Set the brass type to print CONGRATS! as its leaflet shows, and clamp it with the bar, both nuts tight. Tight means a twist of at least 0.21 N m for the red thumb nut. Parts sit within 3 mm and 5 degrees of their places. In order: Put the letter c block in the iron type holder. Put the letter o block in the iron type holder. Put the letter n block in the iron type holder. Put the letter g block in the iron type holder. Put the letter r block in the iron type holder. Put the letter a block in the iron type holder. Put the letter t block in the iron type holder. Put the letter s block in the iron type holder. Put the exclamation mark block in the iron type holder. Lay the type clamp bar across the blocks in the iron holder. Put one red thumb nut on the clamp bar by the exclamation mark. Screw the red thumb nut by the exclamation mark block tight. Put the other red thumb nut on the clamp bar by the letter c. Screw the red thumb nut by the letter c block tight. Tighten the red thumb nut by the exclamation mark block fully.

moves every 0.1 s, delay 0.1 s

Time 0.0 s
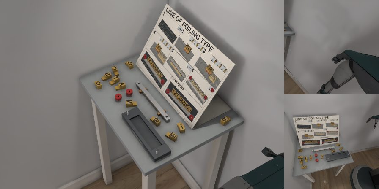C547 R612740394501600499579500561096t515488623i521606624m504606625e522669322

hold
Rm500498500
Ri498500500m500481499
Ri496500500m500456485
Ri495500500m501445462
Rm502459456
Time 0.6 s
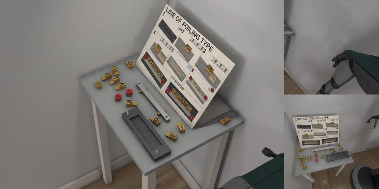C547 R612740394501600499579500561086t515488623i518605624m504572617e522669322

Ri498500500m502482469
Rm501496487
Rm500499494
Rm500500495
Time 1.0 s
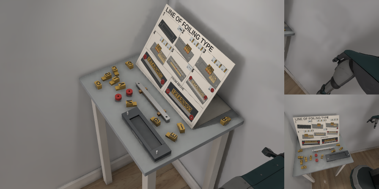C547 R612740394501600499579500561072t515488623i516605624m506544579e522669322

B500500502
B501500508
B503500517
B505500527
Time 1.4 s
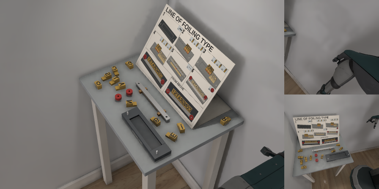C547 R611740396501600499578500562072t515488623i516605624m506544574e522669322

R499500501 B506500535
B506500543
B507500550
B509501558
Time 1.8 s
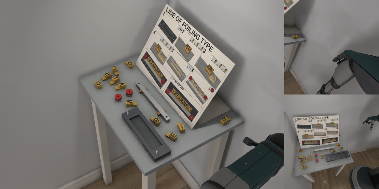C547 R599740408501600500571500571072t515488623i516605624m506544574e519669324

B511501564
R499500501 B511501569
B511501573
B512501577
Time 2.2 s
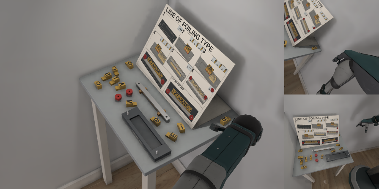C547 R575740426501600500556500583072t515488623i516605624m506544574e513669328

B513501580
B514501583
B514501585
B513501585
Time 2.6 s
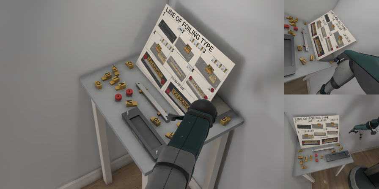C547 R541740441501600500535500594072t515488623i516605624m506544574e505669331

B513501584
B513501582
B513501581
B512501577
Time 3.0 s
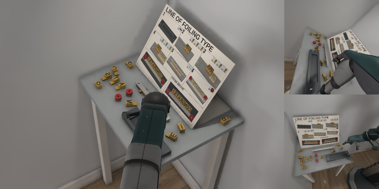C547 R504740447501600500511500599072t515488623i516605624m506544574e496669332

B512501573
B511501568
B510501563
B509501555
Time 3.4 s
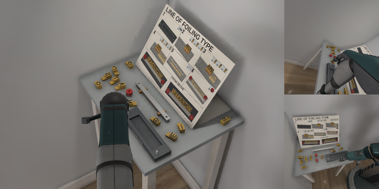C547 R471740445501600500489500599072t515488623i516605624m506544574e487669331

B508501548
R500500500 B506501541
B505501534
B504500525
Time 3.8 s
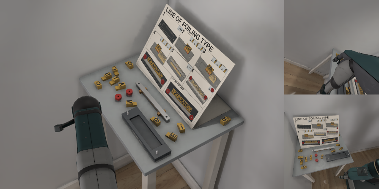C547 R451740441501600500476500597072t515488623i516605624m506544574e482669329

R500500500 B503500516
R501500501
B502500498
R500500500 B507500488
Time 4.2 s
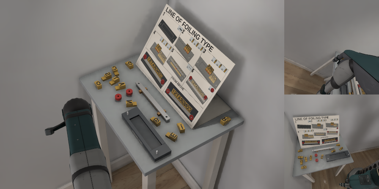C547 R446740439501600500472500596072t515488623i516605624m506544574e480669329

B515500476
B522500463
R500500501 B528499452
B533499443
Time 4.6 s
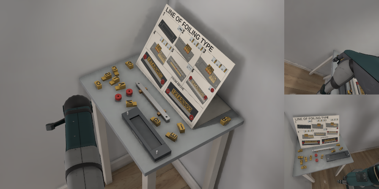C547 R448740443501600500479500598072t515488623i516605624m506544574e475669330

B538498436
B542497429
B546497423
R501501500 B548496421
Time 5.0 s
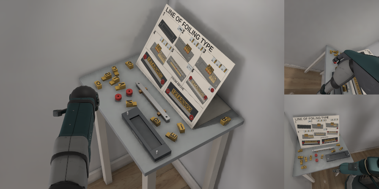C547 R457740453501600500498500600072t515488623i516605624m506544574e463669337

B550496418
R501500500 B550496417
B550496418
B548496421
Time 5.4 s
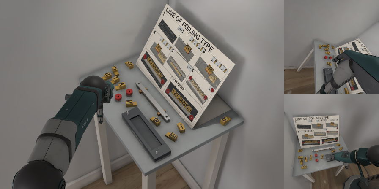C547 R470740463501600500522500598072t515488623i516605624m506544574e448669348

B547496425
B543497431
B539497438
B534498445
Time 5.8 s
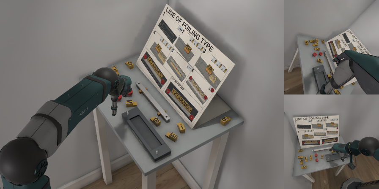C547 R481740469501600500541500591072t515488623i516605624m506544574e437669362

R500500500 B529498455
B523498465
B516499475
B509499486
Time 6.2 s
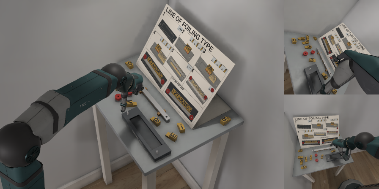C547 R491740472501600499554500584072t515488623i516605624m506544574e431669373

R500500500
hold
hold
B500500500
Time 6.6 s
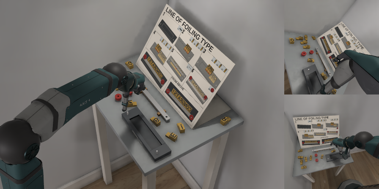C547 R492740472501600500555500583072t515488623i516605624m506544574e431669375

hold
R500501500e501496501
Re501491502
Re502487503
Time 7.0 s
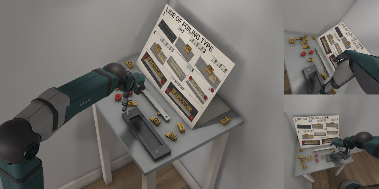C547 R492740472501600500555500583072t515488623i516605624m506544574e431668375

Re502485503
Re503483504
Re503481505
Re504481506
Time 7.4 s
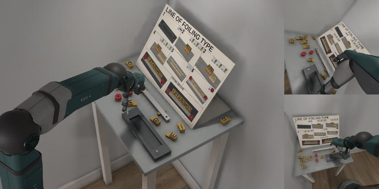C547 R492740472501600500555500583072t515488623i516605624m506544574e432662376

Re504481506
Re504481506
Re504482506
R500500500e504484506
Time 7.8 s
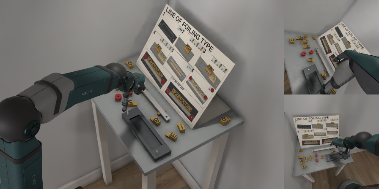C547 R492740472501600500555500583072t515488623i516605624m506544574e433654379

Re503487505
R500499500e502490503
Re501494502
hold
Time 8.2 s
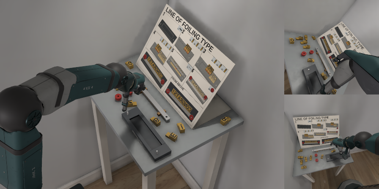C547 R492740472501600500555500583072t515488623i516605624m506544574e435648381

hold
hold
hold
R497502508503496496500t500510501i500490501
R493504516506491491500t500512501i500489501
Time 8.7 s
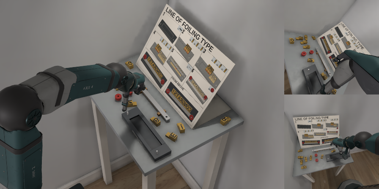C547 R492740473501600500555499584071t515488623i516605624m506544574e435648381

R490507524508487486500t500514501i500486501
R488508529509485484500t500512500i500487500
R486510532509484483500t500513500i500487500
R485512535509484482500t500513500i500488500
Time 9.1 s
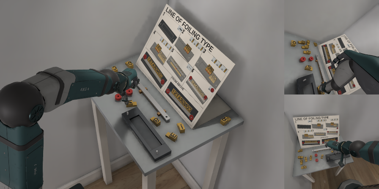C547 R489743484520597514536480591045t515505624i516586625m506544574e435648384

R485512537509484481500t500512500i500488500
R485513538508485481500t500510500i500495500
R485514538504486483500t500502500i500495500
R485514538500487485500t500502500
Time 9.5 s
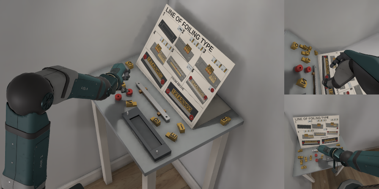C547 R484748499540587531507464593025t515519624i516575625m506544574e438651394

R486515539496487487500
R486515539494487488500t501510498i501490498m500500498
R486515538492488489500t500504499i500496499m500499500
R486515538492488489500t500510498i500491498m500500498
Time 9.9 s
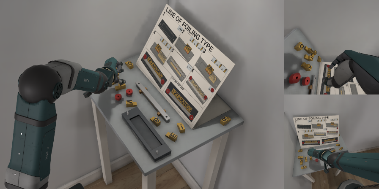C547 R479754515549580533483471594017t516524624i516568625m506544573e439658407

R486515538492488489500t499497501i499505501m500500501
R487515537493488489500
R486515537494488489500
R487515536495488489500m500500501
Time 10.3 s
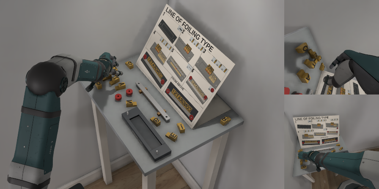C547 R474760531556575534463486592019t515523624i515571625m506543574e440666419

R488515531496490490500
R491514524497492492500
R493512517498494494500
R494511512499496496500
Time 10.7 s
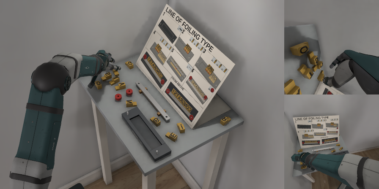C547 R470766543561570538450498586021t515522624i515572625m506543574e439676429

R496509507
R498507504500499499500
R499505501
hold
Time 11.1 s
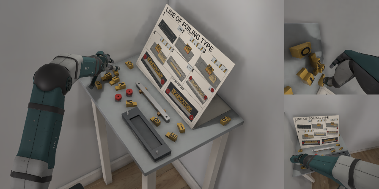C547 R469770546562568539447500585021t515522624i515572625m506543574e439680433

R500501500
hold
hold
hold
R499507502499500501500
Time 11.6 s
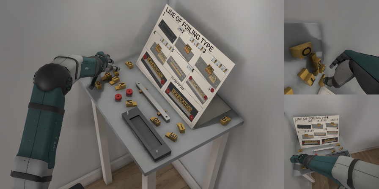C547 R469771546562568539447500585021t515522624i515572625m506543574e439680433

R498514504498501502500
R498515503499501502500
R499511501
hold
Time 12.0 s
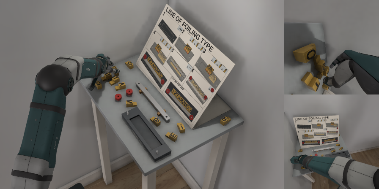C547 R468776547561570537448500585021t515522624i515572625m506543574e439683435

R500502500
hold
hold
Rt501506500i500495500
Ri500490500
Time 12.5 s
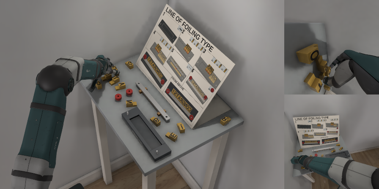C547 R468777547561570537448500585021t515522624i515572625m506543574e439684435

Ri499496500
Rt500504500i500502500
Rt500502499i500498499
Rt500505499i501492499m500500498
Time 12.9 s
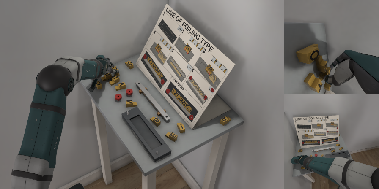C547 R468777547561570537448500585013t515528625i515568625m506543574e439684435

Rt500506498i501490498m500500497
R500501500t500507498m500500497
R500502501500500501500t501508498m500500497
R502501501497504506500m500500497
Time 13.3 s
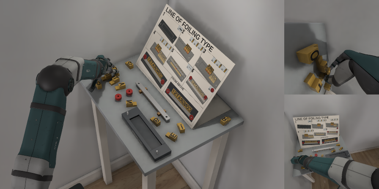C547 R468777547561570537448500585011t515528624i515565625m506543571e439684435

R504500501494509513500t501507499m500500497
R506499502492513517500t501508499m500500497
R507499502491515518500
R507499501493517518500m500500497
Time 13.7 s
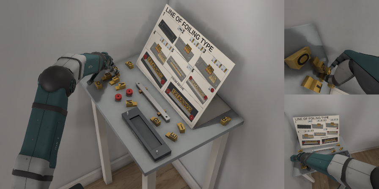C547 R469777547551583523460499592011t515528624i515565625m506544568e440685436

R508499500495518518500
R508500500496519517500t502507498m500500497
R508500500497520517500
R509500499499520516500
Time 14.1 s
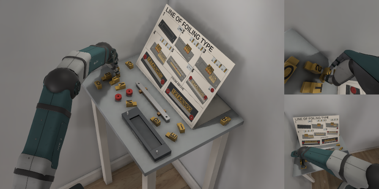C547 R472777547531595505486500599011t515529624i515565625m507544564e443689438

R509501499500520515500m500501499
R509501498501521515500
R509501498502521515500
R509502497504521514500
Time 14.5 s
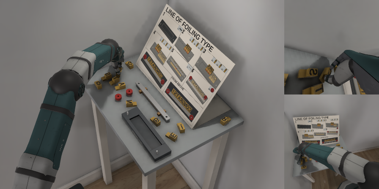C547 R475776546509600499517500599011t515529624i515565625m507544563e445692439

R508502496505521513500
R508502495506521513500
R508502495507521513500
R507501495506518511500
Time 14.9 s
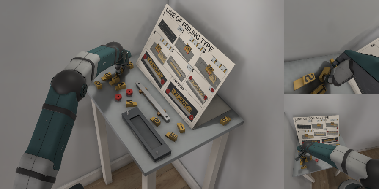C547 R477777545489599506546500589011t515528624i515565625m507545563e447690437

R506498496505514509500
R504486498504508505500
R503473496503503501500
R505465483507501497500
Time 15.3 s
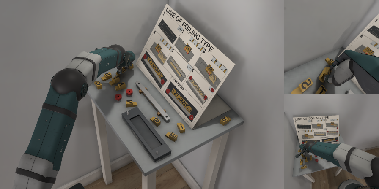C547 R479773544480597516561499580011t516528624i515565625m507545563e448687435

R509466468512501493500
R513476455516501490500
R514488449517502488500
R514496446517503488500
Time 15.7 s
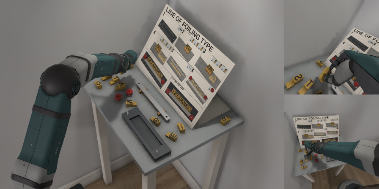C547 R484761530491594534561478576011t516528624i515565625m507545563e447671423

R515498445515503488500
R516498445512504488500
R516498447509505489500
R516499448504505492500
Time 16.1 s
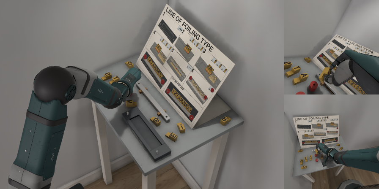C547 R491759508509584553558452566011t516528624i515565625m507545563e447662411

R517500448498506495500
R519501449492506499500
R520502450487507502500
R521502450482507506500
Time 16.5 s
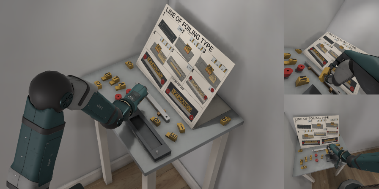C547 R498759486518586548561452563011t516528624i515565625m507545563e447656401

R521503450478507510500
R522504451476507514500
R523504453475507516500
R521504458478506516500
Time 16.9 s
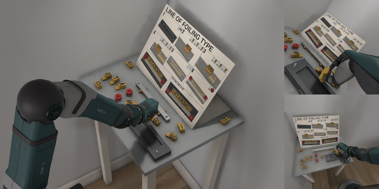C547 R506762465507598519572482567011t516528624i515565625m507545563e445651389

R517505465483505514500
R512507477488503509500
R508508487493501505500
R505506494
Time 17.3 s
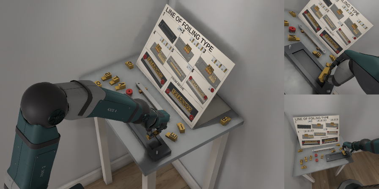C547 R511764452491600498577508563011t516528624i515565625m507545563e447651387

R502504497
hold
hold
hold
R502507497503506501500
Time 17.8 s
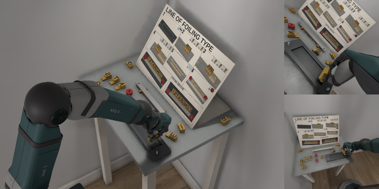C547 R512766451491599496577510563011t516528624i515565625m507545563e449652388

R503513495506511502500
R502514496505509502500
R501510498
R501506500
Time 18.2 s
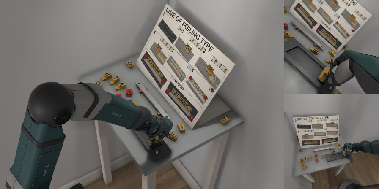C547 R513770450488599503583508555011t516528624i515565625m507545563e450653389

R502502500500500499500
R500502499503500496500
R498503497505500493500
R498502497504500495500
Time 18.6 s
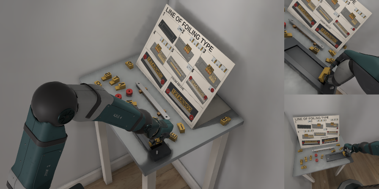C547 R513772450490599505583505555011t516528624i515565625m507545563e451653389

R500501498501500499500
R501501499499500501500
R501501499
R501502499
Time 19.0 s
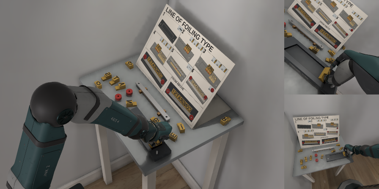C547 R513773449494600508584501555011t516528624i515565625m507545563e451653389

R500503499
R500502500
hold
hold
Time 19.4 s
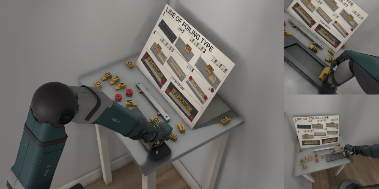C547 R513774449494600508584501555011t516528624i515565625m507545563e452653389

R500494500499500501500
R500487500
R501482501498500503500
R502483501496500505500
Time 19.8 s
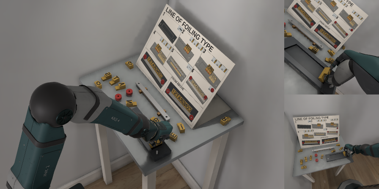C547 R513771449493600507584502555011t516528624i515565625m507545563e450653388

R502487501496500505500
R501491501497500503500
R501494501499500502500
hold
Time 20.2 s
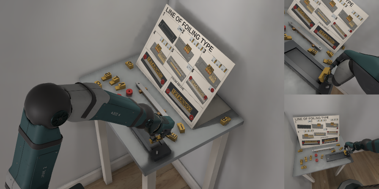C547 R514766449487599502583510555011t516528624i515565625m507545563e449652386

R500499500
hold
hold
hold
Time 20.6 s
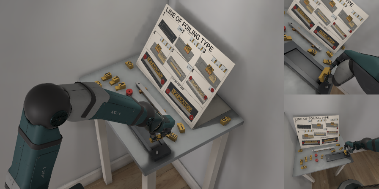C547 R514765449487599501583510554011t516528624i515565625m507545563e449652386

R501500500498493496500t500508498
R502500499496486492500
R503501498494481488500
R503501497493478486500
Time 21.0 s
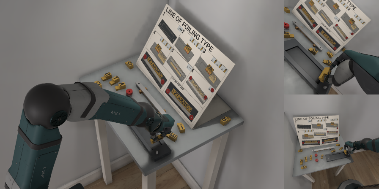C547 R514765448492600497578508562011t516528624i515565625m507545563e448652386

R503501497492477484500
R502501497492477484500
R502502497491478484500
R502503497491479484500
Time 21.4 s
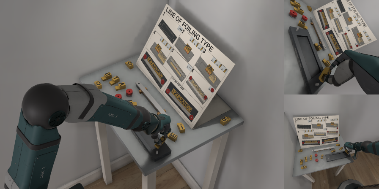C547 R517766447517598488555501584011t515528624i515565625m507545563e448651386

R502507497492482486500
R501511497494487489500
R501513498497493493500
R500513499
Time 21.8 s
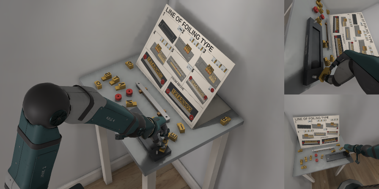C547 R518768446540590485531502595011t515528624i515565625m507545563e448652387

R500509500
R500504500500501501500
R501501501502506506500t500507499
R503501501504512511500
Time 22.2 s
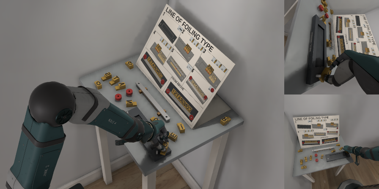C547 R519772445543589485530501596011t515528624i515565625m507545563e451653389

R503501501506516514500
R503501501507519514500
R503501501508520514500t503507498
R502501500508520513500
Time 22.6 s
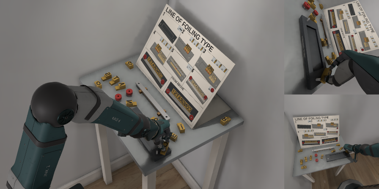C547 R519772446523596485549501587012t512528624i515564625m507545563e452653389

R502501499509521512500
R502501499510521510500
R501501499511521509500
R501501499511521509500t504507499
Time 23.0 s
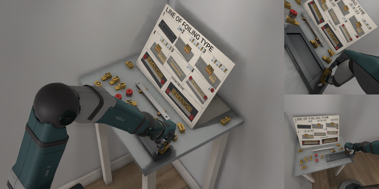C547 R519772446504600494572502570012t513528624i515564625m507545563e453654389

R500501498510519508500
R500500498508515506500
R498493500
R495485503500501502500t501508498
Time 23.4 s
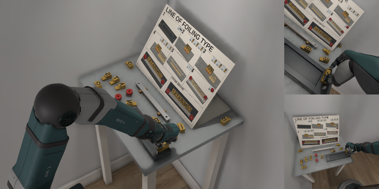C547 R519772446493599509587502549012t516528624i515564625m507545563e453654388

R490486507497496503500
R486492510495494504500
R488497509496495504500
R492497507497497502500
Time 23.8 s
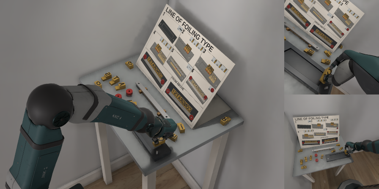C547 R515767448488599505585507552011t516528624i515565625m507545563e450652387

R495498504499498501500
R497499503499499501500
hold
hold
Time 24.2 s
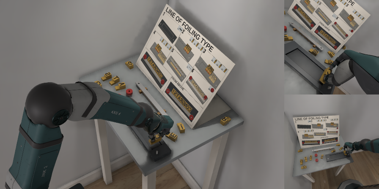C547 R513767450486599502583511554011t516528624i515565625m507545563e449652387

hold
R499506499
R500512499501501500500
R500514499
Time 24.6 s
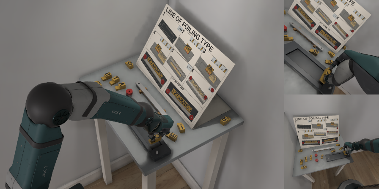C547 R512767450486599502583511554011t516528624i515565625m507545563e450652388

R500511499
R501505500
R502502500501500499500
R501502499503500496500
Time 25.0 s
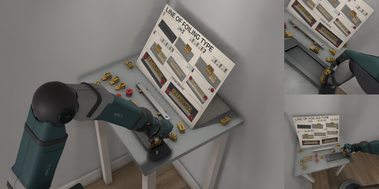C547 R513772450486599503584511553011t516528624i515565625m507545563e452654390

R498503497505500493500
R499502496504500495500t499507498
R501502496
R501503498
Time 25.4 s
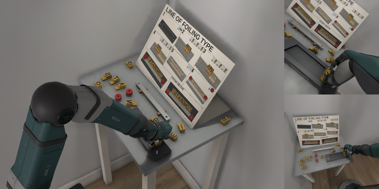C547 R513773449492599508584502554011t516528624i515565625m507545563e451653389

R500503499500500500500
hold
hold
R500502500t500505499i501495499
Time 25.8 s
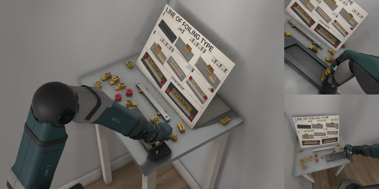C547 R513774449493599508584502554011t516528624i515565625m507545563e452654389

Rt500502500i500498500
Rt500499500i500501500
R500501500t500497500i500503500
Rt499495500i500505500
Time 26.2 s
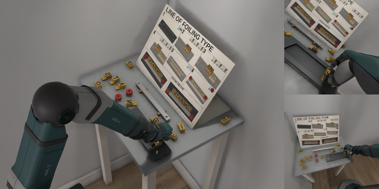C547 R513774449493599508584502554012t516528624i515566625m507545563e452654389

hold
Rt500496500i500504500
Rt500497500
hold
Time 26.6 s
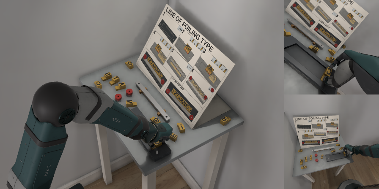C547 R513774449493599508584502554019t516523624i515570625m507545563e452654389

Rt500498500i500502500
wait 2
R500498500
R499487501i499501500
R496477504501498497500t500501500m500499503
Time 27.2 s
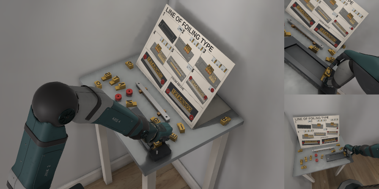C547 R513774449493599508584502554022t516521624i516572625m507545563e452654389

R485476516504490489500t500501500m500500506
R473483529507481481500m500500506
R466491538508477477500t499500500m500500506
R464496541508477477500m500499505
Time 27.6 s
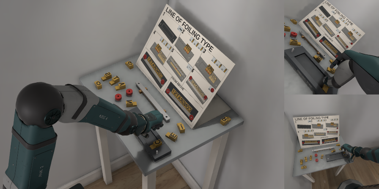C547 R506765457509598515572483568021t516522624i515572625m507544569e445650386

R463498542508478477500
R462499543507478478500m500500502
R462500544504479480500m500500502
R463501544501480483500
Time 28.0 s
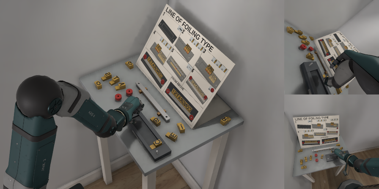C547 R492763474533589531537457582021t515522624i515572625m507543573e443652393

R464501544497481486500
R464502545493481488500
R464502545489482489500
R464503545487482490500
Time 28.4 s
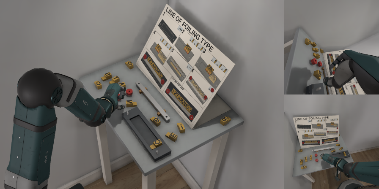C547 R479763492542584536504459591021t515522624i515572625m507543574e441655402

R464503545486482490500
R464503546486482491500
R464503545485482491500
R465503543485482491500
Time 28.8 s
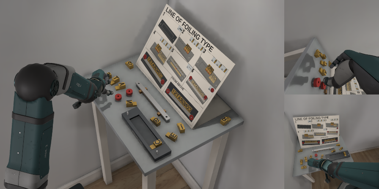C547 R465765511545584530475479595021t515522624i515572625m507543574e437659409

R470506536488485492500
R476508528491488494500
R484509517495493497500
R491509509498497499500
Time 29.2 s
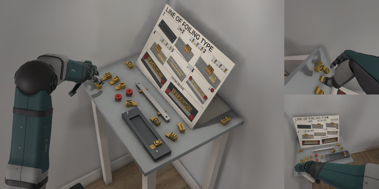C547 R454767524549583526455499589021t515522624i515572625m507543574e434664419

R496508503499499500500
R498504501
R499502500
hold
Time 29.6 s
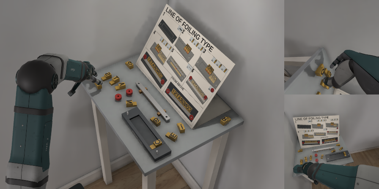C547 R453770525549584525454500589021t515522624i515572625m507543574e433667421

hold
hold
R500508500
R500515500500499499500
R500516500
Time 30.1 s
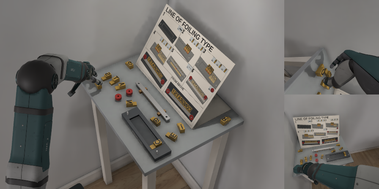C547 R453771525549584525454500589021t515522624i515572625m507543574e433667422

R500512500
R500507499
hold
hold
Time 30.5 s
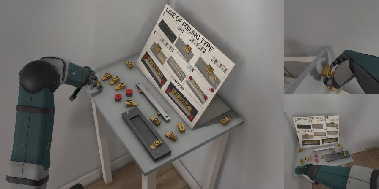C547 R453776525549583526453501588021t515522624i515572625m507543574e433670425

hold
Rt500509500i500490500
Rt501502500i501498500m500501499
Rt500502500i500497500m500501500
Rt500498500i500496500
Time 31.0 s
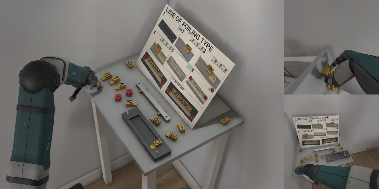C547 R453777525549583526453501588014t515526624i515567625m507543574e433670425

Rt500498500i500496500
Ri500496500
Rt500502500
Rt501507499i501495499m500500498
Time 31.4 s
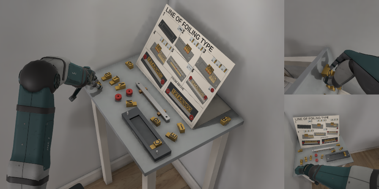C547 R453777525549583526453500588015t515524624i515565625m507544574e433670425

Rt500508499i501494498m500500497
Rt500508499i501493498m500500497
Rm500500497
R500501500m500500497
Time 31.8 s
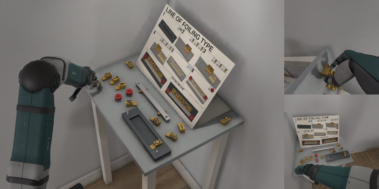C547 R453777525549583526453500588012t515527624i515563625m507544571e433670425

R500502501499503504500m500500497
R501501502497509510500m500500497
R501500502495514514500
R501500502494516516500t502507498m500500497
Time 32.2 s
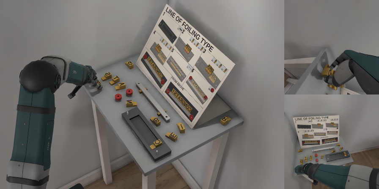C547 R453777525544588519461499592012t514527624i515563625m507544568e434670425

R501500502495518517500
R501500501496519517500t503507499m500500497
R501500501497520516500
R502500501499520516500
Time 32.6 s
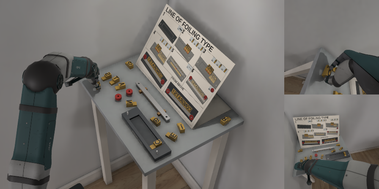C547 R452777525524597503487500599012t514527624i515563625m507544564e435671426

R502501501501520515500m500501499
R502501500501520515500
R501501500502521515500
R501501499504521515500
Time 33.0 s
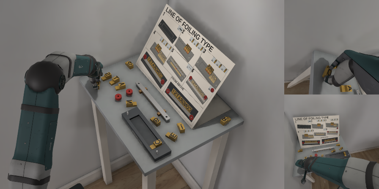C547 R452777525502600500517500599013t515527624i515563625m507545563e436672427

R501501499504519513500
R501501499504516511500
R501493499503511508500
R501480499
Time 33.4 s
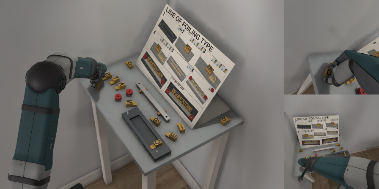C547 R452777525484599507542500591013t515527624i515563625m507545563e437672426

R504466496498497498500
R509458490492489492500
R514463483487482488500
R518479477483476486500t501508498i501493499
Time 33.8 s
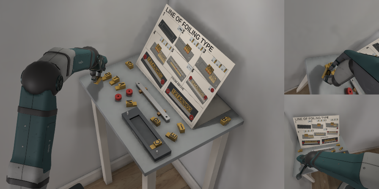C547 R454763522490599500535504594008t516530624i516560624m507545563e437666420

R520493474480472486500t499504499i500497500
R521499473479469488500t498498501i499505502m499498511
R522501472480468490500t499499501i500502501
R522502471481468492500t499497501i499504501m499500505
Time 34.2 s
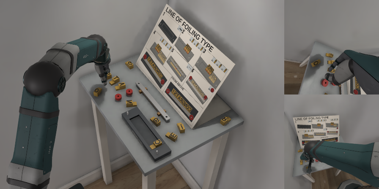C547 R464759510515595474498527596003t515533624i516560625m507543569e439665418

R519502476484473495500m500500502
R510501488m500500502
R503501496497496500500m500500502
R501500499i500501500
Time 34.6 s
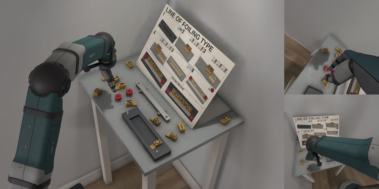C547 R470759502530589465473543586006t515531624i515562625m506543574e441666419

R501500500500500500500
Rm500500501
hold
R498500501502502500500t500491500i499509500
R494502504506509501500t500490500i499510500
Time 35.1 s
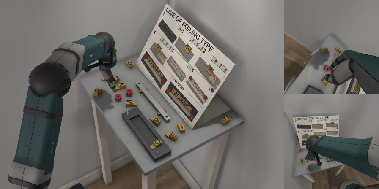C547 R471759502530589464472544586007t515531624i515562625m506543574e441667419

R488503508512515502500i500508500
R484503509520520502500i500504500
R483502508527520503500
R484500506532517502500
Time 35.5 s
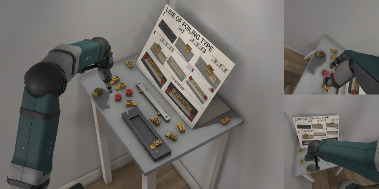C547 R466761506522594475489528595021t515522624i515572625m506543575e439663416

R485501505532515504500
R483504508523517510500
R482509512512518516500
R485514513499516518500
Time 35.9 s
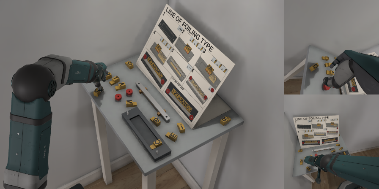C547 R459762510511599511514488598022t515521624i515573625m506543575e436658409

R489516511492512515500
R493514507492507509500
R496512503496503504500
R498507501
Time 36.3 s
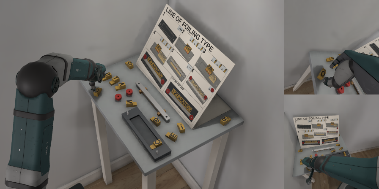C547 R454768514492600505534498594022t515521624i515573625m506543575e436662415

R500503501500500500500
hold
R500501500
hold
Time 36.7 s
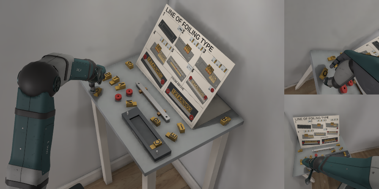C547 R453770514491600504534500594022t515521624i515573625m506543575e436663416

hold
R499508502
R499515504
R499516504499499500500
R500512502
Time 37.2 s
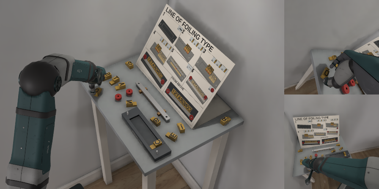C547 R453773515491600504534500594022t515521624i515573625m506543575e436665419

R500507500
hold
hold
hold
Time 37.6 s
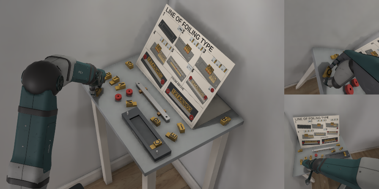C547 R453777515491600503533500594022t515521624i515573625m506543575e437667421

Rt500510500i500490500
Rt501504500i501496500m500500499
Rt500503500i500496500
Ri500498500
Rt500505499i500493499m500500499
Rt501507499i501491498m500500497
Rm500500497
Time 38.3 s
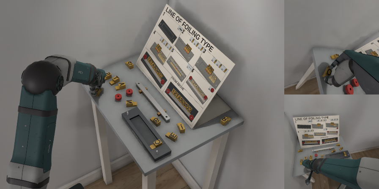C547 R453777515491600503533500594012t515527624i515565625m506543573e437667421

Rt501508499i501493498m500500497
R500493500i501493498m500500497
R500480500m500500497
R503467497497496497500m500500497
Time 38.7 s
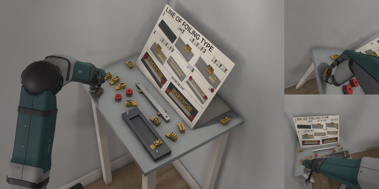C547 R453775515491600503533501594011t515528624i516564625m506544569e437666420

R508459491492490493500
R514465486487483490500m500500497
R518480481483477488500
R520493478481473488500m500500497
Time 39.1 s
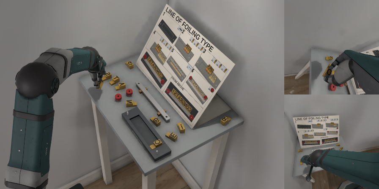C547 R457760511503599489517510598011t515528624i516564625m506544566e436661414

R522498476481471489500
R522500475481470491500
R522501474481469493500t500507498m500501499
R523502474481469496500
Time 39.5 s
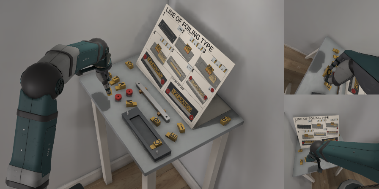C547 R467759500527591470479536591011t515528624i516565625m507544564e439662414

R524502473481468498500
R524502472482468500500
R524501472483467503500
R525501471484467505500
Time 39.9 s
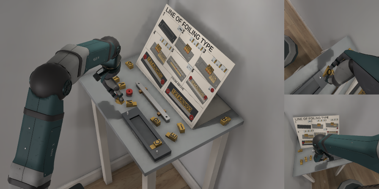C547 R478760488546582465445557560012t515528624i516565625m507545563e443664416

R526501470485468508500
R526500470486468510500
R526500470487468513500
R527500469488469516500
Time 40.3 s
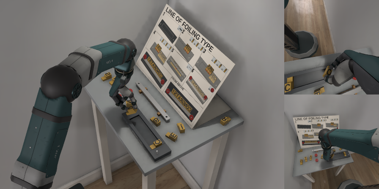C547 R489759476552580472419557515012t515528624i516565625m507545563e449667417

R528499469490470518500
R528499469492472520500
R528499469494473523500
R526503473496476523500
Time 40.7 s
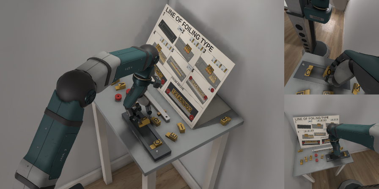C547 R502759463540590481410533471012t515528624i516565625m507545563e458671416

R521509478498482520500
R513513486499488514500
R505513494499494507500
R500510499
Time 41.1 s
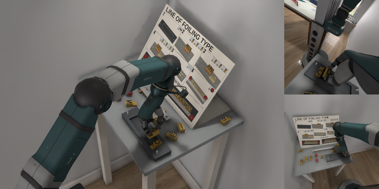C547 R509763455519597486415509449012t515528624i516565625m507545563e467678417

R499507500
R499504500
hold
R500500501500500500500
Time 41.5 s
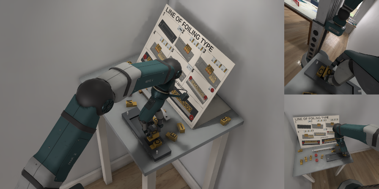C547 R509766455519597485415509449012t515528624i516565625m507545563e469679418

R500499500
hold
R500503500
R499509499501501499500
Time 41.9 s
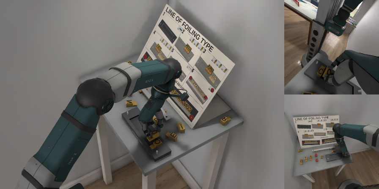C547 R509766455519597485415509449012t515528624i516565625m507545563e469679418

R499512499501501498500
R500511499
R500507499
R499504499
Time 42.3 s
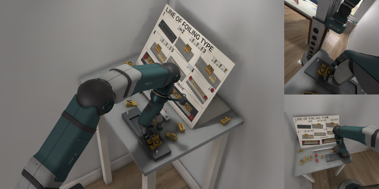C547 R509771455520597486414511450012t515528624i516565625m507545563e469680418

R499502499498500502500
R501503501494500505500
R504505500494500506500t502507498
R505504496497501504500
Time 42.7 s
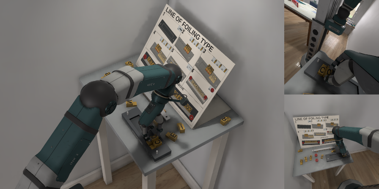C547 R509772454516597481414504449012t515528624i516564625m507545563e470683420

R504502495
R501502497
R500503500
hold
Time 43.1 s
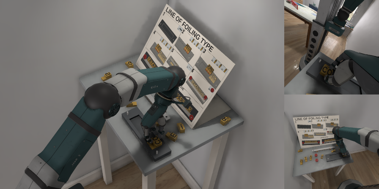C547 R510773453514597479414501450012t515528624i515565625m507545563e473686420

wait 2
Rt501504499i500496499
Rt500499500i500499500
Rt500498500i500502500
Rt500496500i500504500
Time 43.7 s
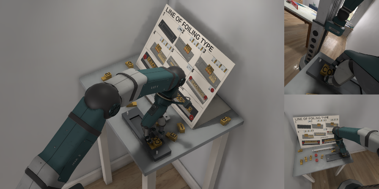C547 R510774453514597479414501450012t514527624i515565625m507545563e473686420

Rt500495500i500506500m500500502
Rt501496500m500500506
hold
Rm500500506
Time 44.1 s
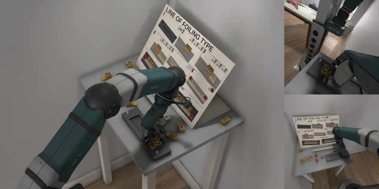C547 R510774453514597479414502450020t515522624i515571625m507544567e473686420

Ri500501500m500499505
hold
R499493501500500499500m500500503
R498480502500501497500
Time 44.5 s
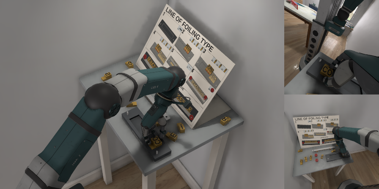C547 R510773453514597479414502450021t515522624i515572625m507543572e473686420

R494476508502506490500
R488485519504514479500
R482495527507521473500
R481499529511525473500
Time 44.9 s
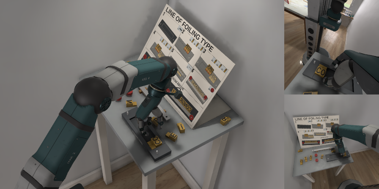C547 R507766459531593481410522463021t515522624i515573625m507544574e467679418

R483500528514526475500
R485501528516528478500
R486501528518529482500
R487500527520529485500
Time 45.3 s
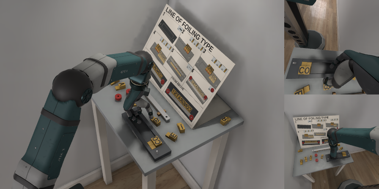C547 R500766471554582481417556507021t515522624i515573625m507544574e456669416

R487500527522529488500
R486500528524529491500
R485500528526529494500
R486499527527529497500
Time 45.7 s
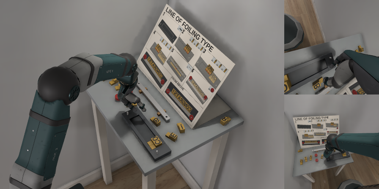C547 R495766483558579483440556557021t515522624i515573625m507544574e449663411

R486499527528528500500
R486499527528526503500
R486501525527523505500
R488504521525519506500
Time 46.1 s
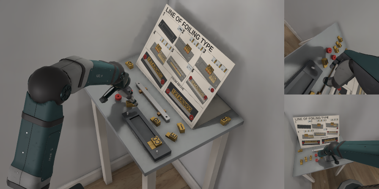C547 R489766494551586493470525592021t515522624i515573625m507544574e444660408

R491508515519514505500
R494511509512508503500
R497511505506504502500
R499508502
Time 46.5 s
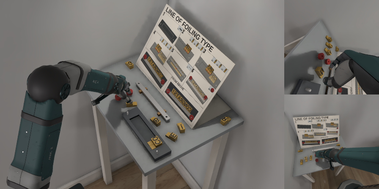C547 R486769500545589505486501599021t515522624i515573625m507544574e444660410

R500504501
hold
hold
R499508499t500504501i500495500
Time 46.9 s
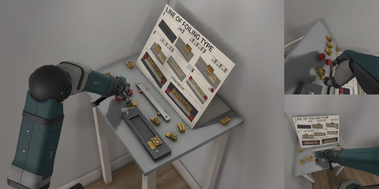C547 R486771500545589506487500599021t515522624i515573625m507544574e444661411

R499516499500499499500
R500517499t500501500i500498500
R500513500t500504499i500495499
R500507499t500501500i500499500
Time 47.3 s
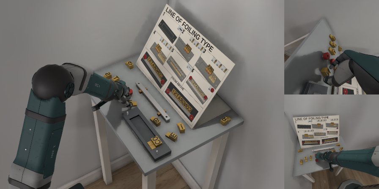C547 R486776500545589506486500599017t515525624i515569625m507544574e445663413

hold
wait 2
Rt500505500i500495500
hold
Rt500505500i500495500
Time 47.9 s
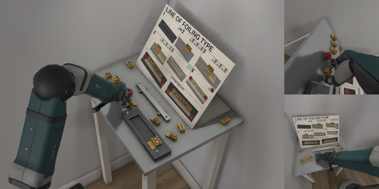C547 R486778500545589506486500599014t515527625i515567626m507544574e445664414

Rt500505500i501494500
Rt500505500
Rt500502499i500497499
Rt500506498i500494498m500500498
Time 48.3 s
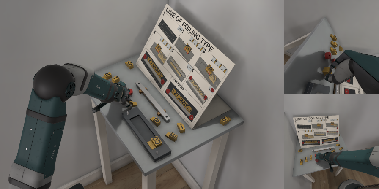C547 R486777500545589506486500599006t516531625i516561626m507544574e445664414

Rt500508497i501493497m500500497
Rt500509498i501492498m500500497
R500500501m500500497
R500500501500501501500i501492498m500500497
R501500501500506506500m500500497
R502500502500513512500
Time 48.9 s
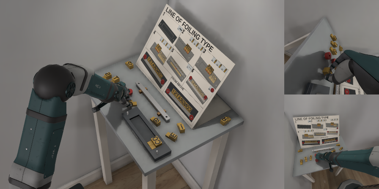C547 R486778500545589506487500599005t515532625i515560626m507544570e446664414

R503499502500517516500t501509498m500500497
R504499502501519517500
R504500502502520516500
R503500501503521516500t502509497m500500497
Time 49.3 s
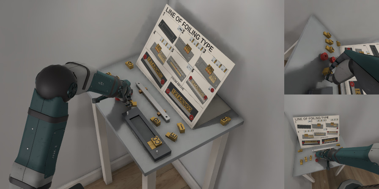C547 R486778501526597498510499600005t514532625i515560626m507544566e447665415

R503500500504521515500
R504500500505521514500
R504500500507521513500
R503500499508521513500
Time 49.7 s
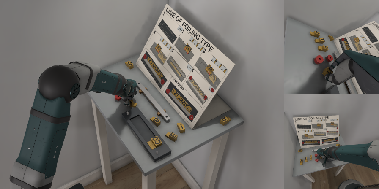C547 R486778501503600499540500592005t515532624i515560626m507544564e448666415

R503500498509521513500
R503501498510521513500
R503501498511521512500
R502501498512520511500
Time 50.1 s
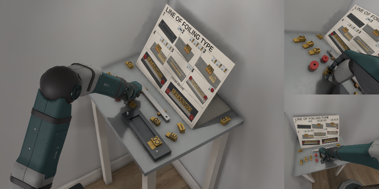C547 R487778501486598513566499575005t515532624i515561626m507544563e449665414

R502501497514519511500
R502501497515518510500
R501501497514515509500
R501502497512512507500
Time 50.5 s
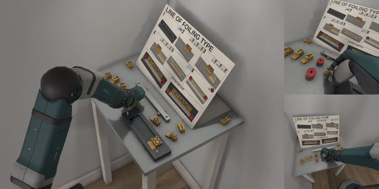C547 R487778501477590537585499553005t515532624i515561626m507544563e450665413

R501501498507507504500
hold
R500500500
hold
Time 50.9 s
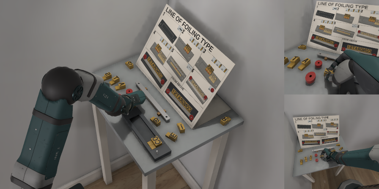C547 R488778501476584549590500543005t515532624i515561626m507544563e450665414

Rt502506498i501494498
Rt500502500i500498500
Rt500499500i500501500
Rt500497500i500503500
Rt500495500i500505500
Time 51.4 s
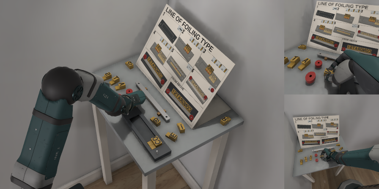C547 R488778501476584549590500543007t515531625i515562626m507544563e450665414

Rt500489500i500512500m500500502
Rt500492500i500509500m500499507
Rm499501507
Rm499500506
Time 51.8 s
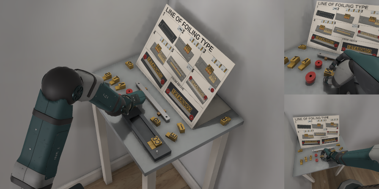C547 R488778501476584549590500543020t515522624i515572626m507544566e450665414

Rm500500505
hold
Rm500500502
R500498500
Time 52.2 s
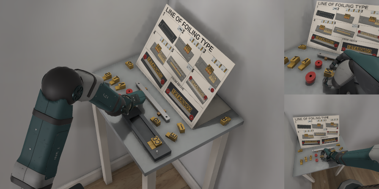C547 R488778501476584549590500543022t515521624i515573626m506544573e450665414

R500487500500499499500
R500477501498496496500
R499478502494488489500
R498487503490480482500
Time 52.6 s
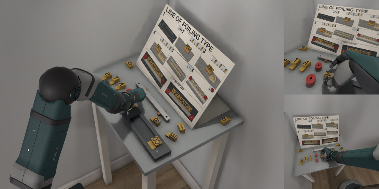C547 R488773501477585548589498545022t515521624i515573626m506544574e449663411

R497494503489476478500
R497497503489476477500
R496497503489476477500
R496498503489475477500
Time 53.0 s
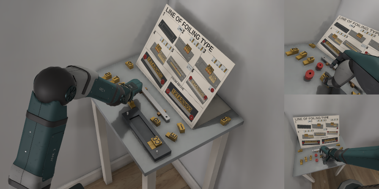C547 R487770501492595530567483572022t515521624i515573626m506544574e447661409

R496499502489475476500
R495500502489475476500
R495500502489476477500
R495500501490476477500
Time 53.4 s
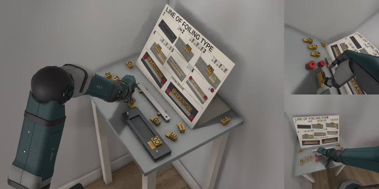C547 R487769502519597516530479593022t515521624i515573626m506544574e446661410

R496501500490476477500
R496501500490477477500
R496502500492481481500
R497502500494485485500
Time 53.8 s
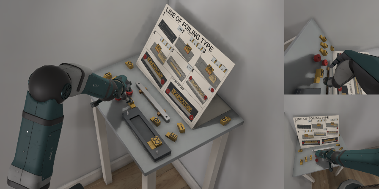C547 R486769502546588514490490599022t515521624i515573626m506544574e444661410

R499502500496490490500
R499502500497494494500
R499502500499497497500
R500502500500498498500
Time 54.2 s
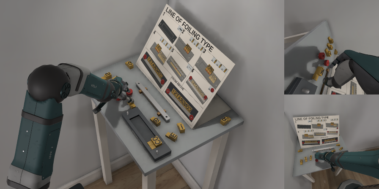C547 R486770502558580517473499596022t515521624i515573626m506544574e443661411

R500501500
hold
hold
R500508499500499499500
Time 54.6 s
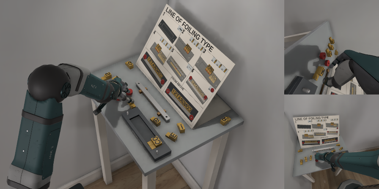C547 R486770502559579518472500596022t515521624i515573626m506544574e443661411

R500515499501498497500
R500517500501497496500
R500513500501498497500
R500507500501499498500
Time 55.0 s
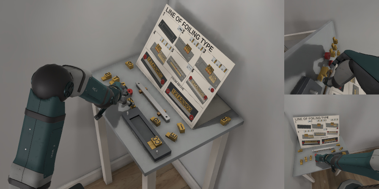C547 R486776502562576520469500595022t515521624i515573626m506544574e445663414

hold
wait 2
Rt500510500i500494500
hold
Rt500505500i500493500
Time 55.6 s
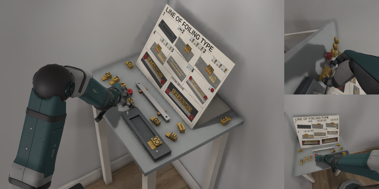C547 R486777502562575521468500595020t515523624i516572626m506544574e445664415

Rt500498500i500493500
Rt500503499i500495499
Rt501509498i501493498m500500497
R500501500
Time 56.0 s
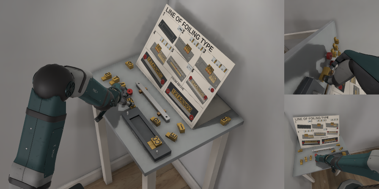C547 R486777502562575521468500595013t515526625i515565626m506544574e445664415

R500502500t501511498i501493498m500500497
R500502501499503504500m500500497
R502500502497509512500t501509498m500500497
R504499502496514518500m500500497
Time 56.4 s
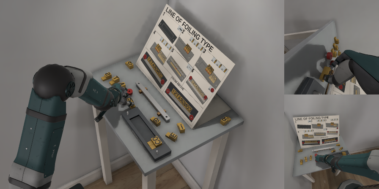C547 R486777502561577520470499595011t515529624i516566626m506544570e445665415

R504499503496517520500
R504500503497519520500i501492498m500500497
R505500502499520519500
R505500501501521518500
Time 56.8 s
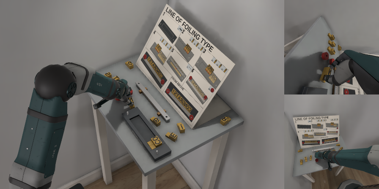C547 R487777503540591503493499600011t514529624i516566626m506544567e446665415

R505500500502522518500m500500497
R505500500503522517500
R505501500504523516500
R505501499506523515500
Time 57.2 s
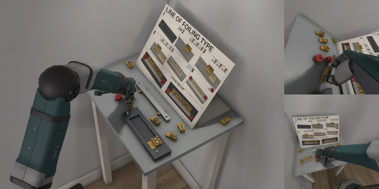C547 R488777503515599497524500597011t514529624i516566626m506544563e448666416

R504501498507523514500
R504501497509523514500
R504501497510523513500
R504501496511522512500
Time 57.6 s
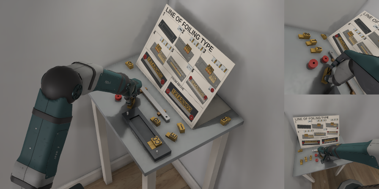C547 R489777502493600505555500583011t514529624i516566626m506544563e450666415

R503502496512522512500
R502502496514521512500
R502503495516520511500
R502503495516518509500
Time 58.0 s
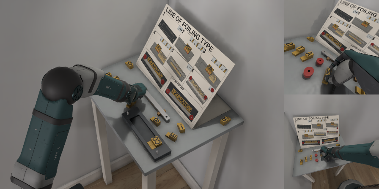C547 R489777502481595523576500564011t514529624i516566626m506544563e450665414

R501503496515515508500
R501496497511511506500
R501484498
R503471493502501499500
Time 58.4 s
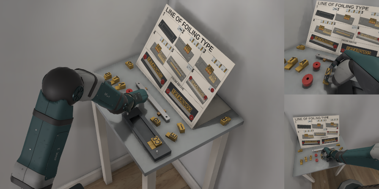C547 R490776501477584549591500542011t515530624i516566626m506544563e451665413

R506464481502501496500
R510470468503501493500
R514483458504502491500
R516494454502503490500
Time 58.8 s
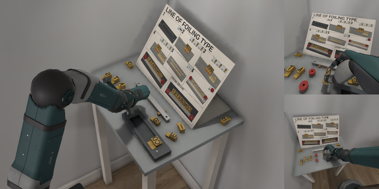C547 R493764494482583553591494540011t515530624i516566626m506544563e447657402

R517498452499503492500
R518499453493504496500
R520500454486504503500
R519503459482504507500
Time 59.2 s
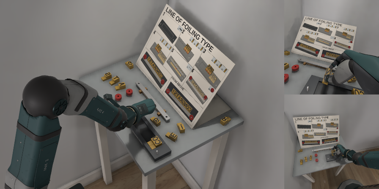C547 R500762474494585552592485536011t515529624i516566626m506544563e446653392

R517504467483503509500
R512506477487502508500
R508506487492501505500
R505506493496500502500
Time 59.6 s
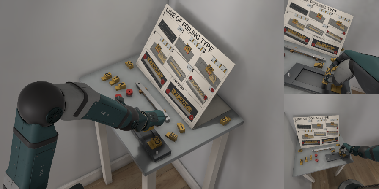C547 R506764460486594532594503534011t515530624i516566626m506544563e446651387

R502504496498500501500
R501503498
hold
hold
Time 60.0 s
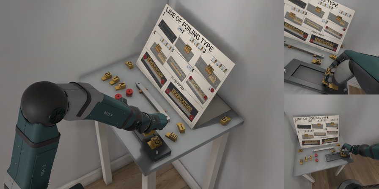C547 R507766458484594529594506533011t515530624i516566626m506544563e447651388

R500499500
hold
R500503500498497499500
R501509501494492498500
R501512501493491499500
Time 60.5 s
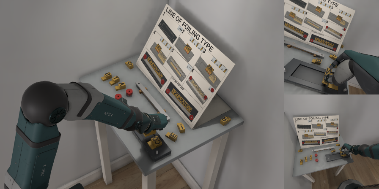C547 R507767458484595528594506534011t515530624i516566626m506544563e447652388

R501510500
R500507499499499500500
R501503500
R501502500502500498500
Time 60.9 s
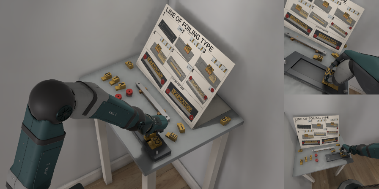C547 R508771458483597520591507541011t515530624i516566626m506544563e450653391

R500503498505500494500
R499504495505500494500
R501503494
R502503496499500500500
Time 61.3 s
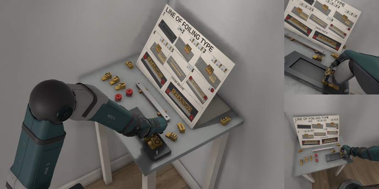C547 R508772457489596525591500541011t515529624i516566625m506544563e450653391

R501503498
hold
hold
hold
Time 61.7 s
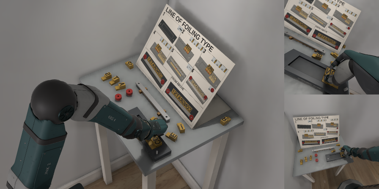C547 R508774456489596524591500541011t515529624i516566625m506544563e451654391

R500501500t501504499i500496499
Rt500499500i500499500
Rt500498500i500502500
Rt500496500i500504500
Rt500493500i500507500m500500503
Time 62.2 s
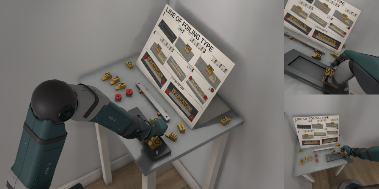C547 R508774456489596524591500541013t515527624i515567626m506544563e451654391

Rt500492500i500505500m500500506
Rt500493500m500500506
Rm500500506
Rt500498500m500500505
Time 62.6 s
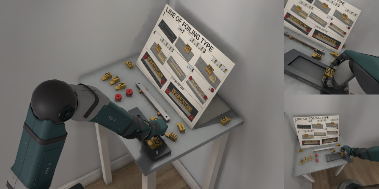C547 R508774456489596524591500541024t515520624i515573626m506544569e451654391

Rt500501500m500500504
R500492501t500502500i500499500m500500503
R500480502500499499500
R496475513502493493500
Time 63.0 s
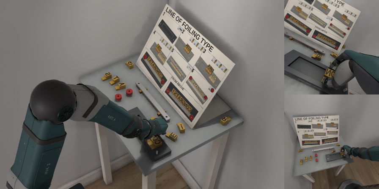C547 R508772456489596524591500542023t515520624i516573626m506544574e450653391

R491481531504484483500
R487489546505477476500
R485495552505476473500
R483497554505477473500
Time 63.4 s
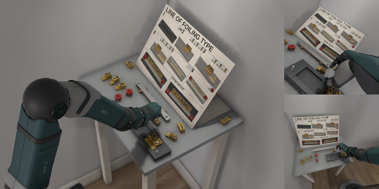C547 R505764470507595529575476562022t515521624i516572626m506544574e447652391

R483499554505478474500
R483500555503480475500
R484500555501481476500
R484500556497482478500
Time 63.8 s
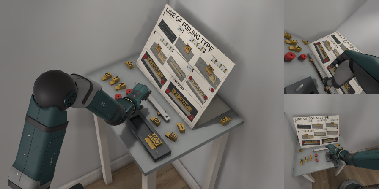C547 R500763492531587539539451578022t515521624i516572626m506544574e449658403

R484502556493483481500
R484502556489484483500
R485502556487484484500
R485503556485484485500
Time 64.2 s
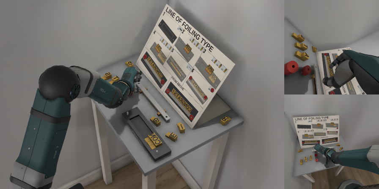C547 R495764515545581538506455589022t515521624i516572626m506544574e448665415

R485504556484484486500
R485503556483484486500
R484503556483483486500
R485505551485484487500
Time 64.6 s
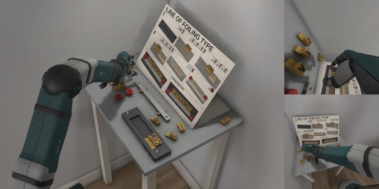C547 R489765538554578531477479595022t515521624i516572626m506544574e447675426

R488508542487486490500
R491509530491490493500
R494510517495494496500
R496509507
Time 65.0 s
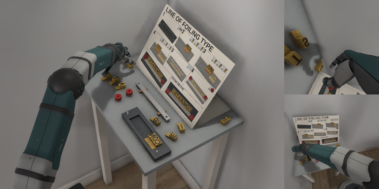C547 R486768554560575527459499591022t515521624i516572626m506544574e446688436

R498506503
R499503501
hold
hold
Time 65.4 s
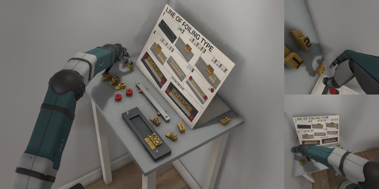C547 R485770555560575528458500591022t515521624i516572626m506544574e446691438

hold
R500508500
R500515500500499499500
R500517500
R500513500
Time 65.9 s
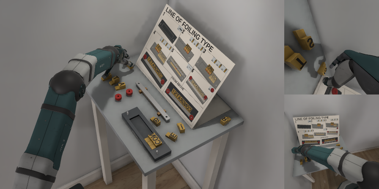C547 R485773555560575528458500591022t515521624i516572626m506544574e446693439

R500507500
hold
hold
hold
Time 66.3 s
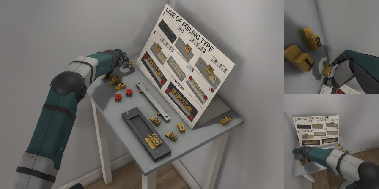C547 R485777555560575528457500590022t515521624i516572626m506544574e446695440

Rt500511500i500494500
hold
Rt500504500i500494500
Rt500501500i500499500
Rt500502499i500495499m500500499
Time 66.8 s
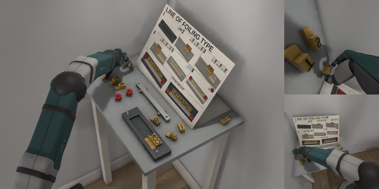C547 R485777555560575528457500590012t515529625i515568626m506544574e446695440

Rt501508498i501492498m500500497
hold
R500501500t501508498i501492498m500500497
R500501500499503504500t500508498m500500497
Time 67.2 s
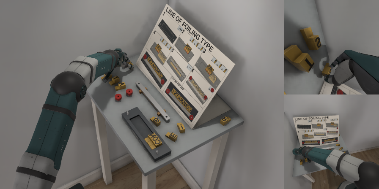C547 R485777555560575528457500590011t516529624i516566626m507544572e446695440

R500500501497508511500m500500497
R501499502495512516500m500500497
R502499502494515519500
R502499502494517519500m500500497
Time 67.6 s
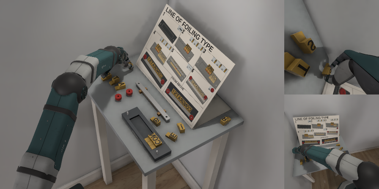C547 R485777555552583519467499594011t515529624i515566625m507544568e447697441

R502500502496519519500
R502500501498520518500t502507498m500500497
R502501501499521518500
R502501501501521517500
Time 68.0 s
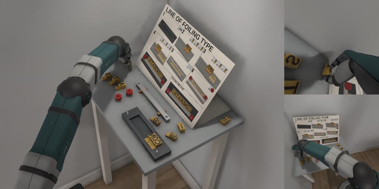C547 R485777555530595503493499600011t514529624i515566625m507544565e449704443

R502501500502521516500m500501498
R502501500503522516500
R501502500504522516500
R501502499505522515500
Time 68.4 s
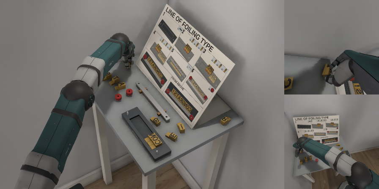C547 R484777555506600499524500597011t514529624i515566625m507545563e450709444

R501502499507521514500
R501502499509521514500
R501502498510521514500
R501502498510519513500
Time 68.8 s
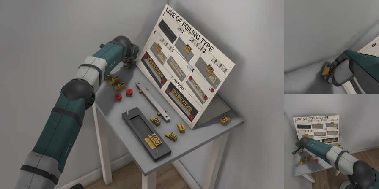C547 R484777555485598510553500585011t515529624i515566625m507545562e451705442

R500501498509516511500
R500494498507511508500
R501481499
R502469494497497498500
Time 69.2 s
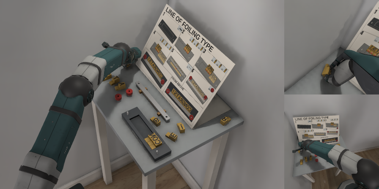C547 R483776555474593526572500570011t515529624i515566625m507545562e451699440

R504464484489488492500
R505471476483481489500
R505485471480476488500
R505496469478472488500
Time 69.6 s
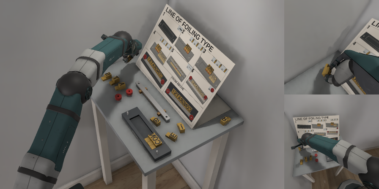C547 R485764548480597511562504579011t516529624i515566625m507545562e451692437

R505500468478470490500
R505500467479470492500
R505501466479469494500
R505501466480468495500
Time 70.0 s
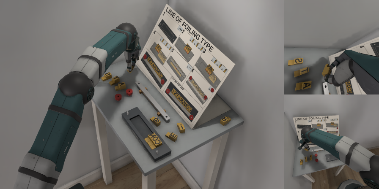C547 R488763534498597477528523593011t516529624i515566625m507545562e453692436

R505502466481468497500
R505501464482467499500
R506501463482467501500
R506501463483467503500
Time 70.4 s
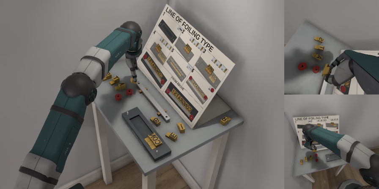C547 R492763519520588456486547587011t516529624i515566625m507545562e454693436

R506502463483466506500
R506501462484466508500
R506501461485467510500
R507500460487467512500
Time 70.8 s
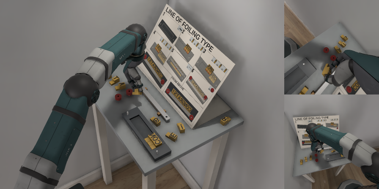C547 R495764503538579451447562558011t516529624i515566625m507545562e457692435

R507499460488467514500
R507499459489468516500
R508500459490470519500
R509499459491471521500
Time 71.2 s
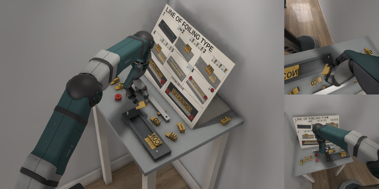C547 R499763486545578457418555515011t516529624i515566625m507545562e459688431

R509499459493472523500
R508499462495475523500
R507500468497480520500
R505502478498487516500
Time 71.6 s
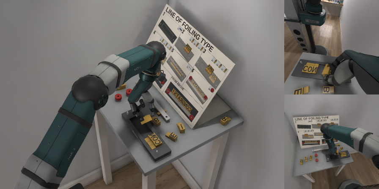C547 R503763471537586465407531478011t516529624i515566625m507545562e464686427

R503505486498492510500
R501506494499496506500
R500505498
hold
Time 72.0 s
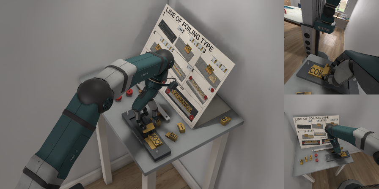C547 R505765463525592468409511461011t516529624i515566625m507545562e467687425

R499501500
R499500500500500500500
hold
hold
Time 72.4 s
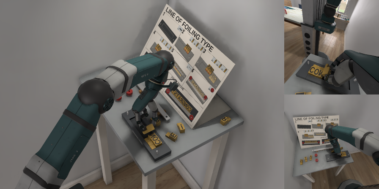C547 R505766463524592468409511461011t516529624i515566625m507545562e467688425

R507499491503497504500
R515499481506493508500
R522498472509490511500
R525499468511488513500
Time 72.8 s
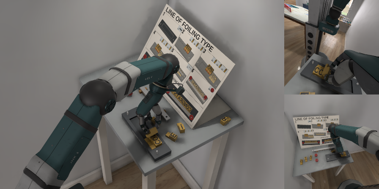C547 R509766458519595475411506455011t516529624i515566625m507545562e469686423

R522503471510489511500
R517507479508492508500
R508511490504496504500
R501512498
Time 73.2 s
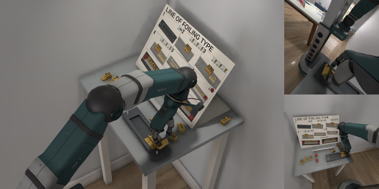C547 R517768447507599490418500443011t516529624i515566625m507545562e475683415

R500508500
R502504499499501501500
R503502497498501501500
R503502496498502502500
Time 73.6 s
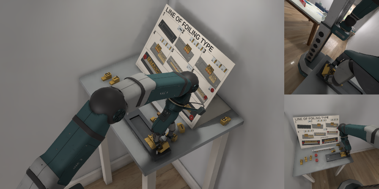C547 R518771447506599489417499444011t516529624i515566625m507545562e477685415

R503501496498502502500
R504501496498501502500
R503502497
R502502498498502500500t500507499i501492498
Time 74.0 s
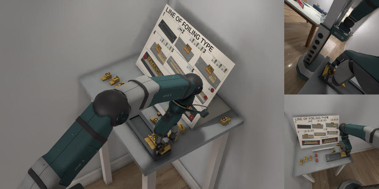C547 R520772445503599486416495445011t516529624i515566625m507545562e479687415

R501501500494507497500
R500502502489512495500
R499502503486515493500
R499502503484516493500
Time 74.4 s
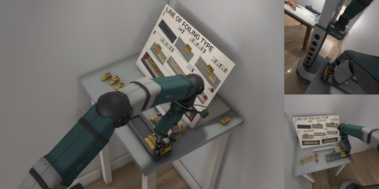C547 R520772444505597475410494457011t515529624i515566625m507545562e480691416

R500502503485514494500
R500500503487511496500
R498490504
R494479508498500498500
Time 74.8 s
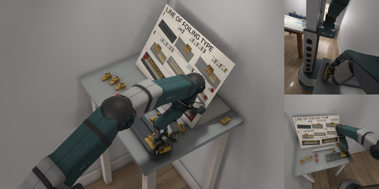C547 R520771445506589455403494475011t515529624i515566625m507545562e482699420

R481481521503494497500
R470491533505489496500
R469497536505489496500
R475498529505491496500
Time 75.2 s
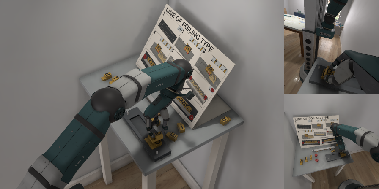C547 R511766455515591460406500465011t515529624i515566625m507545562e475694423

R484499519504494498500
R490501511502496499500
R496502505
R499502501
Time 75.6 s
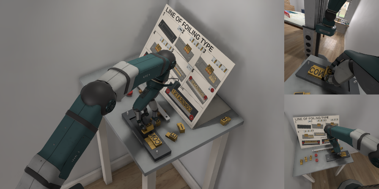C547 R504766463521592466410504458011t515529624i515566625m507545562e469691427

R501501500501500500500
hold
hold
hold
R500506499500501500500
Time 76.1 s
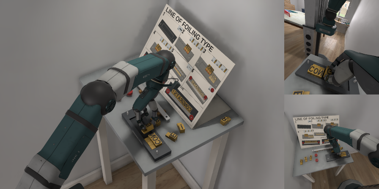C547 R504766463521592466410505457011t515529624i515566625m507545562e469691427

R501512498
R501513498500501500500
R501510499
R499505499
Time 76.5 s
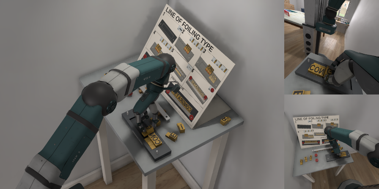C547 R505770463521592466409505458011t515529624i515566625m507545562e469693428

R499502499499500500500
R500502500496500503500
R502505501493500506500
R504505500494500505500
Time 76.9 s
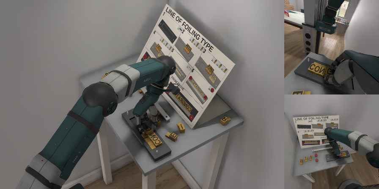C547 R505772462519591464409503458011t515529624i515566625m507545562e470695429

R504503498498500503500
R503501496500499502500
R502501496500499502500
R501502498t503506499
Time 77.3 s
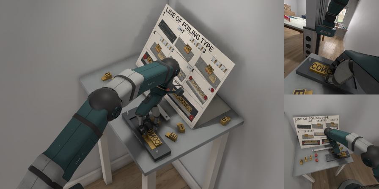C547 R506773462514590459409495458011t514530624i515566625m507545562e472701430

R500503499
hold
hold
Rt502503499i501496499
Rt499500500i499500500
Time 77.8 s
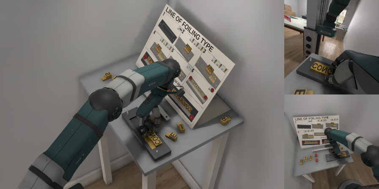C547 R506774461514590459410494457011t514530624i515566625m507545562e473702430

Rt500498500i500502500
Rt500495500i500504500
Rt501491501i501505500m500499503
R500502500t501490501i500505500m500499507
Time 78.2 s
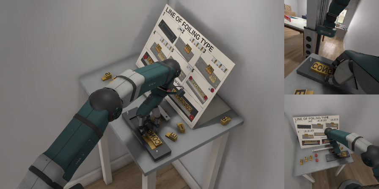C547 R506774461514590459410494458013t514529624i515570625m507545562e473702430

Rt501489501i500501500m500498507
Rt500490501m500499507
Rm500500505
Rt499493500
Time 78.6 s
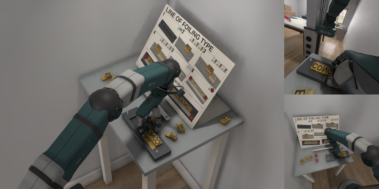C547 R506774461514590459410494458022t516520625i515573626m507543571e473702430

R501495499500501499500t500501500m499501502
R502485499500503496500t500504500
R507481498500510489500m500500501
R513486496501518481500
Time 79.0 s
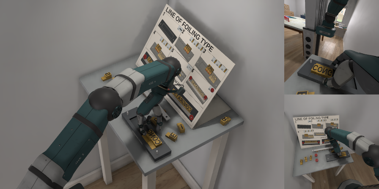C547 R507770461516590459408498461024t515519625i515572626m506544574e472700429

R518493494502525476500
R521495494502528475500
R523495494503529477500
R524496494503530478500
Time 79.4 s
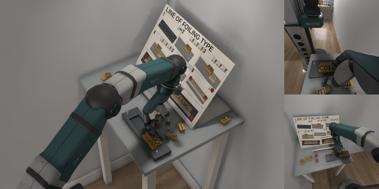C547 R515767459529583452405531497022t515521625i515572626m506543574e473691424

R525496494504531480500
R526496494505531481500
R527497493506532482500
R527497493506532483500
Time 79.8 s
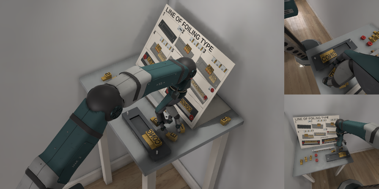C547 R525765456529578445422553534022t515521625i515572626m506543574e474685417

R528496493507533484500
R529496493508533485500
R529496493509533486500
R529497494510533486500
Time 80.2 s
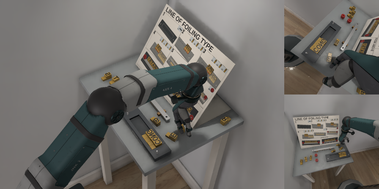C547 R538764453517578440468562572022t515521625i515572626m506543574e476680411

R530497495511533487500
R530498497512533488500
R531499501514533489500
R531499504515532489500
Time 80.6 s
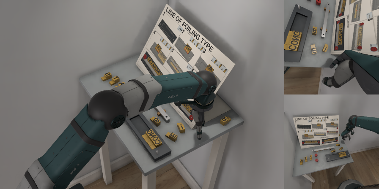C547 R550763452504586449518550585022t515521625i515572626m506543574e478677405

R531500509517532490500
R532502515519531490500
R532505523520529491500
R532507531521526493500
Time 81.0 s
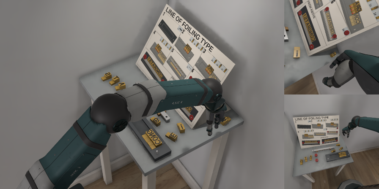C547 R563764458497596472561524575022t515521625i515572626m506543574e480677402

R528509535519521494500
R521509534515514496500
R513508526510508497500
R506508516506504498500
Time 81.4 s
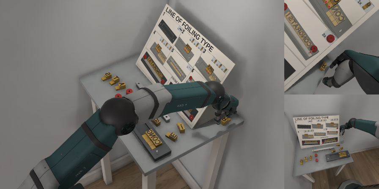C547 R574767472499600497581503559022t515521625i515572626m506543574e484685406

R502507508503502499500
R500506504
hold
hold
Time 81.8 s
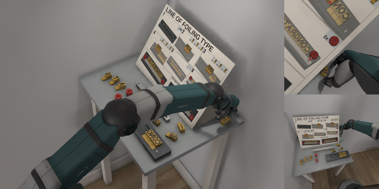C547 R575770476499600501583500556022t515521625i515572626m506543574e485688408

hold
R503507505
R505514509
R504517507500500500500
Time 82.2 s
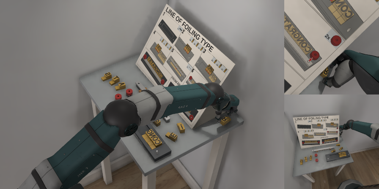C547 R576772477499600501583500556022t515521625i515572626m506543574e486690409

R501513503
R500507501
R500503501
R500501500
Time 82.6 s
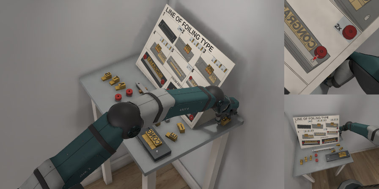C547 R577776478499600501582500557022t515521625i515572626m506543574e487694410

hold
Rt500506500i500494500
hold
Rt500506500i500494500
Rt500505500i500494500
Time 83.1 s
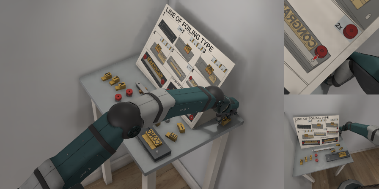C547 R577776478499600501582500557016t516525625i515568626m507543574e487694410

Rt500501500i500498500
Rt500505499i501495499m500500499
Rt500508497i501492497m500500497
hold
R499498499t500509498i501491498m500500497
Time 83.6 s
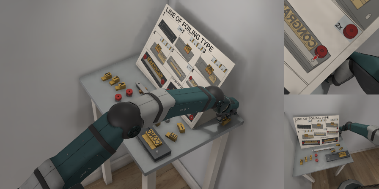C547 R577776478499600501582500557011t515528624i515565625m507543572e487694410

R498488496499500500500m500500497
R495477490497498501500m500500497
R486473477493495502500t501509498m500500497
R477475464488491504500
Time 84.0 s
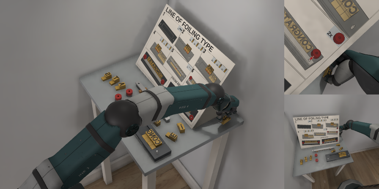C547 R575771475499600498581503558011t515528624i515565626m507543569e486691409

R470477461484485505500m500500497
R466478465482479506500
R463482475480473507500m500500497
R463486484480469508500
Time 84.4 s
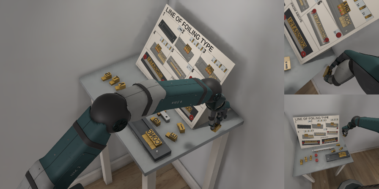C547 R562761459496597475564522573011t515528624i515565626m507544566e480677403

R465490494482467509500
R466493502484466509500m500501499
R467496509485464509500
R469499512487464509500
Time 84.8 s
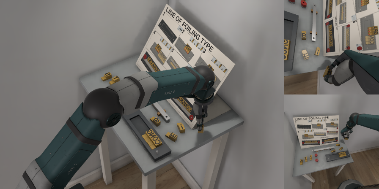C547 R548757456505587451521547586011t516528624i515565626m507544564e475674404

R470501515488464509500
R470501516489464510500
R470501516490464510500
R470502514491464511500
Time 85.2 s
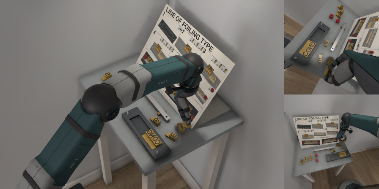C547 R536757462523580444470560574011t516528624i515565626m507544563e473677411

R471503512492464512500
R471503510492464513500
R472503508493465514500
R472504506494466515500
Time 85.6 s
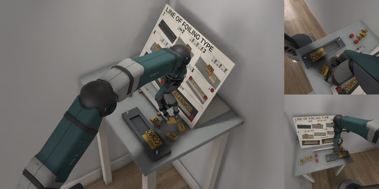C547 R524758467537579451429558539011t515529624i515565626m507544563e470681417

R472505504494466516500
R472505502495466518500
R473506500495467519500
R474506498496469520500
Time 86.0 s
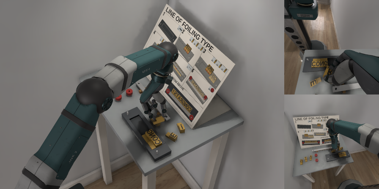C547 R512760469539585464408539493011t515528624i515565626m507544563e467684423

R478506497497474518500
R482505497497479516500
R488506497498486511500
R494507498499492507500
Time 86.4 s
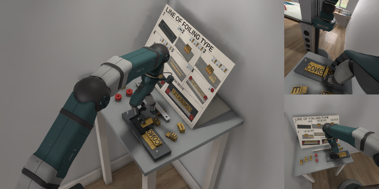C547 R503763468528592473410515458011t515528624i515565626m507544563e465686426

R497505499
R499503500
R500502500
hold
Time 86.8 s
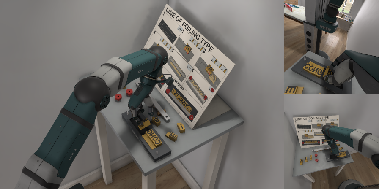C547 R501765468526593473412511454011t515528624i515565626m507544563e465687427

hold
hold
R501506499499501501500
R502512498497501501500
R502513498498501501500
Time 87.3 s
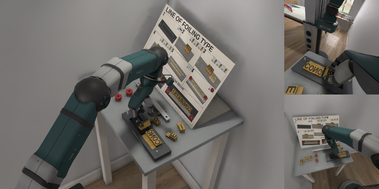C547 R502766467525593473412511454011t515528624i515565626m507544563e465688427

R501509498
R499505498
R498502499499500500500
R500502501496500503500
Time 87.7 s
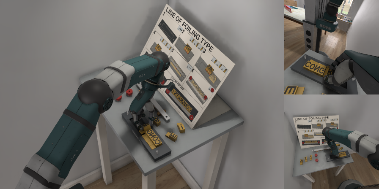C547 R502771466524592471411509455011t515528624i515565626m507544563e467691428

R503504501493500505500
R504505499494500505500
R504504495497500504500
R504502494
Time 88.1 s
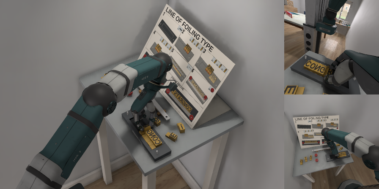C547 R502772466520591465411502455011t515529624i515565626m507544563e469698431

R503501495500500502500
R501502497
R500503499
hold
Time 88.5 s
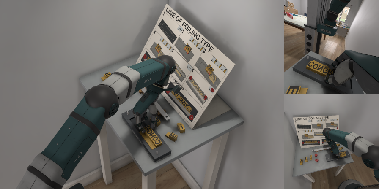C547 R504773464517592463411498454011t514529624i515565626m507544563e470699430

Rt503508498m500501499
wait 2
Rt502504499i501495499
Rt499500500i500499500m500499501
Rt500498500i500502500
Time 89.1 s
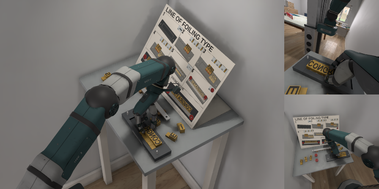C547 R504774464517592463411498454012t514528624i515565626m507545562e470699431

Rt500496500i500504500
Rt501493500i500508500m500500502
Ri500506499m500500506
Rt501497500m500498507
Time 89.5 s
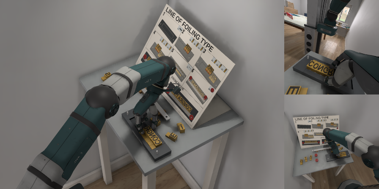C547 R504774464517591463411498454020t514523624i515571626m507544564e470699430

Ri500500499m499499507
Rm499500505
Ri500499500
R499493501500501499500m500500502
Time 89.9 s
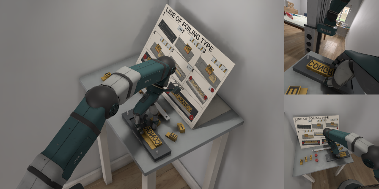C547 R504774464517591463411498454022t515521624i515573625m506543572e470699430

R499481502500502498500
R496477507500506491500m500500501
R491484515501514481500
R488493521501521474500
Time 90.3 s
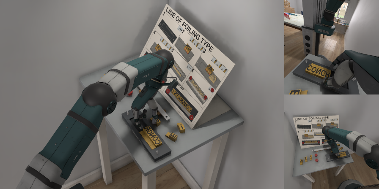C547 R503767466523590462408507460021t515521624i515572625m506543574e469696430

R488499524503525473500
R489501524505527475500
R490501523507528477500
R491501522508529479500
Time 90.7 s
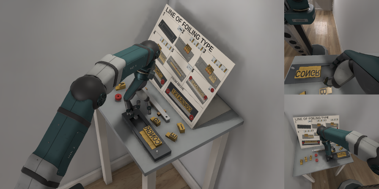C547 R498766476540579454410543496021t515521624i515572625m506543574e462689430

R492500522509530481500
R493500522511531483500
R494499522512532485500
R494499521513533487500
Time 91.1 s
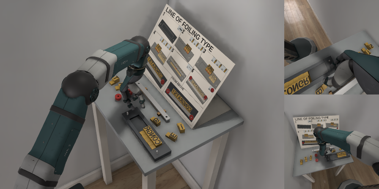C547 R494766486539575447433563540021t515521624i515572625m506543574e457684429

R494499521514533489500
R494499520515533491500
R493499520515533493500
R493498520516533495500
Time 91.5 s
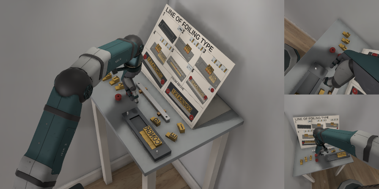C547 R490766495524581447471558576021t515521624i515572625m506543574e454679427

R493498519517533497500
R493498518518532499500
R493498518519532500500
R493499518520531502500
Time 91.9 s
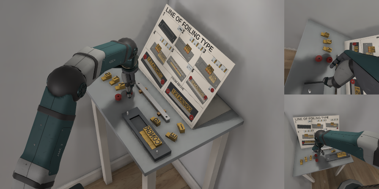C547 R486765504504592462514537592021t515521624i515572625m506543574e451673423

R492499517521531504500
R492500517522530506500
R492500516522529508500
R492501516523527510500
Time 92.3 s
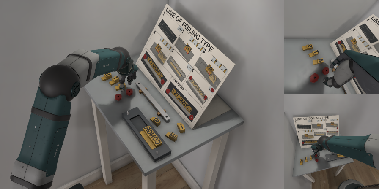C547 R483766512486599494553513584021t515521624i515572625m506543574e448668418

R492501516523526512500
R493503514522523512500
R494506512519519511500
R495508509514513509500
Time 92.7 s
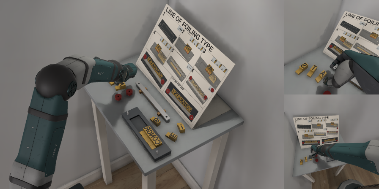C547 R479766520474591532578501562021t515521624i515572625m506543574e446666417

R496510505509508506500
R498509503505504503500
R500507501
hold
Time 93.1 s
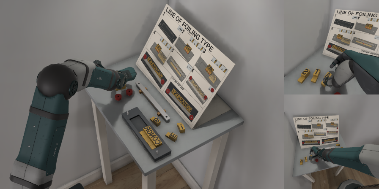C547 R478769523471584546584500554021t515521624i515572625m506543574e446668419

hold
R500501500
hold
R500500500
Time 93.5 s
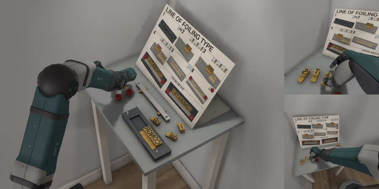C547 R478770523471584546584500554021t515521624i515572625m506543574e446669420

R500504501
R501511503
R502516504499499499500
R501514502
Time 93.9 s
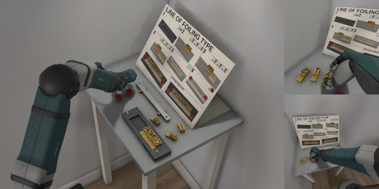C547 R478772523471584545584500554021t515521624i515572625m506543574e447670421

R500509500500500500500
R500504500
hold
hold
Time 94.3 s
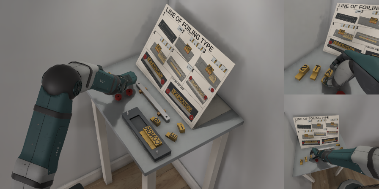C547 R478777524471585545584500554021t515521624i515572625m506543574e447672423

hold
Rt500510500i500490500
Rt500503500i500498500
Rt500503500i500498500
Rt500499500i500496500
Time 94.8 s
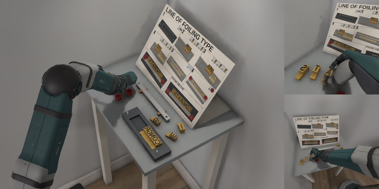C547 R478777524471585545584500554015t515526624i515568625m506543574e448672423

Ri500497500
Ri500496500
Rt500503499i500499499
Rt501507499i501495499m500500498
Rt501508498i501494498m500500497
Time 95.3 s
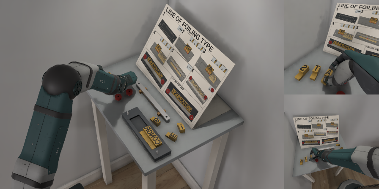C547 R478777524471585545584500554014t515526624i515566625m506543574e448672423

Ri501493499m500500497
R500492500m500500497
R501480499m500500497
R503469491502499497500t500507499m500500497
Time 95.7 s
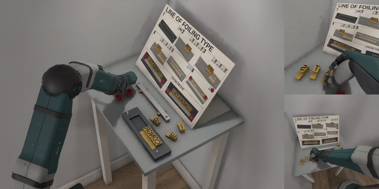C547 R478776524471585545584500554012t515528624i516565625m506543571e447672423

R507465477506498491500i501493498m500500497
R511471463509497486500
R514483454510498483500t501507499m500500497
R516492450508498482500
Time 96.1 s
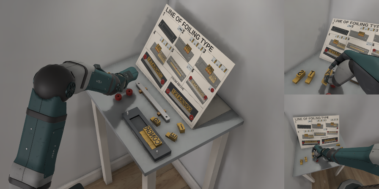C547 R482763515479584551582486556012t514527624i516565625m506544567e445663413

R517496449504499482500t502508498i500493498m500500497
R518498450495500486500
R519500453483500494500
R519502458473499503500m500501499
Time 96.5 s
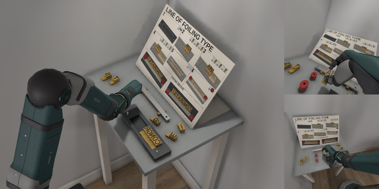C547 R490760494499584555575464556012t515528624i515565625m506544564e445657402

R518503464467498509500
R517504471468498512500
R515504476473498512500
R511505482480498510500
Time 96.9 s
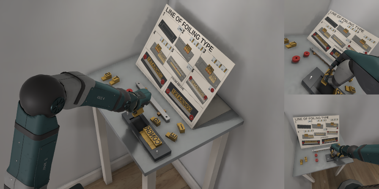C547 R496762478490598517575496566012t515528624i515565625m506544563e445653394

R507507489488499507500
R504507494493500504500
R503505497
hold
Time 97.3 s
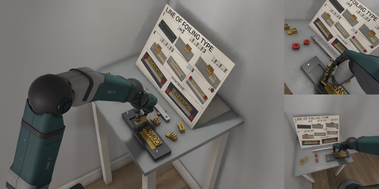C547 R499765472480598496573518566012t515528624i515565625m506545563e448655397

R501501500
hold
hold
hold
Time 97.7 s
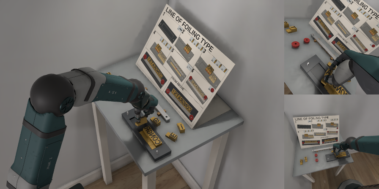C547 R499766472480598495573518566012t515528624i515565625m506545563e449655397

R501505500502501499500
R501511499504502498500
R500513499503502499500
R500510499
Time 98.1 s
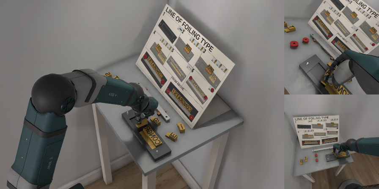C547 R500769472481598499575515565012t515528624i515565625m506545563e449656398

R501506500
R502503500501500499500
R501502498504500496500
R499502496507500494500
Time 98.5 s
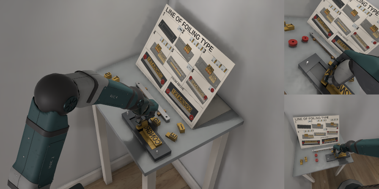C547 R500771472482598500575514565012t515528624i515565625m506545563e450657399

R500502494507500494500
R502502493505500495500
R503501493503499496500
R503501494502499496500
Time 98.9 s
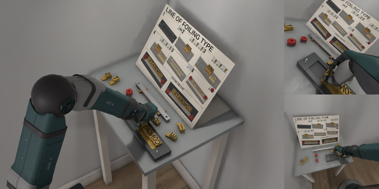C547 R501773470490599509576501565012t515528624i515565625m506545563e449655397

R502502496
R501503499501500499500t499507498
R500502500
hold
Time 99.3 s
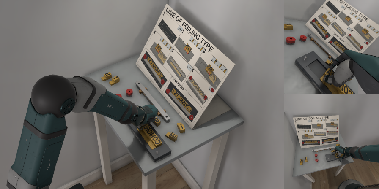C547 R501773469493599511575498566012t516527624i515564625m506545563e450655397

hold
Rt499506499i501495499
Rt500502500i500498500
Rt500499500i500501500
Rt500497500i500503500
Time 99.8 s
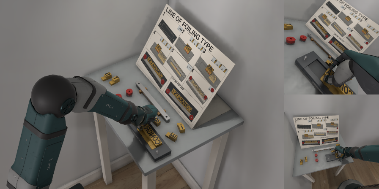C547 R501773468493599511575498566013t516527624i515565625m506545563e450655397

Rt500495500i500505500
hold
Ri500503500m500499504
Ri500502500m500499507
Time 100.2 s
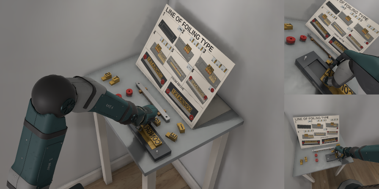C547 R501774469493599511575498566020t515522624i515570625m506544563e450655397

Ri500502500m500499507
Rm500500506
R500498500m500500505
R499486501501500500500m500500502
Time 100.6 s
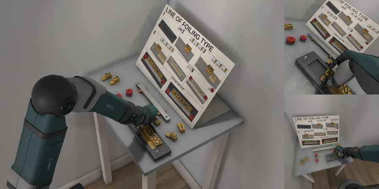C547 R501773469493599511575498566021t515522624i515572625m506543571e450655397

R496475506504500499500m500500502
R488477521513500495500
R480487537523499491500
R475494546527498492500
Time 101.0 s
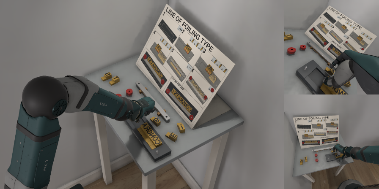C547 R498765475498597524575486565021t515522624i515572625m506543574e446653394

R473497548526498495500
R474499549521497500500
R475501551515497505500
R476502553506497510500
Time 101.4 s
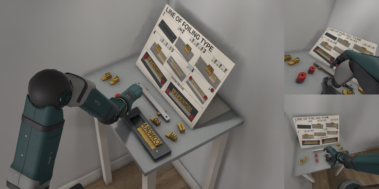C547 R488763496500584554572462559021t515522624i515572625m506543574e446657403

R476503553499498514500
R476503554493499516500
R477504553489500517500
R480505547488500514500
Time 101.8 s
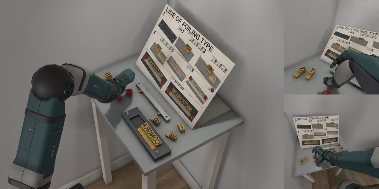C547 R478764518482584550576480561021t515522624i515572625m506543574e445663414

R484507538490501511500
R489510524493501507500
R495511512497501504500
R498508505
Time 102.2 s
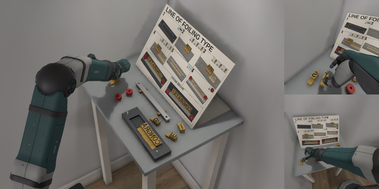C547 R472768530470587539578498562021t515522624i515572625m506543574e444671423

R499504502500500500500
R499502500
hold
hold
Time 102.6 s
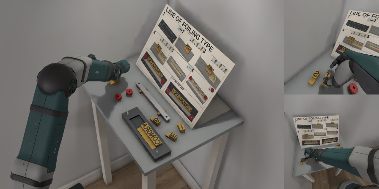C547 R471770532469587539579500562021t515522624i515572625m506543574e444672425

hold
R501508501
R501515502
R501517503
R501512503
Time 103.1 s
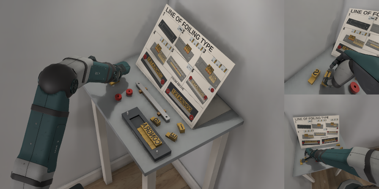C547 R471773532469587539579500562021t515522624i515572625m506543574e445674426

R500506501
R500502500
hold
hold
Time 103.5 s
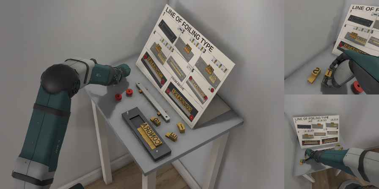C547 R471777533469587539579500562021t515522624i515572625m506543574e445676428

Rt500506500i500494500
Rt500502500i500498500
Rt500506499i501495499m500501498
Rt500504500i500495500m500501500
Ri500496500
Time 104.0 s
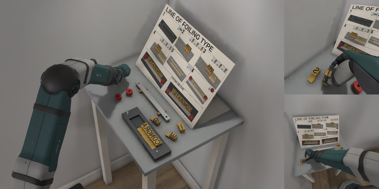C547 R471777533469587539579500562016t516525624i515569625m506543574e445676428

Rt499497501
Rt500501500
Rt500505499i501495499m500500498
R500498500t501508498i501494498m500500497
R500486499t501508498i501492498m500500497
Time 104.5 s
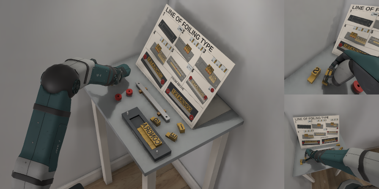C547 R471777533469587539579500562012t515528624i516565625m506544573e445676428

R501473496501500499500t500508498m500500497
R506466484505500497500m500500497
R512468469508501494500m500500497
R517478457511502491500m500500497
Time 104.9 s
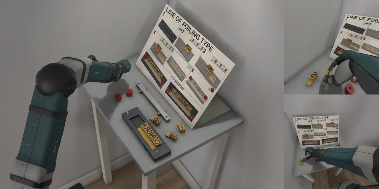C547 R473766528472586543579494561011t515528624i516565625m507544569e444670423

R519490451511502490500
R519497449509503490500t501507498m500500497
R520498448506504491500
R521499449499504494500t502507499m500500497
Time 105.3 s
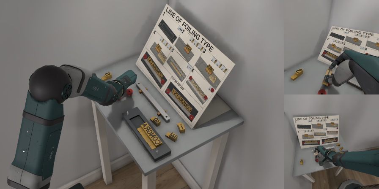C547 R482761508486582556579475556011t515528624i516565625m507544565e444661410

R522500451491505498500
R524502453482505504500
R524503454476505509500
R522504460476504510500
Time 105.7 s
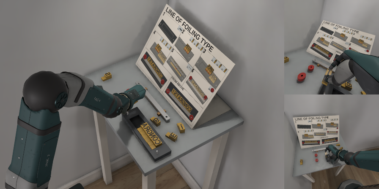C547 R491762488490590543583483554011t516528625i516565625m507544563e445655399

R519505467479503510500
R514506478486502508500
R508506488492501504500
R504506494496500502500
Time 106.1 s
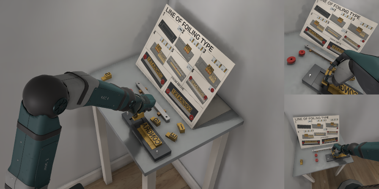C547 R497764475480596521585507552011t516528625i516565625m507544563e446653394

R503504498
R502502499
hold
hold
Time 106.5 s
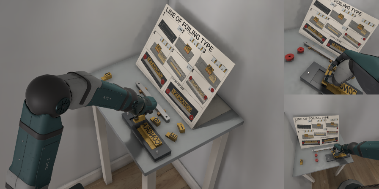C547 R498766474479596518585509552011t516528625i516565625m507544563e447654395

hold
R500506500499499499500
R500511500499498499500
R500513500
R501510499
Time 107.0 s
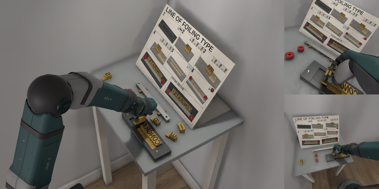C547 R498768474480596517584508553011t516528625i516565625m507544563e448655397

R502505500
R502502500500500499500
R500503498504500496500
R499504496507500494500
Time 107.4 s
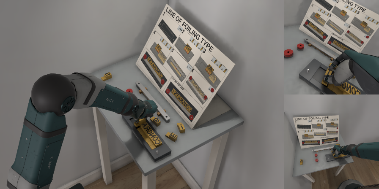C547 R499771474480597517584508553011t516528625i516564625m507544563e449656398

R500503495505500495500
R501502495
R502501496
R502501496t499508498i500494499m500501499
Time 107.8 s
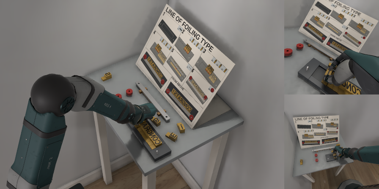C547 R499773473486596523584499554011t516528625i516564625m507544563e449656397

R501502497
R500502499500500500500
R500502500
hold
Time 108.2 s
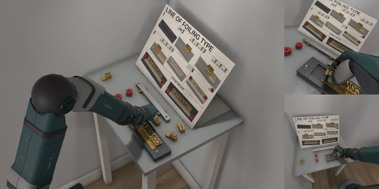C547 R499773472486596523585499553012t516528624i515565625m507545562e449656397

hold
Rt500504499i501497499
Rt500500501i500500501
Rt500498500i500502500
Rt500496500i500504500
Rt500493499i500507499m500500502
Rt499493500m500499506
Rt499494500i500503500
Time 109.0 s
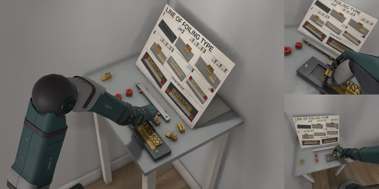C547 R499774472486596523585499553020t516523624i515571625m507545563e450656398

Rm500500506
Rm500500506
Rt499500500m500500505
R500493501t500502500m500499504
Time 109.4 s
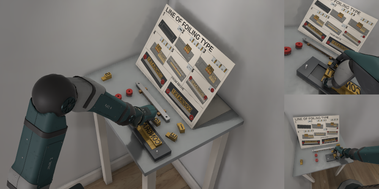C547 R499774472486596523585499553024t515519625i515573625m507544572e450656398

R499481502501500499500
R493476511506499498500
R483482525512498496500
R477490538517497495500
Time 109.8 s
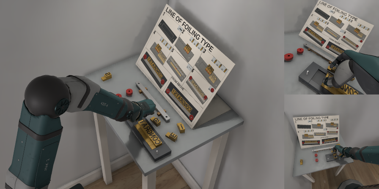C547 R498767474487596526584496554022t515521624i515573625m507543574e447654395

R474496544519497497500
R473499545517497499500
R473500546515497501500
R474501547511497504500
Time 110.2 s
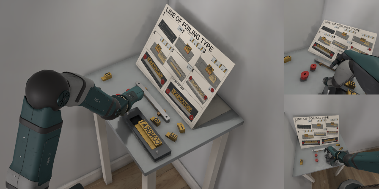C547 R487764494490586550581478554022t515521625i515573625m507543574e445656401

R474502548506497507500
R474502548502497509500
R474502548499498510500
R475502547498498510500
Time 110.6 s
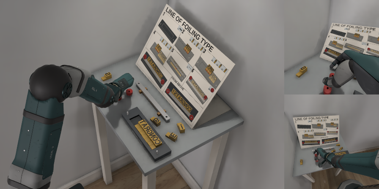C547 R476765514479580555581483556022t515521624i515573625m507543574e444662412

R475502547497499510500
R477503543497499509500
R481506535498500507500
R488508524499500505500
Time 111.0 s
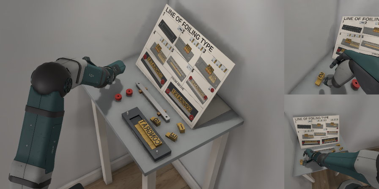C547 R465766532467579551582497558022t515521625i515573625m507543574e442669422

R493509513
R497508505
R499506501500500500500
hold
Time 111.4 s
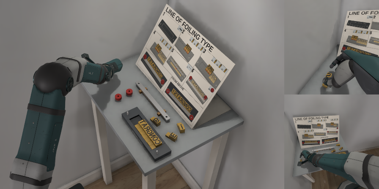C547 R462770537464579551582500558022t515521625i515573625m507543574e441673427

R500501500
hold
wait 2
R501507502
R502515504499499499500
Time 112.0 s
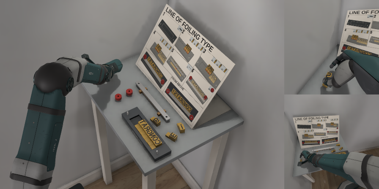C547 R462770537464579551582500558022t515521625i515573625m507543574e441674427

R501517504
R501512502
R500506500
hold
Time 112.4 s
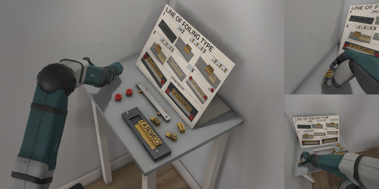C547 R463776538465579549581500558022t515521625i515573625m507543574e442678430

hold
hold
Rt500510500i500490500
Rt500504499i500496499m500501499
Rt500504500i500496500m500501500
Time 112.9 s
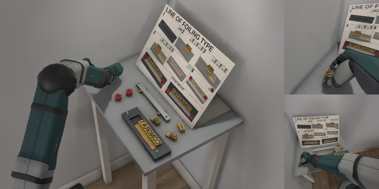C547 R463777538465579550581500558019t515523625i515571626m507543574e442678430

Ri500499500
Rt500504499i500495499m499500500
Rt501508498i501491498m500500497
hold
Rm500500497
R500492499m500500497
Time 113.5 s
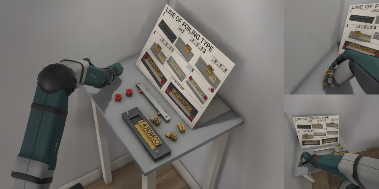C547 R463777538465579550581500558012t515528624i515565625m507544572e442678430

R501478499m500500497
R505468490501500498500m500500497
R512467475502500495500
R518474462504500492500m500500497
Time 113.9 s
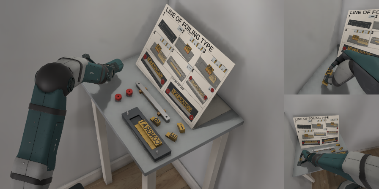C547 R464769537466579550581499558012t515528624i515565625m507544568e442673426

R522485454504500490500
R524495450504501489500
R524498449503501489500m500500497
R524498449499502490500
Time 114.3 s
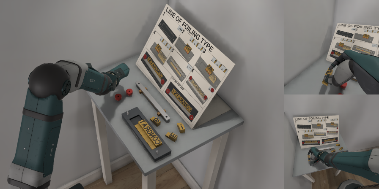C547 R473762519477580555580484557012t515528624i515565625m507544565e443663414

R525498450494502492500
R527500452486502496500
R528502453477502502500
R527503457474502506500
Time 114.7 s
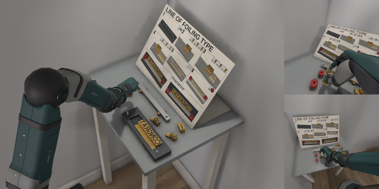C547 R484761498487586549580479557012t515528624i515565625m507544563e444656403

R524503463475501508500
R519505472480501507500
R513506482487500505500
R507507490493500503500
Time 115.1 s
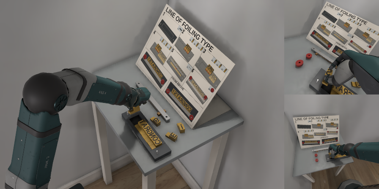C547 R493764482480596519582506558012t515528624i515565625m507544563e445654397

R504505495
R502503498
hold
hold
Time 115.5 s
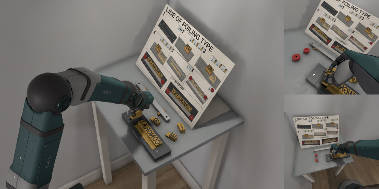C547 R495766479477597513581511557012t515528624i515565625m507544563e447655398

hold
R501506500501500499500
R501512499
R501513499501500499500
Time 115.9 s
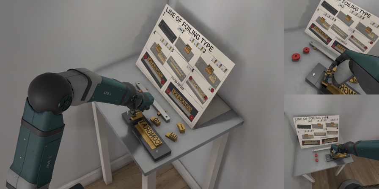C547 R495768479478597513581510557012t515528624i515565625m507544563e447655398

R501510500
R501505500
R502502500501500499500
R500502498504500497500
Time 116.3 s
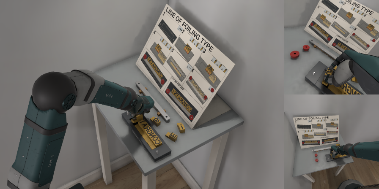C547 R496771479479597514582509557012t515528624i515564625m507544563e449657401

R499504496507500495500
R500503494506500495500
R502502493503500497500
R503501494501500498500
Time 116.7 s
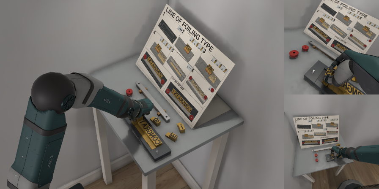C547 R496773477485596521582500558012t516527624i515564625m507544563e449656400

R503501495501500499500
R502502497
R501502499
R500502500500500500500
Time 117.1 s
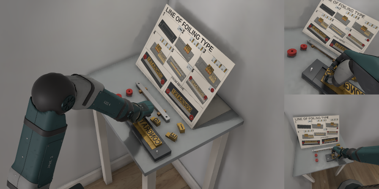C547 R497773476486596522582498557012t516527624i515564625m507544563e449656399

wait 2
Rt500503499i501497499
Rt500499500i500499500
Rt500498500i500502500
Rt500496500i500504500
Rt500496500i500505500
hold
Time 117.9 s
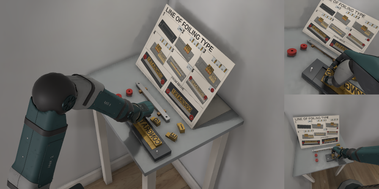C547 R497774476486596522582498557015t516525624i515566625m507544563e449656399

Rt500497500
hold
Rt500499500
hold
R500493500
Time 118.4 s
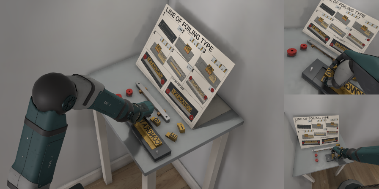C547 R497774476486596522582498557021t516522624i515570625m507544563e449656399

R501482499501501499500
R510477496507504496500i500501500m500499505
R525481490516510492500m500499506
R538489487520514491500i500502500m500500506
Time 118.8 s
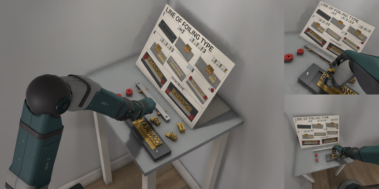C547 R500767475491595530584491553020t516521624i515571625m507543565e447654396

R546495485518516495500m500500506
R550500486510516502500m500500505
R551503487501515510500
R546506489496513514500m499501502
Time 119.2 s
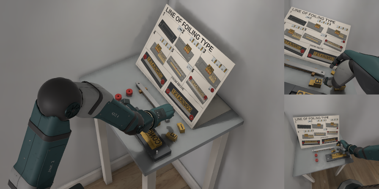C547 R519765471502587549593481530021t516521624i515572625m507543573e453656395

R537510490495511514500
R525512493496507510500m500500501
R514511495497504505500
R506508497
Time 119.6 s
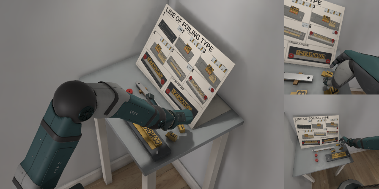C547 R532769468493590543598499518022t516521624i515573625m506543574e461660397

R502506498
hold
R500501499500500500500
hold
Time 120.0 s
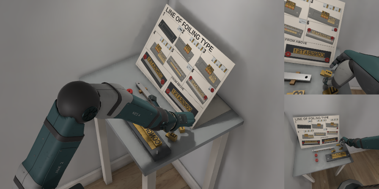C547 R533771468492590543598500517022t516521624i515573625m506543574e463661398

R500500500
hold
R503504501t500504500i500496500
R508510504
R509515504i500496500
R505515502t500501500
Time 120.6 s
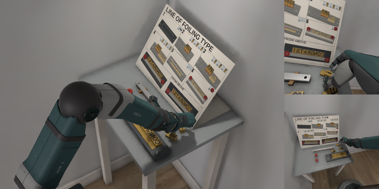C547 R535773468492590543598500517017t516524624i515570625m506543574e464663399

R502510500500500500500t500505499i500495499m500500497
R500505500t499500500i500499500m499500500
Rt500503500i500496499m500500499
Rt500498501i500501501m500500502
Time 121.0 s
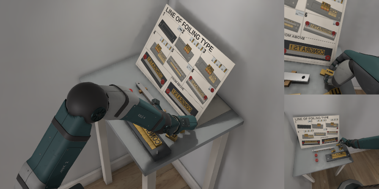C547 R536777469492590542599500517012t516527623i516566625m506543573e467666401

Rt500503500i500496500m500500499
Rt499508501i500493501m500500501
Rt500503500i500498500
Rt500502500i500497500
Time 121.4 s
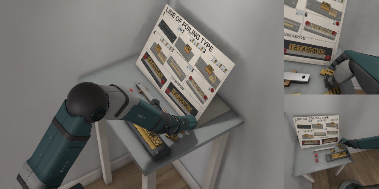C547 R536778469492590542599500517007t515531625i516562626m506543573e467666401

Rt500502499i500496499
Rt501507498i501492498m500500498
Rt501508498i501491497m500500497
Rm500500497
R500500500i501493498m500500497
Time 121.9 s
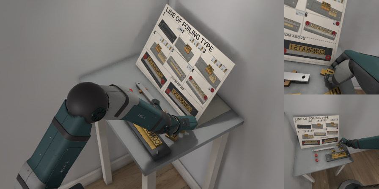C547 R536778469492590542599500517005t515531624i516560625m506543572e467666401

R500500501496496499500m500500497
R500500502490489497500m500500497
R500500503486484496500
R500499504485481495500m500500497
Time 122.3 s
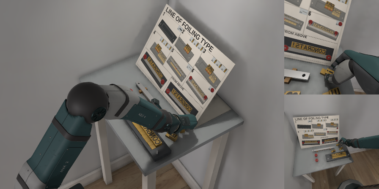C547 R536778469492593536597499524005t516532624i516560625m507543569e467666401

R499499505484480494500
R498500505485478493500
R498500505486478492500t499508498m500500497
R497500505487478491500
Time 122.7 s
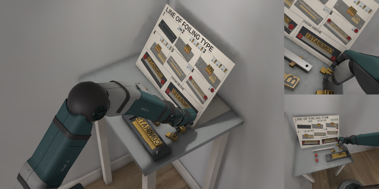C547 R536778470493599512586500551005t516532624i516560625m507544566e467667403

R497500504489478490500
R497500504489478489500t500507498m500501499
R496501504490478488500
R496501503491478487500
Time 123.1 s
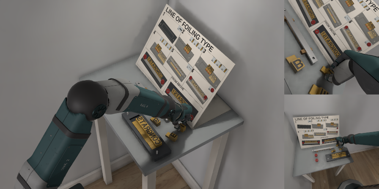C547 R535778471508600494565499576005t515532624i516560625m507544564e466667404

R495501502492479486500
R495501502492480485500
R495501502493480484500
R495502502494481482500
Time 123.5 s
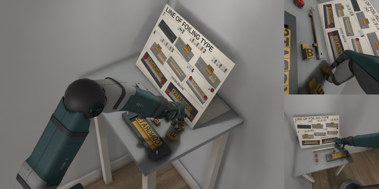C547 R535778471528595488541499591006t515532624i516560625m507545563e465667405

R495502501496482481500
R495502500497483479500
R496502500497485480500
R496502500498488482500
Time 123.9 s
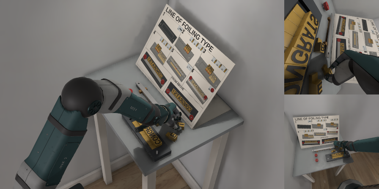C547 R534778472558581494512499599006t515532624i516560625m507545563e463666406

R497502500498492487500
R499501500499496494500
hold
hold
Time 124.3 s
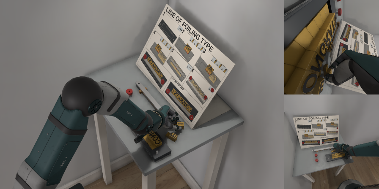C547 R533778473573568501499500600006t515532624i516560625m507545563e463667407

Rt500505499i501494499
Rt500502500i500498500
Rt500499500i500501500
Rt500497500i500503500
Rt500495500i500505500
Rt500490500i499511500m500500502
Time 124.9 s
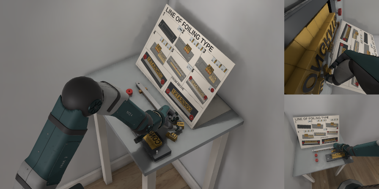C547 R533778473573568501499500600008t515530624i516562626m507545563e463667407

Rt500493500m500499507
Ri500506500m500500506
Rm500500506
Rm499500505
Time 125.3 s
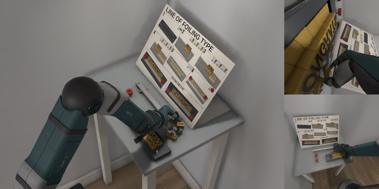C547 R533778473573568501499500600021t515522624i515572626m507544569e463667407

hold
hold
R500498500m500500501
R500486500501501502500
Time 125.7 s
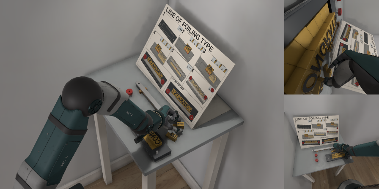C547 R533778473573568501499500600022t515521624i515573626m506544573e463667407

R500476500504504504500
R501477499510511512500
R503486499515518519500
R504493499518522523500
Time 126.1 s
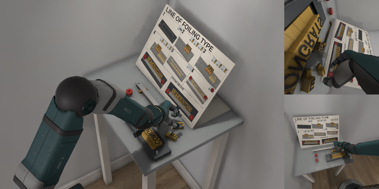C547 R533771472567574500507494600022t515521624i515573626m506543574e460663403

R504496498519523523500
R504497498519523522500
R503498497518523522500
R503499497518524522500
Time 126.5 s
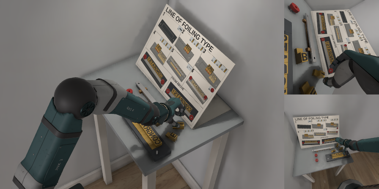C547 R533769472539592505543477587022t515521624i515573626m506543574e460662401

R503499496519525521500
R503500496519525521500
R503500496518525520500
R503500496518525520500
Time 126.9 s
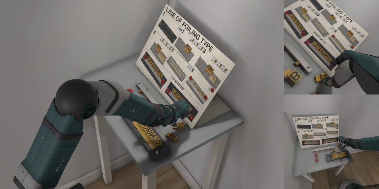C547 R534769471513597521578477558022t515521624i515573626m506543574e461662399

R502500496518524519500
R501501496515521516500
R501502496512517513500
R501502497508512509500
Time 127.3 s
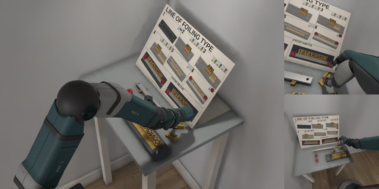C547 R534769471498590543597491524022t515521624i515573626m506543574e462662398

R500502498505507506500
R500502499503504503500
R500502500
hold
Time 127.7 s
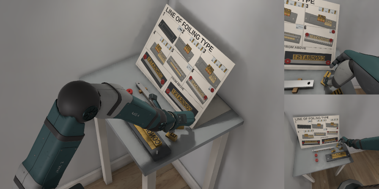C547 R534770470495586551599500511022t515521624i515573626m506543574e463662398

R500500500500500500500
hold
hold
R502508501504503501500
R504515502508506501500
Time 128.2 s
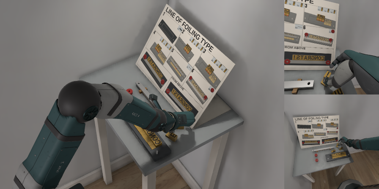C547 R534770470495585552600500510022t515521624i515573626m506543574e463662399

R504517502507505500500
R502514501
R500508500
hold
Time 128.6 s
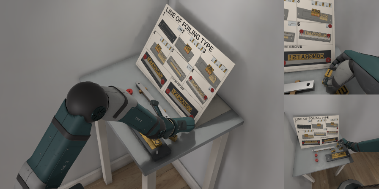C547 R535777471498581559600500504022t515521624i515573626m506543574e467666402

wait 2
Rt500505500i500493499
Rt500510500
Rt500505500i500494500
Rt500504500i500496500
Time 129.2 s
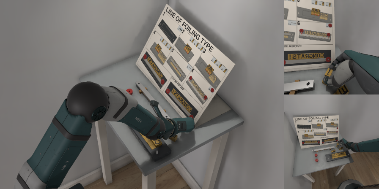C547 R535777471498581559600500504015t515526624i515568625m506543574e467666402

Rt500501500i499500500
Rt500505499i500496499m500500499
R500498500t500508498i501493498m500500497
R500487500
R498475501500499499500t501506499i501495499m500500497
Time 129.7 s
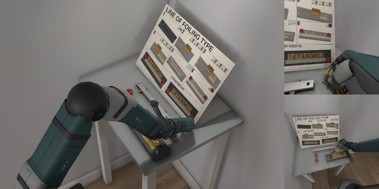C547 R535777471498581559600500504011t515529624i515566625m506544573e467666402

R487467504500496496500t501504499i500496499m500500497
R473467508499491493500i500497499m500500497
R460477511499487489500i500496499m500500497
R453489513498484487500t501505499i501495499
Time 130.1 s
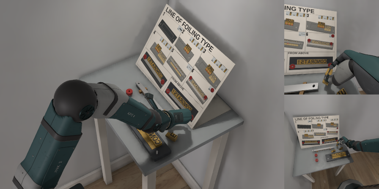C547 R530765473498581558599494511011t515529624i515566625m506544569e459659397

R449496515495483489500t501506499i501494499m500501498
R449498517491482494500t501507499i501493499m500501498
R453500518483483502500t501508498i501492498m500501498
R460501517477484508500m500500498
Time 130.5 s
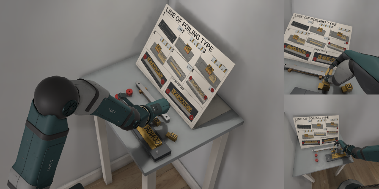C547 R510762478498585552592481535011t515529624i516566625m506544566e450655396

R469503515477487510500m500500498
R476504512481490509500
R484506508488493506500
R490506505493496503500
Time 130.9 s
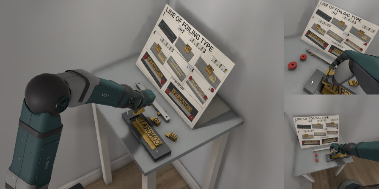C547 R496764482480596522584505554011t515529624i516566625m506545564e446655397

R495505502497498502500
R498503501
hold
hold
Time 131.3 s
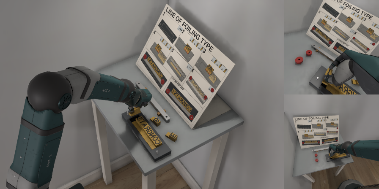C547 R493766483477596515582511557011t515529624i516566625m506545563e447656400

hold
R500505499502502500500
R499509497505503499500
R499509497
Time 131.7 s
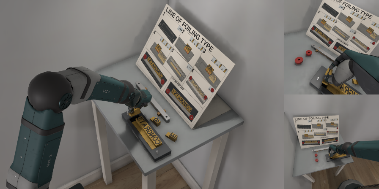C547 R493767483477596517582510556011t515529624i516566625m506545563e447656400

R500506498
R502504497
R503502495500500499500
R503501495
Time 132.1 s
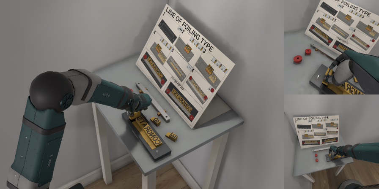C547 R493770481478596519583508555011t515529624i516566625m506545563e448656400

R502501495500500499500
R502503497
R501504499
R501504500
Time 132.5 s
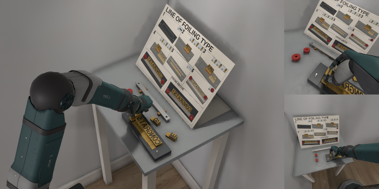C547 R494771480479596520583507555011t515529624i516566625m506545563e448656400

R501502500
R500502499503500497500
R499503498506500495500
R499505498505500497500
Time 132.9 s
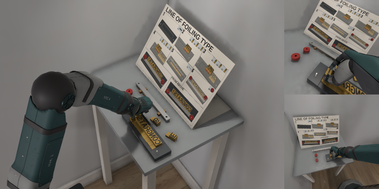C547 R494772480481596522583503555011t516529624i516565625m506545563e449657401

R499505499
hold
R500501500500500500500
hold
R500501500
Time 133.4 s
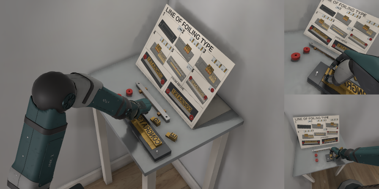C547 R494774480483595525583500555011t516529624i516566625m506545563e449657401

Rt501506499i501495499
Rt500502500i500498500
Rt500499500i500501500
Rt500497500i500503500
hold
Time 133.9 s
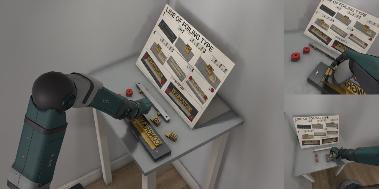C547 R494774480483595525583500555013t515528624i516567625m506545563e449657401

Ri500501500
Ri500499500
hold
R500498500
R501488501501500500500
R503477504502500499500
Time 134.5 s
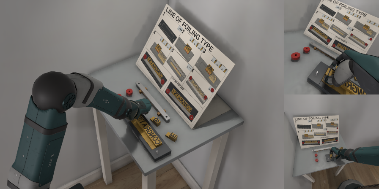C547 R494774480483595525583500555015t515526624i516568625m506545563e449657401

R511478517507501496500t500499500m500499503
R520486532510501495500t500498500i500501500m500499506
R526495541507502498500m500499507
R527500542502502502500m500500503
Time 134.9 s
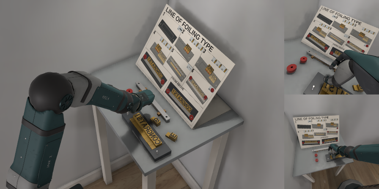C547 R499766487488593533584492554015t515525624i516568625m506544566e448657401

R523507535498501503500m500500502
R517512526497501503500m500500502
R510513515498501502500
R504511506m500500502
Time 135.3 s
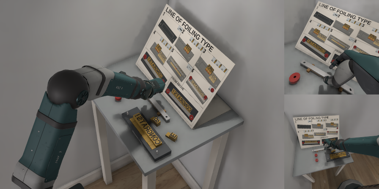C547 R508768502485593533585496552017t515524624i516569625m506543571e455665411

R501508501m500500502
R501505500m500500502
Rm500500502
hold
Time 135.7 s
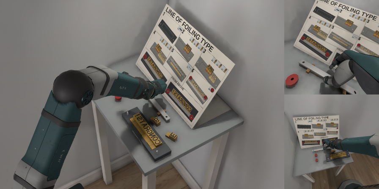C547 R509772504484593532585496552016t515524624i516569625m506543573e457668413

hold
R500507499
R500514499
R500515499
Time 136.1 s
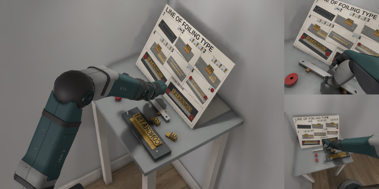C547 R509774504484593532585496552016t515524624i516569625m506543574e457668414

R500512499
R500506499
hold
hold
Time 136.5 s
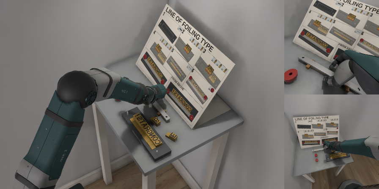C547 R509778504484593532585496552016t515524624i516569625m506543574e458670416

Rt500506500i500495500
Rt500503500i500496500
Rt500506499i500495499m500501499
Rt500504500i500495500m500501500
hold
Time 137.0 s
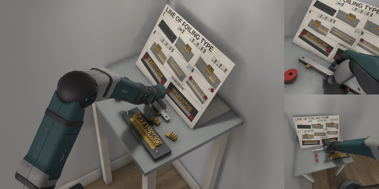C547 R509778503484593532585496552009t515529624i516564625m506543574e458670416

Rm500500501
Rt499500500
Rt500505498i500495498m500500499
Rt501510497i501490497m500500497
Rt501512496i502488496
R500498500m500500497
R500488500t501512497m500500497
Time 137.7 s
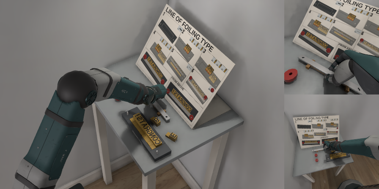C547 R509778503484593532585496552005t515532624i516560625m507544572e458670416

R499476498501500499500m500500497
R496467487507500494500m500500497
R491466474512500489500m500500497
R487477461516500484500
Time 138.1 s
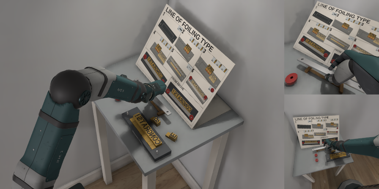C547 R508768500490592539585488551005t515532624i516560625m507544568e456665411

R483490453517500482500m500500497
R483499450511500486500
R484501451503501491500m500500497
R484502453497501496500
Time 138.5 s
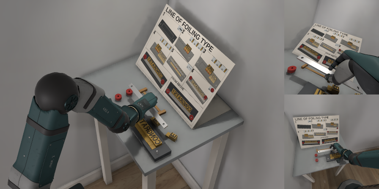C547 R503763481509583555579461547005t515532624i516560625m507544565e450657400

R485503456495501498500
R489506463494501500500
R492509472495501500500
R496510484
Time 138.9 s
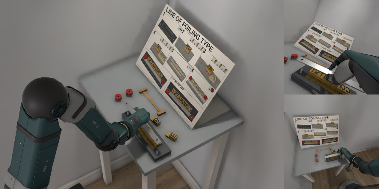C547 R498765464512586550579461548005t515532624i516560625m507544563e446653392

R498509492498500501500
R499506497
R500503499
R500501500500500500500
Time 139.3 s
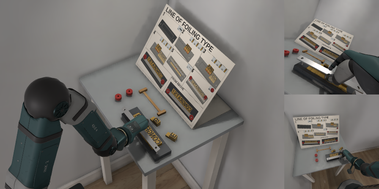C547 R497768460512587548579463548005t515532624i516560625m507544563e447653392

hold
hold
R502504499501502502500
R503508499501503504500
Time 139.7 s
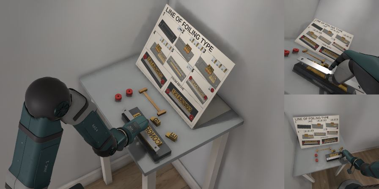C547 R497768460512587548580463548005t515532624i516560625m507544563e447653393

R503508500501502504500
R502505501t503512496m500501499
R502503501500500500500
R502502501
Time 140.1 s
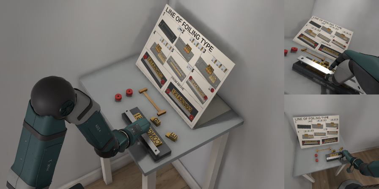C547 R498772461510587548582466545005t515532624i516560625m507545563e450655395

R503501501
R502500501
hold
R500500500
hold
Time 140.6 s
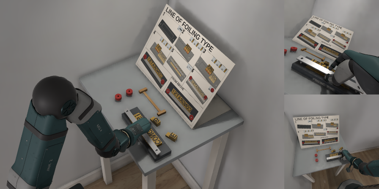C547 R498772461510587548582466545006t516532624i516559625m507545562e450655396

hold
Rt502509498i501492498
Rt500503499i500497499
Rt500499500i500501500
Rt500497500i500503500
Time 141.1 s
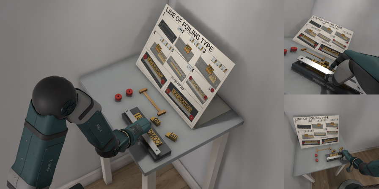C547 R498772461510587548582466545007t515531624i516560625m507545562e450655396

Rt500496500i500505500
Rt500494500i499509500m500499505
Rm500499506
Rm499500507
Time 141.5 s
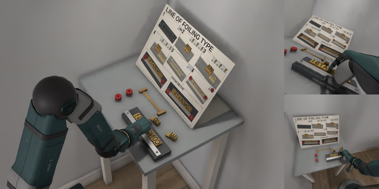C547 R498772461510587548582466545015t515526624i516567625m507544565e450655396

Rm499500506
Rm500500502
Rm500500502
Rm500500502
R500498500m500499503
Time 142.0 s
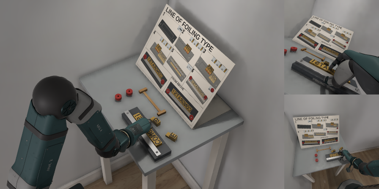C547 R498772461510587548582466545018t515524624i515570625m506544571e450655396

R500488500m500500502
R500479499m500500502
R500479499
R500484500
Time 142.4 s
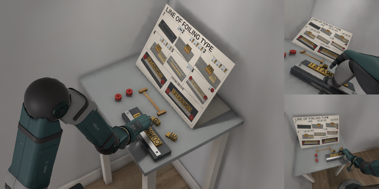C547 R498767461510587548582466545018t515524624i515570625m506543574e447653392

R500490501
R500495500
R500498500
hold
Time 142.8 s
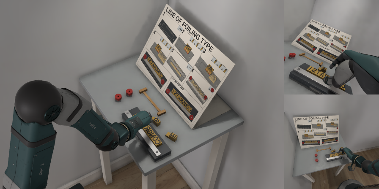C547 R498763461510587548582466545018t515524624i515570625m506543574e444651388

hold
Rt500498501i500502501
Rt500491502i501510502m499501510
Rt500479502i503521502m498514535
Rt500472499i507529499m498537547
Rt500473497i504523498m500558538
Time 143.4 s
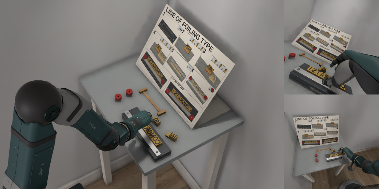C547 R498763461510587548582466545033t515515626i516581627m505544588e444651388

Ri505514497m502544516
Rm502527501
Rm501512499
Ri501503499
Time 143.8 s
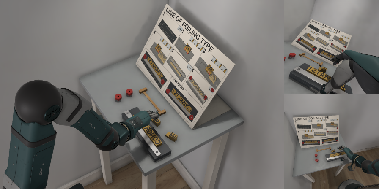C547 R498763461510587548582466545096t515488623i523603625m506599625e444651388

R499500502t500505501i501495500m500492500
R495499510500496497500t500511501i501489500m500488500
R489499520501492493500t500515501m500488500
R484499530502489490500t500513500i500494498m500488500
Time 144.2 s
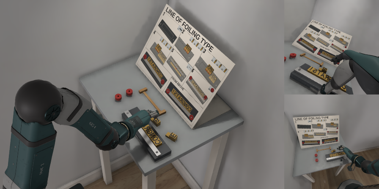C547 R498762463510587548581464547089t515493624i524598627m506597625e444651389

R481499536501487488500t500512500i500492499m500488500
R478499540501486488500t500513500i500488500m500488500
R477499542499486489500t500512500i500487500m500489500
R477500544494486493500t500504500i500494500m500495500
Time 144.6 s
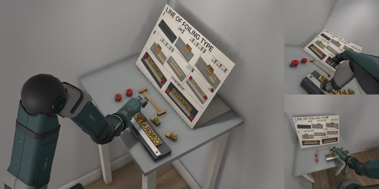C547 R490762477515584552564452559059t515510624i524585625m506583625e445654396

R478501544488487497500t500502500i500495500m500496500
R480502543481487501500t500498500i500500501m501500500
R482503541476488503500t500503500i500498500m500498500
R484505536475489505500i500498500m500499500
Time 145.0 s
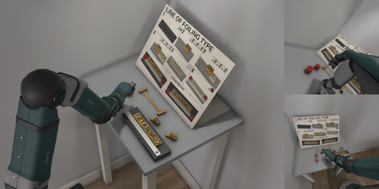C547 R483763492513589543550456575047t515515624i524578625m506577625e442656402

R486508530476491506500t500504500i500497500m500498500
R489511523481493505500t499500500i500499500m500499500
R492513517486495503500t500501500m501500500
R495512510492497502500m500501500
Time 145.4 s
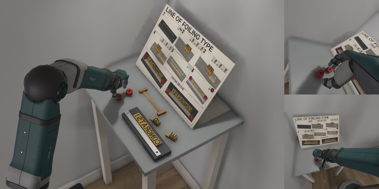C547 R476767506502600508538492592042t515518624i524575626m506575625e442660410

R497510505496499501500
R499506501
R499504500500500500500
R500502500
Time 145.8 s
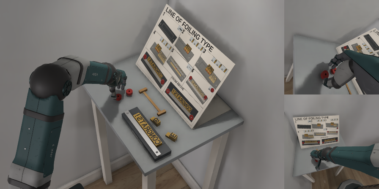C547 R474771508500600500536500593042t515518624i524576625m506576625e443664415

hold
hold
hold
R500507500
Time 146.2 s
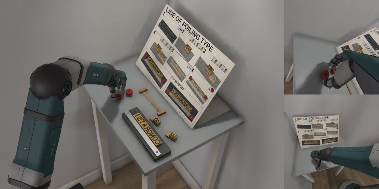C547 R474772508500600500536500593042t515518624i524576625m506576625e443664415

R500514500
R500515500
R500512499
R500506499
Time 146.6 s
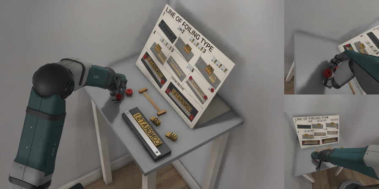C547 R474777508500600500536500593042t515518624i524576625m506576625e444666417

hold
hold
Rt500506500i500494500m500494500
Rt500512500i500488500m500488500
Rt500512500i500488500m500488500
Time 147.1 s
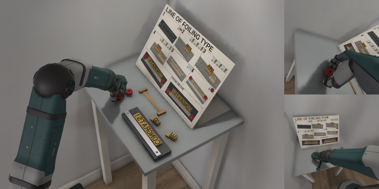C547 R475778508500600500536500593037t515521625i524573626m506573625e444666418

Rt500503499i500498499m500499499
Rt500506498i499498499m500498499
Rt501510497i499496499m500496498
R500498500i499495499
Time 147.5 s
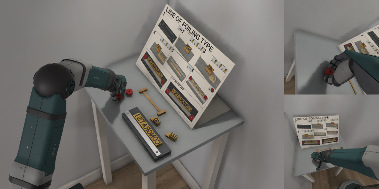C547 R475778508500600500536500593023t515529624i524566625m506567625e444666418

R500487500
R501474499502500499500i499495499
R502463492508501497500
R504460483515502494500
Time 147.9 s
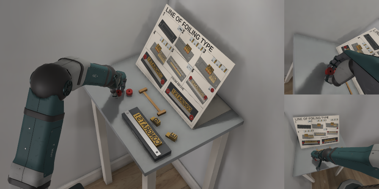C547 R475770508501600502536497593021t515529624i523565625m506566625e443664415

R508471472522503491500
R512486463523505490500
R515498461507506497500
R517503464488506506500
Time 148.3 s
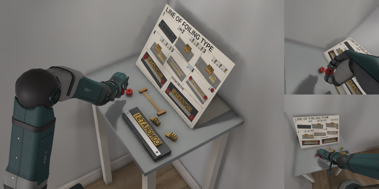C547 R479760496513595530539467586021t515529624i523565625m506566625e440655401

R515507473480505510500
R511510482480504510500
R508511490486502507500
R505510495492501504500
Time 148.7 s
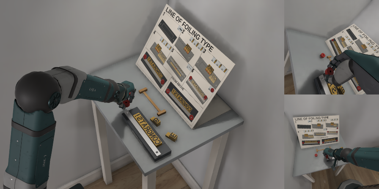C547 R484763485502600505547495588021t515529624i523565625m506566625e441653397

R502508497
R501504499
hold
R501501500
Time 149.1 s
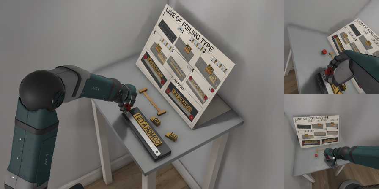C547 R484766484500600500548500588021t515529624i523565625m506566625e443655399

hold
R500500500
hold
R500502499501501500500t500508499i500495499m500496499
R500505499502502500500
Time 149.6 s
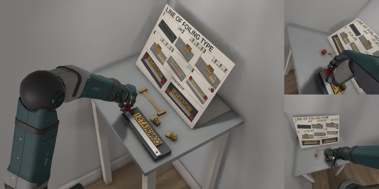C547 R485766484500600500548500588021t515529624i523565625m506566625e443655399

R500506499
R500506499
R500505500
R500504500
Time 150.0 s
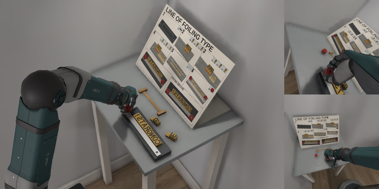C547 R485768484500600502549498587021t515529625i524565625m507565625e443655400

R500504500
R500503500
hold
hold
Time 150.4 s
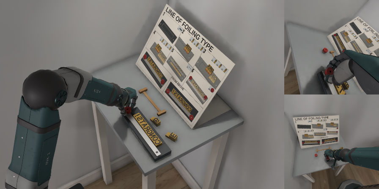C547 R485770484500600502549498587022t515528625i524565626m507565625e444656401

Rt500504499i500498499m500498499
Rt501500500i500500501m500499500
Rt500498500i500502500m500502500
Rt500496500i500504500m500505500
Rt500494500i500506499m500506500
Rm500504500
Rt500498500i500502500m500501500
hold
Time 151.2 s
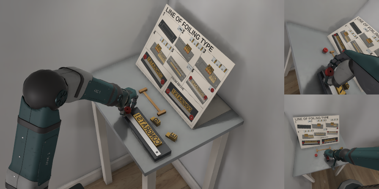C547 R485770484500600502549498587033t515523625i524571625m507571625e444656401

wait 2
R498499502501499499500
R493497504503497497500
R489497502504496497500
R487498496
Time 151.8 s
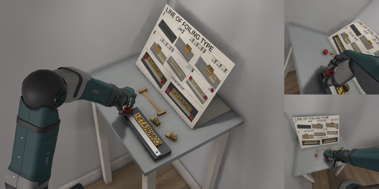C547 R483770485502600505547495588033t515523625i524571625m507571625e443655401

R496500488501501500500
R514501482500505500500m500499500
R525501489500506500500m499495499
R525501507m499492499
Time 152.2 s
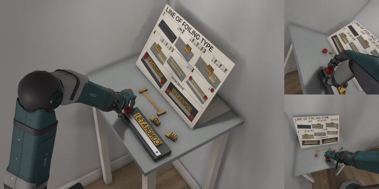C547 R484769481504600507549492587038t515522625i526576626m507575626e442654398

R510500521499499500500i498494499m500497500
R488501525499495500500i499498500m501500500
R476500511500494500500m500501500
R476500492t507508500
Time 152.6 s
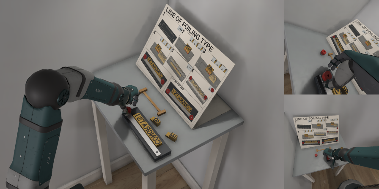C547 R485770487503600505547494588040t509515625i524570625m507570625e445656402

R491500478501501500500t505508499
R513499475501505500500t502503500i500501500
R525501488500506500500t500500499
R525501507t499499500i499497499m499493498
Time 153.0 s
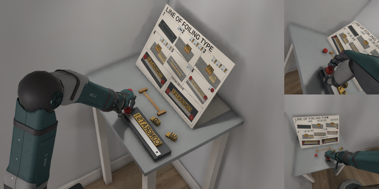C547 R484769481504600507549492587036t516524624i525576626m507574626e442654398

R510500521500499500500i499494499m500498499
R488500524500495500500i500498500
R476500512500494500500
R476500492t508507500
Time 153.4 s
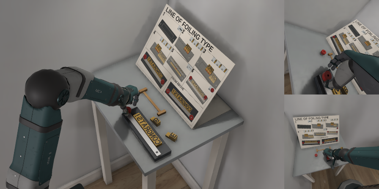C547 R485769487503600506546493588040t509515624i524570625m506570625e445656402

R491501478500501500500t506509500
R513500474501506500500t502503500
R525501488500506501500t499500500m500497500
R524501508m499493499
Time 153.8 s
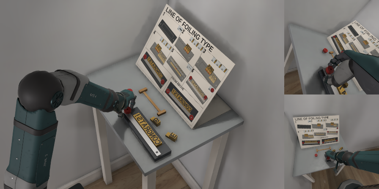C547 R485770481504600507549492587036t516524625i525576626m507574626e442654399

R510500521499499500500t499499500i498494499m500498500
R488500524500495500500i499499500
R475500511501494500500m500501500
R476500492t508507500
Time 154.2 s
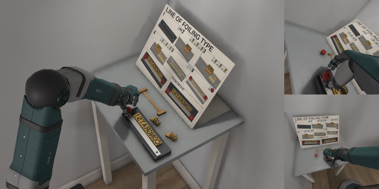C547 R485770487503600506547494588040t509515625i523570626m507570625e445656403

R492500478500501500500t506508499
R513499475500505500500t502502500
R524501488500506500500t499500500m500497499
R524501508i500496499m499493498
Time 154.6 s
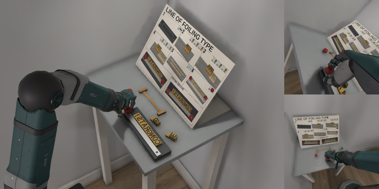C547 R485770481504600506549493587037t516523624i525576626m507574626e442654399

R510500521500500500500i499494499
R488501524500495500500i500498499m500499500
R476500511500494500500
R476500492t508507500i500501500
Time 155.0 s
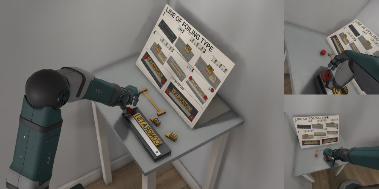C547 R485770487503600506546493588040t509515625i524570625m506570625e445656403

R491500479500501500500t506508499m500501500
R513500475500505500500t502503499
R525501488500506500500t500501500
R524501507t499499501m499493499
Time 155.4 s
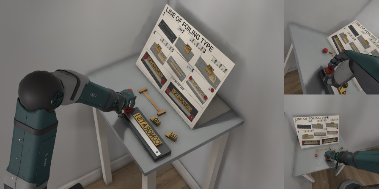C547 R485770481504600506549493587036t516524624i525576626m507574626e442654399

R510500521500500500500i499494500m500498500
R488500525500495500500t499499500i500498500
R475500512500494500500
R476500492t507508499
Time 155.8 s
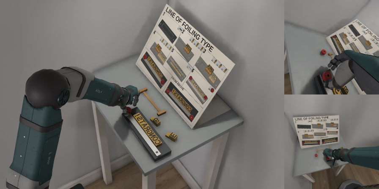C547 R485770488503600506546493588041t509515625i524570626m506571625e445657403

R492500478500501500500t506509499i500501500
R513499474500505500500t502503500
R524501488500506500500t500500501
R524501508t499499500i499496499m499493498
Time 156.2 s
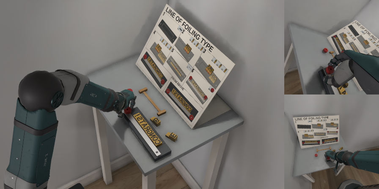C547 R485770481504600506549493587036t516524624i525577626m507574626e442654399

R510500521500500500500t499499500i499494499
R488500524500495500500i500498500m500499500
R475500512500494500500m500501500
R476500492t508507500
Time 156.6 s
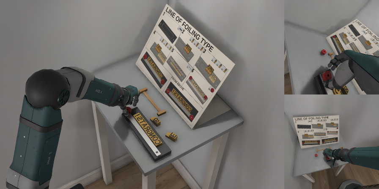C547 R485770487503600506547493588040t509515625i524570625m506570625e445657403

R492500478500501500500t506508499
R513499475501505500500t501503500
R524501488500506500500t499500500m500497500
R524501508i499497499m500493499
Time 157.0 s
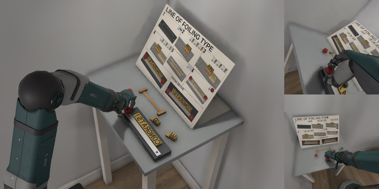C547 R484770481504600507549492587036t516524624i526576626m506574626e442654399

R510500521499499500500i498495499
R488500524500495500500m500499500
R476500511501495500500
R476500492501497500500t508508500m500501500
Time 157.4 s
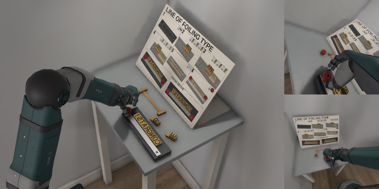C547 R485770487503600506546493588040t509515624i523570625m507570625e445657403

R491501478500501500500t506508499
R513500475500505500500t502502500
R521500486500506500500t499500500
R515501502499503501500m499493498
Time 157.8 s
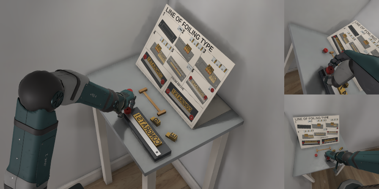C547 R484770481504600507549492587037t516524624i525576626m507575626e442654399

R504500511499499500500
R496500510500498500500i500496500m500499500
R494500505i500499500
R497500502500499500500
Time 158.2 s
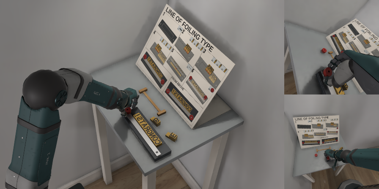C547 R485770484503600506549493587032t515523624i524570625m506570625e444655401

R499500501i500501500
hold
hold
R495499503500499500500
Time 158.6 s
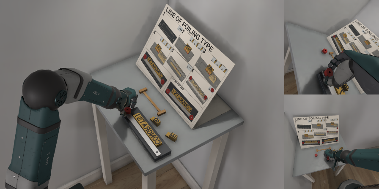C547 R485770484503600506548493588032t515523624i524570625m507570625e444655401

R491500505500498500500
R488500500500498500500
R489500491
R505499484500503500500
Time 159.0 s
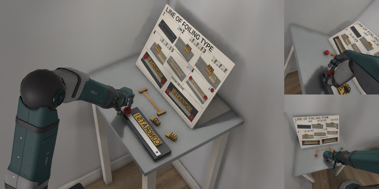C547 R481770484503600506546493589033t515523624i524571625m507571625e443655401

R521501483500506500500
R526501499m499493498
R520500516m499495499
R499500524500497500500i499497500m500499500
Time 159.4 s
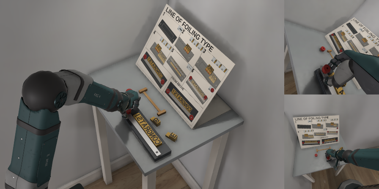C547 R488770482503600506550493586033t515523624i524572626m506571625e444655400

R480500520500494500500i500499500
R474500502t505505500m500501500
R482500484t509510500
R503500475500503500500
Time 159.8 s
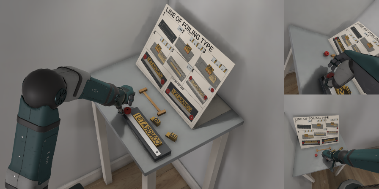C547 R481770486503600506545493589035t514521625i524570626m506570625e443656402

R521499479500506500500t501501500
R525501498500505500500t499499500
R519501516m500496499
R499500524500497500500i499497499m500499500
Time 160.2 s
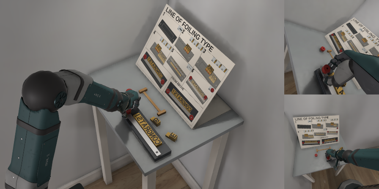C547 R488770482503600506550493586033t516523624i524572626m506571625e444655399

R480500520500494500500i500499500
R474500502500495500500
R482500484t507510499i500501500
R502500475500503500500
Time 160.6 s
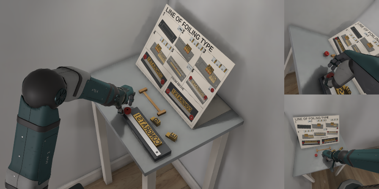C547 R481770486503600506545494589035t514521625i524570626m506571625e443656402

R521499479501507500500t501501500
R526501498t500499500
R519501516i499495500m500496499
R499500524499497500500m500499500
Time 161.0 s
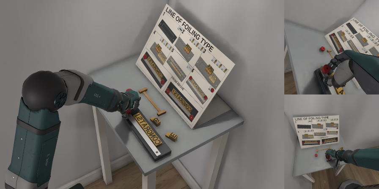C547 R488770482503600507551493586034t516523624i524572625m506571625e444655399

R480500520500494500500i500499500
R474499502501495500500t504506500
R482500484t507510500
R502500475500503500500
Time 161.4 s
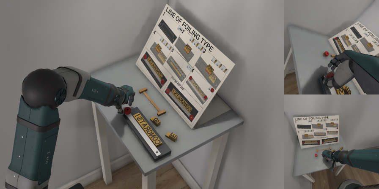C547 R481770486503600506545493589034t514521624i524571625m506570625e443656402

R521500479500506500500t500501500
R526501498500505501500
R519501516t499499500
R499500524500497500500i499497499
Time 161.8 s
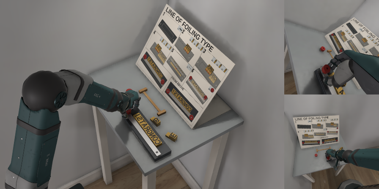C547 R488770482503600506551493586033t515523624i524572626m506571626e444655400

R480500520500494500500i500499500
R474499502500495500500t505505500
R481500484t508510500
R502500475500503500500
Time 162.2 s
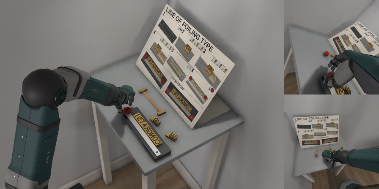C547 R481770486503600506545494589035t514521624i524570625m506571626e443656402

R520500478501506500500t501501500
R519501494t499499500m499494498
R509501508t499499500m500495498
R500500512499498500500i498494499m500499500
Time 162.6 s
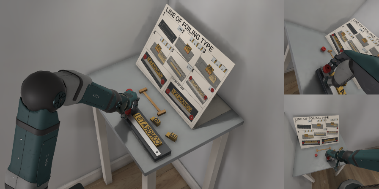C547 R486770481503600507550493586034t516523624i525573626m506571625e443655399

R495500508i499498499
R495499503500499500500i500500499
Ri500501500
hold
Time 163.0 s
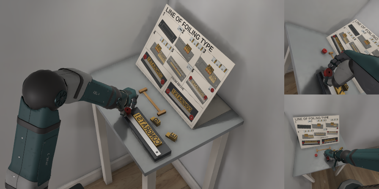C547 R485770484503600506548493587032t515523624i523570625m506570625e444655401

Ri500501501
R500498500t500495500i500505501m500505500
R500487501501500499500i500505500
R500475505504499497500
R499475517515498492500
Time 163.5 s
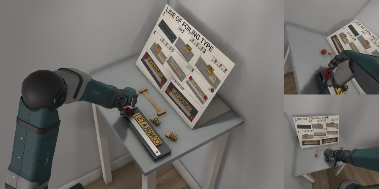C547 R485768484503600507548493587039t515520624i523574626m506574626e443655400

R499482530523497488500
R499491543518496491500
R500498551505495497500
R502505550488496506500
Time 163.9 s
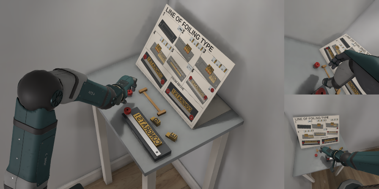C547 R485759497515594530542467584042t515518624i523576625m506575626e442655401

R502510543476497512500
R501518529478498511500
R500525517486499507500
R500522507494499503500
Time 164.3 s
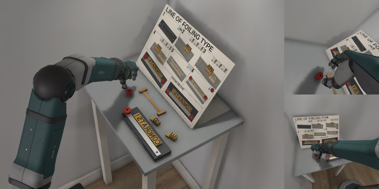C547 R485764513502600506540494591042t515518624i523576625m506575626e446665415

R500515502
R500508500500500500500
R500505500
hold
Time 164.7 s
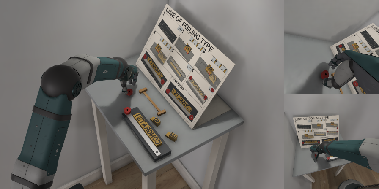C547 R485771515500600500540500592042t515518624i523576625m506575626e448669420

hold
hold
R499507500
R499514500
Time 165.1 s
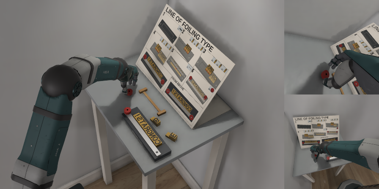C547 R485772515500600500540500592042t515518624i523576625m506575626e448670420

R500515499
R500511499
R500506499
hold
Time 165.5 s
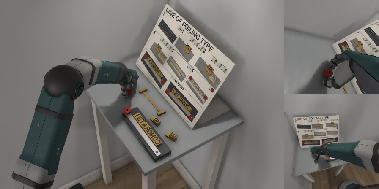C547 R485777515500600500540500592042t515518624i523576625m506575626e449672422

hold
hold
Rt500513500i500489500m500488500
hold
Rt500508500i500489500m500492500
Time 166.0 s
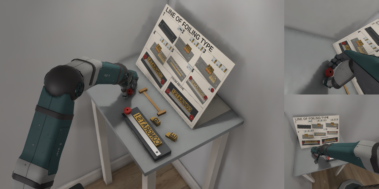C547 R485778515500600500540500592038t515520625i524574625m506573626e449672422

Rt500504499i500499500m500498499
Rt500507498i500499499m500497498
Rt501511497i500498499m500495498
R500493500t501509498
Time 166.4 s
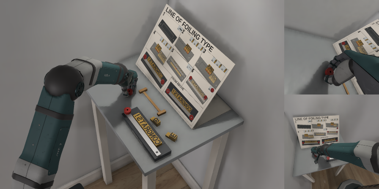C547 R485778515500600500540500592023t515528624i524566625m507566626e449672422

R501481500t501509498i499496499m499494498
R502469494504501498500t500509498m499493498
R505461483509502496500
R508465468516504493500
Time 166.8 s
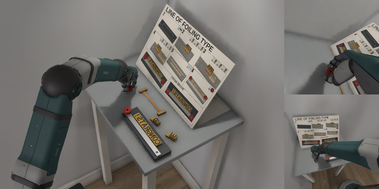C547 R486771514501600502541498591021t516529624i523566625m506566625e448668419

R511478456522505489500
R513491449524506487500
R514496446522507487500
R514498446518508489500
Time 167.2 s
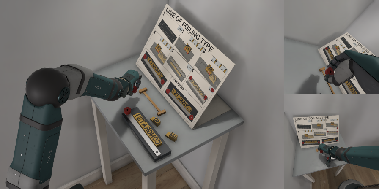C547 R491760499516594530544466583021t515529624i523565625m506566626e444657403

R515499447513509492500
R517501448506509496500
R518502449499510500500
R519502450493510505500
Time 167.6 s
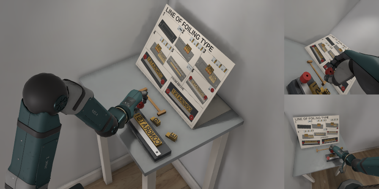C547 R497759477531584545548445568021t515529624i523565625m506566626e445654396

R519503451487511511500
R521504452482511516500
R522505453479511520500
R520506457480510520500
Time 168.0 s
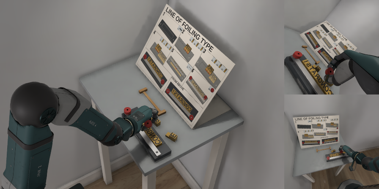C547 R505760457524593527564464567021t515529624i523565625m506566626e442649384

R517508464484509517500
R513509474489507513500
R508510485493504507500
R505508492497501503500
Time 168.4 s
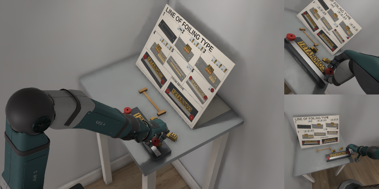C547 R510764442502600503578496563021t515529624i523565625m506566626e442649380

R502506496
R501503498
Rt499510497
R501500500500500500500
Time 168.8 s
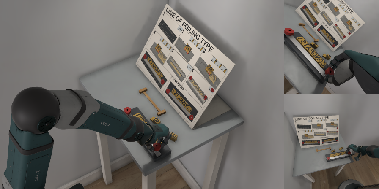C547 R511766440500600500578500562021t515529624i523565625m506566626e444649381

hold
hold
R500503500
R500506500500499500500
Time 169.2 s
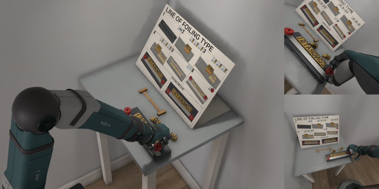C547 R511766440500600500578500562021t514529624i523565625m506566626e444649381

R501506501
R501505501
R500504500500500500500
R499504499
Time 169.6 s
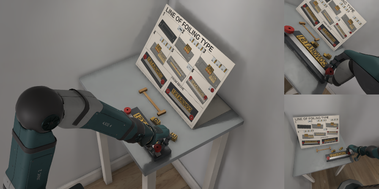C547 R512769440500600500578500563021t514529624i523565625m506566626e446650383

R500504500
R500503500
hold
R500501500
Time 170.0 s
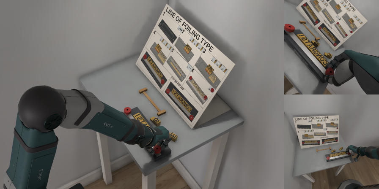C547 R511770440500600500578500563021t514529624i523565625m506565626e447650383

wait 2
Rt500505499i500499500m500497499
Rt499500500i500499500m500499500
Rt500498500i500502500m500502500
Rt500496500i500504500m500504500
Ri500505500m500504500
Rt500497500i500502500m500504500
Rt501498500i500501500m500502500
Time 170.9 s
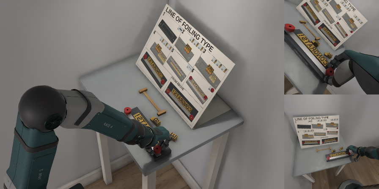C547 R511770440500600500578500563029t514525624i523568625m506569626e447650383

Ri500501500
hold
hold
R499499503501499498500
R496498506504499496500
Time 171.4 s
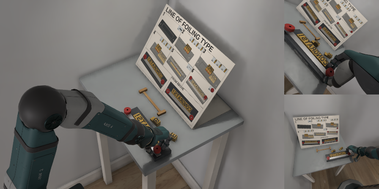C547 R511770440500600500578500563032t515524624i523570625m506571626e447650383

R490498505504498496500
R485498500
R492499490501501499500
R507500478501506500500m501499499
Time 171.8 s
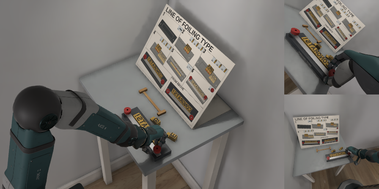C547 R508769441505600504576493564034t515523624i523570625m506574626e444650382

R519501481500507500500m500494498
R525501497m500492498
R517501515499499500500m500497499
R499501527499494500500m500500501
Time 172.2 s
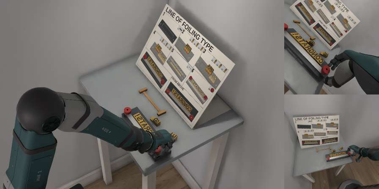C547 R515770438505600505580493559032t515523624i524571625m506570625e446650382

R483499520500493500500m500501500
R475500502t507508500
R484501483501502500500t505508500
R502500472501506500500t502502500
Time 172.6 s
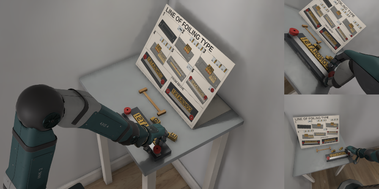C547 R508770442505600504576494564033t515522624i523571625m507571625e445650384

R518500479500507500500t500499500
R525501497t499499500m499493499
R517500515500499500500t499499500i499495500
R499500528500494500500
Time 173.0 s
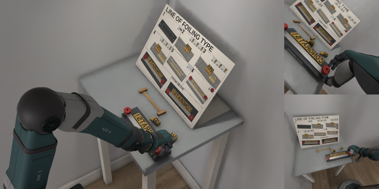C547 R515770438505600505580493559033t515523624i523571625m506571625e446650382

R483500521500493500500m500501500
R475500502t507509500m500501500
R484500483500501500500t505509499
R502499471500506500500t501502500i500501500
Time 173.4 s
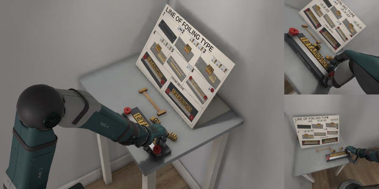C547 R508770442505600504576493564033t515522625i523570626m506571625e446650384

R517501479500507500500
R525502498m500493498
R517500516500499500500i499494499m500497500
R499500527500494500500i500498500m500499500
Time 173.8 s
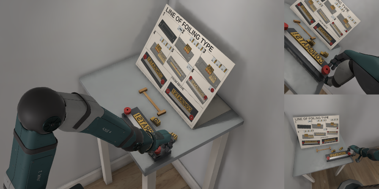C547 R515770438506600504580493559033t515523625i524572626m507571625e447650382

R482499520500494500500
R475500502500496500500t507508500m500501500
R484501484500501500500t505508499
R502500472501506500500t501502500
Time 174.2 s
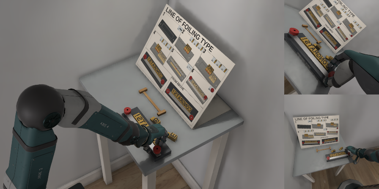C547 R508770442505600504576494565033t515522625i524571626m506571625e446650384

R518500479500507500500
R525501498t499499500m499493498
R517500516500499500500i499494499
R499500527500495500500i500499499m500499500
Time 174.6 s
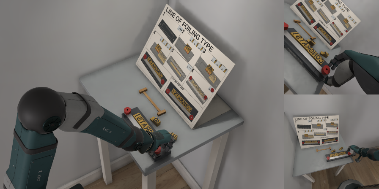C547 R515770438505600504580493560033t515523625i524571626m506571625e447650382

R482500520500494500500
R475500502t507509500i500501500
R484500484500501500500t505508499
R502499472501506500500t501502500
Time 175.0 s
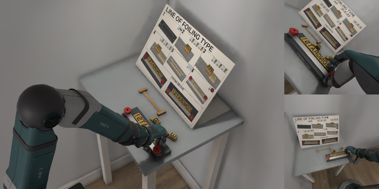C547 R508770442505600504576494564033t515522624i524571625m506571625e446650384

R518501479500507500500
R525501498t499499500m499493498
R517500516500499500500i499495499
R499500527500494500500m500499500
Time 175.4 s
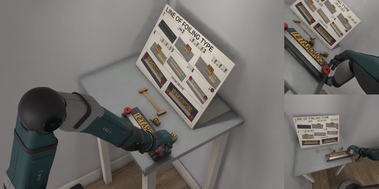C547 R514770437505600505580493559033t515523624i524572625m506571625e447650382

R482500520500493500500m500501500
R475500502t508508500
R484500483501501500500t506508499
R502500472501506500500t501502500
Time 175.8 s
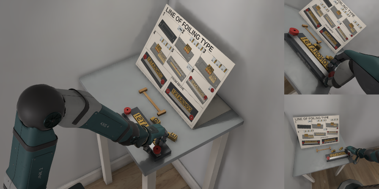C547 R508770442505600504576493564033t515522624i524570625m506571625e446650384

R518501480500507500500
R525501498i499498500m500493499
R517500515500499500500i498495500m500497500
R499500527500494500500m500499500
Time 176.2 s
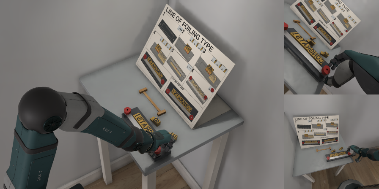C547 R515770438505600505580493559033t515523624i524571625m507571625e447650382

R483500521500493500500i500499500
R475500502t507509500i501500500
R484500483500501500500t505508499
R502499471500506500500t501502500i500501500
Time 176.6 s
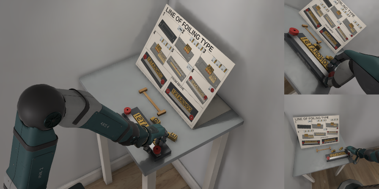C547 R508770442505600504576493564033t515523625i524570625m506570625e446650384

R518501480500507500500
R525501498t499499500m499493498
R517500516500499500500t499499500i499495499m500498500
R498500527500495500500
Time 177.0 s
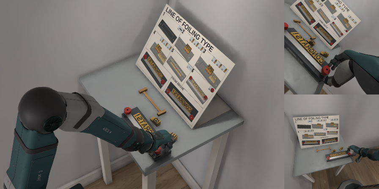C547 R514770437505600504580493559033t516523624i524572626m506571625e447650382

R482500520500494500500
R475500502500496500500t507509500
R484500483500501500500t505508500
R502499472501506500500t501502500
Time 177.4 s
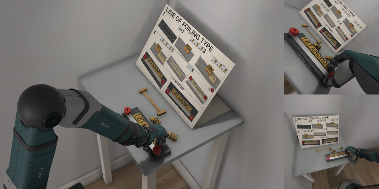C547 R508770442505600504576494565033t515522625i524570625m507570625e446650384

R514501479500507500500i500501500
R514501497500503500500i499498500m499493498
R508500509500499500500i498494500
R500500511499497500500
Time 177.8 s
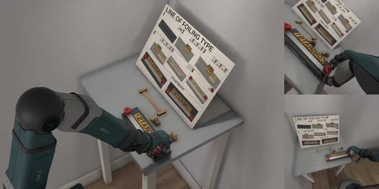C547 R512770438505600505580493560033t515523625i524572625m506571625e446650382

R497500507i500499500m500501500
hold
hold
Ri500501500
hold
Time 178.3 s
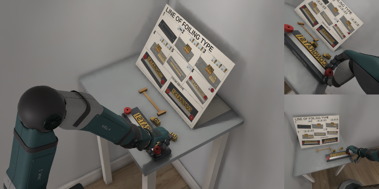C547 R512770440505600504578493562032t515523625i524570626m506571625e446650383

R498500502500499500500
R495500506500498500500
R490500506500497500500
R486500501
R492499490500501500500
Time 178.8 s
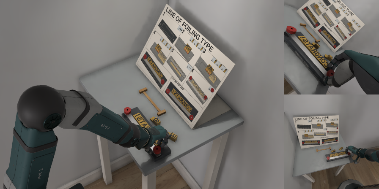C547 R510770441505600504577493563033t515523625i524571626m506571625e446650383

R506500478500506500500m500499500
R519501481500507500500m500494499
R525501498m499491498
R518500516500499500500i499494499m500497499
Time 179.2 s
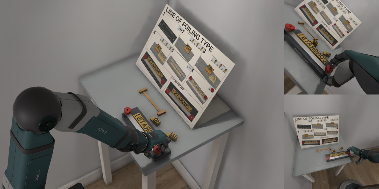C547 R511770436505600505580493560036t515523625i525576626m507573626e445650381

R499500527500494500500m500501500
R482499520500493500500i500499500
R475500502t507508499
R484500483501501500500t505508499i500501500
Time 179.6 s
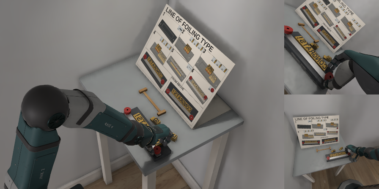C547 R512770443505600504577494564038t512518625i524570625m507571625e447651385

R502499471501506500500t501502500
R518500479500507500500
R526501498t499499500m499492498
R518500516500499500500t499499500i499494499
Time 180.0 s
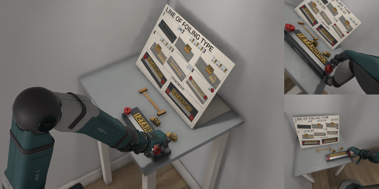C547 R511770436506600505580493560036t516524624i525576626m507573626e445649381

R499500527500494500500i500498500m500499500
R482500520500493500500
R475500502t508509500
R484500483501501500500t506509499
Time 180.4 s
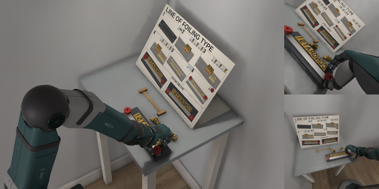C547 R512770443505600504577494564039t512517625i524570625m506570625e447651385

R502499472501506500500t501502500
R517501480500507500500
R525501498m499493498
R518500515500499500500i498495499
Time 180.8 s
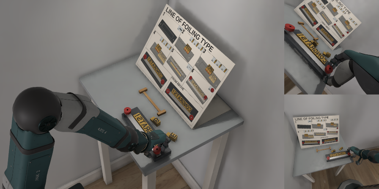C547 R511770436506600505580493560035t516524624i525575626m507572626e445650381

R499500527500495500500m500499500
R482500520500493500500m500500501
R475500502t507509499i500501500m500501500
R484500484500501500500t505508499
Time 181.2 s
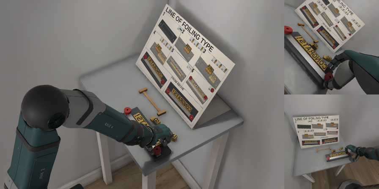C547 R512770443505600504577493564038t512517625i523570625m506570625e447651385

R502500472501506500500t501502500
R518501479500507500500t500499500
R525501498i500497500m499493499
R517500516500499501500i499494500
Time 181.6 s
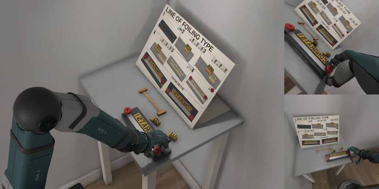C547 R511770436506600505580493560035t516524624i524575626m506573625e445650381

R498500527500495500500i500498500m500499500
R482499520500493500500
R476500502t506509500i500501500
R484500483501501500500t504508500m500501500
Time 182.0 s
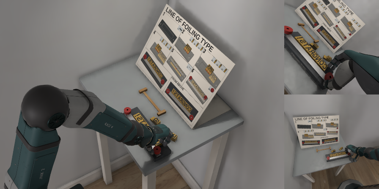C547 R512770444505600504577494564038t513517624i524570625m506570625e447651385

R502499472501506500500t501502500
R517500479500507500500
R525501498t499499500m500493498
R518501516500499500500t499499500i499494499
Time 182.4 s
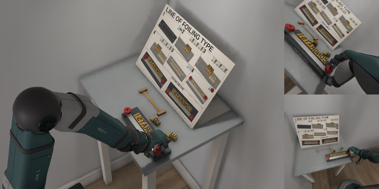C547 R511770436505600505580493560035t516524624i525576626m506573626e445650381

R499500527500494500500m500499500
R487499521500494500500i500499500
R487500504t508509500
R494500491501501500500t507510499i500501500
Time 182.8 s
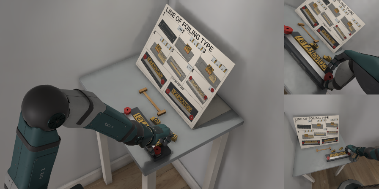C547 R512770443505600504577494564040t510515625i524570625m506571625e448651385

R500500488501503500500t503505500
R503500492500502500500t500501500
Rt499499500
Rt499498500
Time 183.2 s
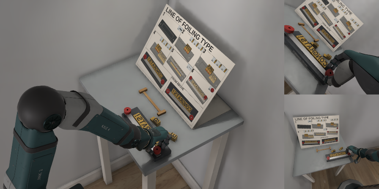C547 R511770440505600505578493562031t517525624i524571625m506571625e446650383

Rt499499500
hold
R500500500497495497500
R498501501492486492500
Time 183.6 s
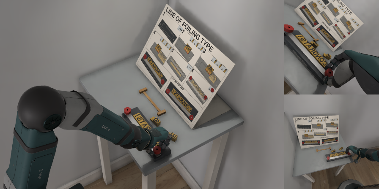C547 R512770440505600504578493562033t515523624i524571625m506571625e446650383

R497502502486477488500
R496502502483471485500
R496502502484473485500
R496502501488479488500
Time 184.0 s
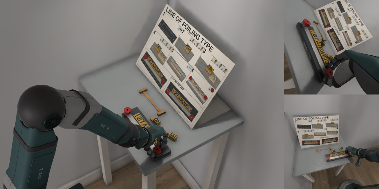C547 R512771440522597491555495583032t515523624i524571625m506571625e446650384

R497502502492487493500
hold
R498503501i502502501
Ri502503501
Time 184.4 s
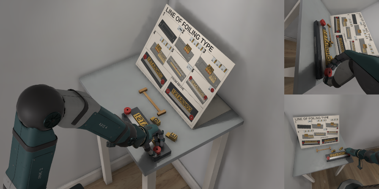C547 R512771440537592486536500593032t515523624i522569625m506571625e446650384

hold
Rt500511500i502491500m500489500
Rt500508499i501498500m500497499
Rt501519495i500493498m500492497
Rt503530488i499489495m499490494
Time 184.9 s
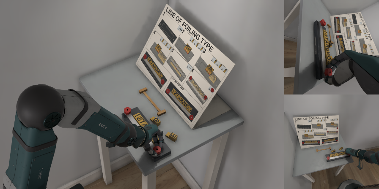C547 R511771440537592486536499593023t515527625i523564625m506564625e446650384

R500501501502505505500t504532487i499486495m499488495
R502500501506515512500t505532487i498485495m499487495
R503500501509523516500
R503500500512527517500
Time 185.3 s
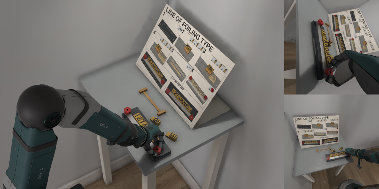C547 R511771440528595486545500589019t513529624i524563624m506564623e446650384

R503500499514529517500
R503500499515531515500
R503501498517531513500t509532486
R502501497518530512500
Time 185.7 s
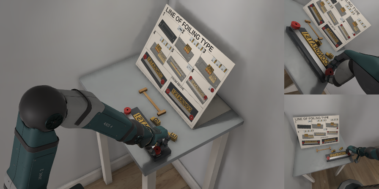C547 R511771440502600499576500565019t511529624i523563624m505564623e447651384

R501501497519529510500
R501502497520527508500
R500502498516521505500
R500501499509511503500
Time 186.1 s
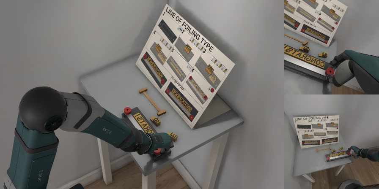C547 R511771439492596527596500529019t512530623i523564625m505564623e447650383

Rt510530487i498484494m500486495
hold
hold
Rt505516496i499492498m500492498
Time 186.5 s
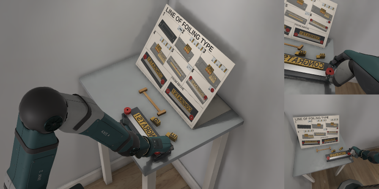C547 R511771439493594534598500520019t512531623i524564625m505565623e447650383

Rt499500500i499500500m500499500
Rt500498500i500502500m500502500
R500501501t500497500i500504500m500504500
Rt502494500i500506500m500507501
Rt503493500i500506500m500508501
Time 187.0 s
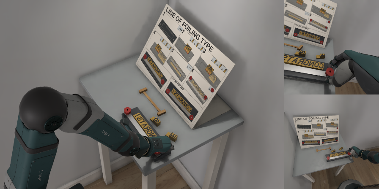C547 R511771439493594534598500520024t511528624i524566625m505567624e447650383

Rt503495500i500503500m501503501
Rt502499501m501499501
hold
hold
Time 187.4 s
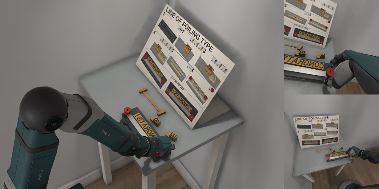C547 R511771440493594535598500520035t514521624i524571625m506573625e447650383

hold
hold
R500500501495492496500
R500500502489482491500
R499499503483474487500
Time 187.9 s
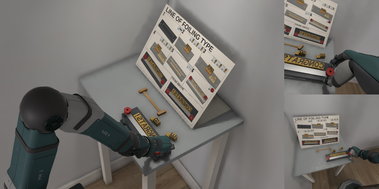C547 R511771440493595532597499524034t515522625i524571625m506571625e447650383

R498499504479468484500
R497499504478465482500
R496500504478465482500
R496501504480468483500
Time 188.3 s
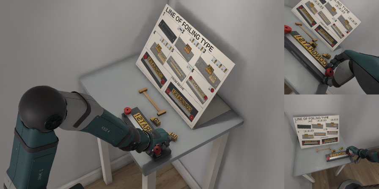C547 R511771440508600504576491564034t515522625i524571625m506571625e447650383

R497501503482472485500
R497501502487479489500
R497502502491486493500
R497502501495492496500
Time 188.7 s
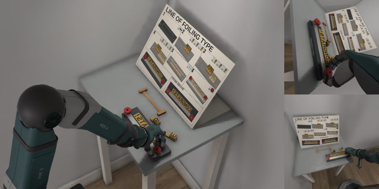C547 R512771440532594488543497590033t515522625i523570625m506571625e446650384

Ri502501501
Ri503502501
hold
Rt500507500i502496501m500494500
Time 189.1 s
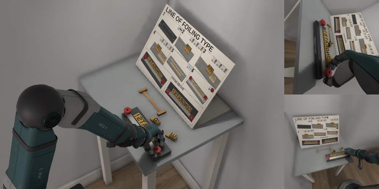C547 R512770440537592486536499593032t515522625i523568625m506571625e446650384

Rt501504499i501500500m500498499
Rt501515497i500495499m500493498
Rt503526491i499490496m499489495
R499502501500502502500t504535486i499486495m499485494
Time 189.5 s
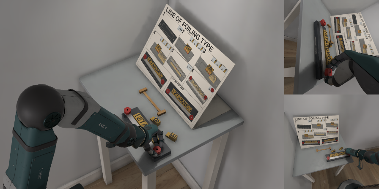C547 R511771440537592486536499593023t514527624i523564625m506565624e446650384

R501501501504510508500m499489495
R502500501508520515500i498486496m500488496
R503499501511526518500t508533487
R503499500512528517500
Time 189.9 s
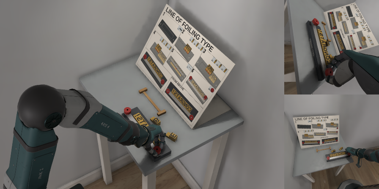C547 R511771440521597488553499585019t510529624i523562624m506564623e446650384

R503500499514529516500t511533486m499488495
R503501498516531514500
R503501497518531512500t514532487
R502501497519530511500
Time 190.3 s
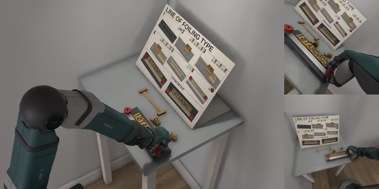C547 R511771440497600505583499556018t507530623i523561624m506564624e447651384

R502501496519528509500
R501502496519525507500t516531487m500486495
R501502497513517504500
Rt517530487i498486494
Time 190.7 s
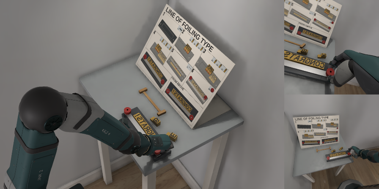C547 R511771440493594532597500523018t507531623i524562625m506566624e447650383

R501501500
Rt518530487m499484494
Rt514523492i497489496m499488496
Rt505508498i499496499m500496499
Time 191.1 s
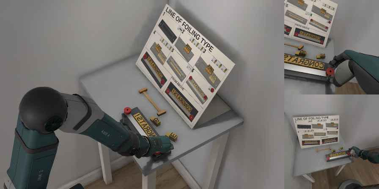C547 R511771439493594534598500521018t509531623i524562625m506566624e447650383

Rt499499500i500501500m500501500
Rt499497500i500503500m500503500
Rt500496500i500505500m500505500
Rt504493501i500507500m500507501
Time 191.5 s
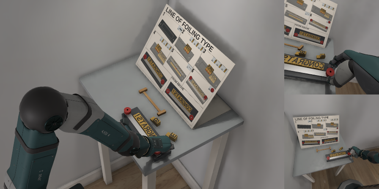C547 R511771440493594534598500520023t507528623i524565625m506568624e447650383

Rt507494501i500505500m500504501
Rt506497501m500499501
hold
Rm500498500
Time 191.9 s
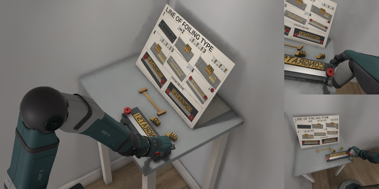C547 R512771440493594535598500520034t514522624i524571625m506572625e448650383

R500500500499499499500t501500500
R500499501494492497500
R500499502488483493500
R499499504482474489500
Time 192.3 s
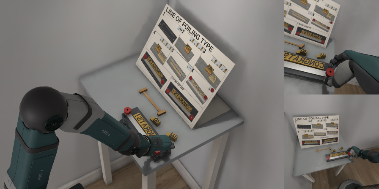C547 R512771440493596529596499527033t515523624i524571625m506570625e447650383

R498500504478468487500
R498500504479467487500
R497500503481471489500
R497500503486478492500
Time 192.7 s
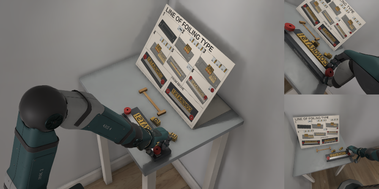C547 R512771440506600499574496567033t515523624i524571625m506570625e447650384

R498500503491485494500
R499500501495492497500
hold
hold
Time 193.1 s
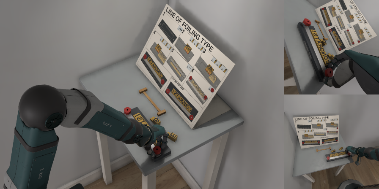C547 R511771440514598489560500580033t515523624i524570625m506570625e447650384

Rt500505500i500496500m500495500
Rt500504500m500497500
Rt501509499m500496499
Rt502520494i499491498m500491497
Rt503531488i498486495m499486494
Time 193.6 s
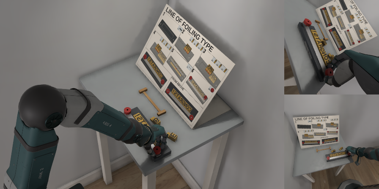C547 R511771440514598489560500580025t515526624i524567625m506567625e447651384

Rt504531487i498487495m499486494
R501499501501502501500t504531487i498487496m499485494
R502499501506511505500
R503499500510521510500
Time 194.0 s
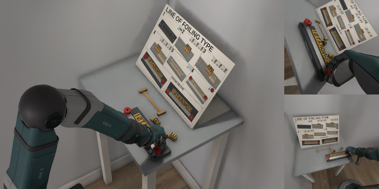C547 R511771440513599489560501580019t514530623i523563624m505565624e447651384

R504499499513526512500t506531487
R504500498515527511500
R503500496516527509500
R503500495517526509500
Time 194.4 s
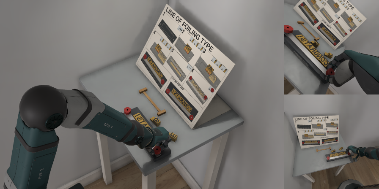C547 R511771440497600505583500556018t511530623i523561624m505565624e447651384

R502501495517525507500t510531487i499491496m500483493
R502501494517522506500
R502501495511514503500
R501501497505506502500t513530488
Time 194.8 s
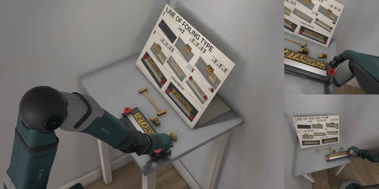C547 R511771440493595531597500525018t509531623i524561624m507567624e447650383

hold
hold
Rt510523492i498492497m499486495
Rt503508498i499497499m500495499
R501500499t499499500i500501500m500501500
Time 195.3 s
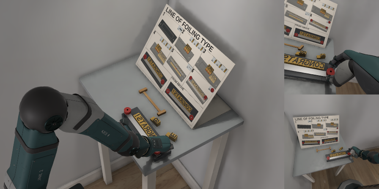C547 R511771440493594534598500520018t510531623i525562624m507567624e447650383

Rt500497500i500503500m500503500
Rt500495500i500505500m500505500
hold
R501500500500500500500t500496500i500502500m500501500
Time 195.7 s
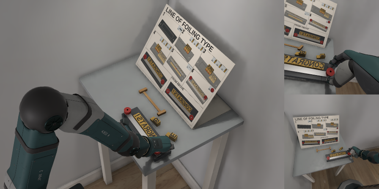C547 R511771440493594535598500520025t510527623i525565624m507570625e447650383

Rt503497500i500502500m500499500
Rt504498501i499502501
Rt504499501i499503501
R500500500499499499500t503500501m500500501
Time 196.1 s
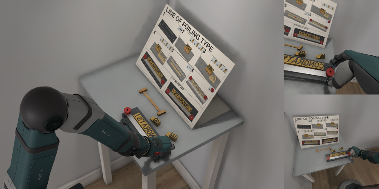C547 R512771440493594535598500520032t512523624i524569625m507571625e448650383

R500499501494492497500
R499499502488483493500
R499499503482474489500
R498500504479468487500
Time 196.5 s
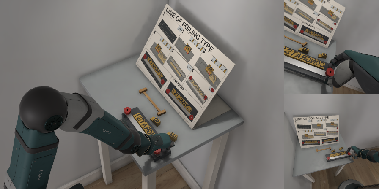C547 R511771440495597522593496536032t515523624i524570625m507571626e447650383

R498500504479467487500
R498500504481471489500
R498500503486478492500
R498500502491485495500
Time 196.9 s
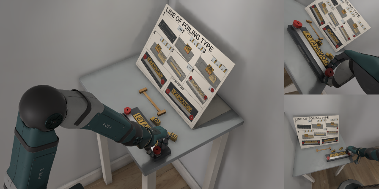C547 R511771440508600496571497571032t515523624i524570625m507571626e447650384

R499500501495492497500
hold
R499500501500500500500
Ri501501500
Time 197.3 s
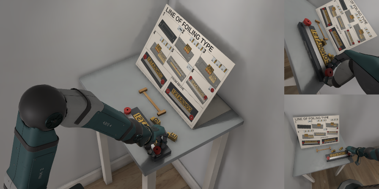C547 R511771440514598489560500580032t515523624i523570625m507571626e447651384

Rt500506500i501495500m499493500
Rt501504500i500499500m499498500
Rt501514497i499494499m499493498
Rt503525492i498488497m500489495
Rt504533486i498484495m500485493
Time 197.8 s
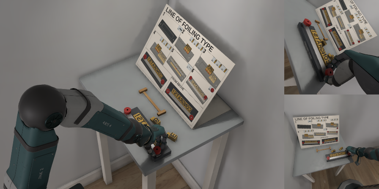C547 R511771440514598489560500580024t515527624i523567625m506567625e447650384

R501500501t504531487
R501500501501502501500t504532487i499486496m499485494
R502499500505511505500
R503499500510520510500
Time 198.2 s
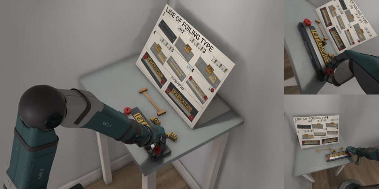C547 R511771440513599490561500579019t515530624i523563624m506565624e447651384

R503500499513525512500t505532486
R503500498515527511500
R503500497516527510500
R502500496517526508500t511530488i497490496
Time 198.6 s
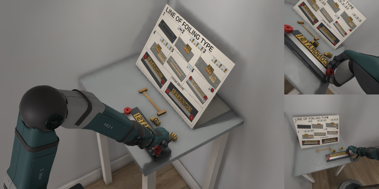C547 R511771440497600505583500556018t509530623i524561625m506565624e447651384

R502501496517525507500
R502501496516522505500t516528489i497491496
R502501496511514503500
Rt518528489
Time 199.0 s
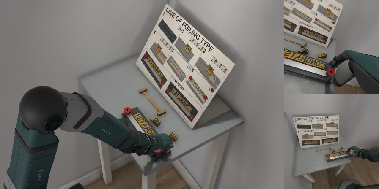C547 R511771440492595531597500524017t505531623i524561625m506567625e447650383

hold
hold
Rt508523491i498492497m499487495
Rt503508498i499497499m500495499
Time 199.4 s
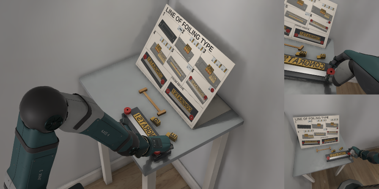C547 R511771440493594535598500520018t513531623i524561624m506567625e447650383

Rt500499500i500501500m500501500
Rt500497500i500503500m500503500
Rt500496500i500505500m500505500
Rt501494500i500507500m500506500
Rt502494500i500507500m500502500
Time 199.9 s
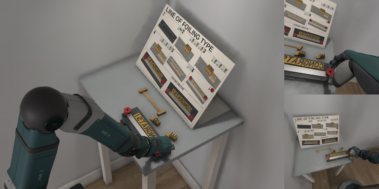C547 R512771439493593535598500519027t513526624i524566625m506571625e448650383

Rt502497500i500504500m500499500
Rt501500501
hold
R500500500499499500500i500500501
R500499501494492497500
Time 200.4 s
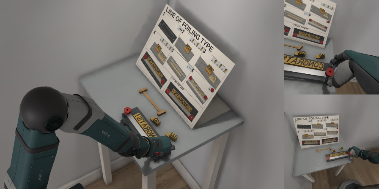C547 R512771439493593535598500519033t515523624i524571625m506571625e448650383

R499499503488483493500
R499499504482473489500
R499500505478468487500
R498500505479467487500
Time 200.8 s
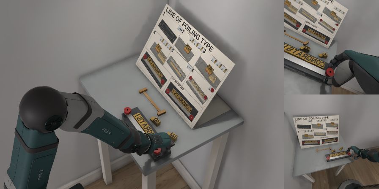C547 R512771440496598518591496541033t515523625i524571626m506571625e447650383

R497500504481471489500
R498500503486478492500
R498500502491485494500
R498500501495492497500
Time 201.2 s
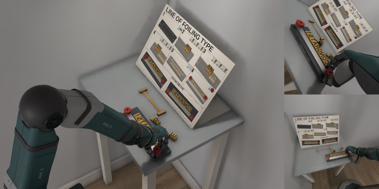C547 R512771440511599493565498576033t515523625i524571626m506571625e447651384

hold
hold
Rt500506500i501494500m500495501
Rm500489501
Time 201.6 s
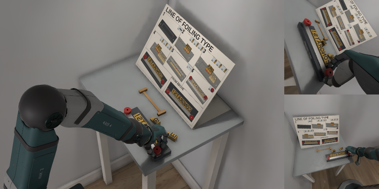C547 R512771440514598489560500580032t515523625i523570626m506571625e447651384

Rt500506499i500494499m500490500
Rt500500499i500494500
Rt501509498i499496499m500497498
Rt502523493i499492497m500491495
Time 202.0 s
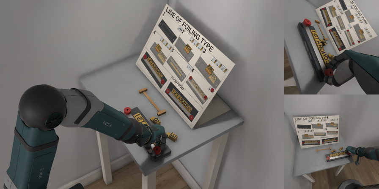C547 R511771440514598489560500580023t515525625i524563626m506564626e447651384

Rt504533488i498488495m499486493
Rt503526491i498490496m499488494
R501500500501502501500
R502499500505511505500t503526491i498490497
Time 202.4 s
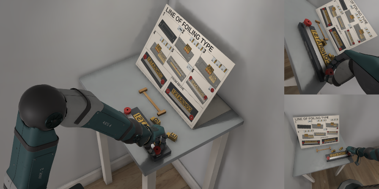C547 R511771440514598489560500580019t515529624i523562625m506564625e447651384

R503499499510520510500t504529489i498488496m500486494
R503500498513525512500t505532487i498487495m500484493
R503500498515527511500t507534486i498486495
R502500497516527510500t508533487i498487496
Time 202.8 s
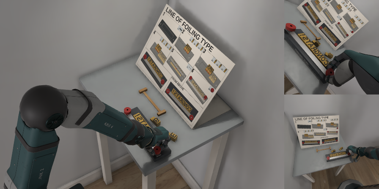C547 R511771440499600502580500560018t510529624i523560624m506564625e447651384

R502500496516526508500t511532487i498489496
R501501496517524507500t513530489i498490496
R501501496516521505500t516528490i498491496m498484493
R501501496511514503500t518526491i498492496
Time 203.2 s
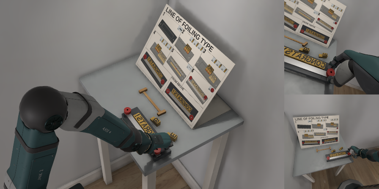C547 R511771440492596528596500528017t505531623i524559625m507566625e447650383

Rt519524492
Rt520524492
Rm500483493
Rt514519494i498492497m500487495
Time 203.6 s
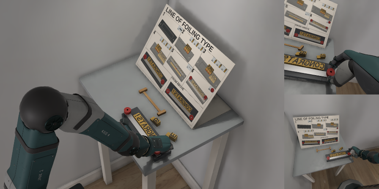C547 R511771440493594535598500520018t506531623i524561625m505566625e447650383

Rt505507499i499497499m500495499
Rt499499500i500501500m499501500
Rt500497500i500503500m499503500
Rt501495500i500505500m499505500
Rt506491501i500509500m500508500
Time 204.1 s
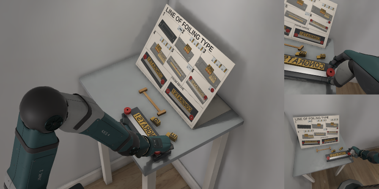C547 R511771440493594535598500520022t505529623i524563625m506568626e447650383

Rt508493501i500509500m501503499
Rt507497501i500505500
Rt504500501m501498500
Rt502501500
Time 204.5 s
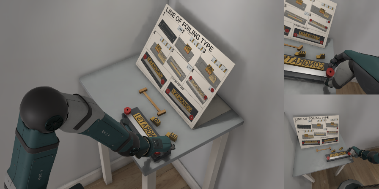C547 R511771440493593535598500519036t511521624i524572625m506573625e448650383

R500498500
R499487501500499499500t501500500
R497478504500496497500
R490479514499488489500
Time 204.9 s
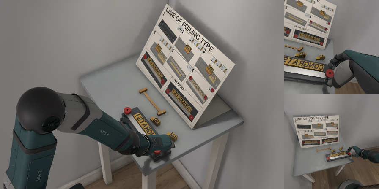C547 R511768440494594535598499520035t514522624i524572625m507572626e446650382

R484488525498479481500
R480494531498475476500
R478496533498475475500
R477497533498476474500
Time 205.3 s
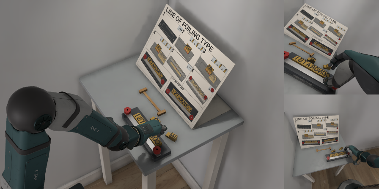C547 R506763450510594533584474548035t515522624i524572625m507572626e442649381

R476498534497477474500
R475499537494476475500
R474500539489476478500
R475502539483477484500
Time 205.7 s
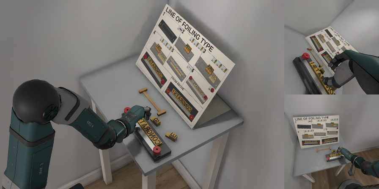C547 R497762463533588533548454574035t515522624i524572625m507572626e443650388

R477503538477478490500
R479503536474478494500
R480505533473479497500
R483511527477483499500
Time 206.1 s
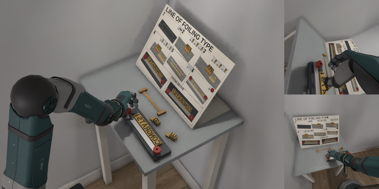C547 R489763477539591515515478596035t515522624i524572625m507572626e440651392

R487516521483487499500
R492516512490492499500
R495513506496496500500
R497508502
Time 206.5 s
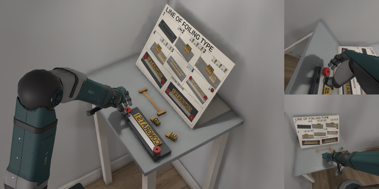C547 R485769484539592501498500600035t515522624i524572625m507572626e441655400

R498505501
hold
R500501500
R500500500
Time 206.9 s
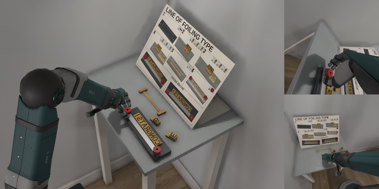C547 R484771484539592501498500600035t515522624i524572625m507572626e442656402

hold
Ri500501501m500499500
Rt501504499i499499500m500497499
R501500501t501500500i500501500m500499500
Rt501504500i500498500m500498500
Rt500499500m500501500
hold
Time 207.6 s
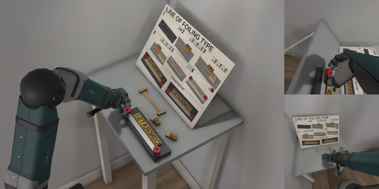C547 R484771485539592501498500600032t515524624i524572625m507570625e442656402

Rt500499500
Rt500505500i500494500m500494500
Rt500511500i500489500m500489500
Rt500503500i500497500m500498500
Rt501507498i499499499m500500499
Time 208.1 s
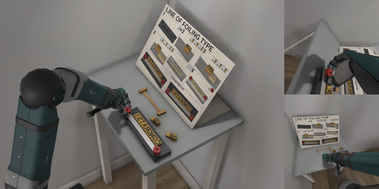C547 R484771484539592501498500600023t515526625i524564626m507564625e442656402

Rt502519493i498495497m499496496
Rt503531488i498488495m499488494
R501499501500502501500t503531488i499488496
R502499502501510509500t503531487i498486495m500488495
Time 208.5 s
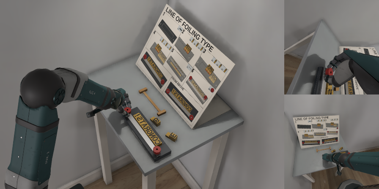C547 R484771484539592501498500600020t515529623i523563624m506563623e442656402

R503498503502519516500
R504498502503525520500t505531487
R505498501505528520500
R505498500508529519500t509532487m499488496
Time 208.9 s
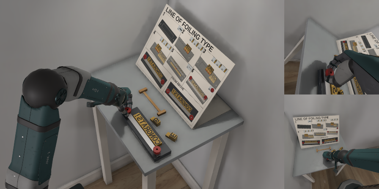C547 R484771484520598496521500598019t511528623i523562624m507563623e443656403

R505499500510530519500
R504499499511530518500
R504499498513529517500
R503500497515528515500t512532487m499487495
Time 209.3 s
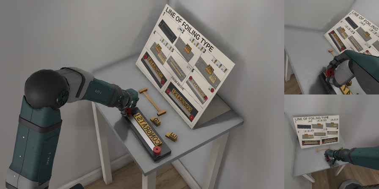C547 R484771484490599509563500577019t509529623i523562624m507564623e445656402

R503500497515525513500
R502500498510515508500t514532487
R501500499504506503500
R501500500501502501500
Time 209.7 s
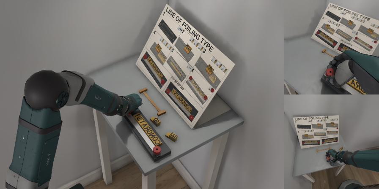C547 R485771484480594529582500558019t509529623i523562624m507564624e445656401

Rt516532487i498486495m499486495
Rt512524492i499490496m499489496
Rt504509498i500496499m500496499
Rt499499500i500501500m500501500
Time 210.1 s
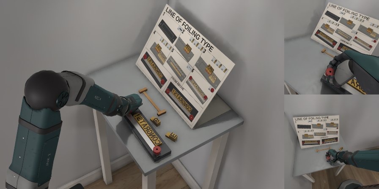C547 R485771484480594529582500557019t510529623i524563625m507564624e445656401

Rt499497500i499503500m500503500
Rt500496500i499505500m500505500
Rt504494500i500507500m500507501
Rt506495501m500504502
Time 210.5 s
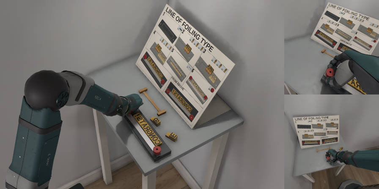C547 R485771484480594529582500557028t509525623i523567625m507569624e445656401

Rt505498501i501503501m500501501
hold
hold
Rt501501500
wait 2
R500499501495490493500
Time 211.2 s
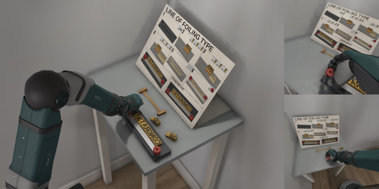C547 R485771484480593529583500557034t515522624i524571626m507571625e445656401

R499499502490479486500
R497499503487470480500
R496500503485465476500
R495500503485464476500
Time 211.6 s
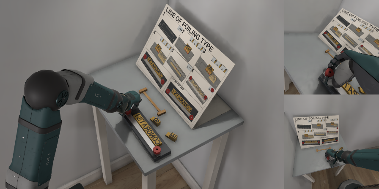C547 R485771484492599514564495576033t515522624i524571626m507571625e444656401

R495500502486466478500
R496500501489474483500
R497500501493483489500
R499500501497491494500
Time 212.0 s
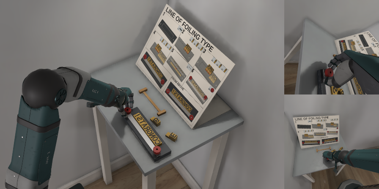C547 R485771484521598498521498598033t515522624i524571626m507571625e443656402

R499500500499497498500
hold
R500500500
Rt500506500i500493500m500495500
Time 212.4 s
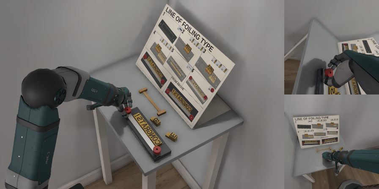C547 R484771484526596497513500599033t515522624i524571626m507571625e443656402

Rt500503500i500497500m500499500
Rt501514497i499493498m499494498
Rt500499500i500494500m500495500
Ri500496500m500496501
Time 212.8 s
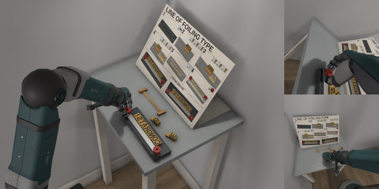C547 R484771484526596497513500599023t515527624i524565625m506566624e443656402

Ri500502500m500497501
Rm500496500
Rt501511498i499494499m500496498
Rt502522494i499487497m499492496
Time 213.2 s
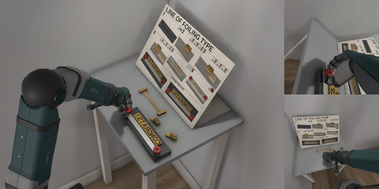C547 R484771484526596497513500599025t515524624i524565625m506563625e443656402

Rt501517496i499490498m499494497
R500500500500502501500t502518495i499491497m500492497
R502500500502511509500t502521493i498489496m500491496
R503499500504522516500t503523492i498488496m500490495
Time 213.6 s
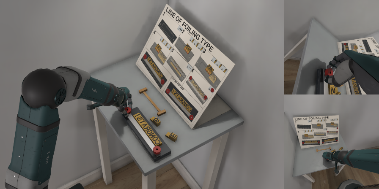C547 R484771484524597496516500599020t515527624i524561625m506562625e443656402

R503499499507528519500
R504499499509530519500t506526491i497488496m499488495
R504500498511531518500t509529489i497487495m499486494
R504500497513530517500t512532487i497486494m499484493
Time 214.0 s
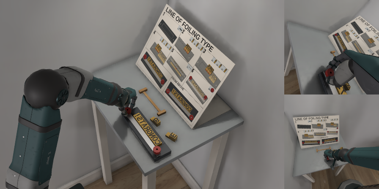C547 R484771485496600503553500585018t508528623i524559625m507563624e444656402

R503500496515529516500t514531488i497487495
R503501496515525514500t515530489
R502501497510516508500t517529489
R502501497
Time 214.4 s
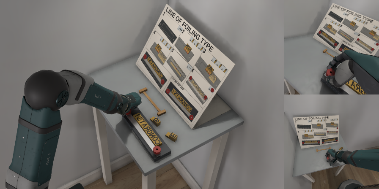C547 R484771485480594527581500559018t510529623i523560625m508565624e445656401

Rt514528490
hold
Rt510521493i498490496m498487495
Rt503507499i499497499m499496499
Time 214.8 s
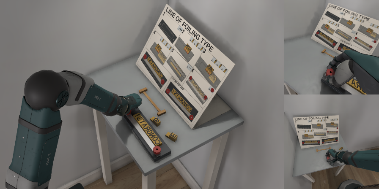C547 R485771485480594529582500557019t512528624i523560625m508565624e445656401

Rt499499500i500501500m500501500
Rt499497500i500503500m501503500
Rt500496500i500505500m501505500
Rt503495500i500509500m499507500
Ri500510500m498504501
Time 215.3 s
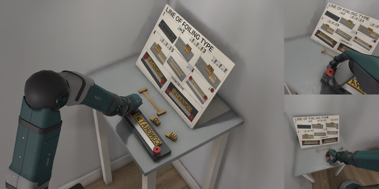C547 R485771484480594529582500557026t510525624i524564625m509568625e445656401

Rt503499501i500505500m498500501
Rt502500500
R500499500t502501500i500499500
R500499500499499499500
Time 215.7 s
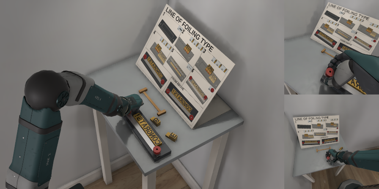C547 R485771484480594529582500557034t514522624i524572625m507571626e445656401

R499499501496492495500
R499499502492483489500
R498499503488474483500
R497500503485468480500
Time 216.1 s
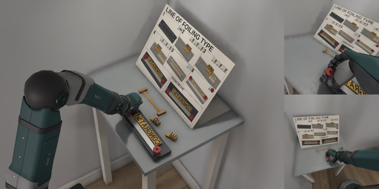C547 R485771484485596521575497566033t515523624i524571625m506571626e445656401

R497500503485468480500
R497500503487471482500
R497500502491478487500
R497500501494485491500
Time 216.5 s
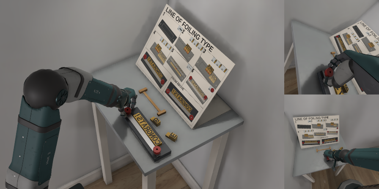C547 R485771484506600501542497591033t515523624i524571625m506571626e444656402

R498500500497493496500
R499500500499498499500
hold
hold
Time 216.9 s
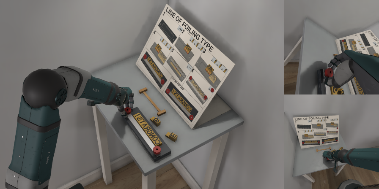C547 R485771484517598496524500597033t515523624i524571625m506571626e443656402

Rt500511500i500489500m500489499
hold
Ri500494500m500494500
Rt501505499i500498499m500497499
Rt502518494i499492497m499491496
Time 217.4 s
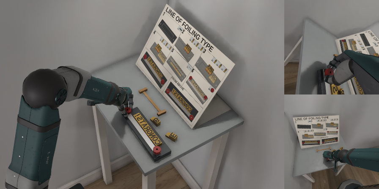C547 R484771484517598496525500597021t515527625i524564626m507564626e443656402

Rt503530488i498486495m499486493
R501500501501505504500t503532487i497485495m499485493
R502499501504515510500t503533486i497483494m499484492
R503499500507523515500
R504499499509526516500t506532487i498485495m500484493
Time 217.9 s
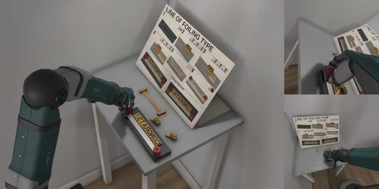C547 R484771484510599496534500594018t513529624i524562625m506563625e444656402

R504500498510527516500t508530488i497487496m500485494
R504500498511526515500t510528489i497489496m500485494
R503500497512525514500t512526491i497490496m499486495
R503501496514523512500t514524492i498491496m499487495
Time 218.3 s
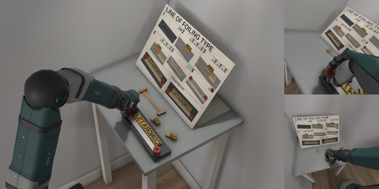C547 R484771484486598514569500572018t506529623i524560625m506564625e445656402

R503501496511518509500t516523493i498492497m499487495
R502501498506509505500t516521493
Rt517521494
Rt517522493m499486494
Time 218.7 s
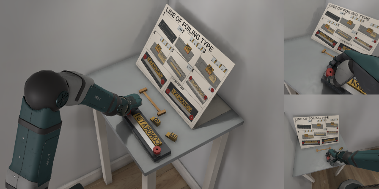C547 R485771484480594529582500557018t507530623i524561626m506565626e445656401

Rt518523492i498489496m499485494
Rt509512497i499494498m500492497
Rt499500500i499500500m500500501
Rt499498500i500502500m500502500
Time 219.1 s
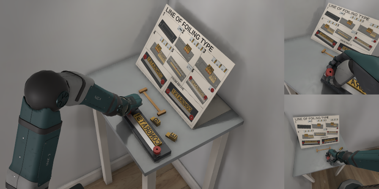C547 R485771484480594529582500557019t507529623i524561626m507565625e445656401

Rt500496500i500505500m500504500
Rt503494500i500509499m500507499
R501500499t507494501
Rt507497501i500505500m500502500
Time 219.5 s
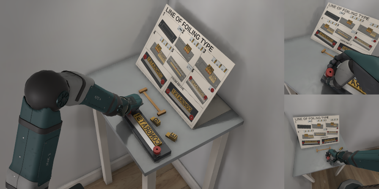C547 R485771484480594529582500557031t508524623i524568625m507570625e445656401

Rt505500500
Rt503501500
Ri500499500
R499499501498495497500
R499499502494487492500
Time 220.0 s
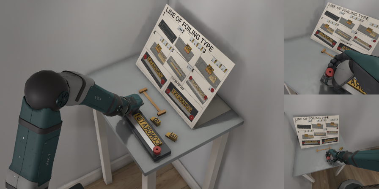C547 R485771484480594529582500557034t514522624i524571625m506571625e445656401

R498499503489478485500
R498499503486470480500
R496500503485467479500
R496500503485468480500
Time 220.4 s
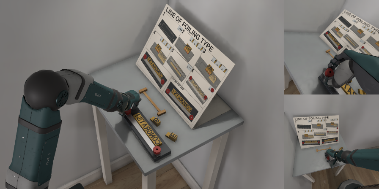C547 R485771484493599512562495579034t515522624i524571625m506571625e444656401

R497500502488473483500
R498500501492481488500
R498500500495489493500
R498500500
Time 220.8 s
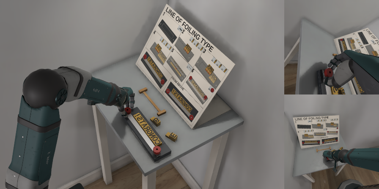C547 R485771484517599497526499597034t515522624i524571625m506571625e444656402

hold
R499500500500500500500
hold
hold
Rt500511500i500489500m500489500
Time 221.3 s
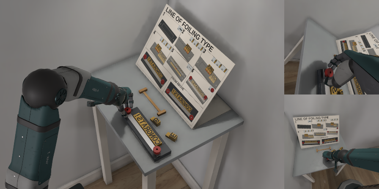C547 R484771484519598496522500598034t515522624i524571625m506571625e443656402

hold
Rt500505500i500498500m500499500
Rt501507498i499499499m500500498
Rt503520492i498493496m499493495
R501500501t504531487i497486494m499486493
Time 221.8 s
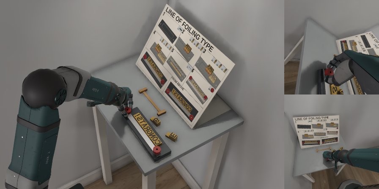C547 R484771484519598496522500598023t515528624i524565625m507565625e443656402

R501499501502506504500i498486495
R503498501504516511500t504531487i498485495m499486494
R504499501507524516500
R505499500509527517500
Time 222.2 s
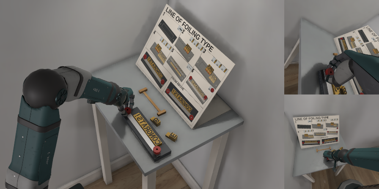C547 R484771484508600497536500593019t513529623i524562624m506564624e444656402

R505499499510528516500t507531487
R504499499512527515500
R504499498513526514500
R504500497514525513500
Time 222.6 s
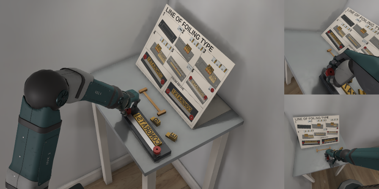C547 R484771484487598513568500573017t507530623i524561624m505564624e445656402

R503500497512519510500t515530488m500485494
R503500498507510505500
Rt518529488m500483493
hold
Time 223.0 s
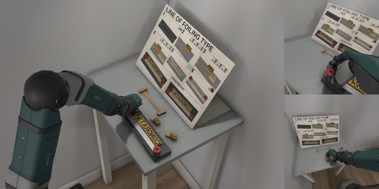C547 R484771484480594529582500557017t505532622i524561624m506565624e445656401

Rt520530488i497487495
Rt511516496i498493498m499491497
Rt499500500i499500500m499500500
Rt499498500i500502500m499502500
Rt500496500i500504500m500504500
Rt504489500i500511500m500511500
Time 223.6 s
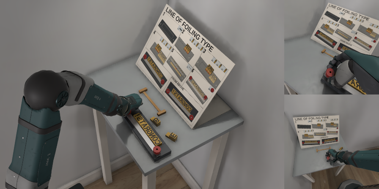C547 R485771484480594529582500557021t503529622i525563625m506567624e445656401

Rt507475501i500524500m500522501
Rt509475502i500525501m500521501
Rt507483501i499517500
Rt504494501
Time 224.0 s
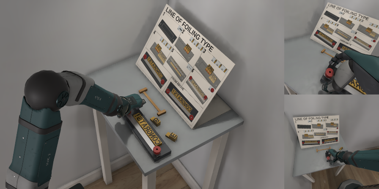C547 R485771484480593529583500556068t511505624i525588626m506589625e445656401

Rt502499500
hold
Rt501500500
R500493500
R500482500
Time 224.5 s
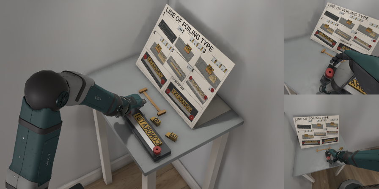C547 R485771484480593529583500556074t515502624i524591625m506591625e445656401

R498470498501496496500
R495462494502490488500
R493462491504485481500
R491467489504483476500
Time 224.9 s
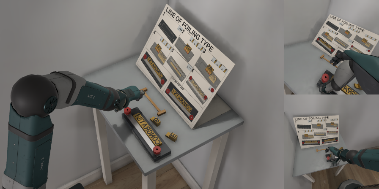C547 R484758483488595530576489564074t515502624i524591625m506591625e440651393

R490474490504483475500
R491480491503486477500
R493486493502490483500
R495490496502494488500
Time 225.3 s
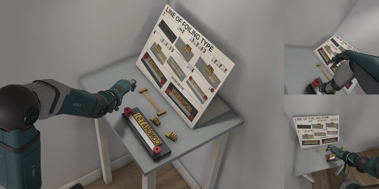C547 R482747478513592536552463577074t515502624i524591625m506591625e433647381

R497494498501496493500
R498497499500498496500
R499498499500499498500
hold
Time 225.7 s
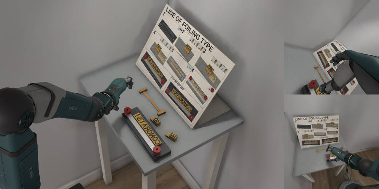C547 R481745477520590538544457579074t515502624i524591625m506591625e431647379

hold
hold
hold
hold
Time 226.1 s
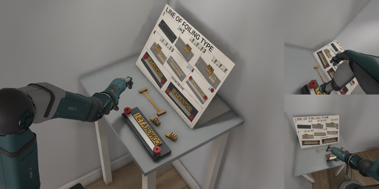C547 R481744477520590538544457579074t515502624i524591625m506591625e431647378

hold
hold
hold
hold
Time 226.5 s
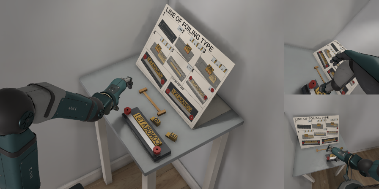C547 R481744477520590538544457579074t515502624i524591625m506591625e431647378

done
